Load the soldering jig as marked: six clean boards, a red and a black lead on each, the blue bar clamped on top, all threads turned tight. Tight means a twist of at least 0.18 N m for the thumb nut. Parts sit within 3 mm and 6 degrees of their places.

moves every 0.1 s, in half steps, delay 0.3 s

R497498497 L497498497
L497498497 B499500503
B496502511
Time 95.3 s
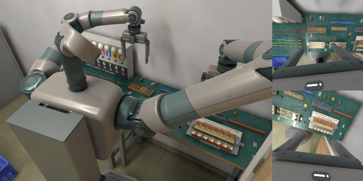C541 R584662416500600500593500463128e575562337 L493660504500600500593500464128e410606514

B492503523
B488505534
R493494499 B484506544
B480507553
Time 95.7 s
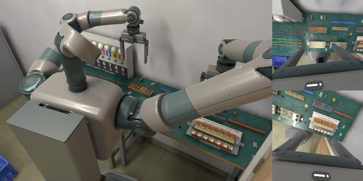C541 R583662418499600500594501465128e575562338 L490660504499600500594500466128e407606513

B477508562
B475509569
B473509574
B472509578
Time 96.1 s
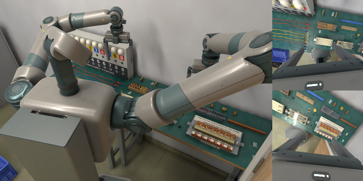C541 R570662432500600500598500479128e574562350 L466660504500600500598500479128e386606503

B471509580
B471509580
B471509579
B473509576
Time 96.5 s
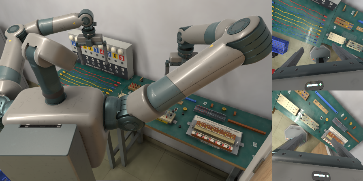C541 R546662450500600500600500501128e569562370 L429660497500600500600500501128e352606479

B475509570
B477508564
B480508556
B483506547
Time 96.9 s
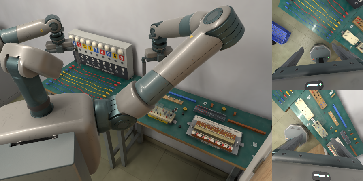C541 R518661462500600500597500524128e559562391 L393659481500600500597500524128e322606446

B487505537
B490503526
B495502515
hold
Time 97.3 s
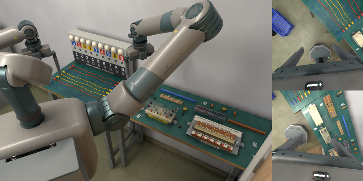C541 R498661466500600500592500539128e548562403 L371660466500600500592500539128e306606418

hold
hold
hold
hold
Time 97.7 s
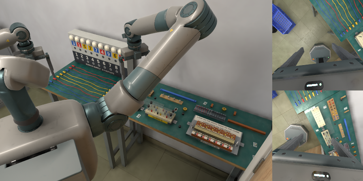C541 R493662467500600500591500542128e544562407 L367660462500600500591500542128e302606408

hold
hold
hold
R485510505503506505500
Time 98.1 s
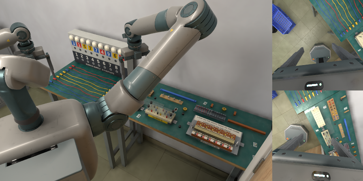C541 R493662467500600500591500542128e545562407 L367660462500600500591500542128e302606409

R468524515506512514500
R446540527510520522500
R426550538512526532500
R401558551513536546500
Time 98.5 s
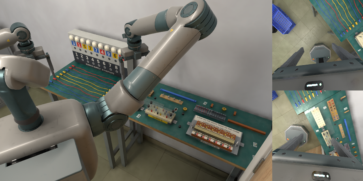C541 R492662468498600501591501541128e545562407 L367660462500600500591500542128e302606409

R382560561514544560500e527568556
R370550569514552571500e530578553
R368532570512554577500e528576549
R377504570512552580500
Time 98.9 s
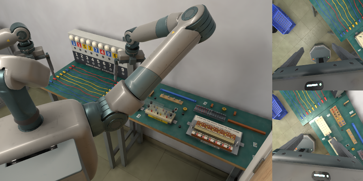C541 R479671475479597508595518526128e547568413 L367660462500600500591500542128e302606409

R388480569511550582500
R402454568509548583500
R415434569508546587500
R432414568508542587500
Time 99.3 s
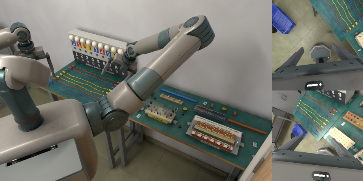C541 R457677487445579526582557500128e551580422 L367660462500600500591500542128e302606409

R452400567509540586500
R473386561509536586500
R492376557512534586500
R513362552514532587500
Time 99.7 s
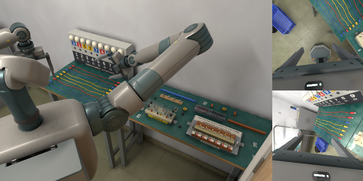C541 R443667499423545546543589485128e553588427 L367660462500600500591500542128e302606408

R531350549517532590500
R549346541517530590500
R566348531521528588500
R588348522522526587500
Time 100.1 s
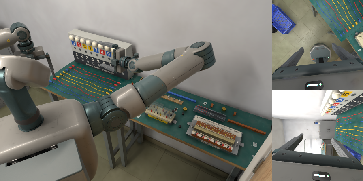C541 R442646509422502563492599487128e561608427 L367660462500600500591500542128e302606409

R606348513525524589500e498622506
R621352503527522588500e488624508
R633364492528522586500
R646376480529522585500
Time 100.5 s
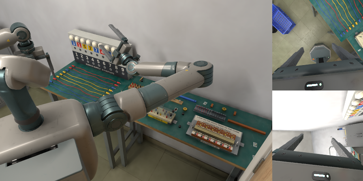C541 R453621516444460572443582502128e565630427 L367660462500600500591500542128e302606408

R657386471532522584500
R662400462533520583500
R666414455533520583500e445620529
R670432447535520582500e440606535
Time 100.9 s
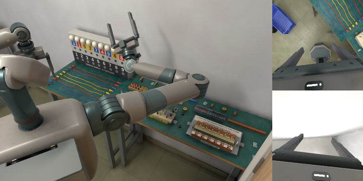C541 R476598515481430568412543520128e563648428 L367660462500600500591500542128e302606408

R673448440535520582500e433594539
R675466436536520580500e426584544
R673484432536520580500e423572547
R670504429536520583500e421560553
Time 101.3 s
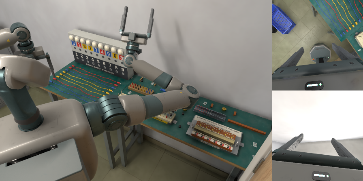C541 R504585509525420554406493534128e556667431 L367660462500600500591500542128e302606409

R667522426538520584500e420546557
R659540427538520584500e419536559
R650558430536520583500e421524559
R640576432536520586500e410522565
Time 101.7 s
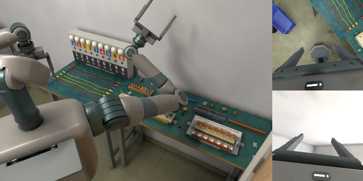C541 R533583499566433534425445538128e544680437 L367660462500600500591500542128e302606408

R633594434538520587500e383518578
R620608440536520588500e351512593
R605622448535520587500e335494599
R587632457532520587500e339466598
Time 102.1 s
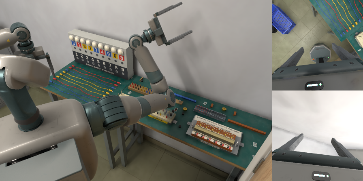C541 R559593488594469515466410529128e531685446 L367660462500600500591500542128e302606408

R573640460532522587500e347436594
R560646465531522586500e372412584
R549652469531524586500e397392574
R539652471528524586500e429378562
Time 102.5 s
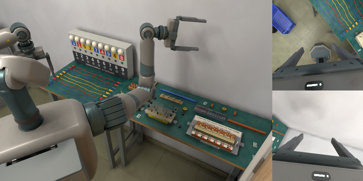C541 R577614480598518502518402511128e506686462 L367660462500600500591500542128e302606408

R531654471526526585500e461366551
R525656466525528586500e490360539
R520660462524532585500e516352527
R517656454522534581500e556374509
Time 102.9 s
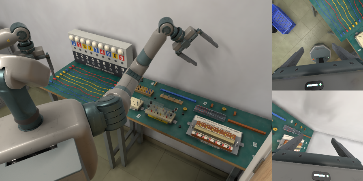C541 R586640475577564497563423490128e488669474 L367660462500600500591500542128e302606409

R513648450519536575500e576390495
R508632449514534566500e592422483
R506612451510530555500e587452478
R502586459508524539500e572466479
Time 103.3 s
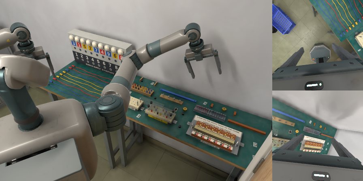C541 R590667469536593497588465468128e489645480 L367660462500600500591500542128e302606408

R501560466506518529500e551466481
R499534477e528470490
hold
hold
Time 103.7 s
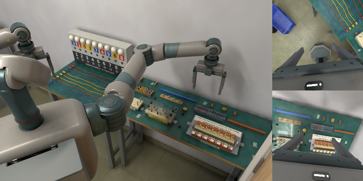C541 R591686462505600499587495451128e504635477 L367659462500600500591500542128e302606408

R500498497
hold
hold
hold
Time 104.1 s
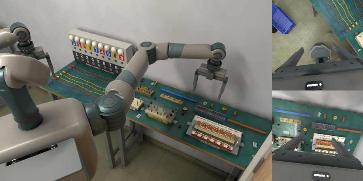C541 R591690460500600500586500448128e508631475 L367660462500600500591500542128e302606408

hold
hold
R498496496
hold
R498496496
R498496496
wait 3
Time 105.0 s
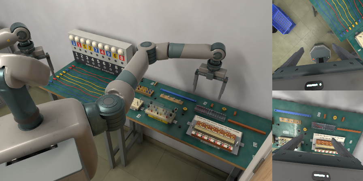C541 R591689459500600500586500449128e508631475 L367660462500600500591500542128e302606408

R505510510500502500460 L496498496
R513524522500504500460 L493498493
R524544540500506500460 L488498492
R534560552501510499460 L485498490
R541576563503514500463 L479498487
R544584568503516500500 L475498486
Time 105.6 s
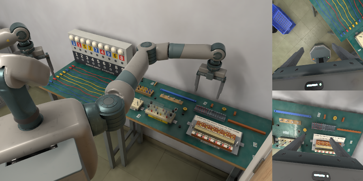C541 R592691461500600500585500448095e509631475 L366660462500600500591500542128e301606408

R544590568503518500500 L471498485
R541592568503516497500 L471498485
R538586560503514497500 L471498485
R531576552503512497500 L474498485
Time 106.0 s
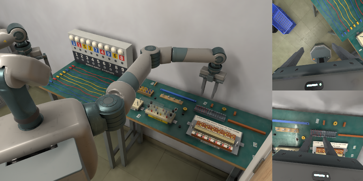C541 R598703471500600500581500442049e514636473 L363660460500600500591500542128e299606406

R522558536 L475498486
R512542519 L478498486
R505522507 L482498490
L487498491
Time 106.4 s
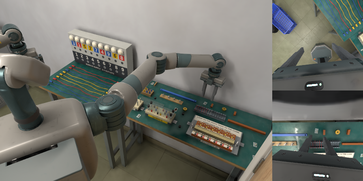C541 R605719482500600500576500435049e521643469 L359660458500600500591500542128e295607403

R500500497
hold
hold
hold
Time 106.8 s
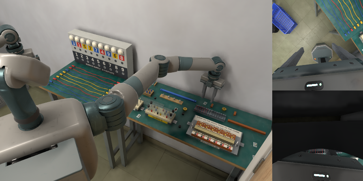C541 R606724485501600501575500434049e523646467 L356659457500600500591500542128e292607401

hold
hold
L497498495
hold
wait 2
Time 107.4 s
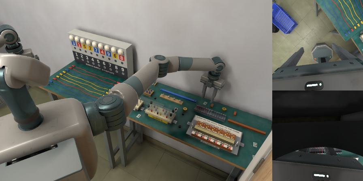C541 R606724485501600501575500434049e523646467 L355659457500600500591500542128e292607401

hold
R497508500500500500460
R499518501500498500500
R499526501
R500526500
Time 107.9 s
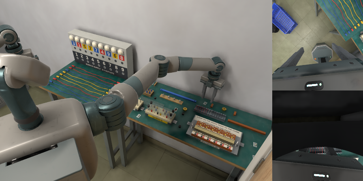C541 R606724485501600501575500434049e523646467 L355659456500600500591500542128e292607401

R499524499
R500522497
R499518499
R499512499
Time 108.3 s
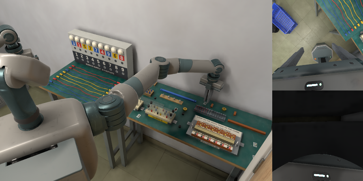C541 R606729486501600501576500434009e524648467 L355659456500600500591500542128e292607401

R499506499
hold
hold
hold
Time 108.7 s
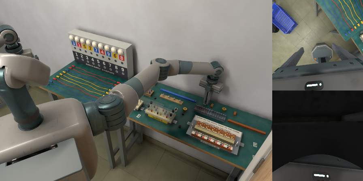C541 R606732486501600501576500434009e524650466 L355659456500600500591500542128e292607401

R498496496500500500491
hold
hold
R499498499
Re501512499
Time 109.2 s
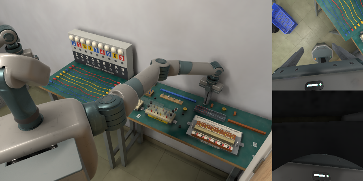C541 R606733486501600501576500434002e524650466 L355659456500600500591500542128e292607401

hold
hold
hold
hold
R498490496
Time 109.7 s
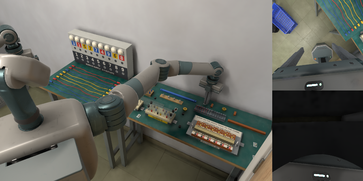C541 R606733486501600500576500434002e524651466 L355659456500600500591500542128e292607401

R498480496
R498462490
R497450482
R499448462
R498456442500498500500
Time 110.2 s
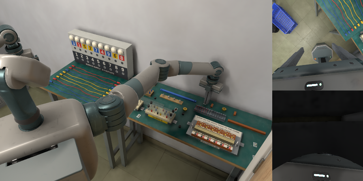C541 R606732485501600501576500434002e524651466 L355659456500600500591500542128e292607401

R498466418500494500500
R497472401500492500500
R497478398499492501500
R497480401499492501500
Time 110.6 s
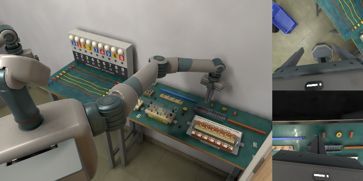C541 R606724481501600501576500435002e522647468 L355659456500600500591500542128e292607401

R498484397499490501500
R498488391500490500500e512506492
R496492393500490500500
R498494397499492501500
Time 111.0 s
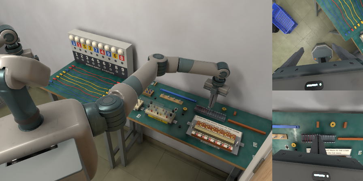C541 R606720464501600501579500438002e521644469 L355659456500600500591500542128e292607401

R498498394499490501500
R497502385499490501500
R496506387500492500500
R497508398500494500500
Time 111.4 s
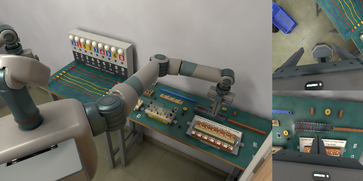C541 R606719447501600502582500443002e524645467 L355659456500600500591500542128e292607401

R497510425
R498512451
R498510475
hold
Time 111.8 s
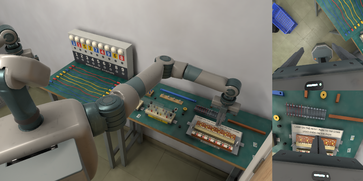C541 R606720429500600502585501447002e530645463 L355659456500600500591500542128e292607401

hold
hold
R501504499
R504510501
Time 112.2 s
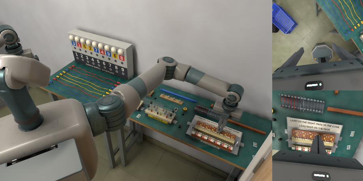C541 R606722423500600501585500448002e532645462 L355659456500600500591500542128e292607401

R504512501
R500510500e496510502
R497504495e496510502
R494500492
R495500490
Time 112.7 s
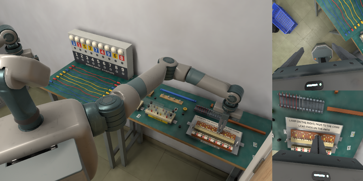C541 R607724423500600501585500448002e533646461 L355659456500600500591500542128e292607401

R497504495
R500504497
R501502501
hold
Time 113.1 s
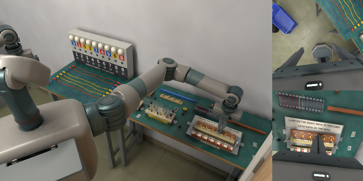C541 R606725422501600502585500448002e533647461 L355659456500600500591500542128e292607401

hold
hold
R501500499500500500510
R501500499500500500507
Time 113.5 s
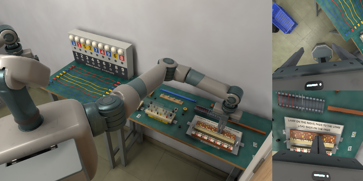C541 R606725423500600501585500448002e533647461 L355659456500600500591500542128e292607401

hold
hold
hold
hold
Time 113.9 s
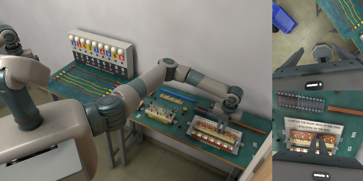C541 R607725423500600501585501448009e533647461 L355659456500600500591500542128e292607401

hold
R499494499
R500488497
R505476491
R513468479501498499540
R530466463501494499540
R546470445500492500530
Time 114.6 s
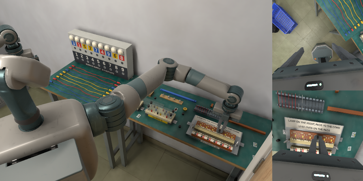C541 R607725423500600501585500448009e533647461 L355659456500600500591500542128e292607401

R564476425500488500500
R575482412500484500500
R582488404500480500500
R583494403499478499500
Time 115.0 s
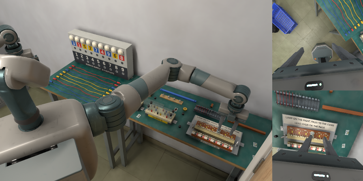C541 R612720417500600501587500451050e537645458 L355659456500600500591500542128e292607401

R582502404499480499500
R581510409500482497500
R572518419501486499500
R560524433501488499500
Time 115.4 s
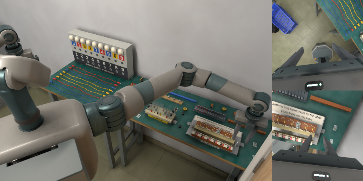C541 R626718401499600500592501461050e552642444 L355659456500600500591500542128e292607401

R540526455
R523524475
R508516488
hold
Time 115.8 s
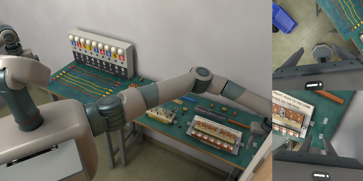C541 R638722388499600501595501469050e564639428 L355659456500600500591500542128e292607401

hold
R500498497
hold
hold
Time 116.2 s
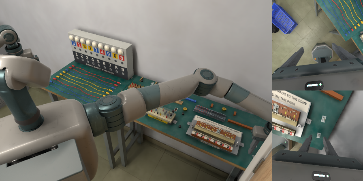C541 R640725386500600501595500470050e567638423 L355659456500600500591500542128e292607401

hold
R500516497500498500460
R500534497
R500542497
R500534497
R500522497
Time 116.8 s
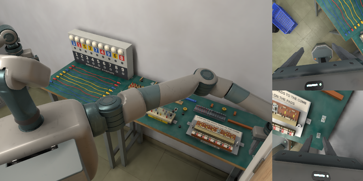C541 R640726386500600500595500470030e567638423 L355659456500600500591500542128e292607401

R500514497
hold
hold
hold
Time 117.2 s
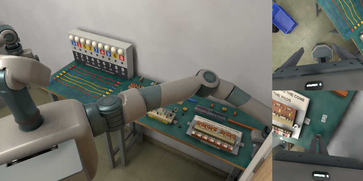C541 R641732386500600500596500470010e568637420 L355659456500600500591500542128e292607401

hold
R499498499500500500490
hold
hold
hold
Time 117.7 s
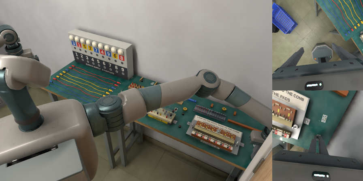C541 R641733386500600500596500470010e568637420 L355659456500600500591500542128e292607401

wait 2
R497490497
R497482497
R496464502500498500500
R492448509500490500500
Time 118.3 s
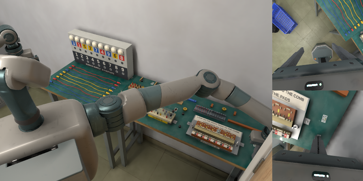C541 R641733386500600500596500470003e568638420 L355659456500600500591500542128e292607401

R483444522500458500500e476512545
R475452534500422500500e471518554
R471464539500396500500
R472474537500386500500
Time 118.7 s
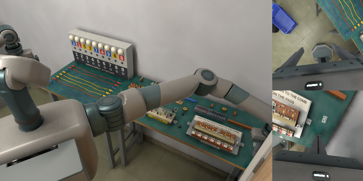C541 R640727387500600500597500474003e567638422 L355659456500600500591500542128e292607401

R474478533501382501500
R475480531501382501500
R476482530501380501500
R476484530500380500500
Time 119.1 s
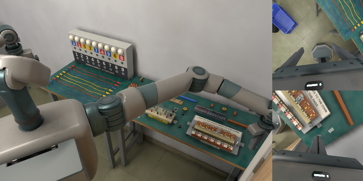C541 R635721394500600500595500532003e562640431 L355659456500600500591500542128e292607401

R478488531500380500500e478514531
R476488530500382500500
R476492530501382501500
R476494530501382501500
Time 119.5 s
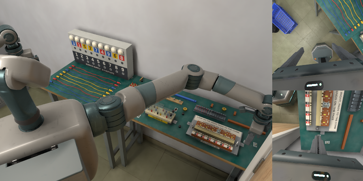C541 R631718399500600500552500585003e558641437 L355659456500600500591500542128e292607401

R476498533501382501500
R474500536500382500500
R471510539500382500500e465518536
R471516539500386500500e463522536
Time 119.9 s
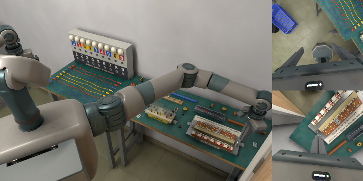C541 R628717405500600500485500599003e554643442 L355659456500600500591500542128e292607401

R474524533500410500500
R482526524501440501500
R489518512501470501500
R495508503
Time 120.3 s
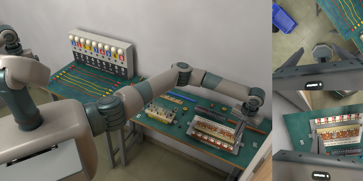C541 R623719411500600500426500568003e548645448 L355659456500600500591500542128e292607401

R499500499500496500500
hold
hold
R499504499
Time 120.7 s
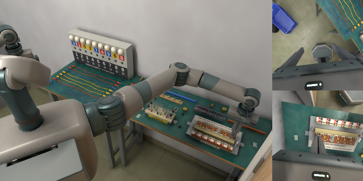C541 R621722414499600500415499552003e546647450 L355659456500600500591500542128e292607401

R497508497
R497512497
R497508497
R497504495
R494500492
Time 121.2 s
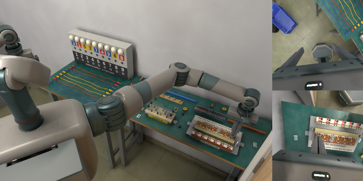C541 R621723414499600500414500552003e546647450 L355659456500600500591500542128e292607401

R495502490
R497504495
R498504496
R500500500
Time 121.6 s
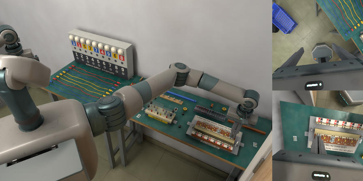C541 R621725414500600500414500552003e546647450 L355659456500600500591500542128e292607401

R500500500
hold
hold
hold
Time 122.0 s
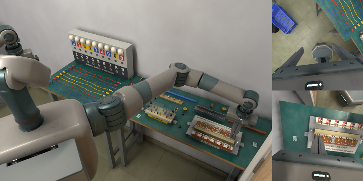C541 R621725414500600500414500552003e546647450 L355659456500600500591500542128e292607401

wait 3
R499500499
hold
hold
R497500500500500500510
R497500500500500500507
hold
hold
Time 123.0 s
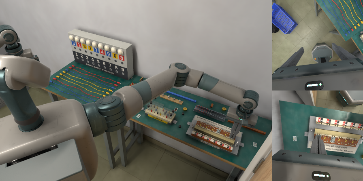C541 R621726414500600500414500552003e546647450 L355659456500600500591500542128e292607401

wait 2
R500494497
R503488497500504500500
R511478494500518500500
R522472490500536500540
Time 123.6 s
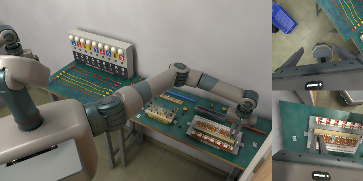C541 R620725414500600500414500552009e545647451 L355659456500600500591500542128e292607401

R533474487500568500540
R542482486501594499533
R543490485501612499500
R542494486501618499500e531494466
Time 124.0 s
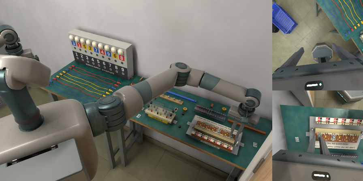C541 R623722414499600499422500562032e547646450 L355659456500600500591500542128e292607401

R538494488500622500500
R535496488500622500500
R532496488501622499500
R532498488500622497500
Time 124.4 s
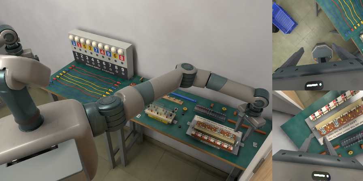C541 R630721412499600500475500597050e552644444 L355659456500600500591500542128e292607401

R532498488500622497500
R532498488500620500500
R532500488500616500500
R532500488500612500500
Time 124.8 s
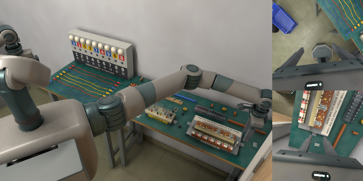C541 R636721410500600500545500590050e557642439 L355659456500600500591500542128e292607401

R533502489501614499500
R535502488501616499500
R539504486500618500500
R543506485500614500500
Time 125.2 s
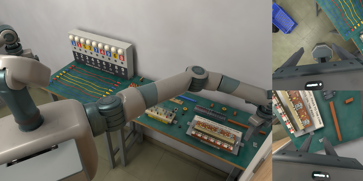C541 R641721408499600500591501541050e561640433 L355659456500600500591500542128e292607401

R539512486499590499500
R531516490500560497500
R517514493501530499500
hold
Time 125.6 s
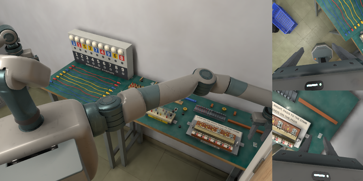C541 R648723407499600500597501475050e566638424 L355659456500600500591500542128e292607401

R500500497
hold
hold
R499516499500500500460
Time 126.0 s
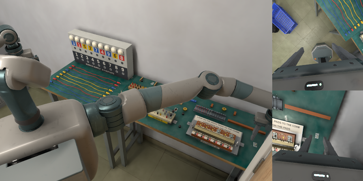C541 R651725406500600500590500457050e570637416 L355659456500600500591500542128e292607401

R500532497
R501540499
R500532497
R499522499
R499514499
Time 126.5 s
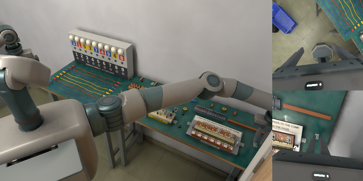C541 R652728406500600500590500457010e570637415 L355659456500600500591500542128e292607401

hold
hold
R497498497
hold
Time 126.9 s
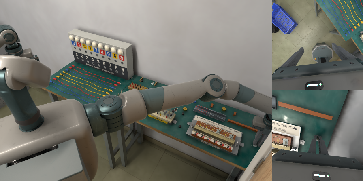C541 R652733406500600500590500457010e572638412 L355659456500600500591500542128e292607401

hold
hold
hold
hold
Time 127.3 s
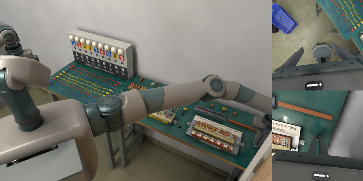C541 R652733406500600500590500457010e572638411 L355659456500600500591500542128e292607401

R497496497
hold
hold
R497496497
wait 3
R497498497500500500490
hold
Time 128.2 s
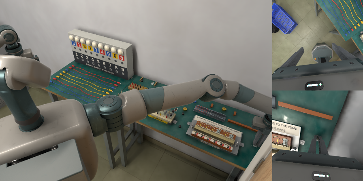C541 R652733406500600500590500457010e572638412 L355659456500600500591500542128e292607401

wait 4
R497490497
R497480497
R493464499
R486450501
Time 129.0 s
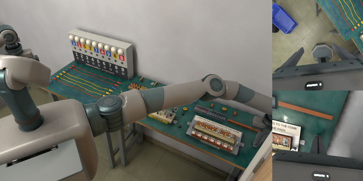C541 R652733406500600500590500457002e571638412 L355659456500600500591500542128e292607401

R476450506
R468460509500502500500e473500564
R460472512
R454480513500504500500
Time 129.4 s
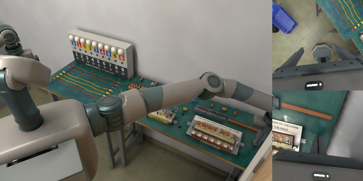C541 R651728406500600500590500457002e570637416 L355659456500600500591500542128e292607401

R447484515500504500500
R442484518500506500500
R437486519500506500500
R433486521499506501500
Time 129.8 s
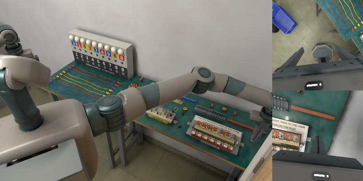C541 R645723408500600500590500456002e564638428 L355659456500600500591500542128e292607401

R418490526499508501500
R403492531499508501500
R399496533500508500500
R407500530501506501500
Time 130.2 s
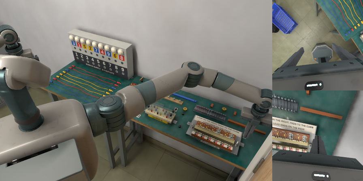C541 R635721411501600500588499453002e556639440 L355659456500600500591500542128e292607401

R432508520500504503500
R458512511
R480512504
hold
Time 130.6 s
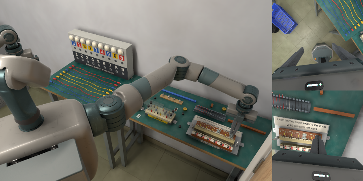C541 R619720417501600500586499449002e543639454 L355659456500600500591500542128e292607401

R497500497
hold
hold
hold
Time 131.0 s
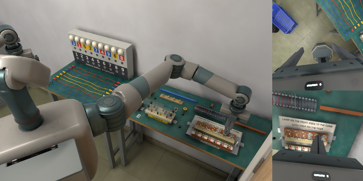C541 R614722419500600500586500448002e540639457 L355659456500600500591500542128e292607401

hold
hold
hold
R501498499
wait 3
R500504497
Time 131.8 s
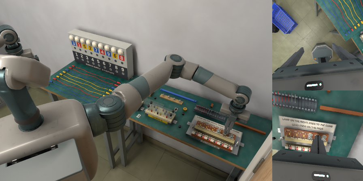C541 R613722419500600500586500448002e540639457 L355659456500600500591500542128e292607401

R503508497
R503512497
R500510497
R495504493
R492500491
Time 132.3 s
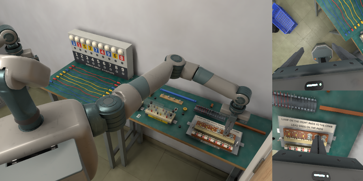C541 R614723418500600500586500448002e540639456 L355659456500600500591500542128e292607401

R494504492
R497506495
R500504497
R501502501
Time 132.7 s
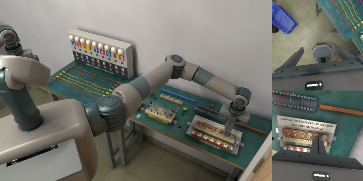C541 R614725418500600500586500448002e540639456 L355659456500600500591500542128e292607401

hold
hold
R501502499
hold
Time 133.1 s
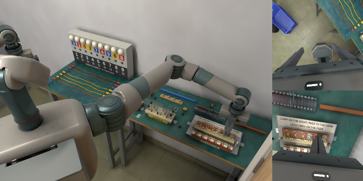C541 R614725418500600500586500448002e541640456 L355659456500600500591500542128e292607401

hold
hold
R500498497500500500500
hold
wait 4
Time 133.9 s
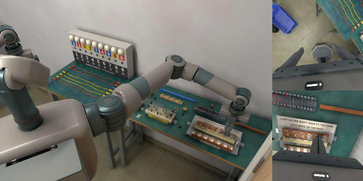C541 R614725418499600500586500448002e541640456 L355659456500600500591500542128e292607401

hold
hold
R500498497500500500510
R500498497500500500507
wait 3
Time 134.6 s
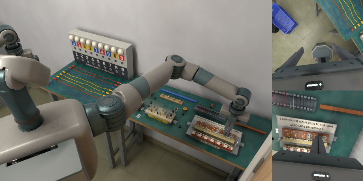C541 R614725418499600500586500448013e541640456 L355659456500600500591500542128e292607401

hold
R499494499
R497490500501500499500
R489480504
R475472507501500499540
R449468519500500500540
R422470527500502500530
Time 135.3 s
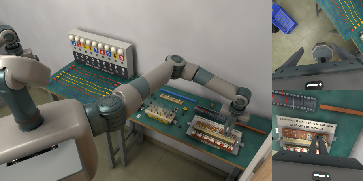C541 R614725418500600500586500448009e541639456 L355659456500600500591500542128e292607401

R397470537
R383470541
R375470544
R372470545
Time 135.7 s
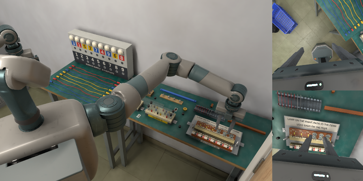C541 R607720421500600500586500448050e534638461 L355659456500600500591500542128e292607401

R371472546e373488556
R371474546e371488549
R371476546e368486541
R370480545e362488535
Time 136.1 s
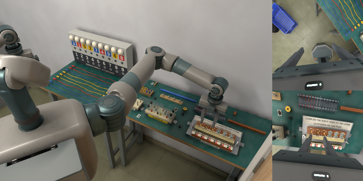C541 R586715428501600500585499448050e515635472 L355659456500600500591500542128e292607401

R368484546500502503500
R368488546
R370490548
R371492546
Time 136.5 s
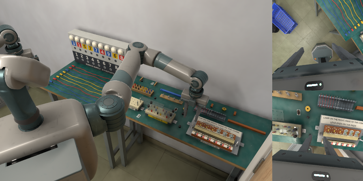C541 R565712436501600500585499448050e493632480 L355659456500600500591500542128e292607401

R370494545
R370496545
R370498545500502500500
R371498546
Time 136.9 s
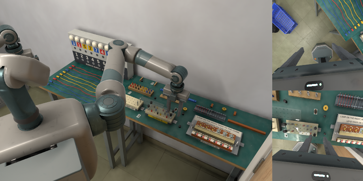C541 R542710445501600500585499447050e468630482 L355659456500600500591500542128e292607401

R371500546
R375504544
R389514538
R411526531
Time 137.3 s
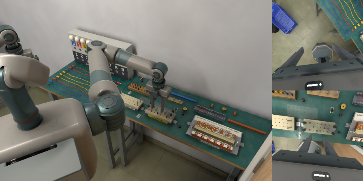C541 R520710453501600500584499446050e440629477 L355659456500600500591500542128e292607401

R443548519
R469566510
R490566502
R497552500
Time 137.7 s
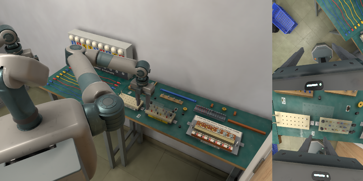C541 R501712459501600500584499446050e418629468 L355659456500600500591500542128e292607401

R500530500
hold
hold
hold
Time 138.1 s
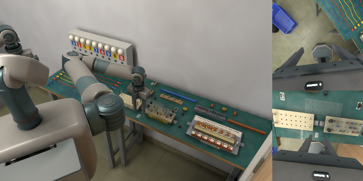C541 R497723461501600499584499446050e414637466 L355659456500600500591500542128e292607401

hold
R500518497500500500460
R500538497
R500544497
R501536499
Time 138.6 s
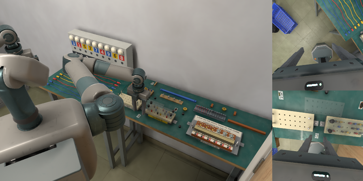C541 R497724461501600500584499446050e414639466 L355659456500600500591500542128e292607401

R501524499
R500516497
hold
hold
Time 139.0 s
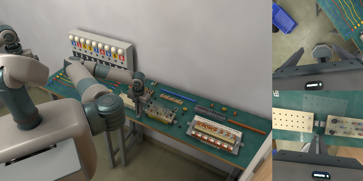C541 R497731461501600500584499446010e414644465 L355659456500600500591500542128e292607401

hold
R501498499
hold
hold
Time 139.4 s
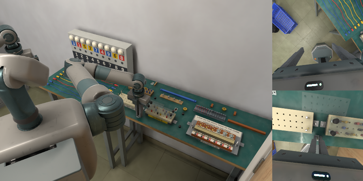C541 R497733461501600500584499446010e415646465 L355659456500600500591500542128e292607401

hold
R500498497501502501490
hold
hold
R501498499500500500500
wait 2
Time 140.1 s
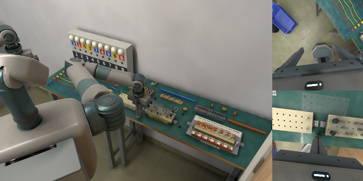C541 R497733461500600500584500445003e415645465 L355659456500600500591500542128e292607401

hold
R500492497
R500482497
R499462499e496466502
R500440500
R501414499
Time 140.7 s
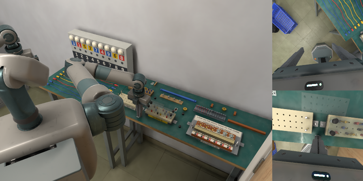C541 R497732461500600500584500445002e415645465 L355659456500600500591500542128e292607401

R504398496
R516404491
R537424485
R568452475
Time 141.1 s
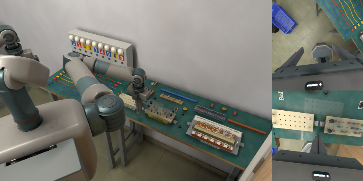C541 R497722461500600500584500445002e415638466 L355659456500600500591500542128e292607401

R593474467
R614488459500498500500
R626494454e645502551
R633496452
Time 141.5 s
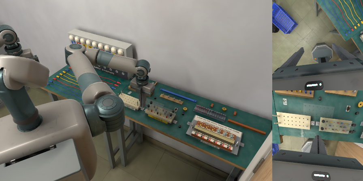C541 R504710459500600500584500445002e420628469 L355659456500600500591500542128e292607401

R634498451
R632500451
R632502451500498497500
R633504452
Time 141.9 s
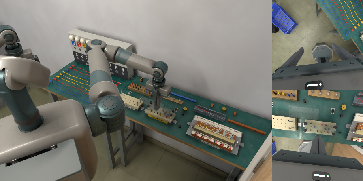C541 R525709452500600500584501446002e444627478 L355659456500600500591500542128e292608401

R633508452
R632514451
R630518452501498499500
R629522451
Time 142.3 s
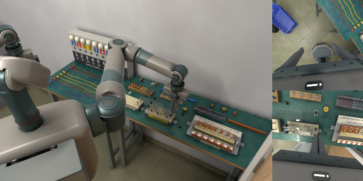C541 R548710444500600500585500447002e471629482 L355659456500600500591500542128e292608401

R629526451
R627530453
R626530454
R615528458
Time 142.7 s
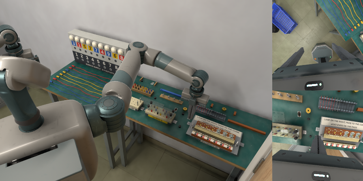C541 R571713437500600500585500448002e496632479 L355659456500600500591500542128e292608401

R600526463
R569524473
R543520485
R519514493
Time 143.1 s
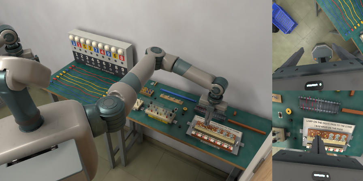C541 R592719430500600500585500448002e518636471 L355659456500600500591500542128e292608401

hold
hold
hold
R498502496500498500500
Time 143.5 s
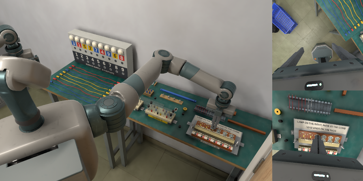C541 R599722427500600500585500448002e526638466 L355659456500600500591500542128e292608401

R498508496
R498510496
R497510497
R497504495
R495502490
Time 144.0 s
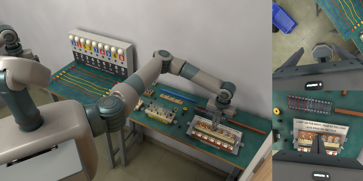C541 R599723427500600500586500448002e527638466 L355659456500600500591500542128e292608401

R495500490
R497504495
R499502499
R501500501
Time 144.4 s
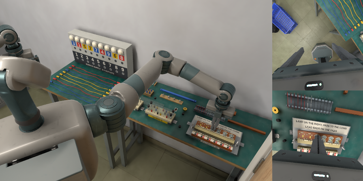C541 R599725427500600500586500448002e527639466 L355659456500600500591500542128e292608401

R501500501
hold
R501500499
hold
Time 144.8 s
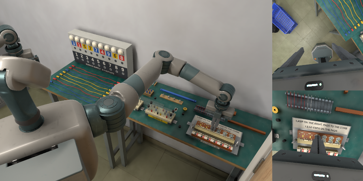C541 R599725427500600500586500448002e527639466 L355659456500600500591500542128e292608401

hold
R501498499500500500510
R501498499500500500507
hold
hold
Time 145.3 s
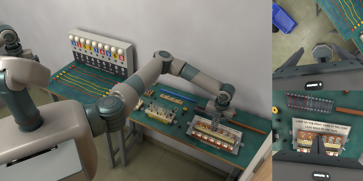C541 R599725427500600500586500448002e527639466 L355659456500600500591500542128e292608401

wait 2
R499498499
hold
R499494499
R499488499
R492478506
R484474518501500499540
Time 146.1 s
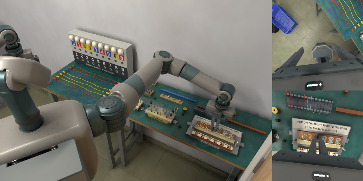C541 R599725427500600500586500448009e527639466 L355659456500600500591500542128e292608401

R468474542501500499540
R453480565500500500527
R440482589e413498543
R430484601
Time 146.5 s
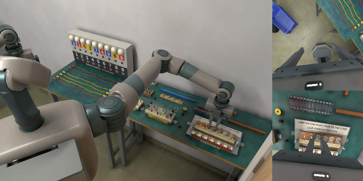C541 R598722429500600500586500448039e525638467 L355659456500600500591500542128e292608401

R424484609
R423486611
R423486611
R423488611
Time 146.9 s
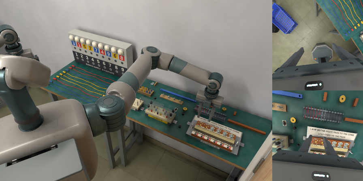C541 R588720444501600500586499448050e512637474 L355659456500600500591500542128e292607401

R422490612
R422490612
R422492612
R422494612
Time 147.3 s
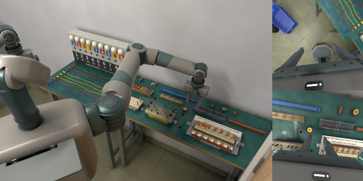C541 R574718463501600500586499448050e495635479 L355659456500600500591500542128e292607401

R422498612
R422500612
R422502612
R422502612
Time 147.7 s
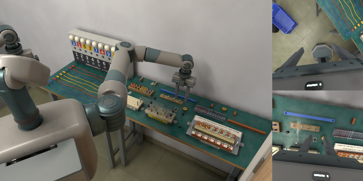C541 R561717483501600500586499448050e479633482 L355659456500600500591500542128e292607401

R423504611
R423506611
R423508611
R422510612503498500500
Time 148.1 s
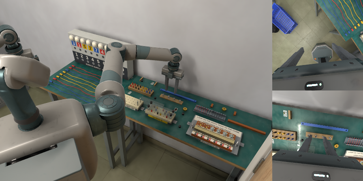C541 R548718502500600499586499448050e468634482 L355659456500600500591500542128e292607401

R423512611
R423512608
R431512596
R441510581
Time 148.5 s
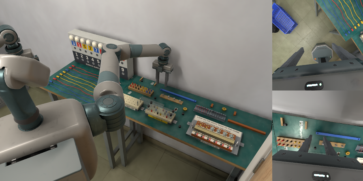C541 R534720521501600499586499449050e461636482 L355659456500600500591500542128e292607401

R461514556
R476516533
hold
hold
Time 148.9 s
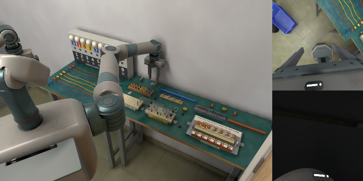C541 R523722538501600500586499449050e460639481 L355659456500600500591500542128e292607401

hold
R500498497
hold
hold
R499508499500502500460
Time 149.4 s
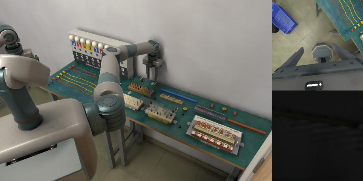C541 R521724541500600500586500449050e461640481 L355659456500600500591500542128e292607401

R500518500501504499500
R500526500
R500526500501504499500
R499524499
R498522496
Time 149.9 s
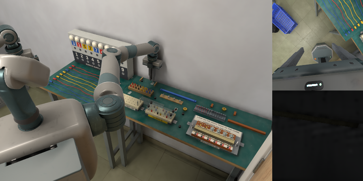C541 R521727541501600500585500448010e461641481 L355659456500600500591500542128e292607401

R498518496
R500512497
R500506497
hold
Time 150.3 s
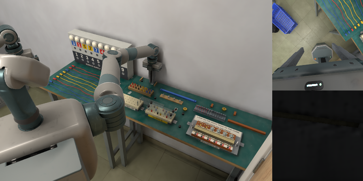C541 R521731541501600501585499447010e462645481 L355659456500600500591500542128e292607401

hold
hold
hold
hold
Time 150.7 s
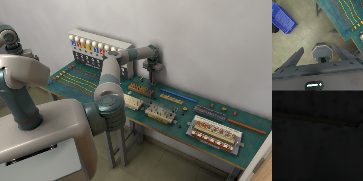C541 R521733541501600501585499447010e462646481 L355659456500600500591500542128e292607401

hold
R497494497
hold
hold
R500496497
hold
hold
R500498497500500500490
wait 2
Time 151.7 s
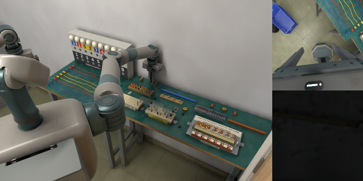C541 R521733541501600501585499447010e462646481 L355659456500600500591500542128e292607401

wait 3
R498490496
R498480496
R502462491
R509450484500496500500
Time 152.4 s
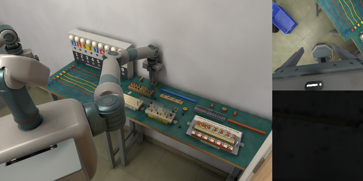C541 R521733541501600501585499447002e462646481 L355659456500600500591500542128e292607401

R523450459500486500500
R539456435500470500500
R557466406500448500500
R568470387500430500500
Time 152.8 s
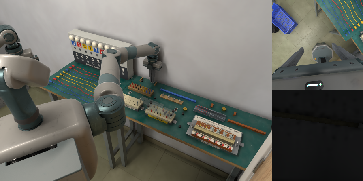C541 R522727540501600501585500448002e461643481 L355659456500600500591500542128e292607401

R573474378499416499500
R573478378499408499500
R572482382497402500500
R570484385497400500500
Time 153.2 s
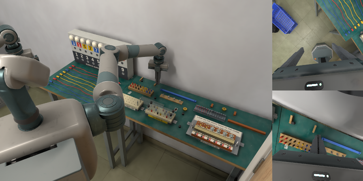C541 R532722525500600502597500476002e459637481 L355659456500600500591500542128e292607401

R568486390499398499500
R566488393499394499500
R564490394500392500500
R562492394500392500500
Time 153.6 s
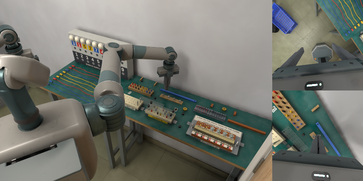C541 R544719505499600502595500532002e464634482 L355659456500600500591500542128e292607401

R562492394500392500500
R564494394499390499500
R567496391499390499500
R568498387499388499500e572518491
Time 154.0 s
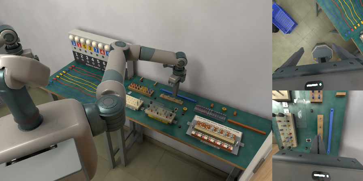C541 R556718488499600501558500581002e473633482 L355659456500600500591500542128e292607401

R570500385500388500500
R574502381500388500500
R575504376500390500500
R579508372500398500500
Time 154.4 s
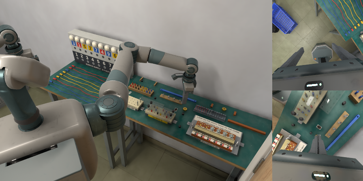C541 R567718470499600500497500600002e484633481 L355659456500600500591500542128e292607401

R579510372500406500500
R571510384500422500500
R560508399499440499500
R544508427500460497500e555518474
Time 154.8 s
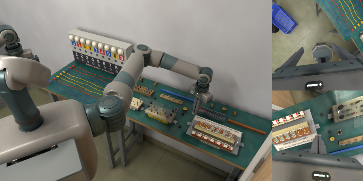C541 R581719449498600499439500579002e501636478 L355659456500600500591500542128e292607401

R527512452499476499500e534518482
R511510475e516516491
R505506488500496500500
hold
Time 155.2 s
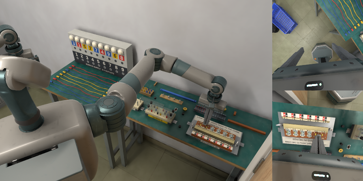C541 R591721433499600499416500554002e516638472 L355659456500600500591500542128e292608401

hold
hold
R499504499
R497510500
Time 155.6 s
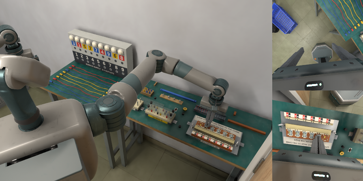C541 R592722431499600499414500552002e519640470 L355659456500600500591500542128e292607401

R499512499
R497508497
R495504493
R494500489
R495502490
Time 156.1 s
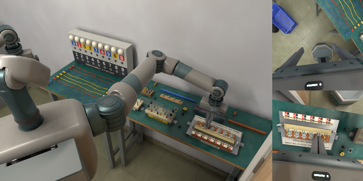C541 R592724432499600499414500552002e519641470 L355659456500600500591500542128e292607401

R497504492
R498504496
R500500500
R500500500
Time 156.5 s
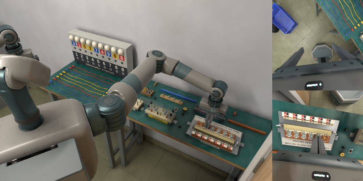C541 R591725431500600499414500552002e519641470 L355659456500600500591500542128e292607401

hold
R499500499
hold
hold
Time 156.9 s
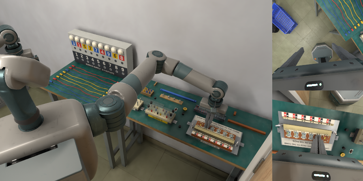C541 R592725431499600499414500552002e519641470 L355659456500600500591500542128e292607401

hold
hold
R500498497500500500510
R500498497500500500507
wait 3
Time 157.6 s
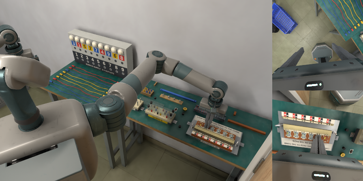C541 R592725431499600499414500552004e519641470 L355659456500600500591500542128e292607401

hold
R499494499
R497486500
R489476506500504500500
R477466514500510500540
R452460533500522500540
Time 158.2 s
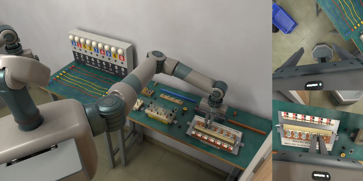C541 R592725431499600499414500552009e519641470 L355659456500600500591500542128e292607401

R428458551500534500527
R406454569501554499500
R390452582501570499500
R381456589500586500500
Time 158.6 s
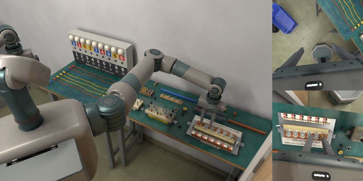C541 R588721434499600498417500556050e515639472 L355659456500600500591500542128e292607401

R375464593501596501500
R375478593501606501500
R378488592501610501500
R382494588500612500500
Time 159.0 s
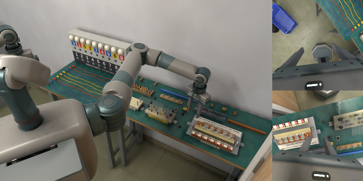C541 R571713447500600499443501582050e494633479 L355659456500600500591500542128e292607401

R386496586500610500500
R389498583500608500500
R391498580501608501500
R394498577501606501500
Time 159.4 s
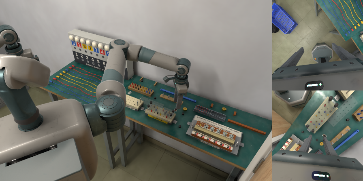C541 R550711463500600500503500600050e470630482 L355659456500600500591500542128e292607401

R396496579501606501500
R394498580500604500500
R390498582500604500500
R389500580500602500500
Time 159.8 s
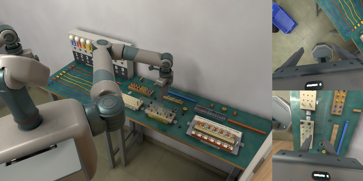C541 R531711477500600500561500579050e449628480 L355659456500600500591500542128e292607401

R386508583501602501500
R385520588501600501500
R384534589501594501500
R385544588501586501500
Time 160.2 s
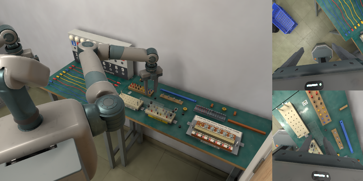C541 R513711491500600500595500530050e431628474 L355659456500600500591500542128e292607401

R393546579501572501500
R408544568501556501500
R432538549501536501500
R459532531501522501500
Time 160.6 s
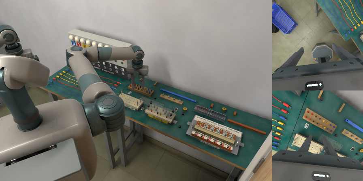C541 R493716506500600500597499475050e419632468 L355659456500600500591500542128e292607401

R478522515
hold
hold
hold
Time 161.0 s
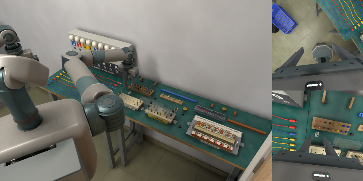C541 R480723516500600499587499451050e414636466 L355659456500600500591500542128e292607401

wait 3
R503498497
hold
R501500499
hold
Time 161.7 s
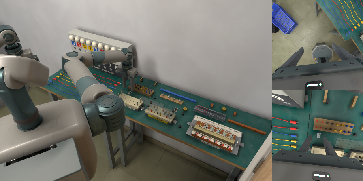C541 R479725516500600500586500449050e414637465 L355659456500600500591500542128e292607401

hold
R501498499
hold
R501502499500500500460
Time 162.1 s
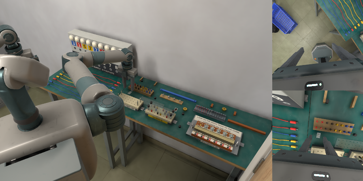C541 R479725517500600500586500449050e414637466 L355659456500600500591500542128e292607401

R500520497500504500500
R501534496
R501538496500504500500
R501530499
R501520499
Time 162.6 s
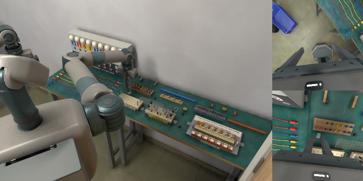C541 R479726517500600500586500449015e414638466 L355659456500600500591500542128e292607401

R500512497
R500506497
hold
hold
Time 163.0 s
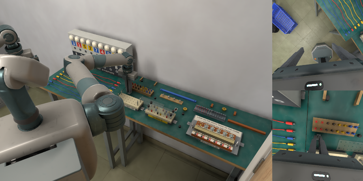C541 R479732516500600500585500447010e415642466 L355659456500600500591500542128e292607401

hold
R501498499500500500490
hold
hold
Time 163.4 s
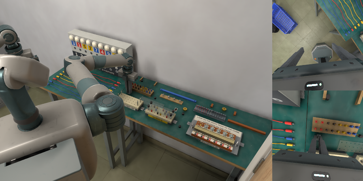C541 R479733516500600500585500447010e415642466 L355659456500600500591500542128e292607401

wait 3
R499490499
R500482497
R504464493
R513450485501496499500
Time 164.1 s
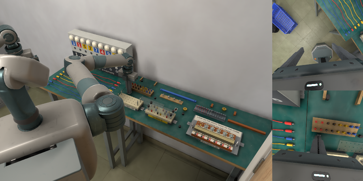C541 R479733516500600500585500447003e415642466 L355659456500600500591500542128e292607401

R535448470500486500500
R558452453500470500500
R588460431500450500500
R606464417500432500500e548482527
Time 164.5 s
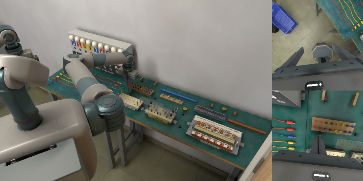C541 R481727515500600500586500448003e415640466 L355659456500600500591500542128e292607401

R615466409499418499500e559486530
R613468408499408499500e567484533
R609468410499402499500e568492531
R605470414499398499500e571496531
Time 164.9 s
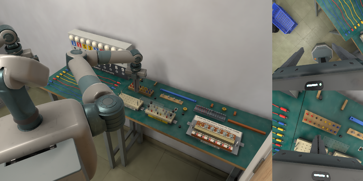C541 R495720504500600501597501476003e419636469 L355659456500600500591500542128e292607401

R601470419499396499500
R599470419499394499500
R597472420500392500500
R597474420500392500500 L500498497
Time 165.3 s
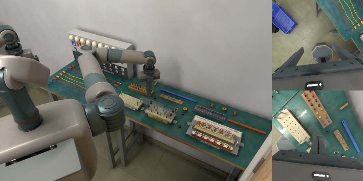C541 R514715490500600500595500532003e431633474 L355659456500600500591500542128e292607401

R597480420500392500500
R599486419499392499500
R600492417500390497500
R603494414501390499500
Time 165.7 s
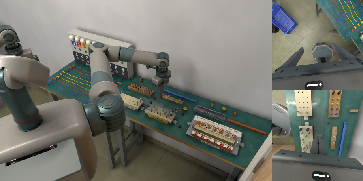C541 R531711477499600500558500582003e446632479 L355659456500600500591500542128e292607401

R607496413500388500500
R612502407500388500500
R617512404499390499500
R617526404501396499500
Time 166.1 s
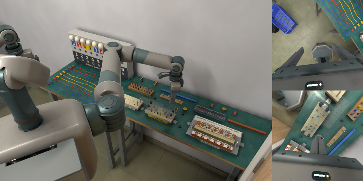C541 R549710464500600500497500600003e464633482 L355659456500600500591500542128e292607401

R615540407501406499500
R604544416501422499500
R588542428501440499500
R562536448501460499500
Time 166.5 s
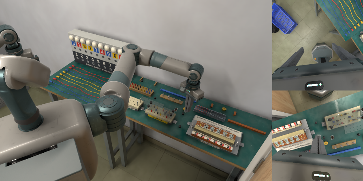C541 R569713448499600500439500579002e488636480 L355659456500600500591500542128e292607401

R538530467501478499500
R519518482499490499500
R507508493499496499500
R501500496
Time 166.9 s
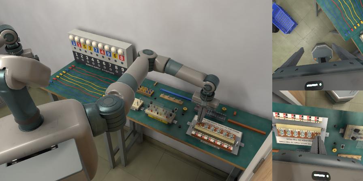C541 R583721437499600500416499554002e508642475 L355659456500600500591500542128e292607401

hold
hold
hold
hold
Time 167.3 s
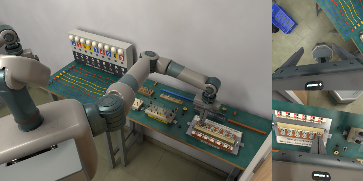C541 R585722436500600500414500552002e510643474 L355659456500600500591500542128e292607401

hold
hold
R499498499
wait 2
R497504497
R497508497
R497510497
R499508499
R497506495
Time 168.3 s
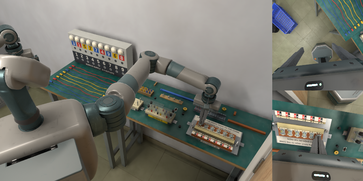C541 R585723436500600500415500552002e510643474 L355659456500600500591500542128e292607401

R495502490
R495502490
R497504492
R498504496
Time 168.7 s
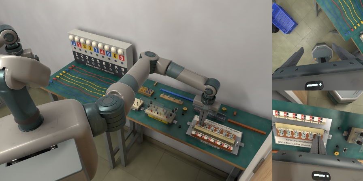C541 R584724436500600500414500552003e510644474 L355659456500600500591500542128e292607401

R500504500
hold
hold
R499502499
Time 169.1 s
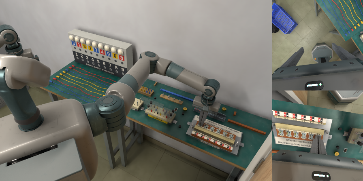C541 R584725436501600500414500552002e510644474 L355659456500600500591500542128e292607401

hold
hold
R500498497500500500500
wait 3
R499498499500500500510
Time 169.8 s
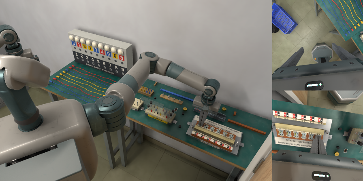C541 R584725436500600499414500552002e510644474 L355659456500600500591500542128e292607401

R499498499500500500507
hold
hold
hold
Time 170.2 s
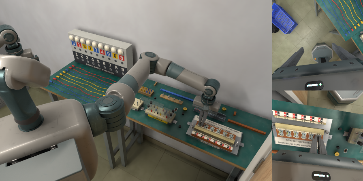C541 R584725436500600499414500552013e510644474 L355659456500600500591500542128e292607401

hold
R500494497
R499490499503502500500
R499482507503512500500
R501476520504528501500
R501476535504558504500
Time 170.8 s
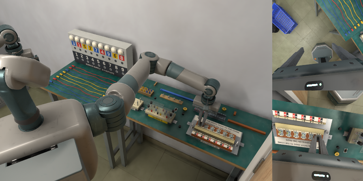C541 R584725436500600499414500552009e510644474 L355659456500600500591500542128e292607401

R503482545506586505500
R503490548506604505500
R503494545507610504500
R504496541509614502500
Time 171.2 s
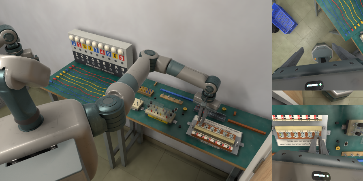C541 R584722440499600502427498569009e510642474 L355659456500600500591500542128e292607401

R502496540510614501500
R502496537511614499500
R501496535510614498500
R502498534510614495500
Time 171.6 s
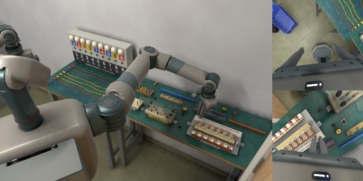C541 R585721448499600507483493598009e510637475 L355659456500600500591500542128e292607401

R502500534510614495500
R502500534508612494500
R501500533507608493500
R502500534505608491500
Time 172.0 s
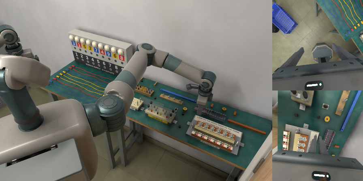C541 R586721454506599511548488587009e506633476 L355659456500600500591500542128e292607401

R502502534505610491500
R502504537502608491500e451506513
R504504535502604491500e459512510
R504506538499600492500
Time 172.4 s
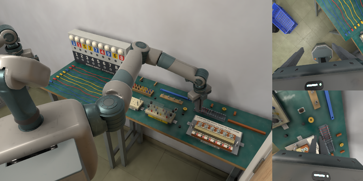C541 R586721460517598507590482540009e498632479 L355659456500600500591500542128e292607401

R504506541499596492500
R503510542499584492500
R503514532498560493500
R500518521500536497500
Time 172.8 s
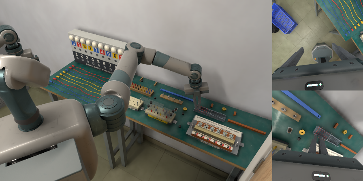C541 R586723467522597495596477482009e491634480 L355659456500600500591500542128e292607401

hold
hold
R500498497501502499500
hold
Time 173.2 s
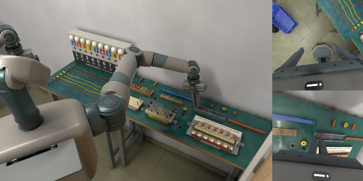C541 R587726473522597486583474451009e489640480 L355659456500600500591500542128e292607401

hold
R500506497500500500500
R500512497
R500516497
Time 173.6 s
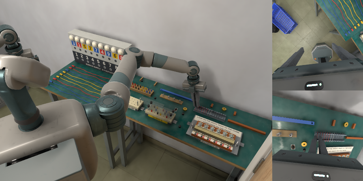C541 R587726473522597487582474450009e490640480 L355659456500600500591500542128e292607401

R500514497
R500508497
R500504497
hold
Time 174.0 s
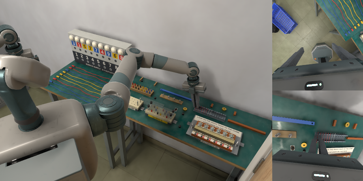C541 R587728473522597486583474450009e490642480 L355659456500600500591500542128e292607401

hold
R499498499500500500491
hold
hold
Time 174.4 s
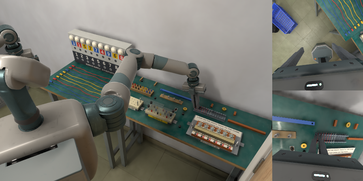C541 R587730473522597486583474450009e490643480 L355659456500600500591500542128e292607401

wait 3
R500490497
R498482496
R498472487501500501500
R494466476
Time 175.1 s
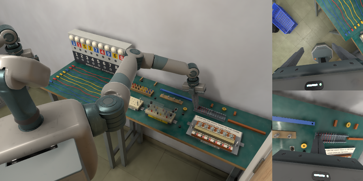C541 R587730473522597486583474450000e490643480 L355659456500600500591500542128e292607401

R491466452503500505500
R489470431505500507500
R487476419506500511500
R488482420506500511500
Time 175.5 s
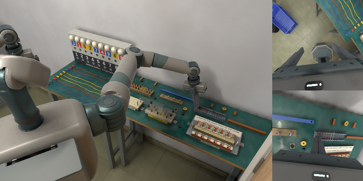C541 R587725471522597487583475450000e490640480 L355659456500600500591500542128e292607401

R489486431505500510500
R489490443505500510500
R488492436506500511500
R485492420508500512500
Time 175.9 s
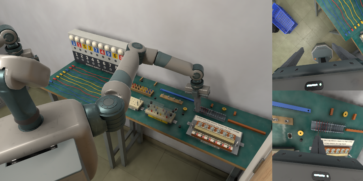C541 R585722458516598490584481449000e493634480 L355659456500600500591500542128e292607401

R483496399509500516500
R481498389511500518500
R482502393509500516500
R485506409508500512500
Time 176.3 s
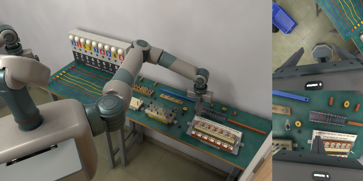C541 R583721447510599494585489449000e499629478 L355659456500600500591500542128e292607401

R488510436
R490512459
hold
R498504490
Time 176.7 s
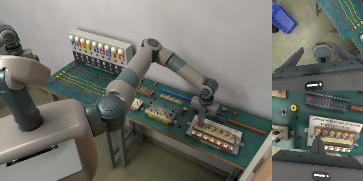C541 R581722430501600500586499449000e512626473 L355659456500600500591500542128e292607401

hold
hold
hold
hold
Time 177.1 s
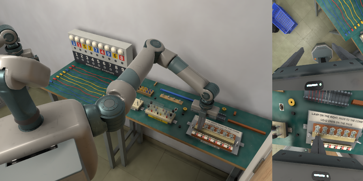C541 R580723427500600500586500449000e515626472 L355659456500600500591500542128e292607401

R500502497
R501508499
R501512499
R500510497
R500506497
R500502497500500500510
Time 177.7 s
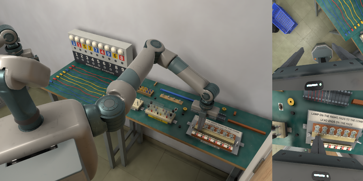C541 R580724426500600500586500449000e516627472 L355659456500600500591500542128e292607401

R499500499500500500509
hold
hold
R500498497
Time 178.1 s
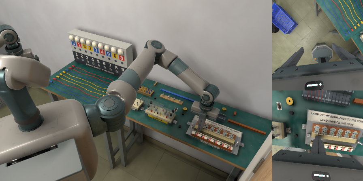C541 R580726426500600500586500449000e516627472 L355659456500600500591500542128e292607401

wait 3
R500492497
R499486499
R500478506
R503472518
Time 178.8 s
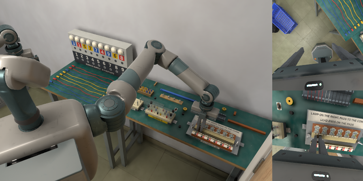C541 R580726427500600500586500449008e516628472 L355659456500600500591500542128e292607401

R508474539498500496500
R514478563495500493500
R519486587492500488500
R523490603491500484500
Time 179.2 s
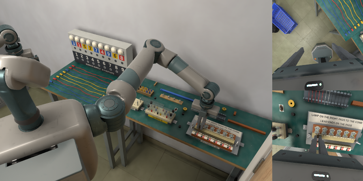C541 R581723428500600500586500448008e515626472 L355659456500600500591500542128e292607401

R524496609490500481500
R522502608490500481500
R523508603490500481500
R525512602489500482500
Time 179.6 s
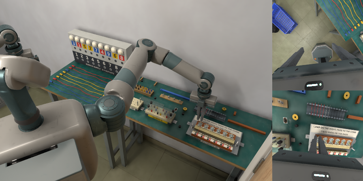C541 R584720443507600495585491449008e506627476 L355659456500600500591500542128e292607401

R521514594492500485500
R516514578494500489500
R512516553498500493500
R508518531
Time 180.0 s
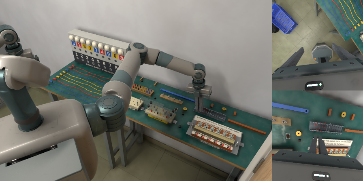C541 R588722461518598488584479450008e495634479 L355659456500600500591500542128e292607401

hold
R500506503
hold
hold
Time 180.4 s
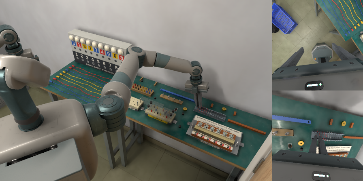C541 R590725471522597486583474450008e493640480 L355659456500600500591500542128e292607401

hold
R500504497
R500512497
R500516497
R500514497
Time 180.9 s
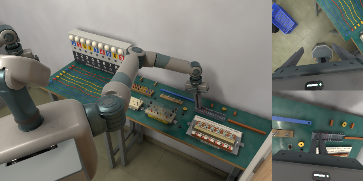C541 R590726471522597487583474450008e493640479 L355659456500600500591500542128e292607401

R500508497
R500504497
hold
hold
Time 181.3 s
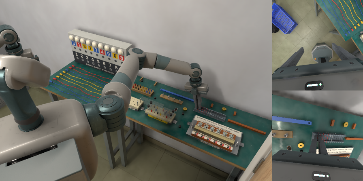C541 R590729471522597487583474450008e493642479 L355659456500600500591500542128e292607401

R499498499500500500492
hold
hold
hold
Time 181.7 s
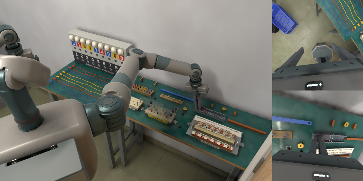C541 R590730471522597487583474450006e493642479 L355659456500600500591500542128e292607401

R498490496
R498482496
R498472487
R497466476501500501500
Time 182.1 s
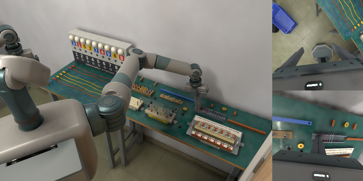C541 R590730471522597486583474450000e493642479 L355659456500600500591500542128e292607401

R497466449504500504500
R495470424506500508500
R494474407506500511500
R494480398506500514500
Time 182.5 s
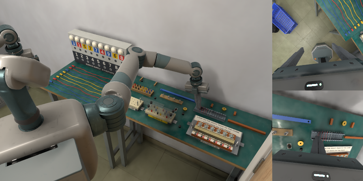C541 R590725469521597487583475450000e493640479 L355659456500600500591500542128e292607401

R492484391509500516500
R492488383511502518500
R493492376512500519500
R491498374511500518500
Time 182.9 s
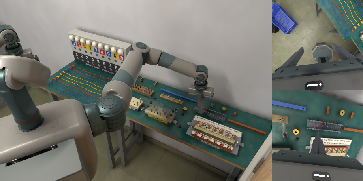C541 R589722454515598491584482449000e498633478 L355659456500600500591500542128e292607401

R492502386508500515500
R491506404506500511500
R493510432503500508500
R496512456
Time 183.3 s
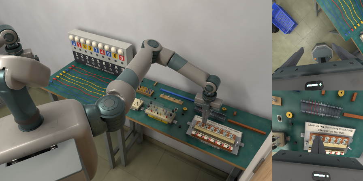C541 R588721434505600498585495448000e513627473 L355659456500600500591500542128e292607401

R499510477
R499504489500500500500
hold
hold
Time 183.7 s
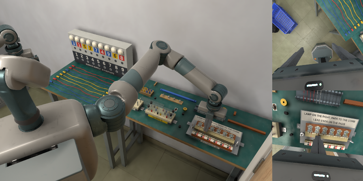C541 R587723423500600500586500448000e522627469 L355659456500600500591500542128e292607401

R499498499
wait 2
R499504499
R499508499
R500512497
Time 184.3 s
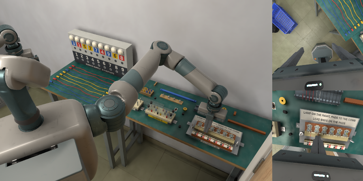C541 R587723422500600500586500448000e523627468 L355659456500600500591500542128e292607401

R501510499
R501506499
R499502499500500500510
R499500499500500500509
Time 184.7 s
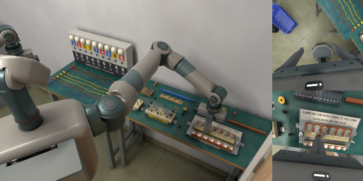C541 R587725422500600500586500448000e523627468 L355659456500600500591500542128e292607401

hold
hold
R500498497
hold
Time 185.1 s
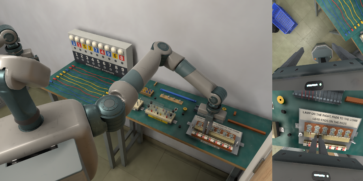C541 R587726422500600500586500448008e524628468 L355659456500600500591500542128e292607401

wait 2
R500492497
R499488499
R499478507
R500472518500500497500
R504472541498500496500
R507478562495500493500
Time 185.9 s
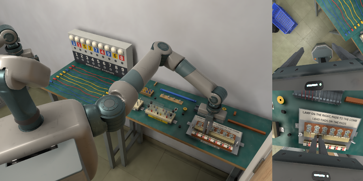C541 R588725422500600500586500448008e524628468 L355659456500600500591500542128e292607401

R510486589494500489500
R513490605491500484500
R514496617490500481500
R513500618489500479500
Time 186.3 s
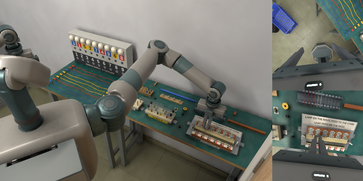C541 R588721428502600499586498448008e519626470 L355659456500600500591500542128e292607401

R513508615489500479500
R512512613489500482500
R512514601492500485500
R509514583495500490500
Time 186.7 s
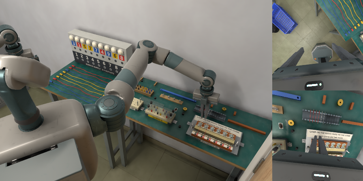C541 R590721447512599493585486449008e505630476 L355659456500600500591500542128e292607401

R508518555498500493500
R503518530
R501514511
hold
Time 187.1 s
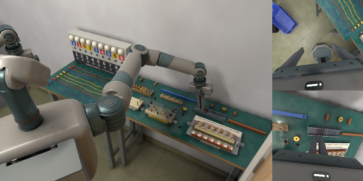C541 R592723465521597487583475450008e496637479 L355659456500600500591500542128e292607401

hold
hold
hold
hold
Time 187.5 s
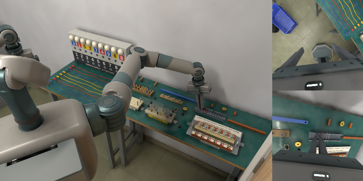C541 R593726469522597486582474450008e496640479 L355659456500600500591500542128e292607401

hold
R500496497
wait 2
R500504497
R500512497
R500516497
R500514497
R500508497
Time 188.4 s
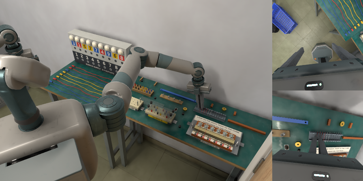C541 R593727469522597487583474450008e496640479 L355659456500600500591500542128e292607401

R500504497
hold
hold
R499498499500500500492
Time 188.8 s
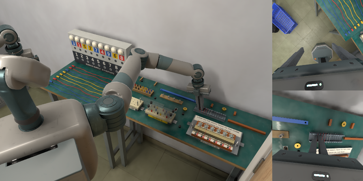C541 R593729469522597487582474450008e496641479 L355659456500600500591500542128e292607401

hold
hold
hold
hold
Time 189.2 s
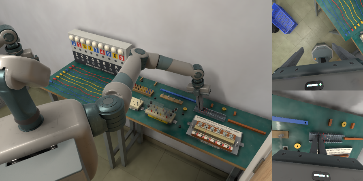C541 R593730470522597487583474450000e496642479 L355659456500600500591500542128e292607401

hold
R500490497
R500482494
R499472486
R498466472501500501500
R500466446503500505500
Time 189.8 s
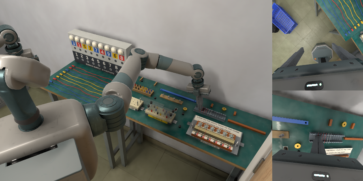C541 R593729470522597487583474450000e496642479 L355659456500600500591500542128e292607401

R501470423506500508500
R502476411506500511500
R502480413506500511500
R501486426505500510500
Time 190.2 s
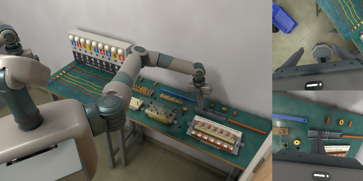C541 R593725466521597487583475450000e497638479 L355659456500600500591500542128e292607401

R500490436505500510500
R501492429506500511500
R502492411508500512500
R503496388511500515500
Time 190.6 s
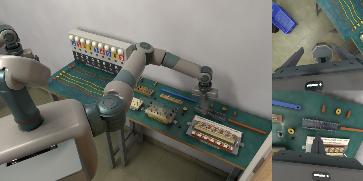C541 R594721452515598491584482449000e504632477 L355659456500600500591500542128e292607401

R502500377511500518500
R503504382508500515500
R501506397506500511500
R500510428505500507500
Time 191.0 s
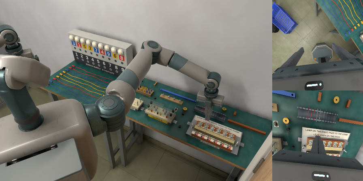C541 R594720438508600495585490448000e514628473 L355659456500600500591500542128e292607401

R499512453
R499510477
hold
hold
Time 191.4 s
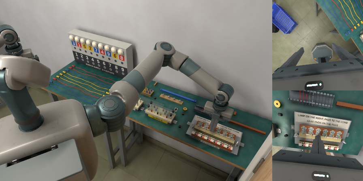C541 R595722420501600500586499448000e528627465 L355659456500600500591500542128e292607401

hold
R500502497
R500508497
R500512497
R499510499
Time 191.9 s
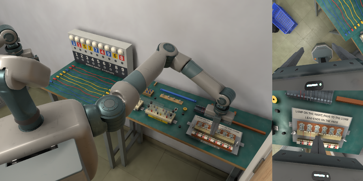C541 R595723418500600500586500448000e530627464 L355659456500600500591500542128e292607401

R499506499
R499502499500500500510
R500500497500500500509
hold
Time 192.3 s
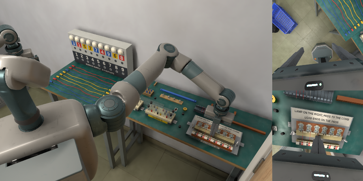C541 R595725418500600500586500448000e531628463 L355659456500600500591500542128e292607401

hold
hold
hold
hold
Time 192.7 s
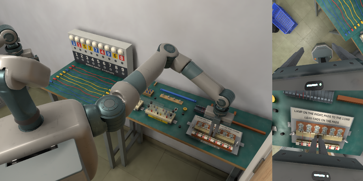C541 R595726418500600500586500448008e531628463 L355659456500600500591500542128e292607401

R499494499
R499488499
R498478509
R499470523499500499500
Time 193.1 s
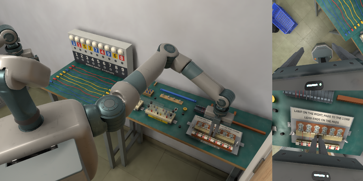C541 R595726418500600500586500448008e531628463 L355659456500600500591500542128e292607401

R500472551497500495500e456502528
R502476579495500490500
R502484603492500488500
R501490616491500484500
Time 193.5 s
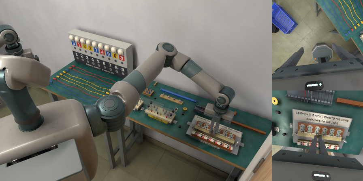C541 R595722420500600500586499448008e529627464 L355659456500600500591500542128e292607401

R500496612491500484500
R501500595492500485500
R501502571495500488500
R502502555495500490500
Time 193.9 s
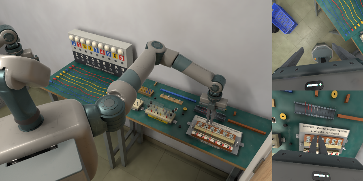C541 R595720438508600495585490448008e517628471 L355659456500600500591500542128e292607401

R501504557495500490500
R501508571494500489500
R499512582494500489500
R501516584495500490500
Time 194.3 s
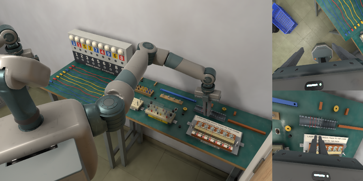C541 R595721450515598491584482449008e507632476 L355659456500600500591500542128e292607401

R500518564
R501520538498500496500
R500514516
hold
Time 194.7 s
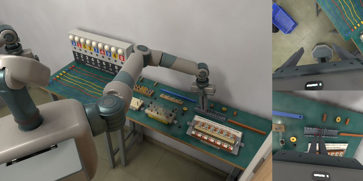C541 R595723464521597487583475450008e500637478 L355659456500600500591500542128e292607401

hold
R499498499
hold
hold
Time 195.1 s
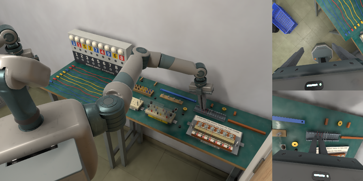C541 R595726468522597486582474450008e499640478 L355659456500600500591500542128e292607401

R500506497
R500512497
R500516497
R500512497
R499508499
R499504499
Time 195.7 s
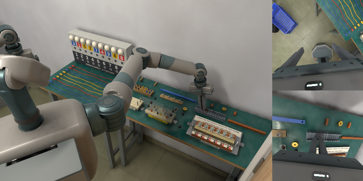C541 R595727468522597486582474450008e499641478 L355659456500600500591500542128e292607401

R499502499
hold
hold
R500496497500500500492
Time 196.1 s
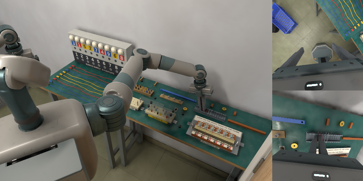C541 R595729468522597486582474450008e499642478 L355659456500600500591500542128e292607401

hold
hold
R500498497
hold
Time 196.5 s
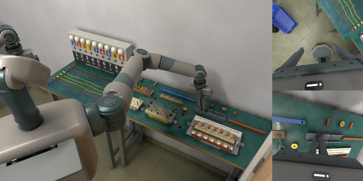C541 R595730468522597486582474450003e499642478 L355659456500600500591500542128e292607401

hold
R500492497
R498484496
R499472486
R501464472501500501500
R506464442504500504500
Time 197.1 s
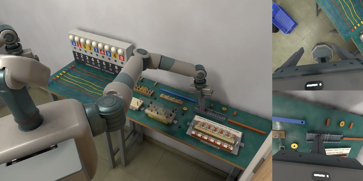C541 R596729468522597486583474450000e499642478 L355659456500600500591500542128e292607401

R509468414506500508500
R510476404506500511500
R509480409506500511500
R507486423505500510500
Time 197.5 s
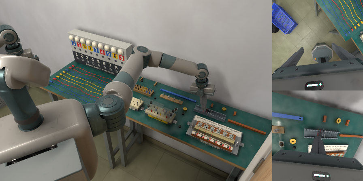C541 R596724462521597488583476450000e500638478 L355659456500600500591500542128e292607401

R505488435506500508500
R507492426506500511500
R509492409508500512500
R511496385509500516500
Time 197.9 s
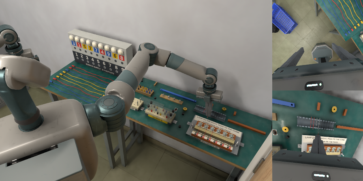C541 R598721448515599491584483449000e509632475 L355659456500600500591500542128e292607401

R514500373509500516500
R512504375509500516500
R510508392508500512500
R505512422
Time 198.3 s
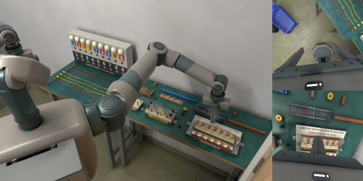C541 R600720432507600496585492448000e520629470 L355659456500600500591500542128e292607401

R503514452
R500510476
R499504489500500500500
hold
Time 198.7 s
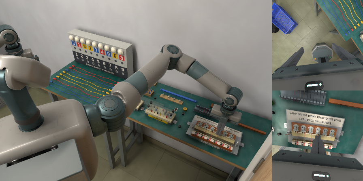C541 R602722415500600500586500448000e535628461 L355659456500600500591500542128e292607401

hold
hold
hold
R499502499
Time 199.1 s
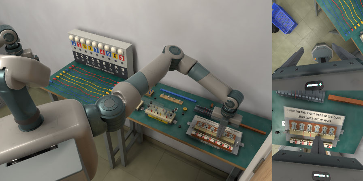C541 R602723413500600500586500448000e537629459 L355659456500600500591500542128e292607401

R499508499
R500512497
R500510497
R500506497
R499502499500500500510
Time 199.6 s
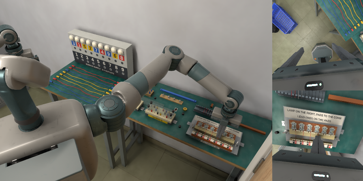C541 R602724413500600500586500448000e537629459 L355659456500600500591500542128e292607401

R499500499500500500509
hold
hold
hold
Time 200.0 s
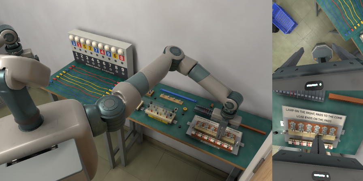C541 R602726413500600500585500448010e537629459 L355659456500600500591500542128e292607401

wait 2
R500494497
R499488499
R499478507
R497470521500500497500
R496472547498500496500
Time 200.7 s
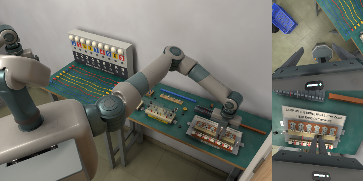C541 R602726413500600500585500448008e537629459 L355659456500600500591500542128e292607401

R494476573495500493500e440504543
R493484601494500489500
R492490618491500484500
R491496628489500482500
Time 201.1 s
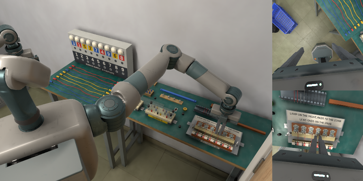C541 R602722418501600500585498448008e534628461 L355659456500600500591500542128e292607401

R491500628488500481500
R492506627489500482500
R492512624492500482500
R490516611494500486500
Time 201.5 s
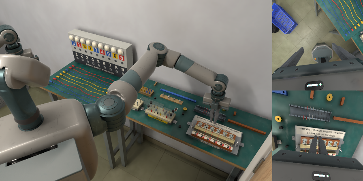C541 R600720438510599494585488448008e520630470 L355659456500600500591500542128e292607401

R491518594495500488500
R494518564
R497520537
R498514514
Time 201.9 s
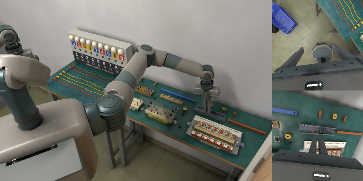C541 R599723459519597488583477449008e505635476 L355659456500600500591500542128e292607401

hold
R500500500
hold
hold
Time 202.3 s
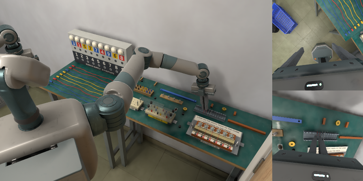C541 R598726466522597487582474450008e501640477 L355659456500600500591500542128e292607401

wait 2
R500504497
R500510497
R500514497
R500514497
hold
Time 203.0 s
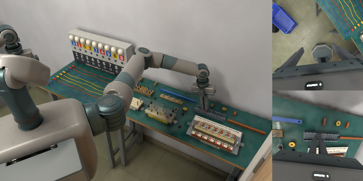C541 R598727466522597487583475450008e501640477 L355659456500600500591500542128e292607401

R498506496
hold
hold
hold
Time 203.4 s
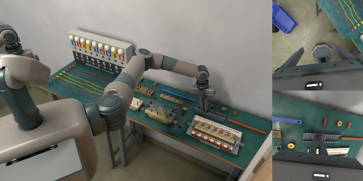C541 R598729466522597487583475450008e502641477 L355659456500600500591500542128e292607401

R499496499500500500492
hold
hold
hold
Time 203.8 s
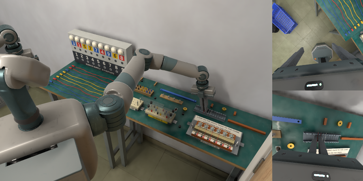C541 R598730466522597487583475450006e502642477 L355659456500600500591500542128e292607401

R500490497
R500484497
R502472489
R503466476
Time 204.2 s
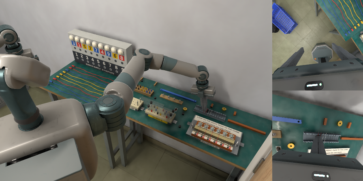C541 R598729466522597487583475450000e502642477 L355659456500600500591500542128e292607401

R507466450502500504500
R511470427503500505500
R514476408505500510500
R515480404506500511500
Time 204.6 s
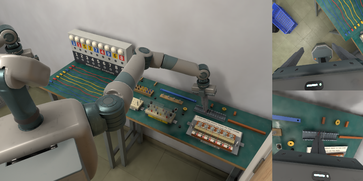C541 R599725464522597487583475450000e502640477 L355659456500600500591500542128e292607401

R514484418505500510500
R510488434505500507500
R508490443505500507500
R509492436506500508500
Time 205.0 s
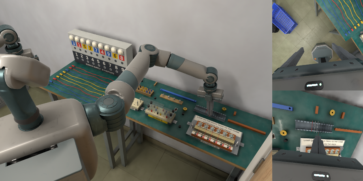C541 R602722450517598490584481449000e509634475 L355659456500600500591500542128e292607401

R513494416506500511500
R519496394508500515500
R521498380509500516500
R521502377511500515500
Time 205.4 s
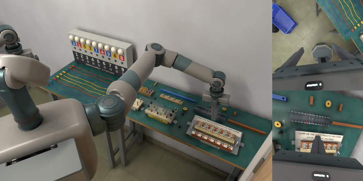C541 R603720439512599493585486449000e517631471 L355659456500600500591500542128e292607401

R517506387509500511500
R514508406506500508500
R510510434
R506512460
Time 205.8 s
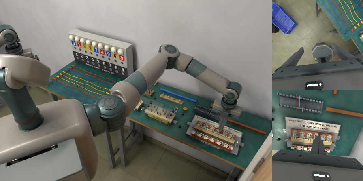C541 R607721420503600498586496448000e533629462 L355659456500600500591500542128e292607401

R503510479
hold
hold
hold
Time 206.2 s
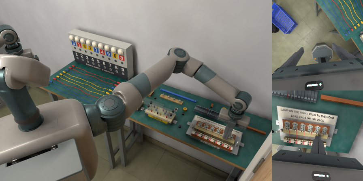C541 R609723409500600500586500448000e542629455 L355659456500600500591500542128e292607401

R499504499
R497508500
R499512499
R499510499
R500506497
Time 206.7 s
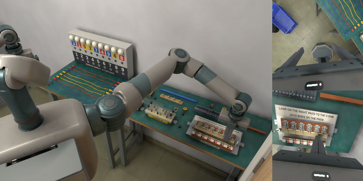C541 R609724409500600500586500448000e543630454 L355659456500600500591500542128e292607401

R499504499500500500510
R500500497500500500509
hold
hold
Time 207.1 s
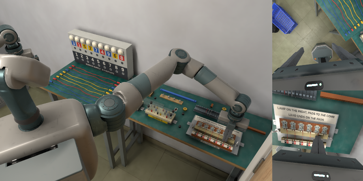C541 R609726409500600500586500448004e543630454 L355659456500600500591500542128e292607401

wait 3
R499494499
R497488500
R496478510
R496470523
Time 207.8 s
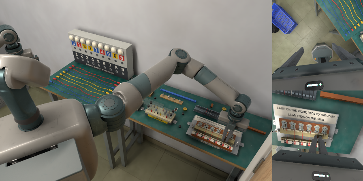C541 R609726409500600500586500448008e544630454 L355659456500600500591500542128e292607401

R492470551498500496500e456498538
R488476577495500493500e434502554
R484484603492500488500
R483488619491500486500
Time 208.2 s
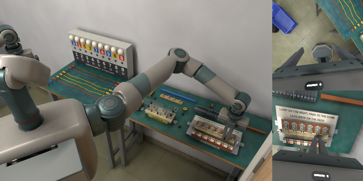C541 R609723410500600500586500448008e542629455 L355659456500600500591500542128e292607401

R482494629491500484500
R481500633489500482500
R480508634490500481500
R480512632489500482500
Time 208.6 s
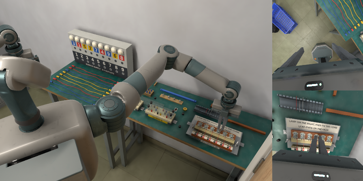C541 R607720426506600496585493448008e530630464 L355659456500600500591500542128e292608401

R482516620492500485500
R485518602494500489500
R490520569
R494520540
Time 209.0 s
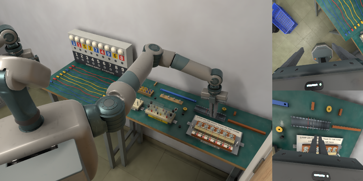C541 R603721449517598490584480449008e512634474 L355659456500600500591500542128e292608401

R495514517501500499500
R498508506
hold
hold
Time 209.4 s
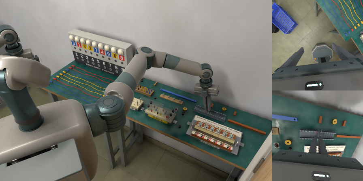C541 R601725463521597486583475450008e505639476 L355659456500600500591500542128e292607401

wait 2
R500504497
R500510497
R500514497
R500512497
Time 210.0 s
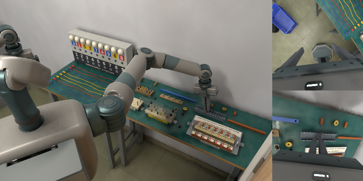C541 R601726464522597487583475450008e504640476 L355659456500600500591500542128e292607401

R500508497
R500506497
hold
hold
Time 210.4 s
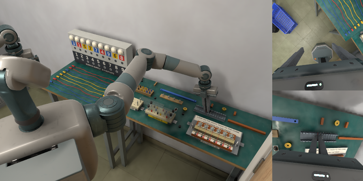C541 R601728464522597487583475450008e505641476 L355659456500600500591500542128e292608401

hold
R499496499500500500492
hold
hold
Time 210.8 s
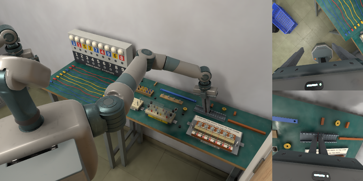C541 R601730464522597487583475450008e505642476 L355659456500600500591500542128e292608401

hold
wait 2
R498490496
R498484496
R501472487
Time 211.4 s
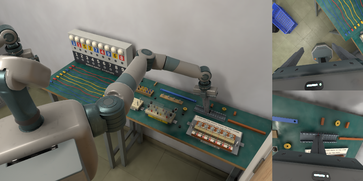C541 R601729464522597487583475450000e505642476 L355659456500600500591500542128e292608401

R504466474
R512464447503500503500
R518468420505500507500
R524474401506500511500
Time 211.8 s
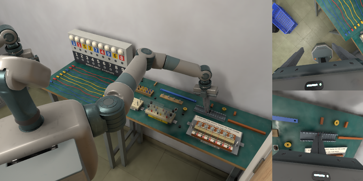C541 R601727464522597487583475450000e505640476 L355659456500600500591500542128e292608401

R526478392506500511500
R525482394506500511500
R522486397508500512500
R524490388509500514500
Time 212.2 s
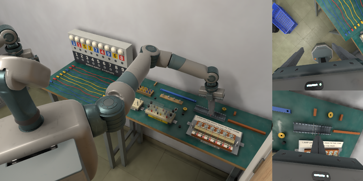C541 R605722451518598489584479449000e511635474 L355659456500600500591500542128e292607401

R528494378509500516500
R530500369509500516500
R530504369508500515500
R528506381508500512500
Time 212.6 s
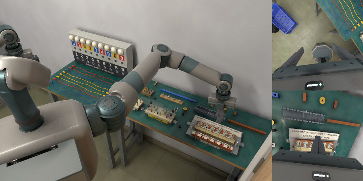C541 R609720433510599494585488449000e524631468 L355659456500600500591500542128e292608401

R522508399506500508500
R514512430
R509514457
R503510479
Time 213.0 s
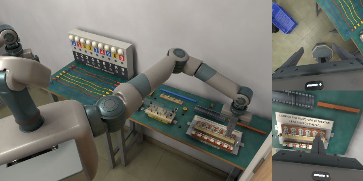C541 R615721412501600499586498448000e542630455 L355659456500600500591500542128e292608401

R501504490500500500500
hold
hold
hold
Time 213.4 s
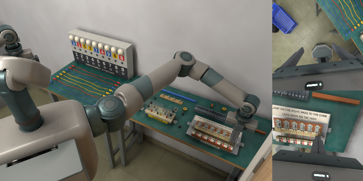C541 R616723405500600500586500448000e549631449 L355659456500600500591500542128e292608401

R500502497
R501508499
R501512499
R500510497
R500506497
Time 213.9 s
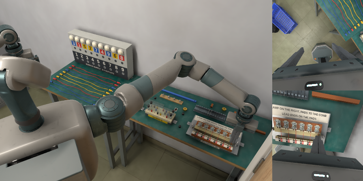C541 R617723404500600500586500448000e549631448 L355659456500600500591500542128e292608401

R499504499500500500510
R499500499500500500509
hold
hold
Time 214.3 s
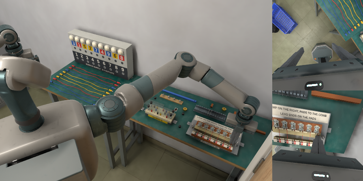C541 R617726404500600500586500448000e549631448 L355659456500600500591500542128e292608401

R500498497
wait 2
R500494497
R499486499
R499476507
R501470520501500501500
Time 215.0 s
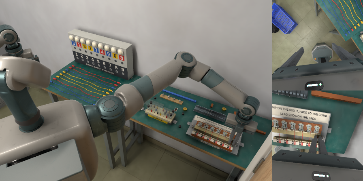C541 R617726405500600500586500448008e549631448 L355659456500600500591500542128e292608401

R507472546504500504500
R511480572506500508500
R513488597509500514500
R515492610511500518500
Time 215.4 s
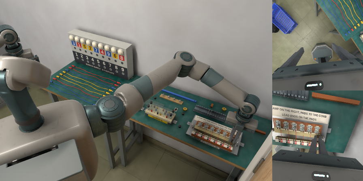C541 R617723406500600500586500448008e549631449 L355659456500600500591500542128e292608401

R515496604511500518500
R512498589511500515500
R510500565509502511500
R506500551508502509500
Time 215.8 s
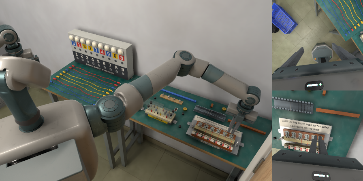C541 R619721421493600504585508448008e548630449 L355659456500600500591500542128e292608401

R508504555506500508500
R508508566508500509500
R510512576508500509500
R512514574508500509500
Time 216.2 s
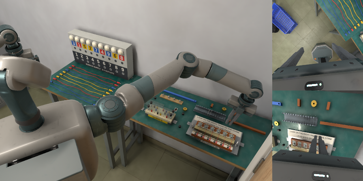C541 R621721434485599509584517449008e551630445 L355659456500600500591500542128e292608401

R509518556
R506518535
R502512515
hold
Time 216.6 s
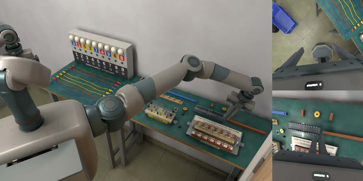C541 R622723446479597512583524449008e555632441 L355659456500600500591500542128e292608401

R499500499
hold
R499498499
hold
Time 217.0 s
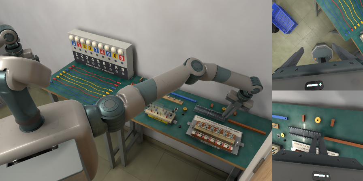C541 R623726451478597513583526450008e557634438 L355659456500600500591500542128e292608401

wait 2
R498504496
R498512496
R498516496
R499512499
R499508499
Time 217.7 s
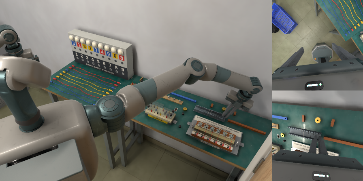C541 R623726451478597513583526450008e557634438 L355659456500600500591500542128e292608401

R499504499
hold
hold
hold
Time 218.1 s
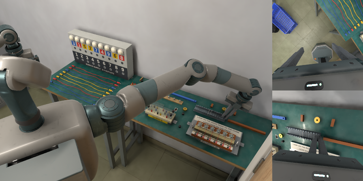C541 R623729451478597513583526450008e558635437 L355659456500600500591500542128e292608401

R497498497500502500492
hold
hold
hold
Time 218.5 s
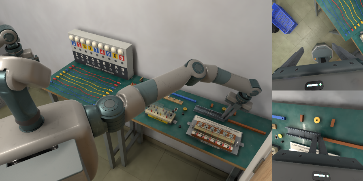C541 R623730451478597513583526450006e558635437 L355659456500600500591500542128e292608401

R500490497
R500482494
R498472487
R494466476500500497500
R489466455498500496500
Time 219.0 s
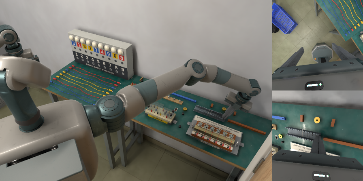C541 R623729451478597513582526449000e558635437 L355659456500600500591500542128e292608401

R485470433497500492500e475488537
R484476422495498490500
R484480422494498489500
R486486434492500491500
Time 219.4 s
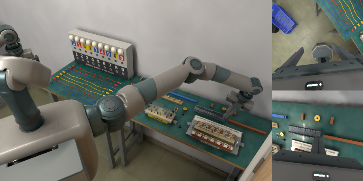C541 R623725448479597513582525449000e556633440 L355659456500600500591500542128e292608401

R487488443492500491500
R486490434492500491500
R484492422492498488500
R480494402489500485500
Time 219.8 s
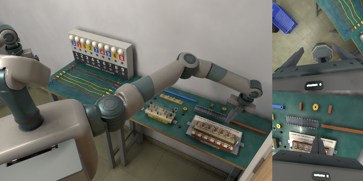C541 R620722436485598510584518449000e551631446 L355659456500600500591500542128e292607401

R476498391488500484500
R478500395489500485500
R482504409491500489500
R488510436
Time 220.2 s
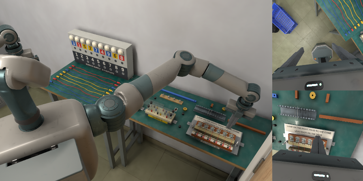C541 R618721423492600506585510448000e548630449 L355659456500600500591500542128e292607401

R492514461497500497500
R496510480
hold
hold
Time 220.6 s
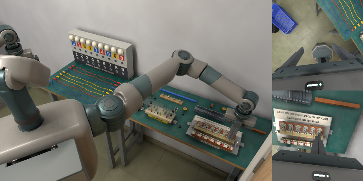C541 R615721408500600501585501448000e547630450 L355659456500600500591500542128e292607401

hold
R499504499
R499510499
R499512499
R499510499
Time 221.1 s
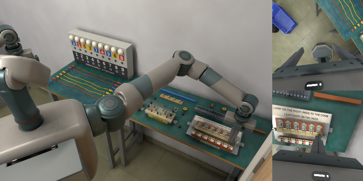C541 R615723406500600500585500448000e548630450 L355659456500600500591500542128e292607401

R499506499
R500502497500500500510
R500500497500500500509
hold
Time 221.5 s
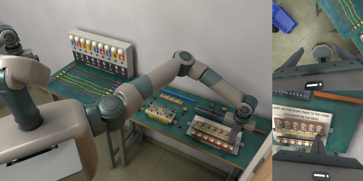C541 R615725406500600500585500448000e548631449 L355659456500600500591500542128e292607401

hold
hold
hold
R499492499
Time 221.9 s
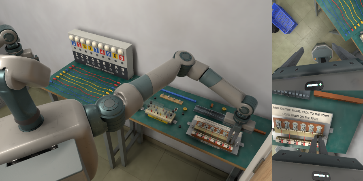C541 R615726406500600500585500448008e548631449 L355659456500600500591500542128e292607401

R499488499
R499478507
R501472520501500501500
R506474548504500504500
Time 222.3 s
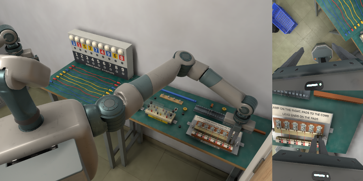C541 R615726406500600500585500448008e548631449 L355659456500600500591500542128e292607401

R509480572506500508500
R513486597509500514500
R515492610509500516500
R513496605511500518500
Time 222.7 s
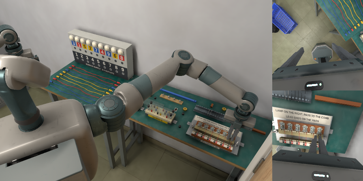C541 R615722409499600501585501448008e547630451 L355659456500600500591500542128e292607401

R511500590511500515500
R507500568509500511500
R506500553509500508500
R506504556508500509500
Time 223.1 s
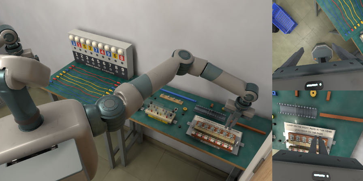C541 R617721427490599505585511448008e547629450 L355659456500600500591500542128e292607401

R508508566508500509500
R510512576508500509500
R510514576506500508500
R508518558506502505500
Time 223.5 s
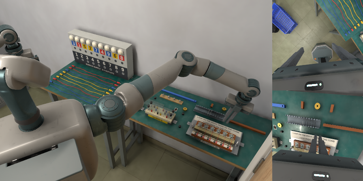C541 R618721438484598510584519449008e550630447 L355659456500600500591500542128e292607401

R504518535
R501514514
hold
hold
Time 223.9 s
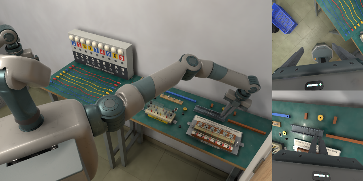C541 R620724451478597513583525450008e554632443 L355659456500600500591500542128e292607401

hold
R499504499
R499510499
R500514497
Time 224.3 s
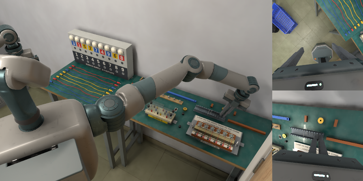C541 R620726453478597514582526449008e555633442 L355659456500600500591500542128e292607401

R500512497
R500508497
R499506499
hold
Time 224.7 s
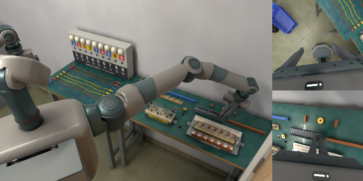C541 R620728453478597514582526449008e555634441 L355659456500600500591500542128e292607401

hold
hold
R498496496500500500492
hold
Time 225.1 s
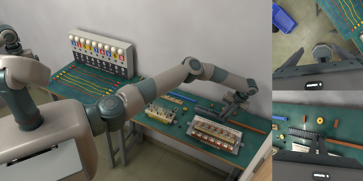C541 R620730453478597514582526449008e555634441 L355659456500600500591500542128e292607401

hold
hold
hold
hold
R500490497
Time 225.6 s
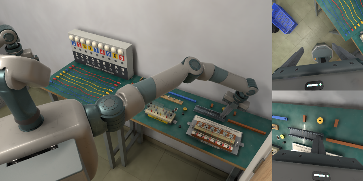C541 R620729453478597514582526449000e555634441 L355659456500600500591500542128e292607401

R498482496
R495472488
R490466475499500499500
R483466447497500495500e468486536
R474468421494500489500
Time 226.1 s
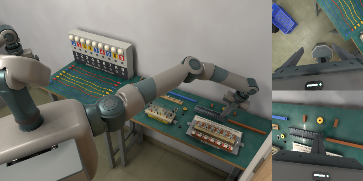C541 R620728452478597514582526449000e555634441 L355659456500600500591500542128e292607401

R465472394491500484500
R460476379486498480500
R457484371485498478500
R458490369485498478500
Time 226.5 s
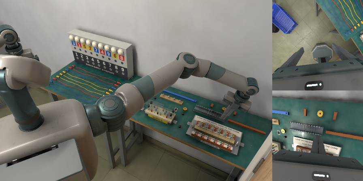C541 R618723443482598512583521449000e551631446 L355659456500600500591500542128e292607401

R462498380486500482500
R468504397489500488500
R477510426493500493500
R486514453
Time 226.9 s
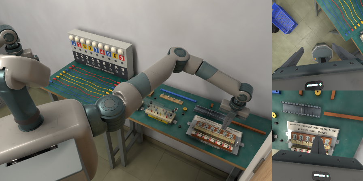C541 R611721422495600505585506448000e543628454 L355659456500600500591500542128e292607401

R491510476
R496504489499500499500
R498500496
hold
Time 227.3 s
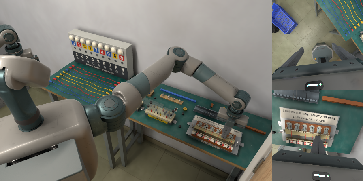C541 R608723411500600501585501448000e542629455 L355659456500600500591500542128e292607401

hold
hold
R499504499
R499508499
R499512499
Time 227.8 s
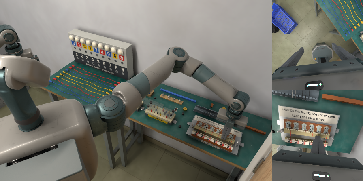C541 R607723410500600500585500448000e542629455 L355659456500600500591500542128e292607401

R500510497
R500506497
R500502497500500500510
R500500497500500500509
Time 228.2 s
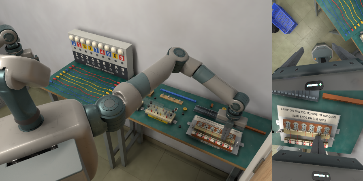C541 R607725410500600500585500448000e542629455 L355659456500600500591500542128e292607401

hold
hold
hold
hold
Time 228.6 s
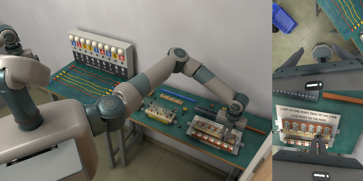C541 R607726410500600500585500448008e542629455 L355659456500600500591500542128e292607401

R499494499
R499488499
R501478508
R506472524501500501500
R513472554505500507500
R521480585508500512500
R526488609511500518500
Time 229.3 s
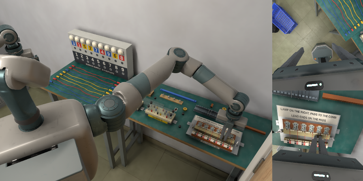C541 R607724410500600500585500448008e542629455 L355659456500600500591500542128e292607401

R530494623514500520500
R530502626514500520500
R529506622514500520500
R525512610512502516500
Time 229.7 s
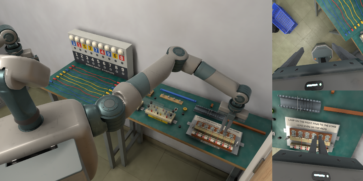C541 R610721423494600503585507448008e542628455 L355659456500600500591500542128e292607401

R523514598511502512500
R517520571509502508500
R511520545
R504516520
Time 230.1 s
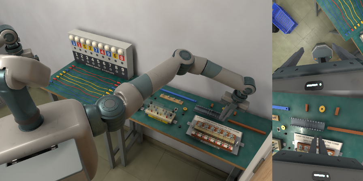C541 R615722444482598510583521449008e548629449 L355659456500600500591500542128e292607401

hold
R499500501
hold
hold
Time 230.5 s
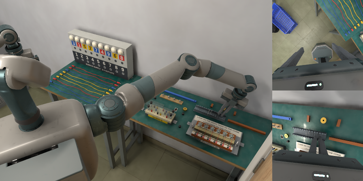C541 R618726454478597513582526449008e552632445 L355659456500600500591500542128e292607401

hold
R500504497
R500512497
R500516497
R500514497
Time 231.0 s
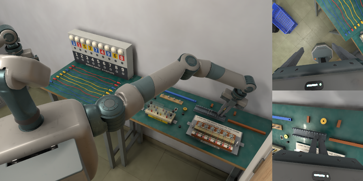C541 R618726454478597514582526449008e552632445 L355659456500600500591500542128e292607401

R498508496
R498504496
hold
hold
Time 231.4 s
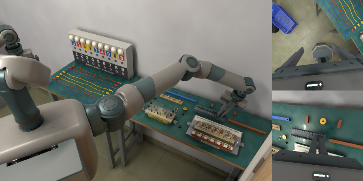C541 R618729455478597514582526449008e553633444 L355659456500600500591500542128e292607401

hold
R497498497500500500492
hold
hold
R500498497
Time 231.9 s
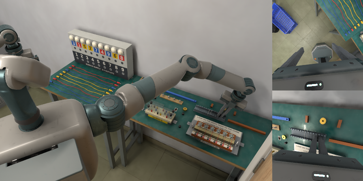C541 R618730454478597514582526449008e553634444 L355659456500600500591500542128e292607401

hold
hold
R500490497
R500482494
R495472488
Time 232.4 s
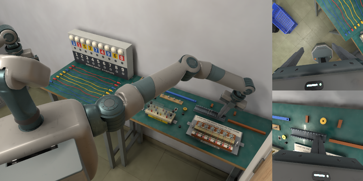C541 R617730454478597514582526449000e553634444 L355659456500600500591500542128e292607401

R487464475499500499500
R476464452497500495500e466486539
R468468431494500492500e455484548 Le504500504
R466476427494500489500
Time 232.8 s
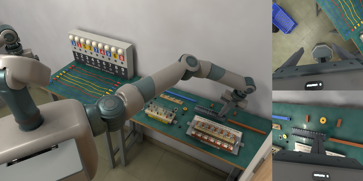C541 R617727453478597514582526449000e552633444 L355659456500600500591500542128e292607401

R469482432492498488500
R471486434491498489500
R469490430489498488500
R461492415489500485500
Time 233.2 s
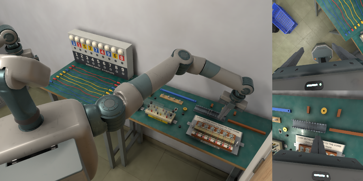C541 R613722443484598511583520448000e546630451 L355659456500600500591500542128e292607401

R454494398488500481500
R451498395488500484500
R456502405489498488500
R469508430494498492500
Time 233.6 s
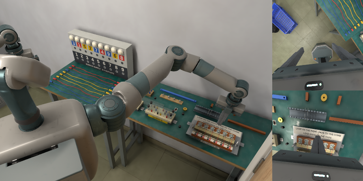C541 R607721431492599506585510448000e540628457 L355659456500600500591500542128e292607401

R480514456496500496500
R490510478
hold
hold
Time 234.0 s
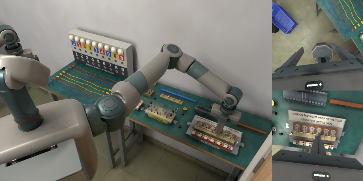C541 R601722416500600501586501448000e535627460 L355659456500600500591500542128e292607401

hold
R500504497
R500510497
R500512497
R500510497
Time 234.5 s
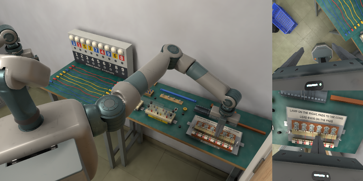C541 R600723414500600500585500448000e535628460 L355659456500600500591500542128e292607401

R499506499
R499504499500500500510
R499500499500500500509
hold
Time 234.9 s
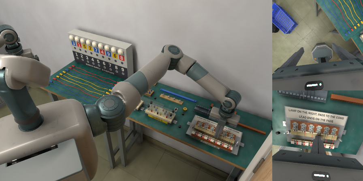C541 R600725414500600500585500448000e536628460 L355659456500600500591500542128e292607401

hold
hold
hold
R498494496
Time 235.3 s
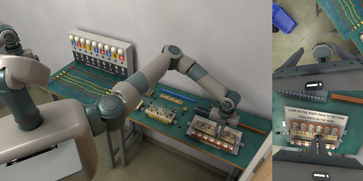C541 R600726415500600500585500448008e536628460 L355659456500600500591500542128e292607401

R499488499
R502478507
R507472519501500501500
R515474540504500504500
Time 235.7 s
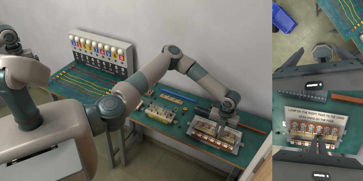C541 R600725414500600500585500448008e536628460 L355659456500600500591500542128e292607401

R523480561506500508500
R532488584509500514500
R537492597509500516500
R534496591511500515500
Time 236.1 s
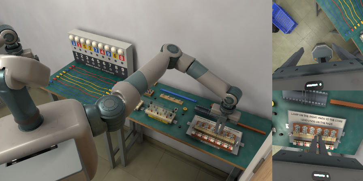C541 R602721419498600501585502448008e535627461 L355659456500600500591500542128e292607401

R527498578511500515500
R521500558509500511500
R517502547509502508500
R519506551509502508500
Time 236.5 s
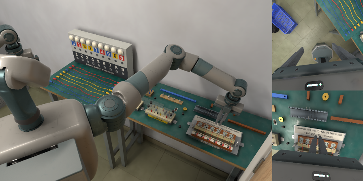C541 R607721435489599506585512448008e538627458 L355659456500600500591500542128e292607401

R522508560508502509500
R525512568508500509500
R525514568506500508500
R519516551506500505500
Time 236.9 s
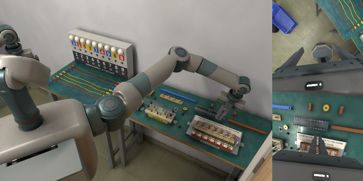C541 R610722444483598510583520448008e543628454 L355659456500600500591500542128e292607401

R512516532
R505512512
hold
R499500499
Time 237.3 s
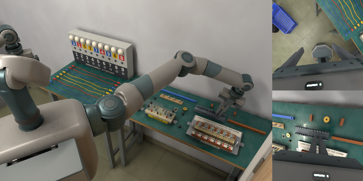C541 R614725455478597513582525449008e548631449 L355659456500600500591500542128e292607401

hold
hold
hold
R500504497
R500512497
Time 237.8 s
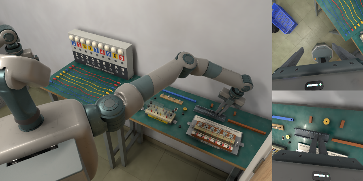C541 R615726456478597514582525449008e549632448 L355659456500600500591500542128e292607401

R500516497
R500514497
R499508499
R497504497
hold
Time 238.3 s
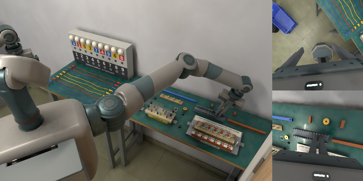C541 R615728456478597514582525449008e550632447 L355659456500600500591500542128e292607401

hold
hold
R500498497500500500492
hold
hold
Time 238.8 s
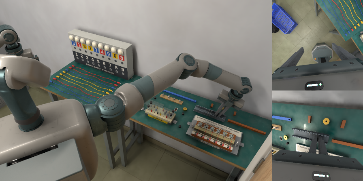C541 R615730456478597514582525449008e550633447 L355659456500600500591500542128e292607401

R500498497
hold
hold
R500492497
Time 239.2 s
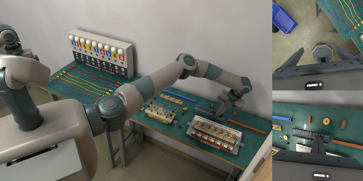C541 R615729456478597514582526449000e550633447 L355659456500600500591500542128e292607401

R498484496
R494472489
R486464477499500499500
R472464454497500495500
R458468430494500489500
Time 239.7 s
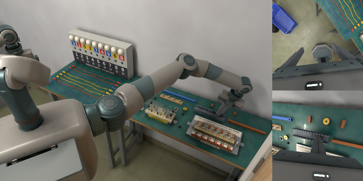C541 R615729456478597514582526449000e550633447 L355659456500600500591500542128e292607401

R442472409491498484500
R434476393486498480500e423482566
R431484385485498478500e426492560
R431492385485500478500
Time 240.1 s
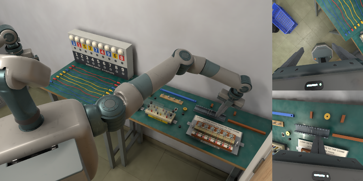C541 R611724450481597512583522449000e545629452 L355659456500600500591500542128e292607401

R438498395486500482500
R446504410489500488500
R462510434493498493500
R475514459
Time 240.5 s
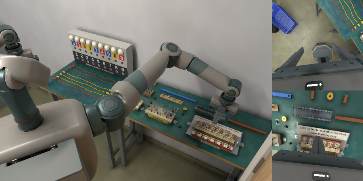C541 R600721432494600505585508448000e533626462 L355659456500600500591500542128e292607401

R487510478
hold
R497500495
hold
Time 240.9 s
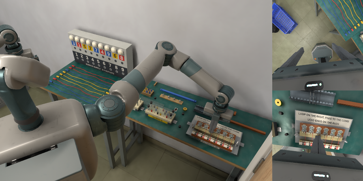C541 R593722420500600501586500448000e529626465 L355659456500600500591500542128e292607401

hold
hold
R500504500
R500508500
R500512500
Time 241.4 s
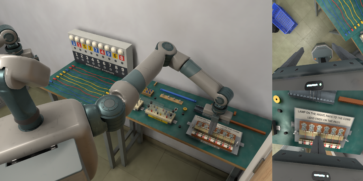C541 R593723419500600500586500449000e529626465 L355659456500600500591500542128e292607401

R500510497
R500506497
R500502497500500500510
R499500499500500500509
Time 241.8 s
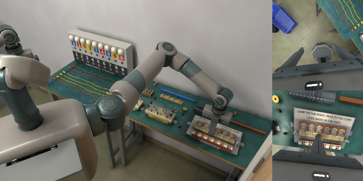C541 R593725419500600500586500449000e529626465 L355659456500600500591500542128e292607401

hold
hold
R500498497
hold
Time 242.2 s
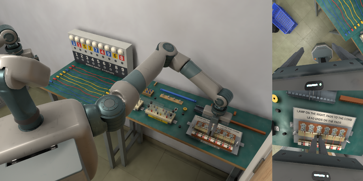C541 R593726419500600500586500449008e530627464 L355659456500600500591500542128e292607401

hold
R500492497
R500488500
R503478505
R508474518
R519474539503500505500
R530480559506500508500
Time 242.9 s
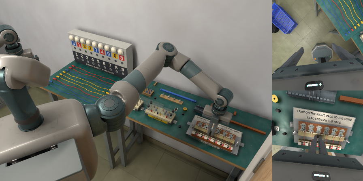C541 R593725419500600500586500449008e529627464 L355659456500600500591500542128e292607401

R541488577509502514500
R546492589511502515500
R542496585511502515500
R535498572509500514500
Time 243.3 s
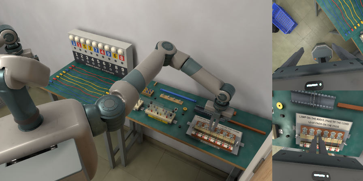C541 R596721425498600501586503449008e529625464 L355659456500600500591500542128e292607401

R527500554509500511500
R521500543508500509500
R523504547508500509500
R529508558508500509500
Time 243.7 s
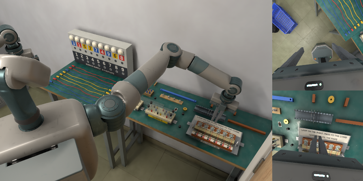C541 R603721439488599506584513448008e535626460 L355659456500600500591500542128e292607401

R534512565508500509500
R535514563508502509500
R525516547506502505500
R514518529
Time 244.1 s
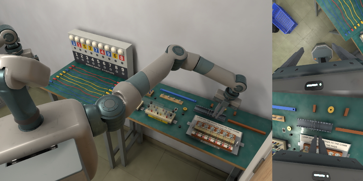C541 R607722448482598510583520449008e541627456 L355659456500600500591500542128e292607401

R506512514
hold
hold
hold
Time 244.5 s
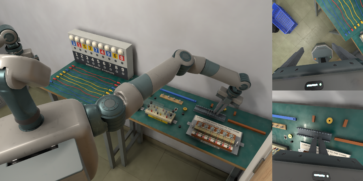C541 R612725457478597513582526449008e547630451 L355659456500600500591500542128e292607401

R498506496
R498514496
R498516496
R498514496
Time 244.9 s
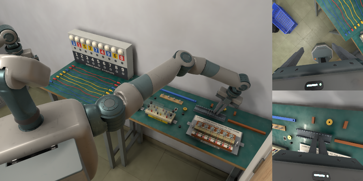C541 R612726458478597513582525449008e547631450 L355659456500600500591500542128e292607401

R497508497
R497504497
hold
hold
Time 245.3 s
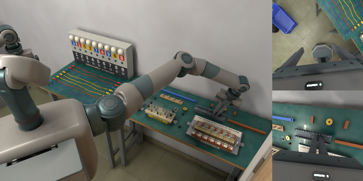C541 R612729458478597514582526449008e548632450 L355659456500600500591500542128e292607401

R500498497500500500492
hold
hold
hold
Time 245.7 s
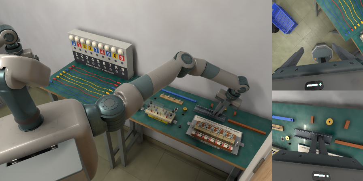C541 R612730458478597514582526449004e548632450 L355659456500600500591500542128e292607401

R500492497
R498484496
R494472489
R483464477500500497500
R465464458497498495500
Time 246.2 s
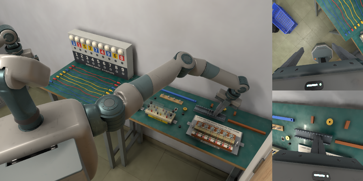C541 R612729458478597514582526449000e548632449 L355659456500600500591500542128e292607401

R453468442495500490500
R449474436492500491500
R454480440492500491500
R457486443491498489500
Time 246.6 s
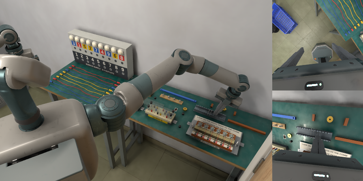C541 R610725454480597513583524449000e545629453 L355659456500600500591500542128e292607401

R454490440491498486500
R442494427489498485500e436500545
R431494412486500482500e435502544
R429498408488500484500
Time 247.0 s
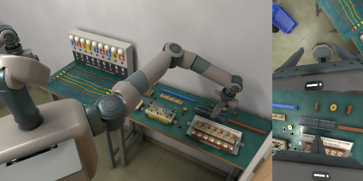C541 R602721445486599509584517448000e536625460 L355659456500600500591500542128e292607401

R435502416491500486500
R454510438494500492500
R471514461496500496500
R486510480
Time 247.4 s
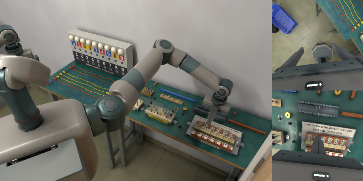C541 R592721432496600503585505448000e525624467 L355659456500600500591500542128e292607401

hold
hold
hold
R499504499
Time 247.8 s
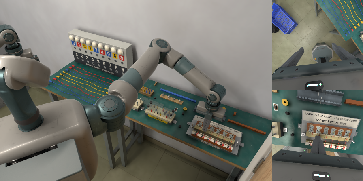C541 R586723423500600501585500448000e522624469 L355659456500600500591500542128e292607401

R499510499
R499512499
R500510497
R500506497
R500504497500500500510
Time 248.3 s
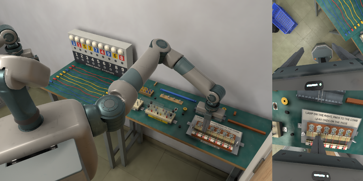C541 R585724423500600500585500448000e522625469 L355659456500600500591500542128e292607401

R500500497500500500509
hold
hold
hold
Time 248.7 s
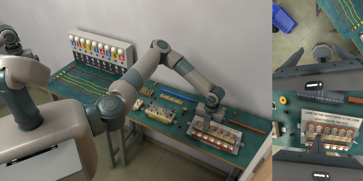C541 R585726423500600500585500448008e523625468 L355659456500600500591500542128e292607401

hold
R499494499
R499488499
R503478505
R511472515501500501500
R525474535504500504500
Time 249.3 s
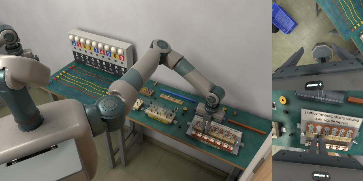C541 R586725423500600500585500448008e523625468 L355659456500600500591500542128e292607401

R537480554506500508500
R551488575509500514500
R557492583509500516500
R553496579511500515500
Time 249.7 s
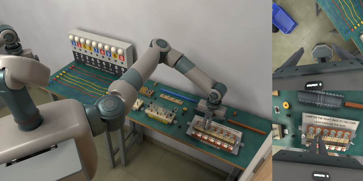C541 R588722427499600501585502448008e522624468 L355659456500600500591500542128e292607401

R544498565509500514500
R533500548509500511500
R526500539508500509500
R531504543509500508500
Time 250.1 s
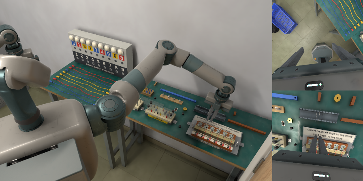C541 R597721441489599506585512448008e529624464 L355659456500600500591500542128e292607401

R537508554508500509500
R540512560508502509500
R542514558508502509500
R530518545
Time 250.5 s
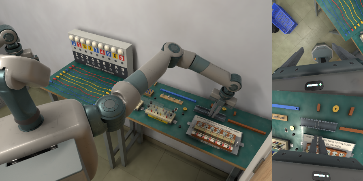C541 R602721449483598510584520449008e535625460 L355659456500600500591500542128e292607401

R519518527
R508512512
hold
hold
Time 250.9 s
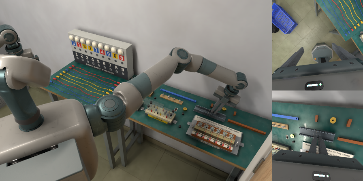C541 R609725458478597513582526449008e544629453 L355659456500600500591500542128e292607401

hold
R500506497
R500512497
R498516496
R497512497
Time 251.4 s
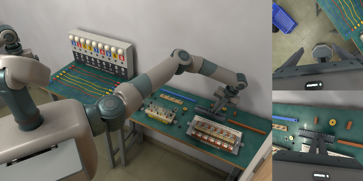C541 R609726460478597513582526449008e545630452 L355659456500600500591500542128e292607401

R497508497
R499504499
R500502497
hold
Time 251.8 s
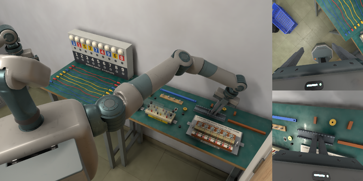C541 R609729459478597514582526449008e545631452 L355659456500600500591500542128e292607401

hold
hold
R500496497500500500492
hold
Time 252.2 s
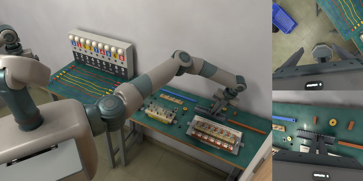C541 R609730459478597513582526449008e546632452 L355659456500600500591500542128e292607401

hold
R500498497
hold
hold
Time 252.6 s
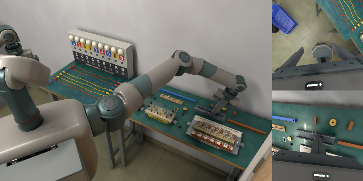C541 R609730460478597513582526449000e546632452 L355659456500600500591500542128e292607401

R500492497
R498484496
R491472489
R479464481500500497500
R459462461497500495500
R440466441494500489500
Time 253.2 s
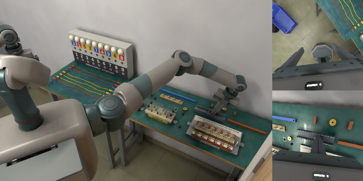C541 R609729459478597513582526449000e546631452 L355659456500600500591500542128e292607401

R422472423489498485500
R411478410488498481500
R404486404485498478500e395484567
R403492401485500478500e404494557
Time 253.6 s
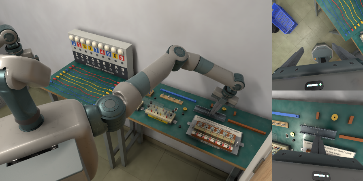C541 R604723454481597512583523449000e539626458 L355659456500600500591500542128e292607401

R412498409486500482500
R424504422489500488500
R447510445493498493500
R468514464496498496500
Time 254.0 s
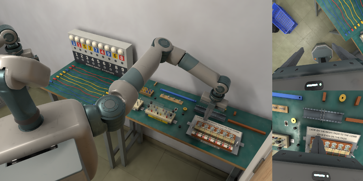C541 R589721439494600505585508448000e522622468 L355659456500600500591500542128e292607401

R485510481
R492506491
hold
hold
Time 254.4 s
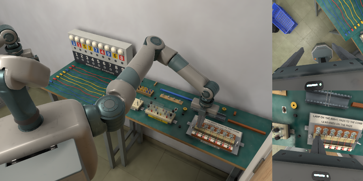C541 R579722429500600501586500448000e515622472 L355659456500600500591500542128e292607401

hold
R499502499
R499508499
R499510499
R500510497
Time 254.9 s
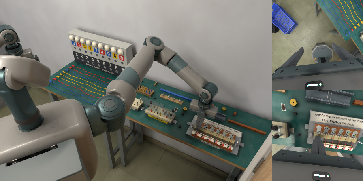C541 R578723428500600500586500449000e515623472 L355659456500600500591500542128e292607401

R500506497
R500504497500500500510
R499500499500500500509
hold
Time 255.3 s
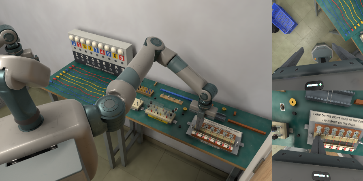C541 R578725428500600500586500449000e515623472 L355659456500600500591500542128e292607401

hold
hold
hold
hold
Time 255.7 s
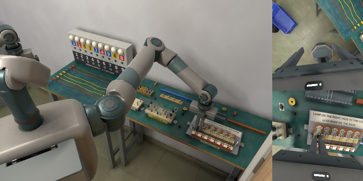C541 R578726428500600500586500449008e515624472 L355659456500600500591500542128e292607401

R500494497
R500486497
R497468503
R495454512500498500518
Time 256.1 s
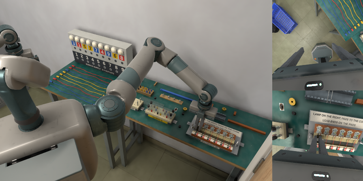C541 R578726428500600500586500449008e515624472 L355659456500600500591500542128e292607401

R492452533500492500500
R489460554500482500500
R485472580500466500500
R480480598500452500500
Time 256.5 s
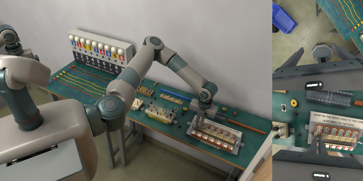C541 R578722429500600500586500449009e514622472 L355659456500600500591500542128e292607401

R479484605500440500500
R479488602500436500500
R483490589500442500500
R485494577501446501500
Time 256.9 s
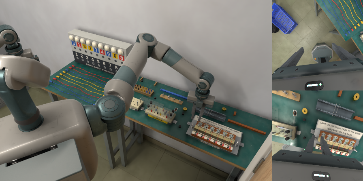C541 R576716440500600500593500464026e505619475 L355659456500600500591500542128e292607401

R485496577501442501500
R483498586501434501500
R483500589501434499500
R484502582501440499500
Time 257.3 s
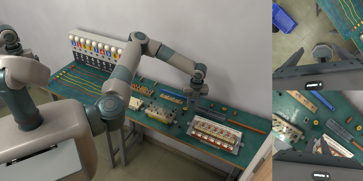C541 R572715457500600499600500498026e496618478 L355659456500600500591500542128e292607401

R485502565501452499500
R490502550500462500500
R489504554500460500500
R486506570500452500500
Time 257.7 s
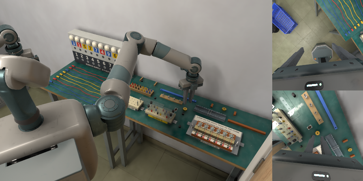C541 R570715472500600500594500535026e491619479 L355659456500600500591500542128e292607401

R480512595501440501500
R477516610503434500500
R478518609501442499500
R482518593501454499500
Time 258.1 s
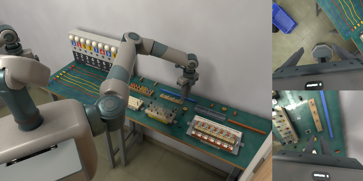C541 R568716482500600499582501557026e488620480 L355659456500600500591500542128e292607401

R487520566501472499500
R492520539503486500500
R497514516
hold
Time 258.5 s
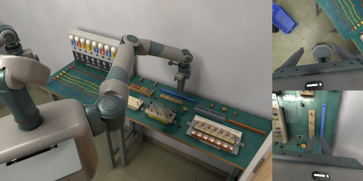C541 R564720500500600499558501582026e486624480 L355659456500600500591500542128e292607401

hold
R499498499500500500500
hold
hold
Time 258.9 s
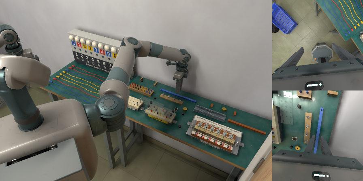C541 R563723505500600500552500585026e487627481 L355659456500600500591500542128e292607401

hold
R500514497500500500496
R500530497
R500540497501500501500
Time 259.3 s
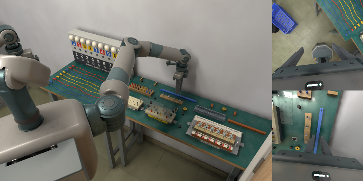C541 R563723505500600500552500585026e487627481 L355659456500600500591500542128e292607401

R500540497
R500532497
R498522496
R497512497
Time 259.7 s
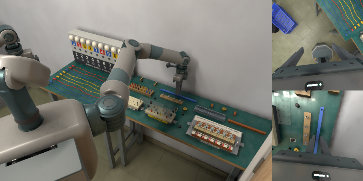C541 R563728505500600500552500585022e487630481 L355659456500600500591500542128e292607401

hold
hold
hold
R500496497500500500478
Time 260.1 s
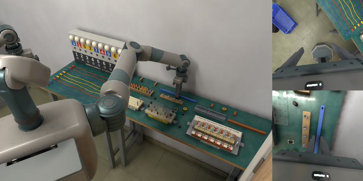C541 R563732505499600500552500585022e488633481 L355659456500600500591500542128e292607401

hold
hold
hold
hold
hold
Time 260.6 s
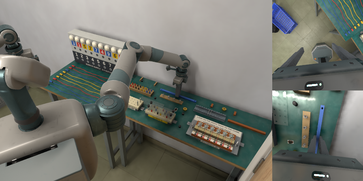C541 R563733505499600500552500585013e488633481 L355659456500600500591500542128e292607401

R499490499
R500480497
R501462493
R505450483
R511446464
R521452441
R530460415
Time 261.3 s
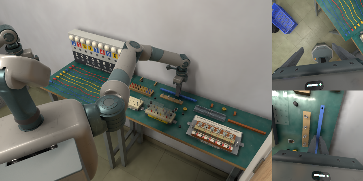C541 R563730505500600500552500585013e488631481 L355659456500600500591500542128e292607401

R539464396
R543466383
R545468377
R546470373
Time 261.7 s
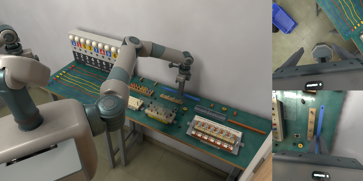C541 R566722497500600500552500585013e489625480 L355659456500600500591500542128e292607401

R545470374
R546470373
R546470373
R546472373
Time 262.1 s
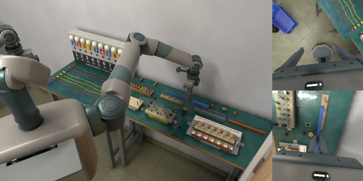C541 R574717477499600501552500585013e496619478 L355659456500600500591500542128e292607401

R546472373
R544480378
R543488383
R540506386
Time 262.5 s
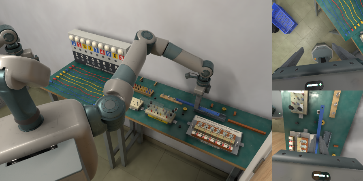C541 R583713456499600500552500585013e506615474 L355659456500600500591500542128e292607401

R540520386
R538528394
R534530407
R524526433
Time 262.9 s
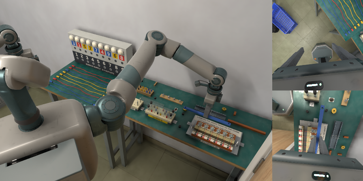C541 R590711436499600500552500585013e519614469 L355659456500600500591500542128e292607401

R514522457
R506512478
hold
hold
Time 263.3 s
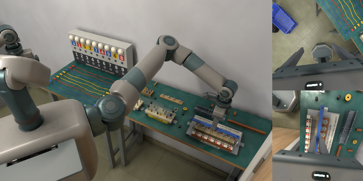C541 R597716420499600500552500585013e531617462 L355659456500600500591500542128e292607401

R500498497500498500500
hold
hold
hold
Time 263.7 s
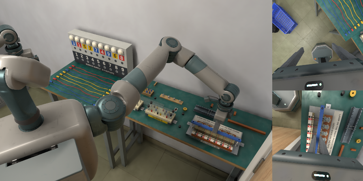C541 R598718418500600500552500585013e533618461 L355659456500600500591500542128e292607401

R499500499
R499504499
R499506499
R499506499
R499506499
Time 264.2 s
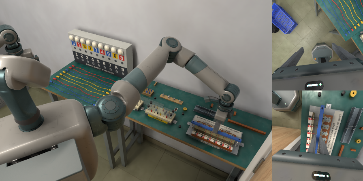C541 R598718418499600500552500586013e533618461 L355659456500600500591500542128e292607401

R497506497
hold
hold
R500498497
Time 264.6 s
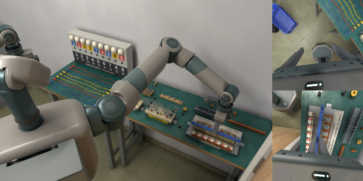C541 R598720418499600500552500586013e533619461 L355659456500600500591500542128e292607401

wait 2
R500504497
R500512497
R499516499
R499516499
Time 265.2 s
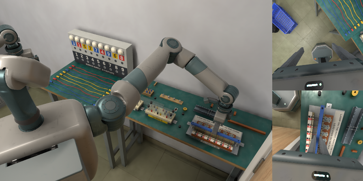C541 R597721418499600500552500586013e533619461 L355659456500600500591500542128e292607401

R499510499
R500506497
hold
hold
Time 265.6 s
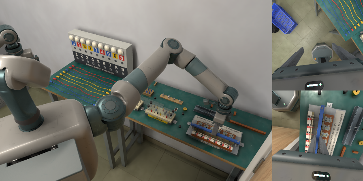C541 R597723418499600500552500586013e534620460 L355659456500600500591500542128e292607401

hold
R500498497501500499510
R500498497501500499507
hold
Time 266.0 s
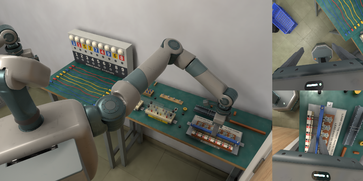C541 R598724418499600500552500586013e534620460 L355659456500600500591500542128e292607401

R497498497
hold
hold
hold
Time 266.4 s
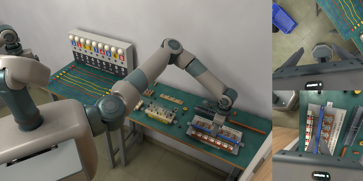C541 R598724418500600500552500586020e535620460 L355659456500600500591500542128e292607401

hold
hold
R500490497
R499482499
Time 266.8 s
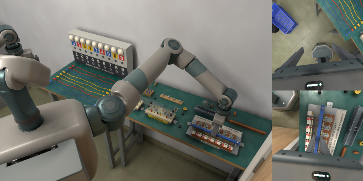C541 R597724418500600500552500586020e534620460 L355659456500600500591500542128e292607401

R493474507500498500500
R487472521500492500515
R476474545500478500500
R463478569500462500500
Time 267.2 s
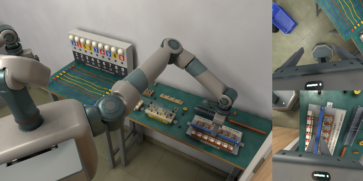C541 R597724418500600500552500586020e534620460 L355659456500600500591500542128e292607401

R449484597500436500500
R439488611500416500500
R437492613500408500500
R444496603500412500500
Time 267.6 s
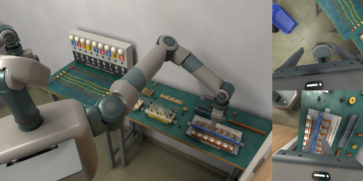C541 R594719425500600500542500591035e528617464 L355659456500600500591500542128e292607401

R457498579500428500500
R468500560501446501500
R474502547501456501500
R474504547501458501500
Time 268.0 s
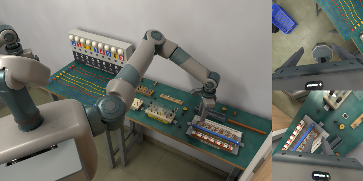C541 R584718443500600500494500600035e513613471 L355659456500600500591500542128e292607401

R466508563500450500500
R457512579500442500500
R454514585500444500500
R455516578500454500500
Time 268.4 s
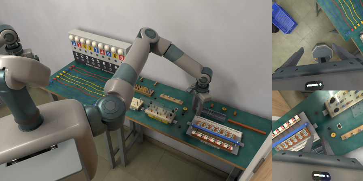C541 R579719453500600500464500593035e507612473 L355659456500600500591500542128e292607401

R469518556500470500500
R482520532500484500500
R491514513
R496506504503498500500
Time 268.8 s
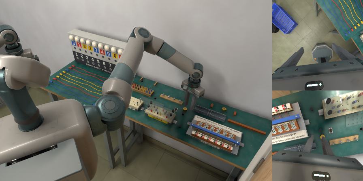C541 R571722467500600499437500577035e498613476 L355659456500600500591500542128e292607401

hold
hold
hold
hold
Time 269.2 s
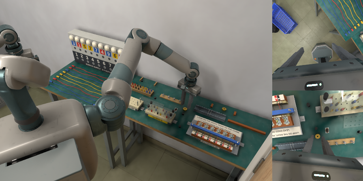C541 R569725471500600499431500572035e496614477 L355659456500600500591500542128e292607401

R500516497500500500496
R498532496
R498540496
R500534497
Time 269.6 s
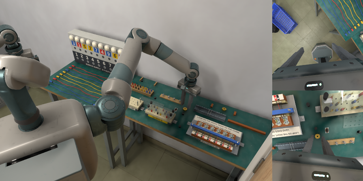C541 R569725471500600500431500572035e496614477 L355659456500600500591500542128e292607401

R499524499
R499514499
R500506497
hold
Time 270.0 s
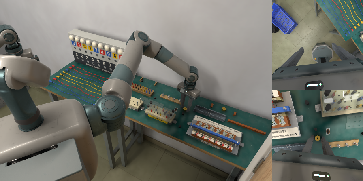C541 R569731471500600500431500572031e498618477 L355659456500600500591500542128e292607401

hold
R499498499
hold
hold
hold
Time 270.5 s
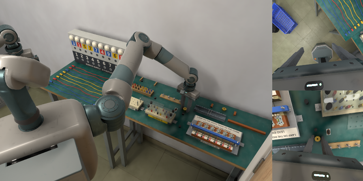C541 R569733471500600500431500572031e498619477 L355659456500600500591500542128e292607401

hold
R500498497500500500469
hold
hold
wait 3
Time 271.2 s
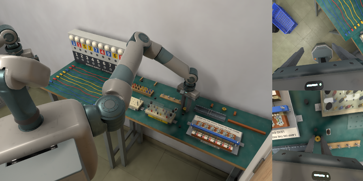C541 R569733471500600500431500572024e498619477 L355659456500600500591500542128e292607401

R499490499
R498482496
R498464493
R499450486500498500500
R500448476500488500500
R499456467500478500500
R502468462500468500500
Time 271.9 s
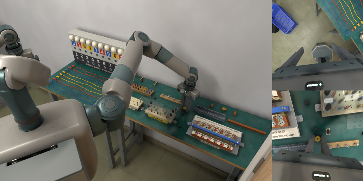C541 R569731471500600500431500572024e497618477 L355659456500600500591500542128e292607401

R503476454500458500500
R504478442500438500500e525464484
R504476429500418500500
R505476419499404501500
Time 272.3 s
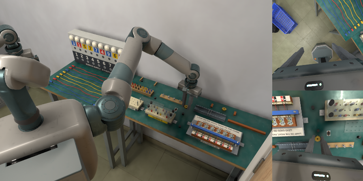C541 R569723467500600500424500565024e497612476 L355659456500600500591500542128e292607401

R505476416499394501500
R505482413499392501500
R505484410500392500500
R503490412500406500500
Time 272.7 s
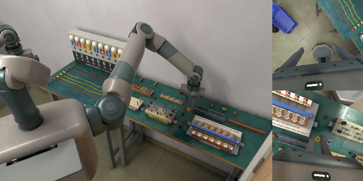C541 R570720456500600500404500527024e502605473 L355659456500600500591500542128e292607401

R502492419499422499500
R501500439499448499500
R500506460500470500500
hold
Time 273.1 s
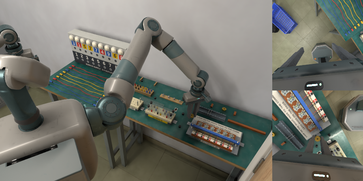C541 R571717442500600500406500467024e510598468 L355659456500600500591500542128e292607401

R499504492
hold
hold
hold
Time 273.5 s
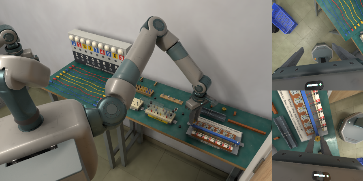C541 R572718434500600500416500446024e515596465 L355659456500600500591500542128e292607401

R498502496
R497506497
R497508497
R497506497
R500506497
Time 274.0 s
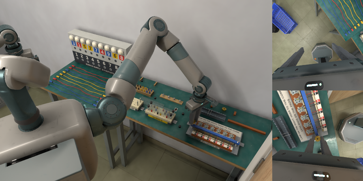C541 R572719434500600500416500445024e516596465 L355659456500600500591500542128e292607401

R500506497
R497508497
hold
hold
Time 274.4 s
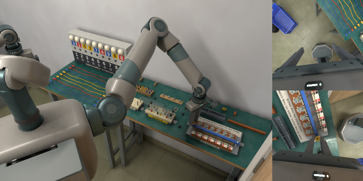C541 R572720434500600500416500445024e516597465 L355659456500600500591500542128e292607401

hold
R497498497499544501500
R497500497500590500500
R497500497500624500500
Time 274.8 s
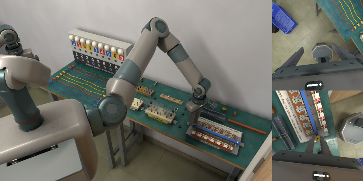C541 R572721434500600500416500445024e517597465 L355659456500600500591500542128e292607401

R497500497500634500500
R497500497500636500500
R497500497500636500500
R497500497500638500500
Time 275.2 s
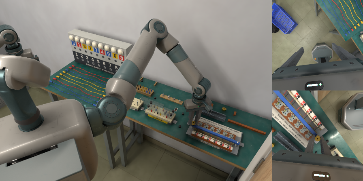C541 R572721434500600500400500492024e516599466 L355659456500600500591500542128e292607401

R497500497500638500500
R496500496500638500500
R496500496500638500500
R496500496500638500500
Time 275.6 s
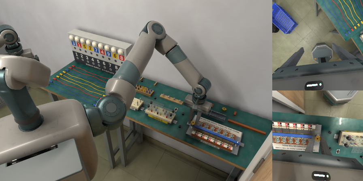C541 R572721434500600500424500565024e514602468 L355659456500600500591500542128e292607401

R497500497500638500500
R499498499500636500500
R499498499500636500500
R497498497500636500500
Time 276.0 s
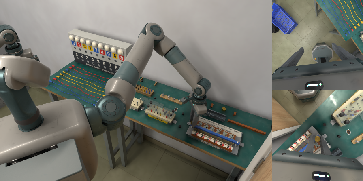C541 R572721434500600500495500600023e513605469 L355659456500600500591500542128e292607401

R497498497500636500500
R498498496500638500500
R498498496500638500500e497506503
R498498496500636500500
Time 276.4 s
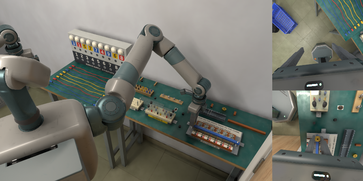C541 R572721434500600500568500573023e511607471 L355659456500600500591500542128e292607401

R498498496500636500500
R496498496500636500500
R496498496500636500500
R496498496500636500500
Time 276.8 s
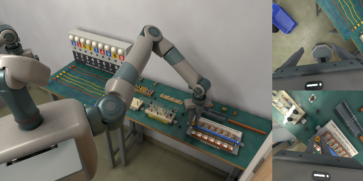C541 R572721434500600500600500502023e511608471 L355659456500600500591500542128e292607401

R496498496500638500500
R496498496500638500500
R496498496500638500500
R496498496500636500500
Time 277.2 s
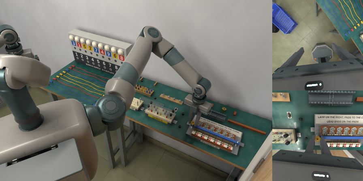C541 R572721434500600500571500430023e510610472 L355659456500600500591500542128e292607401

R494498498500628500500
R494498498500592500500
hold
hold
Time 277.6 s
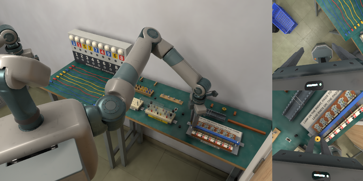C541 R572721434501600500498500400023e510611472 L355659456500600500591500542128e292607401

hold
hold
R499498499500500500500
hold
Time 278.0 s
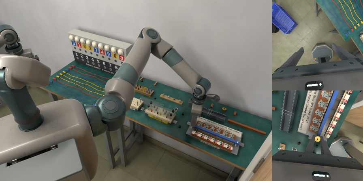C541 R572721434501600500468500405023e509612473 L355659456500600500591500542128e292607401

hold
hold
R500498497500500500500
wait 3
R499498499500492500510
R497498497501454501500
R496498499501412501500
R497498497500380500500
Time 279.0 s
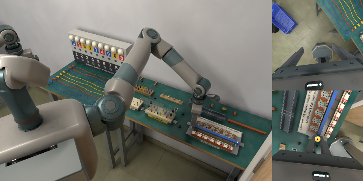C541 R572721434501600500468500405023e509612473 L355659456500600500591500542128e292607401

R497498497500368500500
R497498497500366500500
R497498497500364500500
R500498497500364500500
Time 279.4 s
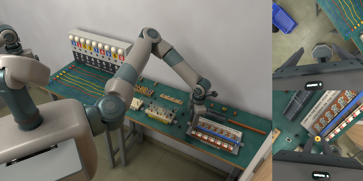C541 R572721434500600500517500401033e510612472 L355659456500600500591500542128e292607401

R500498497500364500500e503494497
R500498497500364500500
R500496497500364500500
R499496499500364500500
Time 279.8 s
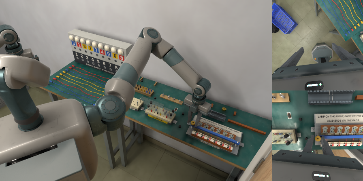C541 R572722434500600500582500443033e510611472 L355659456500600500591500542128e292607401

R499498499500364500500
R499498499501364499500
R500498497501364499500
R500498497500366500500
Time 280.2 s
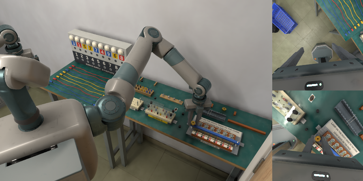C541 R572721434500600500598500519033e511610472 L355659456500600500591500542128e292607401

R500498497500366500500
R500498497500364500500
R498496496500364500500e505488494
R498496496500364500500
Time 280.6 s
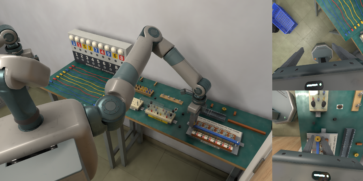C541 R572721434500600500555500584033e511609471 L355659456500600500591500542128e292607401

R499496499500364500500
R500498497500364500500
R500498497500364500500
R500498497501366501500
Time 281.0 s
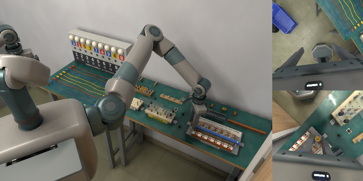C541 R572721434500600500479500598033e512607471 L355659456500600500591500542128e292607401

R499498499501366501500
R499498499500364500500
R500498497500364500500
R500498497500364500500
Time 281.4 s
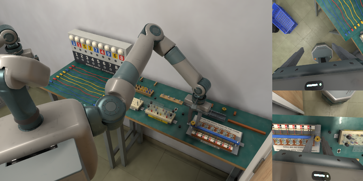C541 R572721434500600500415500553033e512606470 L355659456500600500591500542128e292607401

R498498496500378500500
R499498499500452500500
R497498497500538500467
R500496497500602500500
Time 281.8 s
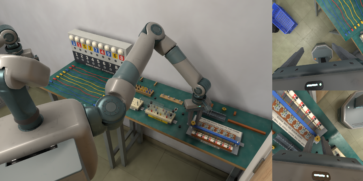C541 R572721434500600500403500477033e513604469 L355659456500600500591500542128e292607401

R497498497500628500500
R497498497500636500500
R497496497500638500500
R497498497500638500500
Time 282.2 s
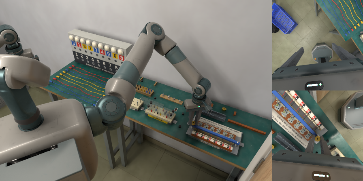C541 R572721434500600499400500494023e513604469 L355659456500600500591500542128e292607401

R497498497500636500500e497508503
R497498497500636500500
R497498497500636500500
R497498497500636500500
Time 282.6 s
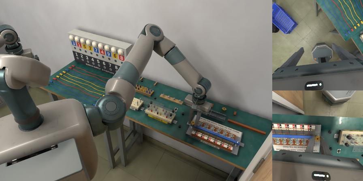C541 R572721434500600499427500568023e512607470 L355659456500600500591500542128e292607401

R497498497500636500500
R497498497500636500500
R497498497500636500500
R497498497500636500500
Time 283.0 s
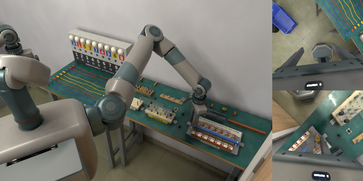C541 R572722434499600500498500600023e512608471 L355659456500600500591500542128e292607401

R497498497500636500500
R497498497500636500500
R497498497500636500500
R497498497499636499500e490502505
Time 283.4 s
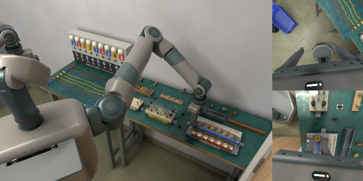C541 R572722434499600500570500572023e511609471 L355659456500600500591500542128e292607401

R497498497499636499500
R497496497500638500500
R497496497500638500500
R497496497500636500500
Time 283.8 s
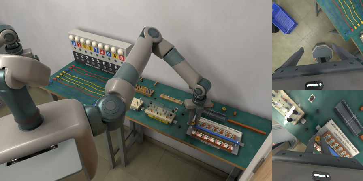C541 R572722434500600500600500500023e511610472 L355659456500600500591500542128e292607401

R497496497500636500500
R497498497500636500500
R497498497500636500500
R497496497500636500500
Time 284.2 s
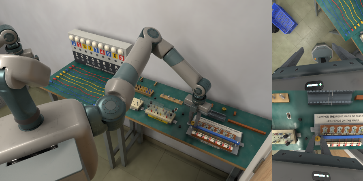C541 R572722434500600500569500428023e510611472 L355659456500600500591500542128e292607401

R497496497500628500500
R497496497500592500500
R497496497500550500500
hold
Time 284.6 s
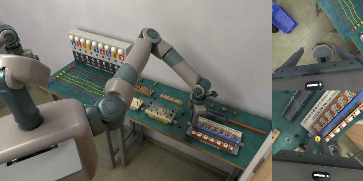C541 R572722434500600500497500400023e510612473 L355659456500600500591500542128e292607401

hold
hold
hold
R497496497500454500510
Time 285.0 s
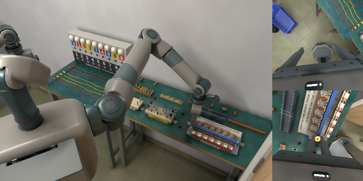C541 R572722434500600500466500406023e509613473 L355659456500600500591500542128e292607401

R497496497500410500500
R497496497500376500500e504494496
R500498497500366500500
R500500497500364500500
R500498497500364500500
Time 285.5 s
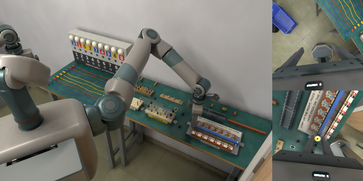C541 R572721434500600500486500401033e509613473 L355659456500600500591500542128e292607401

R500498497500364500500
R500498497500364500500
R500498497500364500500
R499498499500364500500
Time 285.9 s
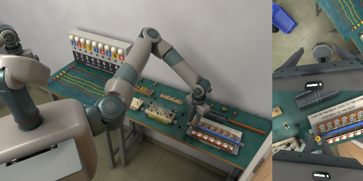C541 R572722434500600500561500420033e510611472 L355659456500600500591500542128e292607401

R499498499500364500500e499490499
R499498499500362500500
R500496497500362500500
R500496497500364500500
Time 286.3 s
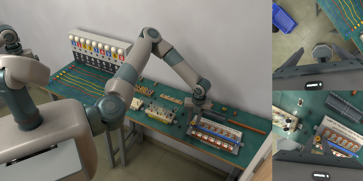C541 R572722433500600500599500488033e510611472 L355659456500600500591500542128e292607401

R500498497500364500500
R500498497500364500500
R500498497500364500500
R500498497500364500500
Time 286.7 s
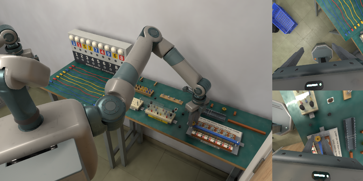C541 R572721434500600500577500563033e511609471 L355659456500600500591500542128e292607401

R499498499500364500500
R499498499501364501500
R499498499501364501500e505486494
R500498497500364500500
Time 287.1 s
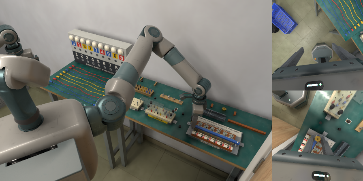C541 R572722434500600500509500600033e511609471 L355659456500600500591500542128e292607401

R500498497500364500500
R498496496500364500500
R497496497500364500500
R498498496500364500500
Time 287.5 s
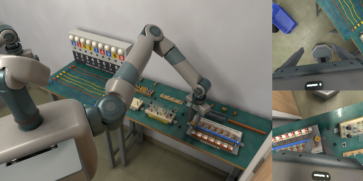C541 R572722434500600500435500576033e512607470 L355659456500600500591500542128e292607401

R500498497500364500500
R500498497501378501500
R499498499501452501500
R500498497500538500467
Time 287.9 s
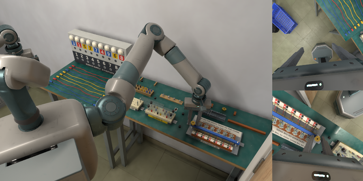C541 R572721434500600499400500506033e513605469 L355659456500600500591500542128e292607401

R499498499500602500500
R499498499500628500500
R497498497500634500500
R497498497500636500500
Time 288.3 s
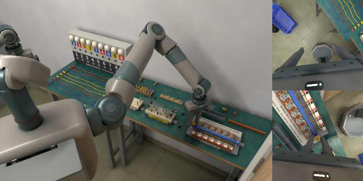C541 R572722433500600500405500468032e514604469 L355659456500600500591500542128e292607401

R497498497500636500500
R499498499500636500500
R499498499500636500500
R499498499500636500500e497506503
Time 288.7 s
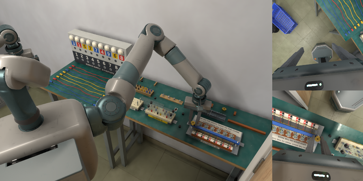C541 R572722434500600500409500543024e512606470 L355659456500600500591500542128e292607401

R500498497500636500500
R500498497500636500500
R498498496500636500500
R498498496500636500500
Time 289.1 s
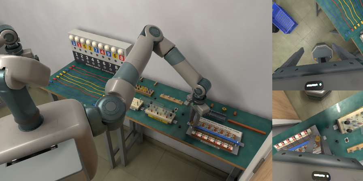C541 R572722434500600500467500595024e512608471 L355659456500600500591500542128e292607401

R498498496500638500500
R498498496500638500500
R498498496500636500500
R498498496500636500500
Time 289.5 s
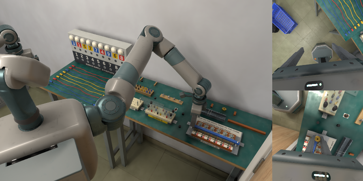C541 R572722434500600500545500589024e511609471 L355659456500600500591500542128e292607401

R498498496500636500500
R498498496500636500500
R498498496500636500500
R497498495500636500500
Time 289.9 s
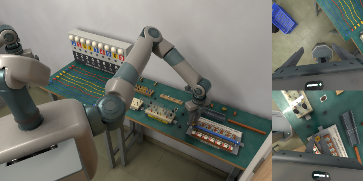C541 R572722434500600501595500530024e511610472 L355659456500600500591500542128e292607401

R497498495499636501500
R497498495499636501500
R496498496499636501500
R496498496500638500500
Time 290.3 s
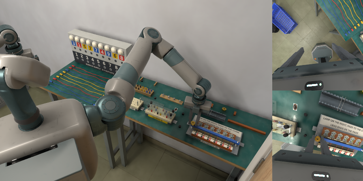C541 R572722434500600501588500452024e510611472 L355659456500600500591500542128e292607401

R496498496500638500500
R496498496500630500500
R496498496501592501500
hold
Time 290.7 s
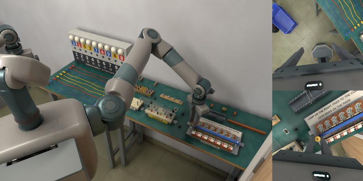C541 R572722434501600500527500404024e510612473 L355659456500600500591500542128e292607401

hold
hold
hold
R500498497500500500500
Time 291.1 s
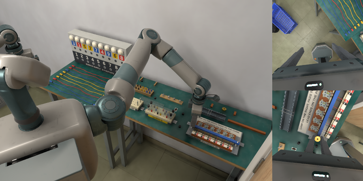C541 R572722434501600500469500405024e509613473 L355659456500600500591500542128e292607401

hold
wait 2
R497498497500456500510
R497498497500410500509
R497498497500376500500
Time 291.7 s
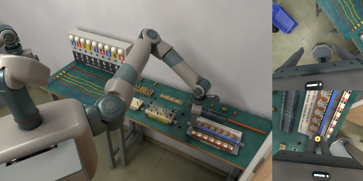C541 R572722434501600500467500406024e509613473 L355659456500600500591500542128e292607401

R497496497500368500500
R497496497500366500500
R499498499500364500500
R499498499500364500500
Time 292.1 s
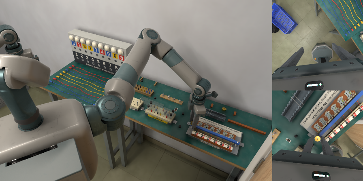C541 R572722434500600500516500401033e509613473 L355659456500600500591500542128e292607401

R500498497500364500500e501496499
R500498497500364500500
R500498497500364500500
R499498499500364500500
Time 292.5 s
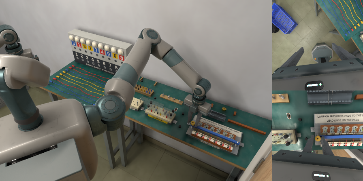C541 R572722434500600500581500442033e510613473 L355659456500600500591500542128e292607401

R499498499500364500500
R499498499500364500500
R500496497501364499500
R500496497501364499500
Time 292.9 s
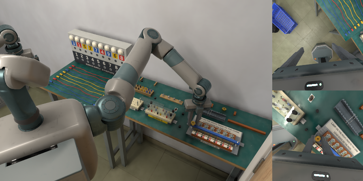C541 R572722434500600500598500518033e510612472 L355659456500600500591500542128e292607401

R500496497501364499500e499490499
R498498496500364500500
R498498496500364500500
R500498497500364500500
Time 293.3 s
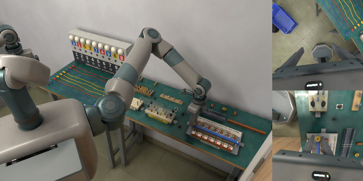C541 R572722434500600500556500583033e510612472 L355659456500600500591500542128e292607401

R499498499500366500500
R499498499500366500500
R499498499500364500500
R500498497500364500500
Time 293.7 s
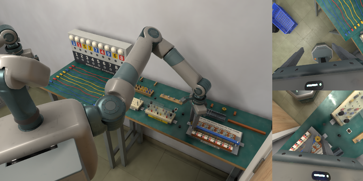C541 R572722433500600500479500598033e511610472 L355659456500600500591500542128e292607401

R500498497500364500500
R500498497500364500500
R500498497501364501500e504488496
R500498497501364501500
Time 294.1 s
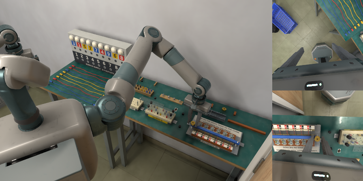C541 R572722434500600499416500554033e511610472 L355659456500600500591500542128e292607401

R500498497500380500500
R500498497500454500500
R497498497500538500467
R497498497500602500500
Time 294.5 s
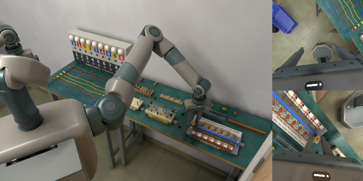C541 R572722434500600500403500477033e512608471 L355659456500600500591500542128e292607401

R497498497500628500500
R497498497500636500500
R497498497500638500500
R497498497500638500500
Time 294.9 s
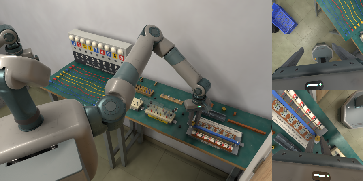C541 R572722434500600500400500495025e512608471 L355659456500600500591500542128e292607401

R497498497500638500500
R497498497500636500500
R497498497500636500500
R497498497500638500500e495500503
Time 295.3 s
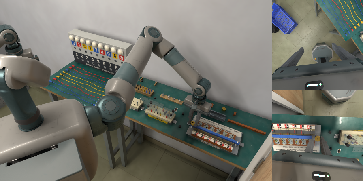C541 R572722434500600500427500568025e511610471 L355659456500600500591500542128e292607401

R497498497500638500500
R497498497500638500500
R497498497500638500500
R497498497500638500500
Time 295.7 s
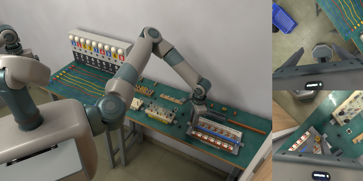C541 R572722434500600500498500600025e511611472 L355659456500600500591500542128e292607401

R497498497500634500500
R497498497500608500500
R497498497500580500500
R497496497500558500500
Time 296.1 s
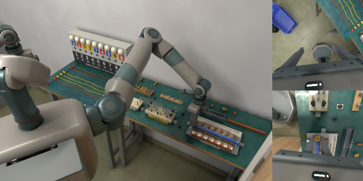C541 R572722434500600500570500571025e511611472 L355659456500600500591500542128e292607401

R497496497500550500500
R497496497500546500500
R497496497500550500500
R497496497500576500500
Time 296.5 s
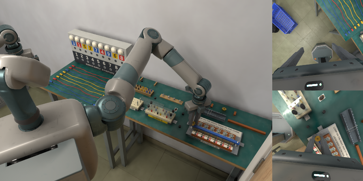C541 R572722434500600500595500531025e510612472 L355659456500600500591500542128e292607401

R497498497500604500500
R497498497500626500500
R497498497500634500500
R497498497500636500500
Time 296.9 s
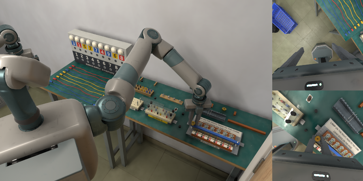C541 R572722434500600500600500496025e510612472 L355659456500600500591500542128e292607401

R497498497500636500500
R497498497500636500500e496498502
R497498497500636500500
R497498497500636500500
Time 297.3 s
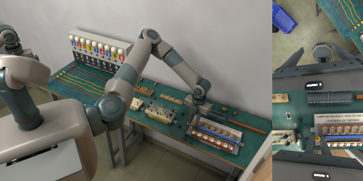C541 R572722434500600500569500427025e510613473 L355659456500600500591500542128e292607401

R497498497500630500500
R497498497500592500500
R497498497500550500500
hold
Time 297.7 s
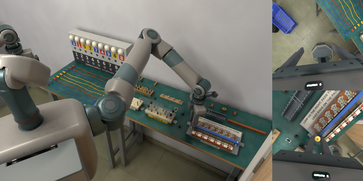C541 R572722434500600500496500400025e510613473 L355659456500600500591500542128e292607401

hold
hold
hold
R497496497500454500510
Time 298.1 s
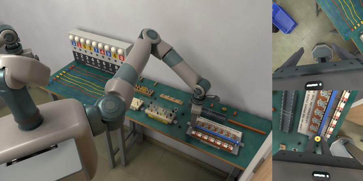C541 R572722434500600500466500406025e509613473 L355659456500600500591500542128e292607401

R497496497500410500508
R497498497500376500500
R500498497500366500500
R500498497500364500500
R500498497500364500500
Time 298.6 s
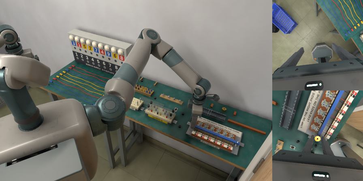C541 R572722434500600500486500401033e509613473 L355659456500600500591500542128e292607401

R500498497500364500500e501494499
R499498499500364500500
R499498499500364500500
R500498497500364500500
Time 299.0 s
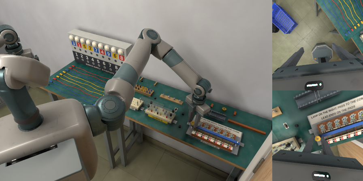C541 R572722434500600500560500420033e510613473 L355659456500600500591500542128e292607401

R500498497500364500500
R500496497500362500500
R500496497500362500500
R500496497501364499500
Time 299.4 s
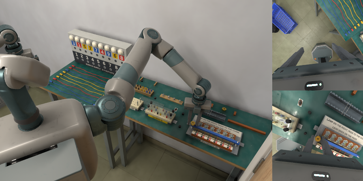C541 R572722434500600500599500487033e510612472 L355659456500600500591500542128e292607401

R499498499501364499500
R497498497500364500500
R497498497500364500500
R500498497500364500500e503494497
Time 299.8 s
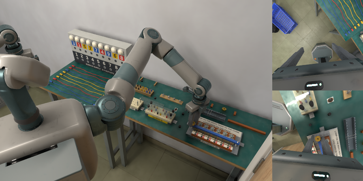C541 R572722434500600500578500563033e510612472 L355659456500600500591500542128e292607401

R500498497500364500500
R500498497500364500500
R499498499500364500500
R499498499501364501500
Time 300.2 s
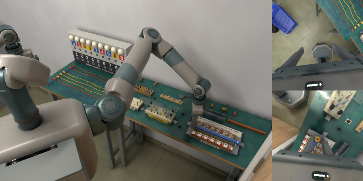C541 R571722434500600500509500600033e510611472 L355659456500600500591500542128e292607401

R500498497501364501500
R500498497500362500500
R500498497500362500500
R499498499500378500500
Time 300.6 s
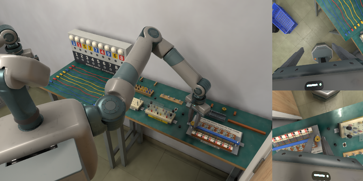C541 R571722434500600499435500576033e511610472 L355659456500600500591500542128e292607401

R499496499500454500500
R500496497500542500467
R500498497500608500500
R497498497501634501500e499502501
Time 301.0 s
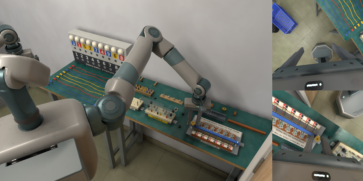C541 R572722434500600499400500507033e511609471 L355659456500600500591500542128e292607401

R497498497501642499500
R497498497501642499500
R497498497500642500500
R497498497500642500500
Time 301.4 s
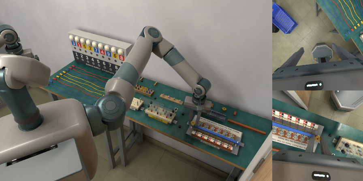C541 R572722434500600499411500545023e511610472 L355659456500600500591500542128e292607401

R497498497500642500500
R497498497500642500500
R497498497500642500500
R497498497500638500500
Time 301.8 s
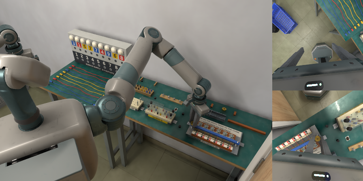C541 R572722434500600500474500596023e511611472 L355659456500600500591500542128e292607401

R497498497500618500500
R497498497501594499500
R497498497501576499500
R497498497500568500500
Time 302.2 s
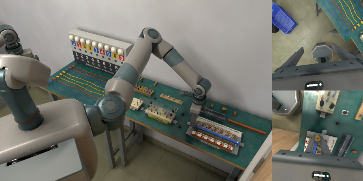C541 R572722434500600500553500585023e510612472 L355659456500600500591500542128e292607401

R497498497500566500500
R497498497500566500500
R497498497500566500500
R497498497500564500500
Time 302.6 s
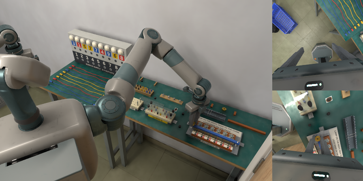C541 R572722434500600500588500548023e510612472 L355659456500600500591500542128e292607401

R497498497500564500500
R497498497500564500500e497496500
R497498497500566500500
R497498497500566500500
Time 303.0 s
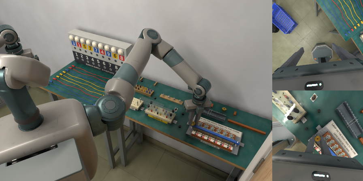C541 R572722434500600500599500511023e510613473 L355659456500600500591500542128e292607401

R497498497500566500500
R497498497500566500500
R497498497500566500500
R497498497500562500500
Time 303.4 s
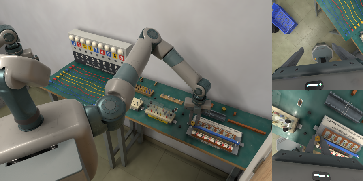C541 R572722434500600500596500473023e510612472 L355659456500600500591500542128e292607401

R500498497500480500500
hold
hold
hold
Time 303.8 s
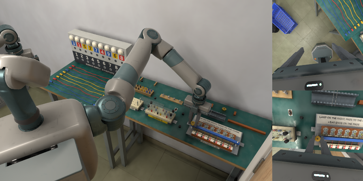C541 R572722434500600500580500439023e510613473 L355659456500600500591500542128e292607401

hold
R499498499500508500500
R499498499500518500500
R499498499500518500500
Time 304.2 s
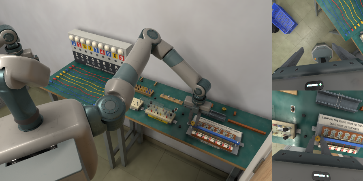C541 R572722434500600500589500454023e510613473 L355659456500600500591500542128e292607401

hold
hold
hold
R500498497500512500500
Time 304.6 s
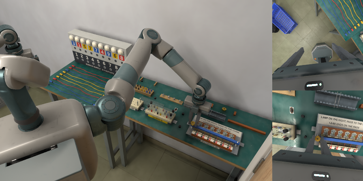C541 R572722434500600500586500448023e510613473 L355659456500600500591500542128e292607401

R500498497500518500500
R500498497500518500500
hold
hold
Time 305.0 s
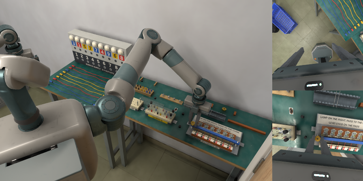C541 R572722434500600500584500446023e510613473 L355659456500600500591500542128e292607401

hold
R499498499501502499511
hold
hold
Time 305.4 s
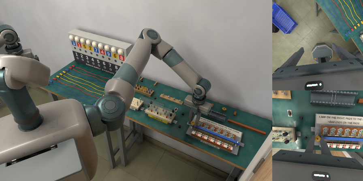C541 R572722434500600500581500441023e510613473 L355659456500600500591500542128e292607401

hold
hold
hold
R500486497
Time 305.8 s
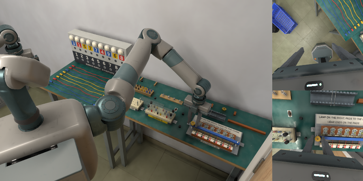C541 R572722434501600500580500440034e510613473 L355659456500600500591500542128e292607401

R501474499
R509466502500496500500
R519466509500492500500
R541474520500476500500
R563482534500460500500
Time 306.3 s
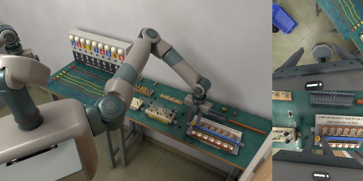C541 R572720434501600500580500440034e509612473 L355659456500600500591500542128e292607401

R587488550500434500500
R603492559499412499500
R607496563500396497500
R604498560500390497500
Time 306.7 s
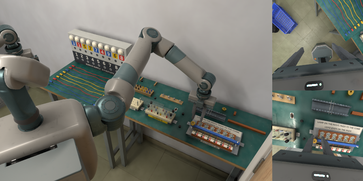C541 R579716438500600500589500454034e510611472 L355659456500600500591500542128e292607401

R597502557503392497500
R592506553503396497500
R587510550503404497500
R582512549503408497500
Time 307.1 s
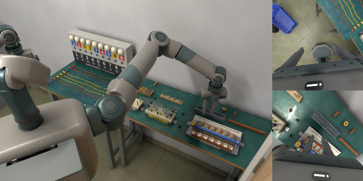C541 R597716449500600499599500511034e520614468 L355659456500600500591500542128e292607401

R590516553503408497500
R596522558504408498500
R593524555504420498500
R582524546504438498500
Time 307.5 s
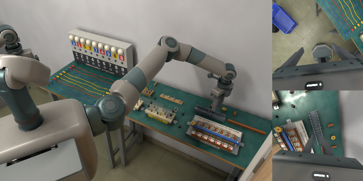C541 R612718458501600500577499563034e531618462 L355659456500600500591500542128e292607401

R557522532503462497500
R534518519503480497500
R513512509
hold
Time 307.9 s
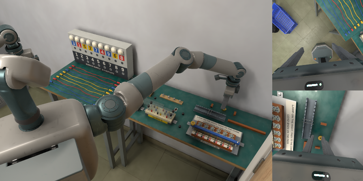C541 R627722468500600501542499591034e546627452 L355659456500600500591500542128e292607401

hold
hold
hold
R498516496500500497497
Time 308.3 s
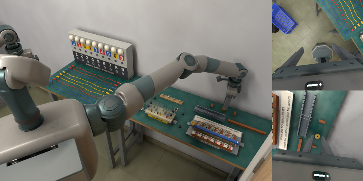C541 R630725470501600502537498593034e550632447 L355659456500600500591500542128e292607401

R498532496498500496500
R498538496497500495500
R499532499
R499522499
R499514499
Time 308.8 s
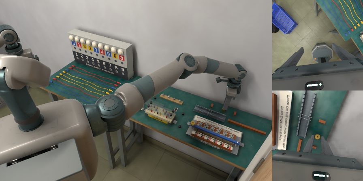C541 R630727469502600502537497593031e550633447 L355659456500600500591500542128e292607401

R498506496
hold
hold
hold
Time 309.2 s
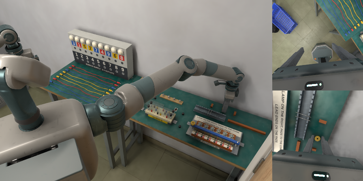C541 R630732470504600501537498593031e550636447 L355659456500600500591500542128e292607401

hold
hold
R497496497
hold
hold
R497496497
hold
hold
R497496497501500499469
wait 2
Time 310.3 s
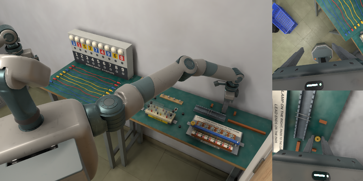C541 R630733469504600501537498593031e550636447 L355659456500600500591500542128e292607401

R499496499501500501500
hold
hold
R498496496500500500500
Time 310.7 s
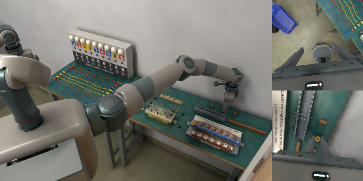C541 R630733469504600501537497593024e549636448 L355659456500600500591500542128e292607401

hold
hold
hold
R499490499
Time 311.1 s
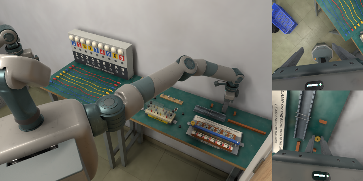C541 R630733469504600502537497593024e550636447 L355659456500600500591500542128e292607401

R498480496
R497462492
R496448480500494500500
R492444458500476500500
R490450435500454500500
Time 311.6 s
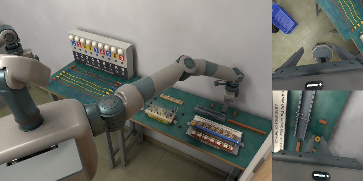C541 R630732469504600501537497593024e550636447 L355659456500600500591500542128e292607401

R489460416500430500500
R489466407497410500500
R487472403497396500500
R487476406497388500500
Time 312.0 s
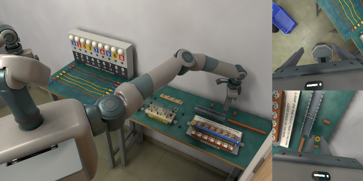C541 R629724464504600502526497596024e547628450 L355659456500600500591500542128e292607401

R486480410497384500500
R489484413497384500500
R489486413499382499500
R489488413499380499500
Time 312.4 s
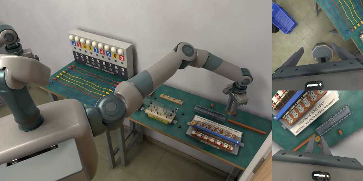C541 R628719449502600503471498596024e548619448 L355659456500600500591500542128e292607401

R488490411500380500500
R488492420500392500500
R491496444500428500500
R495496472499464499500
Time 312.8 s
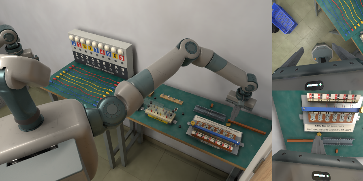C541 R626717434501600503416499555000e550613445 L355659456500600500591500542128e292607401

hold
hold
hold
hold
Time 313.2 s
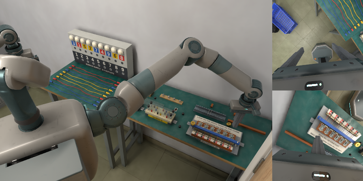C541 R625716424500600504400499510000e552610441 L355659456500600500591500542128e292607401

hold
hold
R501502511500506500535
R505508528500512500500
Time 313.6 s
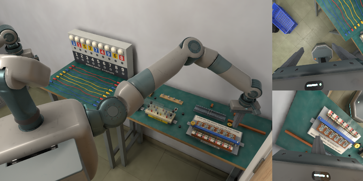C541 R625716424500600503400500509000e552610441 L355659456500600500591500542128e292607401

R507516544497522500500
R509522553497530500500
R509526556497534500500
R507528552497532500500
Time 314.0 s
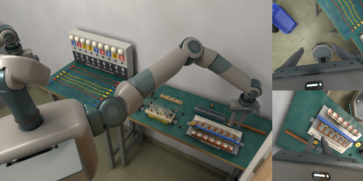C541 R625717426500600503401500511035e552611442 L355659456500600500591500542128e292607401

R505526537499522499500
R503524521500512500500
hold
R501506501
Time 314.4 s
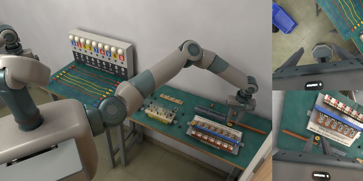C541 R627721435500600500404500529035e551615443 L355659456500600500591500542128e292607401

hold
hold
hold
hold
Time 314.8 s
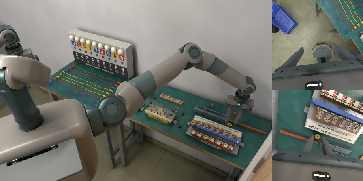C541 R627725438500600500406500534035e552618443 L355659456500600500591500542128e292607401

hold
R497516497500500500496
R497532497
R497540497
R498534496
R498524496
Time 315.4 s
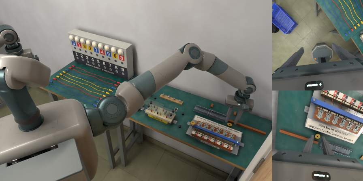C541 R627725438500600500406500534033e552618443 L355659456500600500591500542128e292607401

R497514497
R499506499
hold
hold
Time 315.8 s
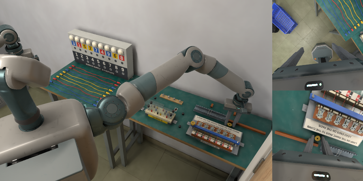C541 R627732438500600500406500534031e554621441 L355659456500600500591500542128e292607401

hold
hold
R500498497500500500469
hold
hold
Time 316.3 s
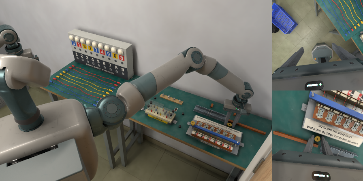C541 R627733438500600500406500534031e554621441 L355659456500600500591500542128e292607401

hold
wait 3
R499476499
R498458496
R496444489501496499500
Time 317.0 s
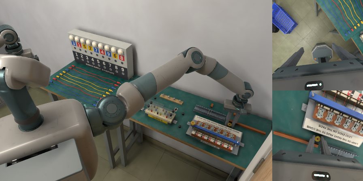C541 R627733438500600500406500534023e555622441 L355659456500600500591500542128e292607401

R493448475500490500500
R492456458500478500500
R492466445500466500500
R492474442500458500500
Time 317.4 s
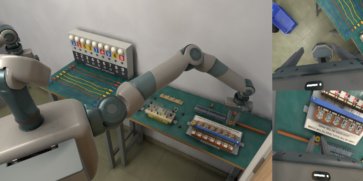C541 R627727437500600500406500533023e553619442 L355659456500600500591500542128e292607401

R492478445500454500500
R493482448499454501500
R493484451499454501500
R491486452500456500500
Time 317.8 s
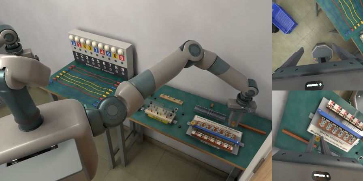C541 R626721429500600500401500514023e552614442 L355659456500600500591500542128e292607401

R491488452500456500500
R493488454500454500500
R493488451500454500500
R493490448500454500500
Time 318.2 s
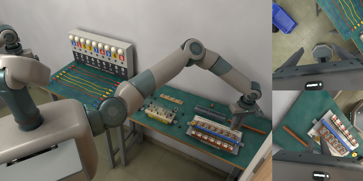C541 R625719421500600500401500487023e553611440 L355659456500600500591500542128e292607401

R491490444500456500500
R492492440499456499500
R491494438499460499500
R493500448500470500500
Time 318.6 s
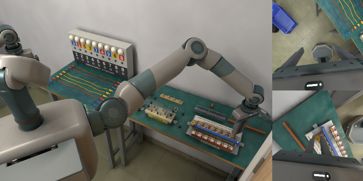C541 R624718413500600500408500461023e554609438 L355659456500600500591500542128e292607401

R495506463499482501500
R497508479
hold
R498500496
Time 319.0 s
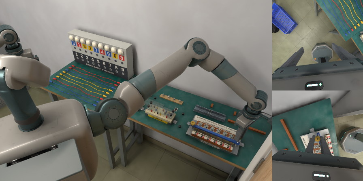C541 R623717404500600500419500442023e556608436 L355659456500600500591500542128e292607401

hold
R499496499501500499500
hold
hold
hold
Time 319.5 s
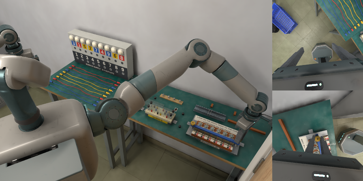C541 R623718402500600499420499440023e556609435 L355659456500600500591500542128e292607401

R501502499
R501506499
R503510497
R500508497
R500508497
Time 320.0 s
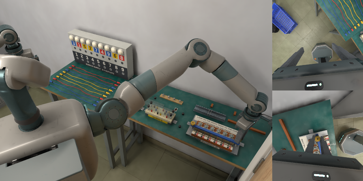C541 R623718403500600500420500440023e556609435 L355659456500600500591500542128e292607401

R499506499
R500504497
R499502499
hold
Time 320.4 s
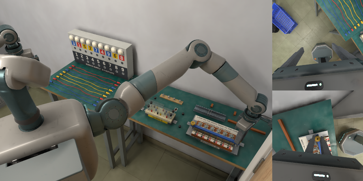C541 R623720403500600500420500440023e557610434 L355659456500600500591500542128e292607401

R499500499
hold
hold
R499500499500544500500
R499500499500588500500
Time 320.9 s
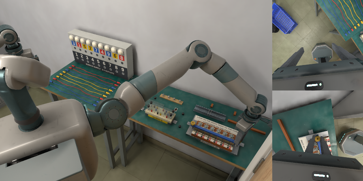C541 R623721403500600500420500440023e557610434 L355659456500600500591500542128e292607401

R499500499500622500500
R499500499500632500500
R499500499501636499500
R500500497501636499500
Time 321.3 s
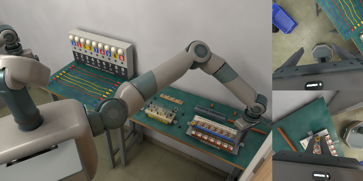C541 R623721403500600499406500466023e557611434 L355659456500600500591500542128e292607401

R500500497501636499500
R500500497500636500500
R500500497500636500500
R500500497500636500500
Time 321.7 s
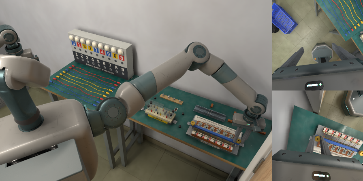C541 R623721403500600500410500543023e557613436 L355659456500600500591500542128e292607401

R500500497500636500500
R500500497500636500500
R500500497500636500500
R500500497499636499500
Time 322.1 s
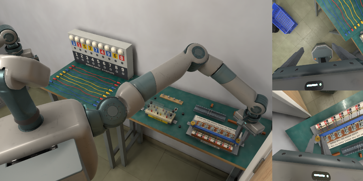C541 R623721403500600500467500594023e556615437 L355659456500600500591500542128e292607401

R500500497499636499500
R500500497500636500500
R500500497500636500500
R500500497500636500500
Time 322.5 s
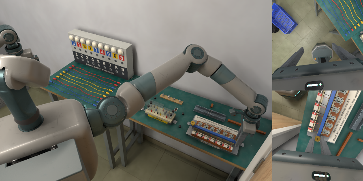C541 R623721403500600500545500589023e556617438 L355659456500600500591500542128e292607401

R498500496500636500500
R498500496500634500500
R498500496500634500500
R498500496500636500500
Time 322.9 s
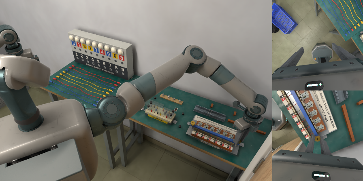C541 R623721403500600500595500530023e556619439 L355659456500600500591500542128e292607401

R498500496500636500500
R498500496500636500500
R498500496500636500500
R498500496500636500500
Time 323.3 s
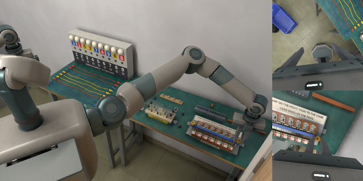C541 R623721403500600500588500453023e555620440 L355659456500600500591500542128e292607401

R498500496500636500500
R498500496500628500500
R497500497500592500500
hold
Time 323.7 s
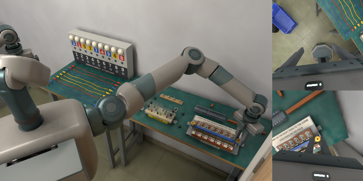C541 R623721403500600500528500404023e555621441 L355659456500600500591500542128e292607401

hold
hold
hold
R499498499500500500500
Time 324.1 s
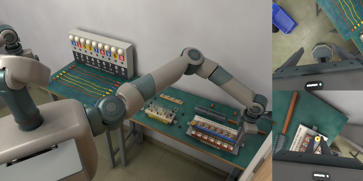C541 R623721403500600500479500402023e554622441 L355659456500600500591500542128e292607401

hold
hold
hold
R499498499500500500500
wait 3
R499498499500492500510
R499498499501456501500
R497500497501416501500
R498500496501386501500
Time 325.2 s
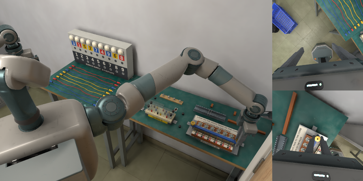C541 R623721403500600499478499402023e554622441 L355659456500600500591500542128e292607401

R500498494500372500500
R500498497500368500500
R500498497500366500500
R499498499500366500500
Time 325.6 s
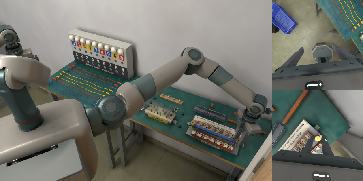C541 R623722403500600500516500401033e555622441 L355659456500600500591500542128e292607401

R500498497500366500500
R500496497500366500500
R500496497500366500500
R500498497500366500500
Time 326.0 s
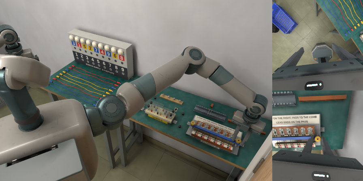C541 R623722403500600500581500441033e555621440 L355659456500600500591500542128e292607401

R499498499501366501500
R499498499501366501500
R498498496500366500500
R498498496501364499500
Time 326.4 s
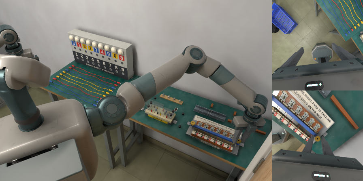C541 R623722403500600500599500516033e556619439 L355659456500600500591500542128e292607401

R499498499501364499500
R499496499500366500500
R499496499500366500500
R500498497500366500500
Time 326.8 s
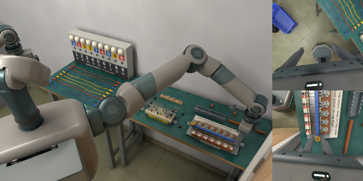C541 R623722403500600500558500581033e556617438 L355659456500600500591500542128e292607401

R500498497500366500500
R500498497500366500500
R500496497500366500500
R499498499500366500500
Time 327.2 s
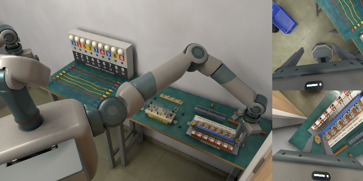C541 R623721403500600500483500599033e556616437 L355659456500600500591500542128e292607401

R499498499500366500500
R499498499501364501500
R498496496500364500500
R500498497500366500500
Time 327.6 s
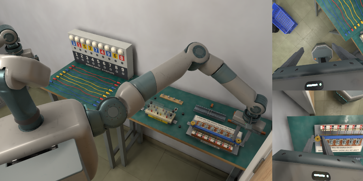C541 R623721403500600499418501557033e557613436 L355659456500600500591500542128e292607401

R500498497500376500500
R499498499500446500500
R499498499500530500467
R500498497500598500500
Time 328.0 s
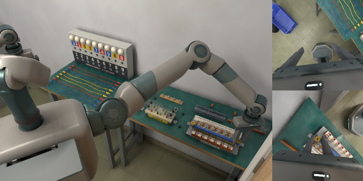C541 R623721403501600500402500482033e557611435 L355659456500600500591500542128e292607401

R500498497500626500500
R500498497500634500500
R500498497500636500500
R500498497500636500500
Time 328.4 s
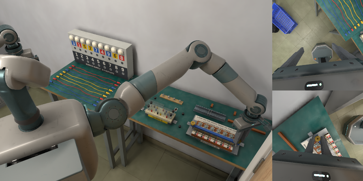C541 R623722403500600500403500478024e557611434 L355659456500600500591500542128e292607401

R500498497500636500500
R500498497500636500500
R500498497500636500500
R500498497500636500500
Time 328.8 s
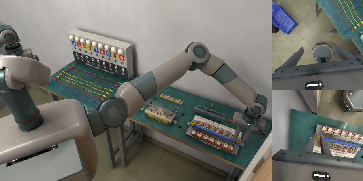C541 R623722403500600500416500554024e557613436 L355659456500600500591500542128e292607401

R499498499500636500500
R500498497499638499500
R499498499499638499500
R499498499499636499500
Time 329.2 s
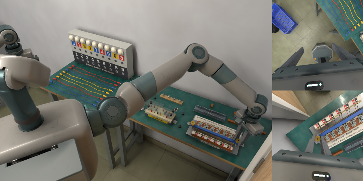C541 R623722403499600500479500598024e557616437 L355659456500600500591500542128e292607401

R500498497500636500500
R500498497500636500500
R500498497500636500500
R499498499500636500500
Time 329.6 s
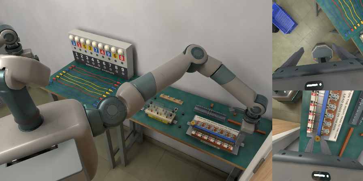C541 R623722403500600500556500583024e556617438 L355659456500600500591500542128e292607401

R499498499500636500500
R499498499500636500500
R499498499500636500500
R499498499500636500500
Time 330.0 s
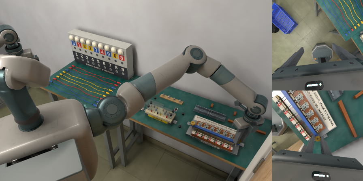C541 R623722403500600500598500517024e556619439 L355659456500600500591500542128e292607401

R500498497500636500500
R500498497500636500500
R500498497500636500500
R500498497500636500500
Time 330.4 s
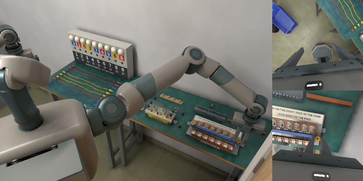C541 R623722403500600500581500442024e555620440 L355659456500600500591500542128e292607401

R499498499500632500500
R499498499500596500500
R499498499500554500500
hold
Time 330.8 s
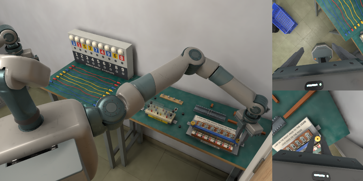C541 R623722403500600500515500401024e555622440 L355659456500600500591500542128e292607401

hold
hold
hold
R500498497500456500510
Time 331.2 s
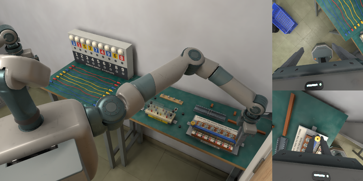C541 R623722403500600500472500404024e555622441 L355659456500600500591500542128e292607401

R500498497500410500509
R500498497500376500500
R498496496500368500500
R498496496500366500500
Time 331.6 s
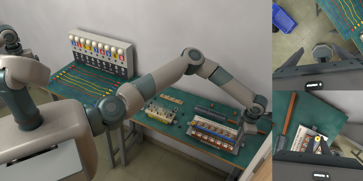C541 R623722403500600500484500401034e555622441 L355659456500600500591500542128e292607401

R497498497500364500500
R499498499500364500500
R500498497500364500500
R500498497500364500500
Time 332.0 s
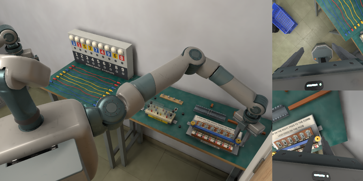C541 R623722403500600500557500418033e555621440 L355659456500600500591500542128e292607401

R500498497500364500500
R499498499501364499500
R499498499501364499500
R498496496500364500500
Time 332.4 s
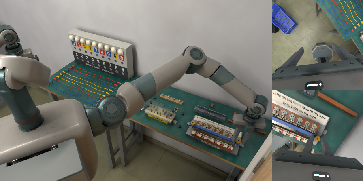C541 R623722403499600500599501484033e556620439 L355659456500600500591500542128e292607401

R500496497500364500500
R500498497500364500500
R499498499500364500500
R500498497500364500500
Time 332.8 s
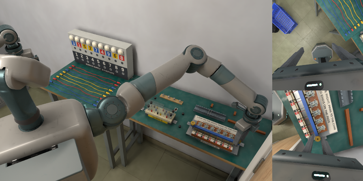C541 R623722403500600500580500560033e556618439 L355659456500600500591500542128e292607401

R499498499500364500500
R500498497500364500500
R499498499501364501500
R498498496501364501500
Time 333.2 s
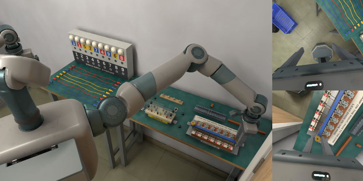C541 R623722403500600499513501599033e556616438 L355659456500600500591500542128e292607401

R498498496501364501500
R500498497501364499500
R499498499501364499500
R499496499500364500500
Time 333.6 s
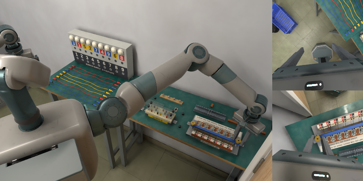C541 R623722403499600499438500579033e557615437 L355659456500600500591500542128e292607401

R499498499500364500500
R500498497500364500500
R500498497500378500500e501494496
R499498499500452500500
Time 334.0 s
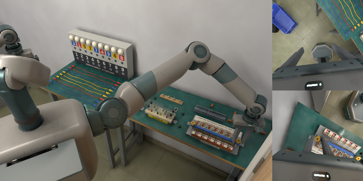C541 R623722403500600500401500510033e557612435 L355659456500600500591500542128e292607401

R499496499500538500467
R499498499500602500500
R500498497500628500500
R500498497500636500500
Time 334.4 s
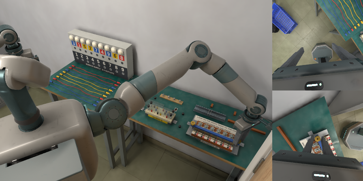C541 R623722403500600500409500458032e557611434 L355659456500600500591500542128e292607401

R500498497500636500500
R500498497500636500500
R500498497500636500500
R500498497500636500500
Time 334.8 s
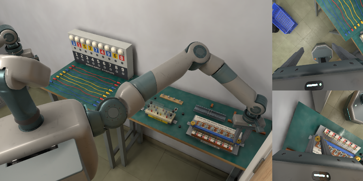C541 R623722403500600500404500529025e557613436 L355659456500600500591500542128e292607401

R500498497500636500500
R499498499500636500500
R499498499500638500500
R499498499500638500500
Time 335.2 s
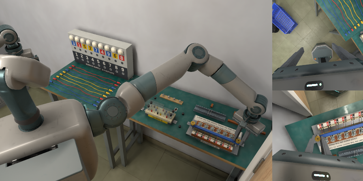C541 R623722403500600500454500589025e557615437 L355659456500600500591500542128e292607401

R499498499500636500500
R500498497500636500500
R498498496500636500500
R499498499499636499500
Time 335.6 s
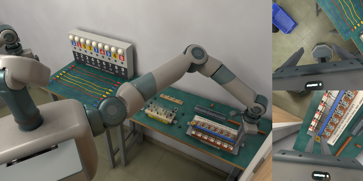C541 R623722403499600500532500595025e556617438 L355659456500600500591500542128e292607401

R499498499499636499500
R499498499500636500500
R499498499500636500500
R499498499500636500500
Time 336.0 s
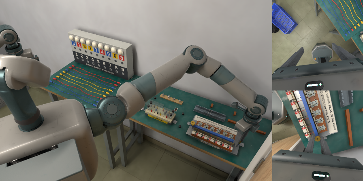C541 R623722403500600500590500544025e556619439 L355659456500600500591500542128e292607401

R499498499500636500500
R499498499501636499500
R499498499500636500500
R500498497500636500500
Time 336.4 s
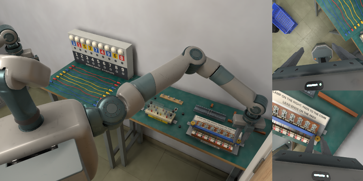C541 R623722403500600500594500466025e555620440 L355659456500600500591500542128e292607401

R500498497500636500500
R500498497500636500500
R500498497500630500500
R499498499500592500500
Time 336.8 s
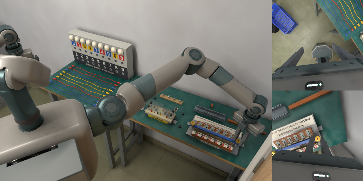C541 R623722403500600500541500409025e555622440 L355659456500600500591500542128e292607401

R499498499500550500500
hold
hold
hold
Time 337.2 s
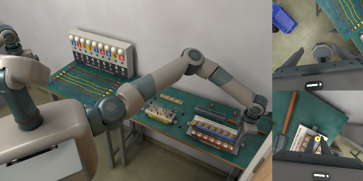C541 R623722403500600500476500403025e555623441 L355659456500600500591500542128e292607401

hold
R500498497500456500510
R500498497500410500508
R500496497500376500500
R498496496500366500500
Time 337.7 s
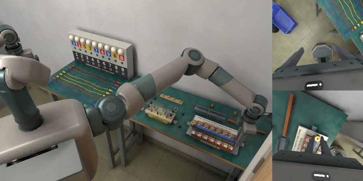C541 R623722403500600500472500404025e555623441 L355659456500600500591500542128e292607401

R498496496500366500500
R498498496500364500500
R499498499500364500500
R499498499500364500500
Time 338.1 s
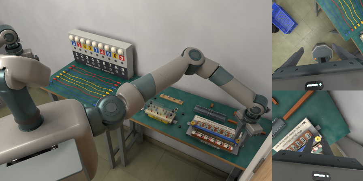C541 R623722403500600500531500405033e555622440 L355659456500600500591500542128e292607401

R500498497500364500500
R500498497501364499500
R500498497501364499500
R499498499500364500500
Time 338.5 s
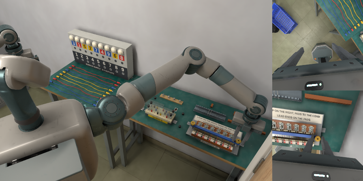C541 R623722403500600500589500455033e555620440 L355659456500600500591500542128e292607401

R499498499500364500500
R500498497500364500500
R500498497500364500500
R500498497500364500500
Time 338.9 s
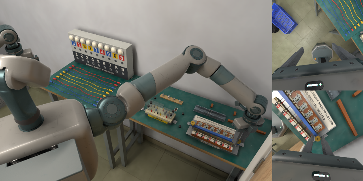C541 R623722403500600500594500533033e556619439 L355659456500600500591500542128e292607401

R499498499500364500500
R499496499500364500500
R498496496500364500500
R498498496500364500500
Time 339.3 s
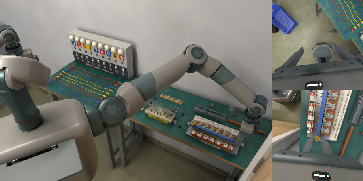C541 R623722403500600500542500591033e556617438 L355659456500600500591500542128e292607401

R500498497501364501500
R499498499501364501500
R500498497500364500500
R499498499500364500500
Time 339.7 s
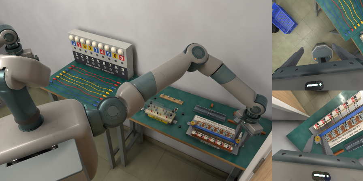C541 R623722403500600499464501593033e556615437 L355659456500600500591500542128e292607401

R500498497500364500500
R500496497500364500500
R499498499500364500500
R499498499500378500500
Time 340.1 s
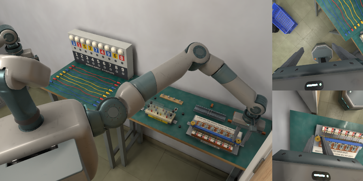C541 R623722403500600500408500540033e557613436 L355659456500600500591500542128e292607401

R497498497500452500500
R500498497500538500467
R500498497500602500500
R500498497500628500500
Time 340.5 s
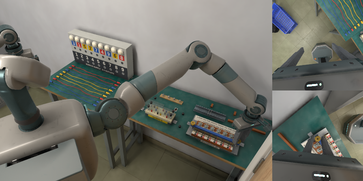C541 R623722403500600500407500463033e557611434 L355659456500600500591500542128e292607401

R500498497500634500500
R500498497500636500500
R500498497500636500500
R500498497501636499500
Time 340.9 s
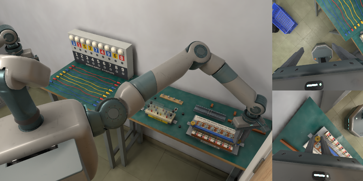C541 R623722403500600499400500499025e557612435 L355659456500600500591500542128e292607401

R500498497501636499500
R500498497501636499500
R500498497500636500500
R500498497500636500500
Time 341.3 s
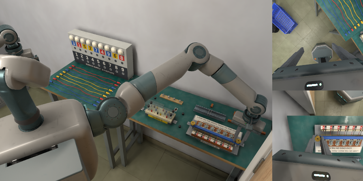C541 R623722403500600499429500571025e557614436 L355659456500600500591500542128e292607401

R499498499500638500500
R499498499500638500500
R499498499500636500500
R499498499500636500500
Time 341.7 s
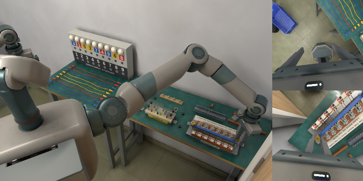C541 R623722403500600500501500600025e556616437 L355659456500600500591500542128e292607401

R500498497500636500500
R500498497500636500500
R500498497500636500500
R500498497500636500500
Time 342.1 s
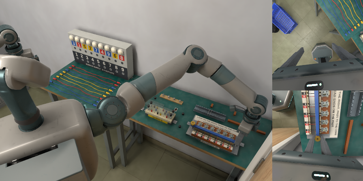C541 R623722403500600500573500568025e556618438 L355659456500600500591500542128e292607401

R499498499500636500500
R499498499500636500500
R499498499500636500500
R499498499500636500500
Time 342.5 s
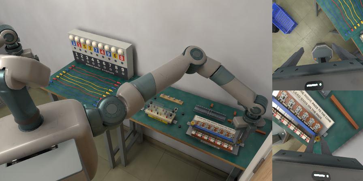C541 R623722403500600500600500495025e556620439 L355659456500600500591500542128e292607401

R500498497500636500500
R500498497500636500500
R500498497500636500500
R500498497500630500500
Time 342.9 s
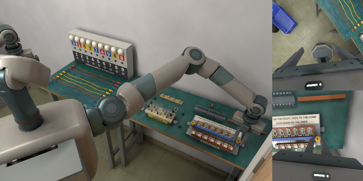C541 R623722403500600500566500425025e555621440 L355659456500600500591500542128e292607401

R499498499500592500500
R499498499500550500500
hold
hold
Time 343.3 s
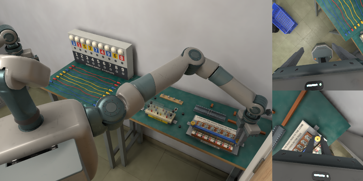C541 R623722403500600500493500400025e555622441 L355659456500600500591500542128e292607401

hold
hold
hold
R500498497500454500510
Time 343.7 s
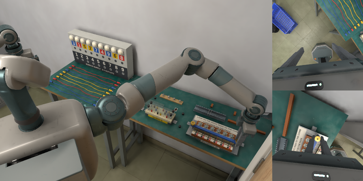C541 R623722403500600500472500404025e555622441 L355659456500600500591500542128e292607401

R500498497500408500508
R498498496500374500500
R498498496500366500500
R498496496500362500500
R500496497500362500500
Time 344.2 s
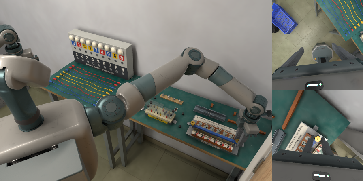C541 R623722403500600500502500400033e555622441 L355659456500600500591500542128e292607401

R499498499500362500500
R500498497500362500500
R500498497500362500500
R500498497500360500500
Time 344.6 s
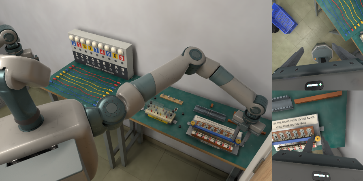C541 R623722403500600500574500432033e555621440 L355659456500600500591500542128e292607401

R499498499500360500500
R499498499501362499500
R499496499501362499500
R498498496500362500500
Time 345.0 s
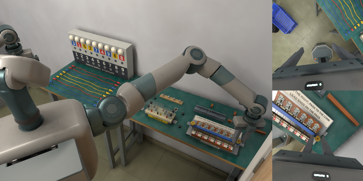C541 R623722403499600500600501507033e556620439 L355659456500600500591500542128e292607401

R500498497500362500500
R500498497500362500500
R500498497500362500500
R499498499500360500500
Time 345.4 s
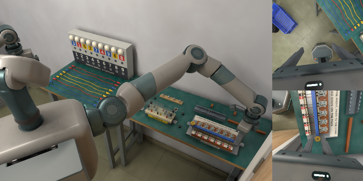C541 R623722403500600500563500578033e556618438 L355659456500600500591500542128e292607401

R499498499500360500500
R499498499500362500500
R498498496500362500500
R498496496500362500500e503496497
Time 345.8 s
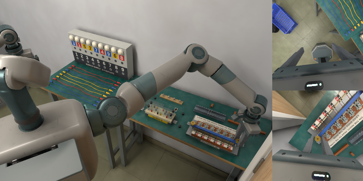C541 R623722403500600499487501599033e556616437 L355659456500600500591500542128e292607401

R500496497501362501500
R499498499501362501500
R499498499501360501500
R499498499500374500500
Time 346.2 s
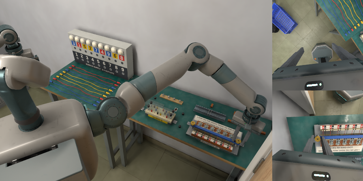C541 R623722402500600499419501559033e557614436 L355659456500600500591500542128e292607401

R500496497500448500500
R500498497500532500467
R500498497500594500500
R499500499500618500500
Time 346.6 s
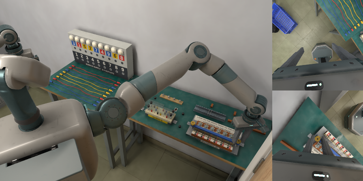C541 R623722403500600500401500486033e557613435 L355659456500600500591500542128e292607401

R500500497500624500500
R500498497500622500500
R500498497500600500500
R500498497500572500500
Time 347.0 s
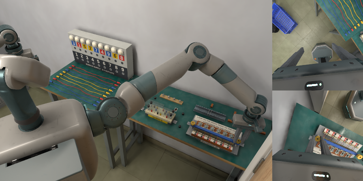C541 R623722403500600500406500534023e557614436 L355659456500600500591500542128e292607401

R500498497500552500500
R499498499500544500500
R499498499500542500500
R499498499500546500500
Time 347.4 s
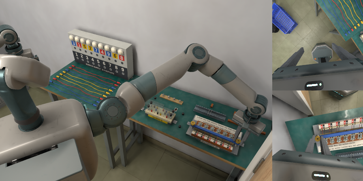C541 R623722403499600500438500578023e557615437 L355659456500600500591500542128e292607401

R500500497499568499500
R500500497499596499500
R500500497499616499500
R500500497500624500500
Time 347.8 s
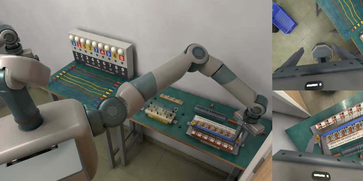C541 R623722403499600500461500592023e557616437 L355659456500600500591500542128e292607401

R500500497500626500500
R500500497500620500500
R499498499500592500500
R499498499500558500500
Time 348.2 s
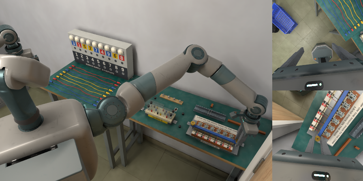C541 R623722403500600500525500597023e556617438 L355659456500600500591500542128e292607401

R499498499500534500500
R499498499500524500500
R500498497500522500500
R500498497500524500500
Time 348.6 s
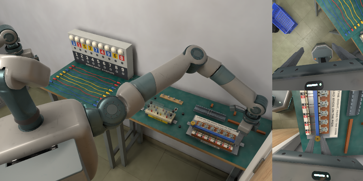C541 R623722403500600500569500572023e556618438 L355659456500600500591500542128e292607401

R500498497500536500500
R500498497500548500500
R499498499500546500500
R499498499500536500500
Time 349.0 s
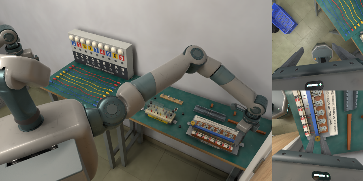C541 R623722403500600500579500561023e556619439 L355659456500600500591500542128e292607401

R499498499500526500500
R499498499500522500500
R499498499500522500500
R499498499500524500500
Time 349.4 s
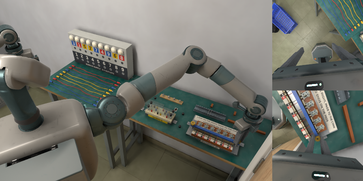C541 R623722403500600500592500540023e556619439 L355659456500600500591500542128e292607401

R500498497500536500500
R500498497500550500500
R500498497500560500500
R500498497500562500500
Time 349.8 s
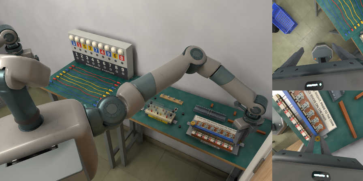C541 R623722403500600500596500527023e556619439 L355659456500600500591500542128e292607401

R499498499500550500500
R499498499500538500500
R500498497500496500500
hold
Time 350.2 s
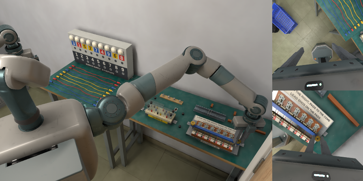C541 R623722403500600500600500494023e556620439 L355659456500600500591500542128e292607401

hold
hold
hold
R500498497500508500500
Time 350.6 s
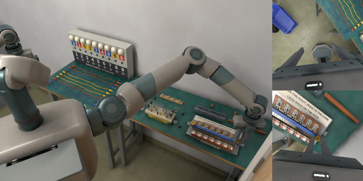C541 R623722403500600500600500491023e556620439 L355659456500600500591500542128e292607401

R500498497500518500500
hold
hold
R500498497500504500500
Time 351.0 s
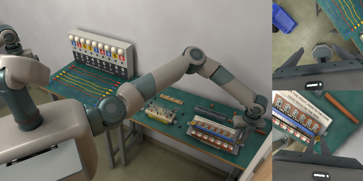C541 R623722403499600500600501490023e556620439 L355659456500600500591500542128e292607401

hold
hold
R500498497500510500500
R500498497501518499500
R500498497501524499500
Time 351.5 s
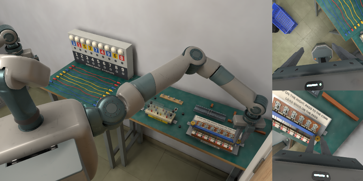C541 R623722403499600500599501484023e556620439 L355659456500600500591500542128e292607401

R500498497500526500500
R500498497500520500500
hold
hold
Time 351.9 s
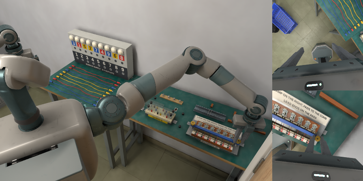C541 R623722403500600500597500477023e556620439 L355659456500600500591500542128e292607401

hold
R500498497500508500500
R500498497500514500500
hold
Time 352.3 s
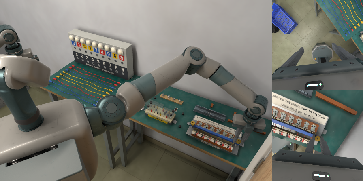C541 R623722403500600500595501470023e556621439 L355659456500600500591500542128e292607401

hold
hold
hold
R500498497500504500511
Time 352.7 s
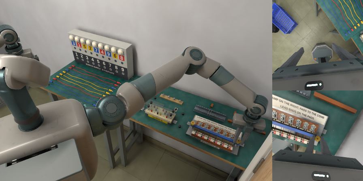C541 R623722403499600500594501466023e556621439 L355659456500600500591500542128e292607401

hold
hold
hold
hold
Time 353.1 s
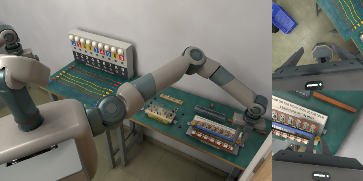C541 R623722403499600500593501464035e556621439 L355659456500600500591500542128e292607401

hold
hold
R499498499
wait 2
R499488499
R497476500
R490466505501498499500
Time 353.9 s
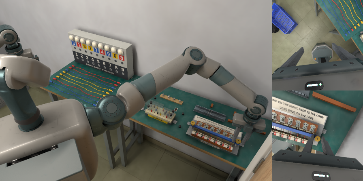C541 R623722403499600500593501463034e556621439 L355659456500600500591500542128e292607401

R477464511501496499500
R453468525500490500500
R434472538500484500500
R421480547500480500500
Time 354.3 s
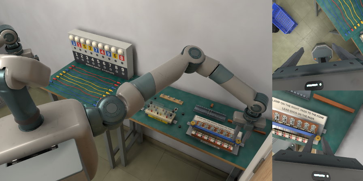C541 R622719403500600500593500464034e555620441 L355659456500600500591500542128e292607401

R421484547500478500500
R434488538499480501500
R449492527499482501500
R455494524499484501500
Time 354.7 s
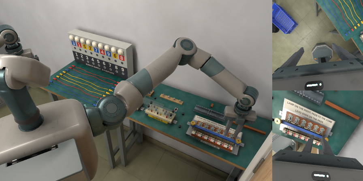C541 R612715410500600501596500472034e547614448 L355659456500600500591500542128e292607401

R449496527500482500500
R429498541501474501500
R411498552500468500500
R396502563500464500500
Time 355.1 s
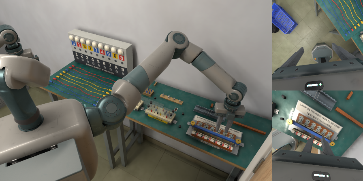C541 R603713415500600500599500483034e539609454 L355659456500600500591500542128e292607401

R392506565500464500500
R397512559500468500500
R411514549500476503500
R437514535500484503500
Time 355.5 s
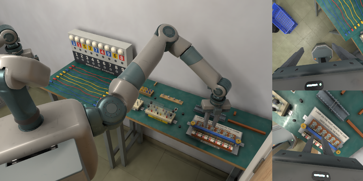C541 R588714425501600500600499501034e527603461 L355659456500600500591500542128e292607401

R459512522
R479508511
hold
hold
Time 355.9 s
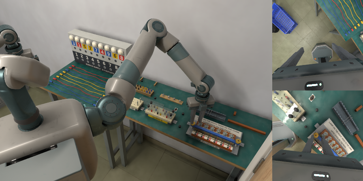C541 R574716433500600500599500515034e515599466 L355659456500600500591500542128e292607401

hold
R498506496
R498514496
R500520494
R500520497
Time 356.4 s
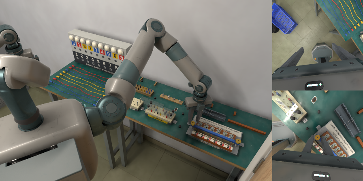C541 R572717434500600500599500516034e513599467 L355659456500600500591500542128e292607401

R500516497
R499510499
hold
hold
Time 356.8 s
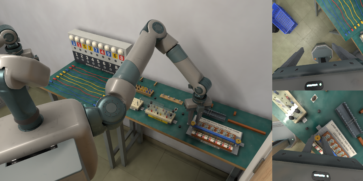C541 R572721434500600500599500516034e515601467 L355659456500600500591500542128e292607401

hold
R500498497501500499466
hold
hold
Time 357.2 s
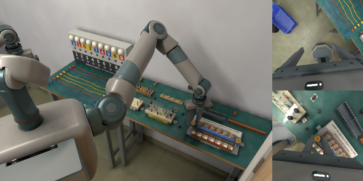C541 R572722434500600500599500516034e515602467 L355659456500600500591500542128e292607401

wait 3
R500498497500508500500
R500498497500514500500
R500498497500514500500
hold
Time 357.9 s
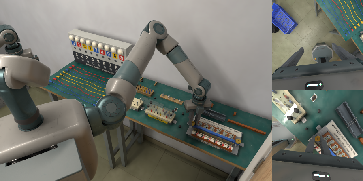C541 R572722434500600501599500516023e516601467 L355659456500600500591500542128e292607401

hold
hold
R500498497500508500500
R500498497500510500500
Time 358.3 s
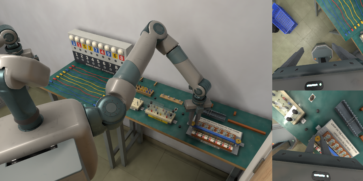C541 R572722434500600500599500511023e515602467 L355659456500600500591500542128e292607401

R500498497500510500500
hold
hold
hold
R500498497500504500511
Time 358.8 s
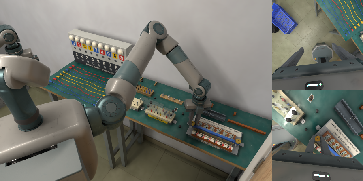C541 R572722434500600500600500508023e515602467 L355659456500600500591500542128e292607401

hold
hold
hold
hold
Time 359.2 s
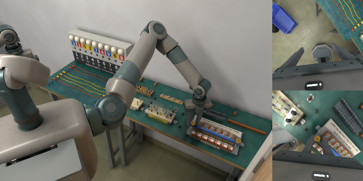C541 R572722434500600500600500506034e515602467 L355659456500600500591500542128e292607401

hold
R499486499
R500474497
R508458499501502499500
R518448500500506500540
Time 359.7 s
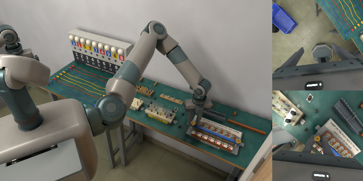C541 R572722434500600500600500505034e515602467 L355659456500600500591500542128e292607401

R541436502500516500540
R561430506500528500540
R574428507500538500540
R580432507500542500538
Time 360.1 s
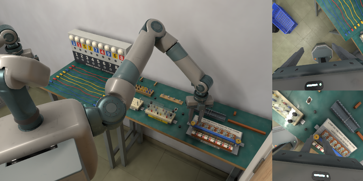C541 R574715434500600500600500503057e514600467 L355659456500600500591500542128e292607401

R580436507499542499500
R577442507499536499500
R563454505500526500500
R546466503501516499500
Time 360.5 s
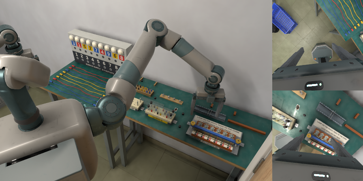C541 R586704436500600500598500482120e516599466 L355659456500600500591500542128e292607401

R524482500501508499500
hold
R501496499
hold
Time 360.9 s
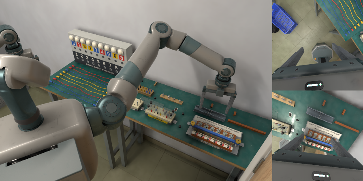C541 R597697437500600499594500467120e521601464 L355659456500600500591500542128e292607401

hold
hold
hold
hold
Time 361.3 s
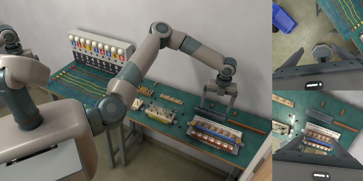C541 R597696437500600500594500467120e522601464 L355659456500600500591500542128e292607401

hold
hold
hold
hold
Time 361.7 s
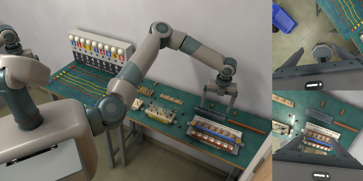C541 R597696437500600500594500467120e522601464 L355659456500600500591500542128e292607401

hold
hold
hold
hold
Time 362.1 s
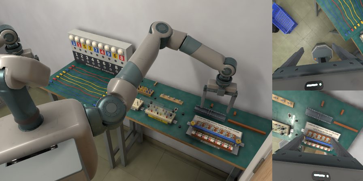C541 R597696437500600500594500467120e522601464 L355659456500600500591500542128e292607401

done
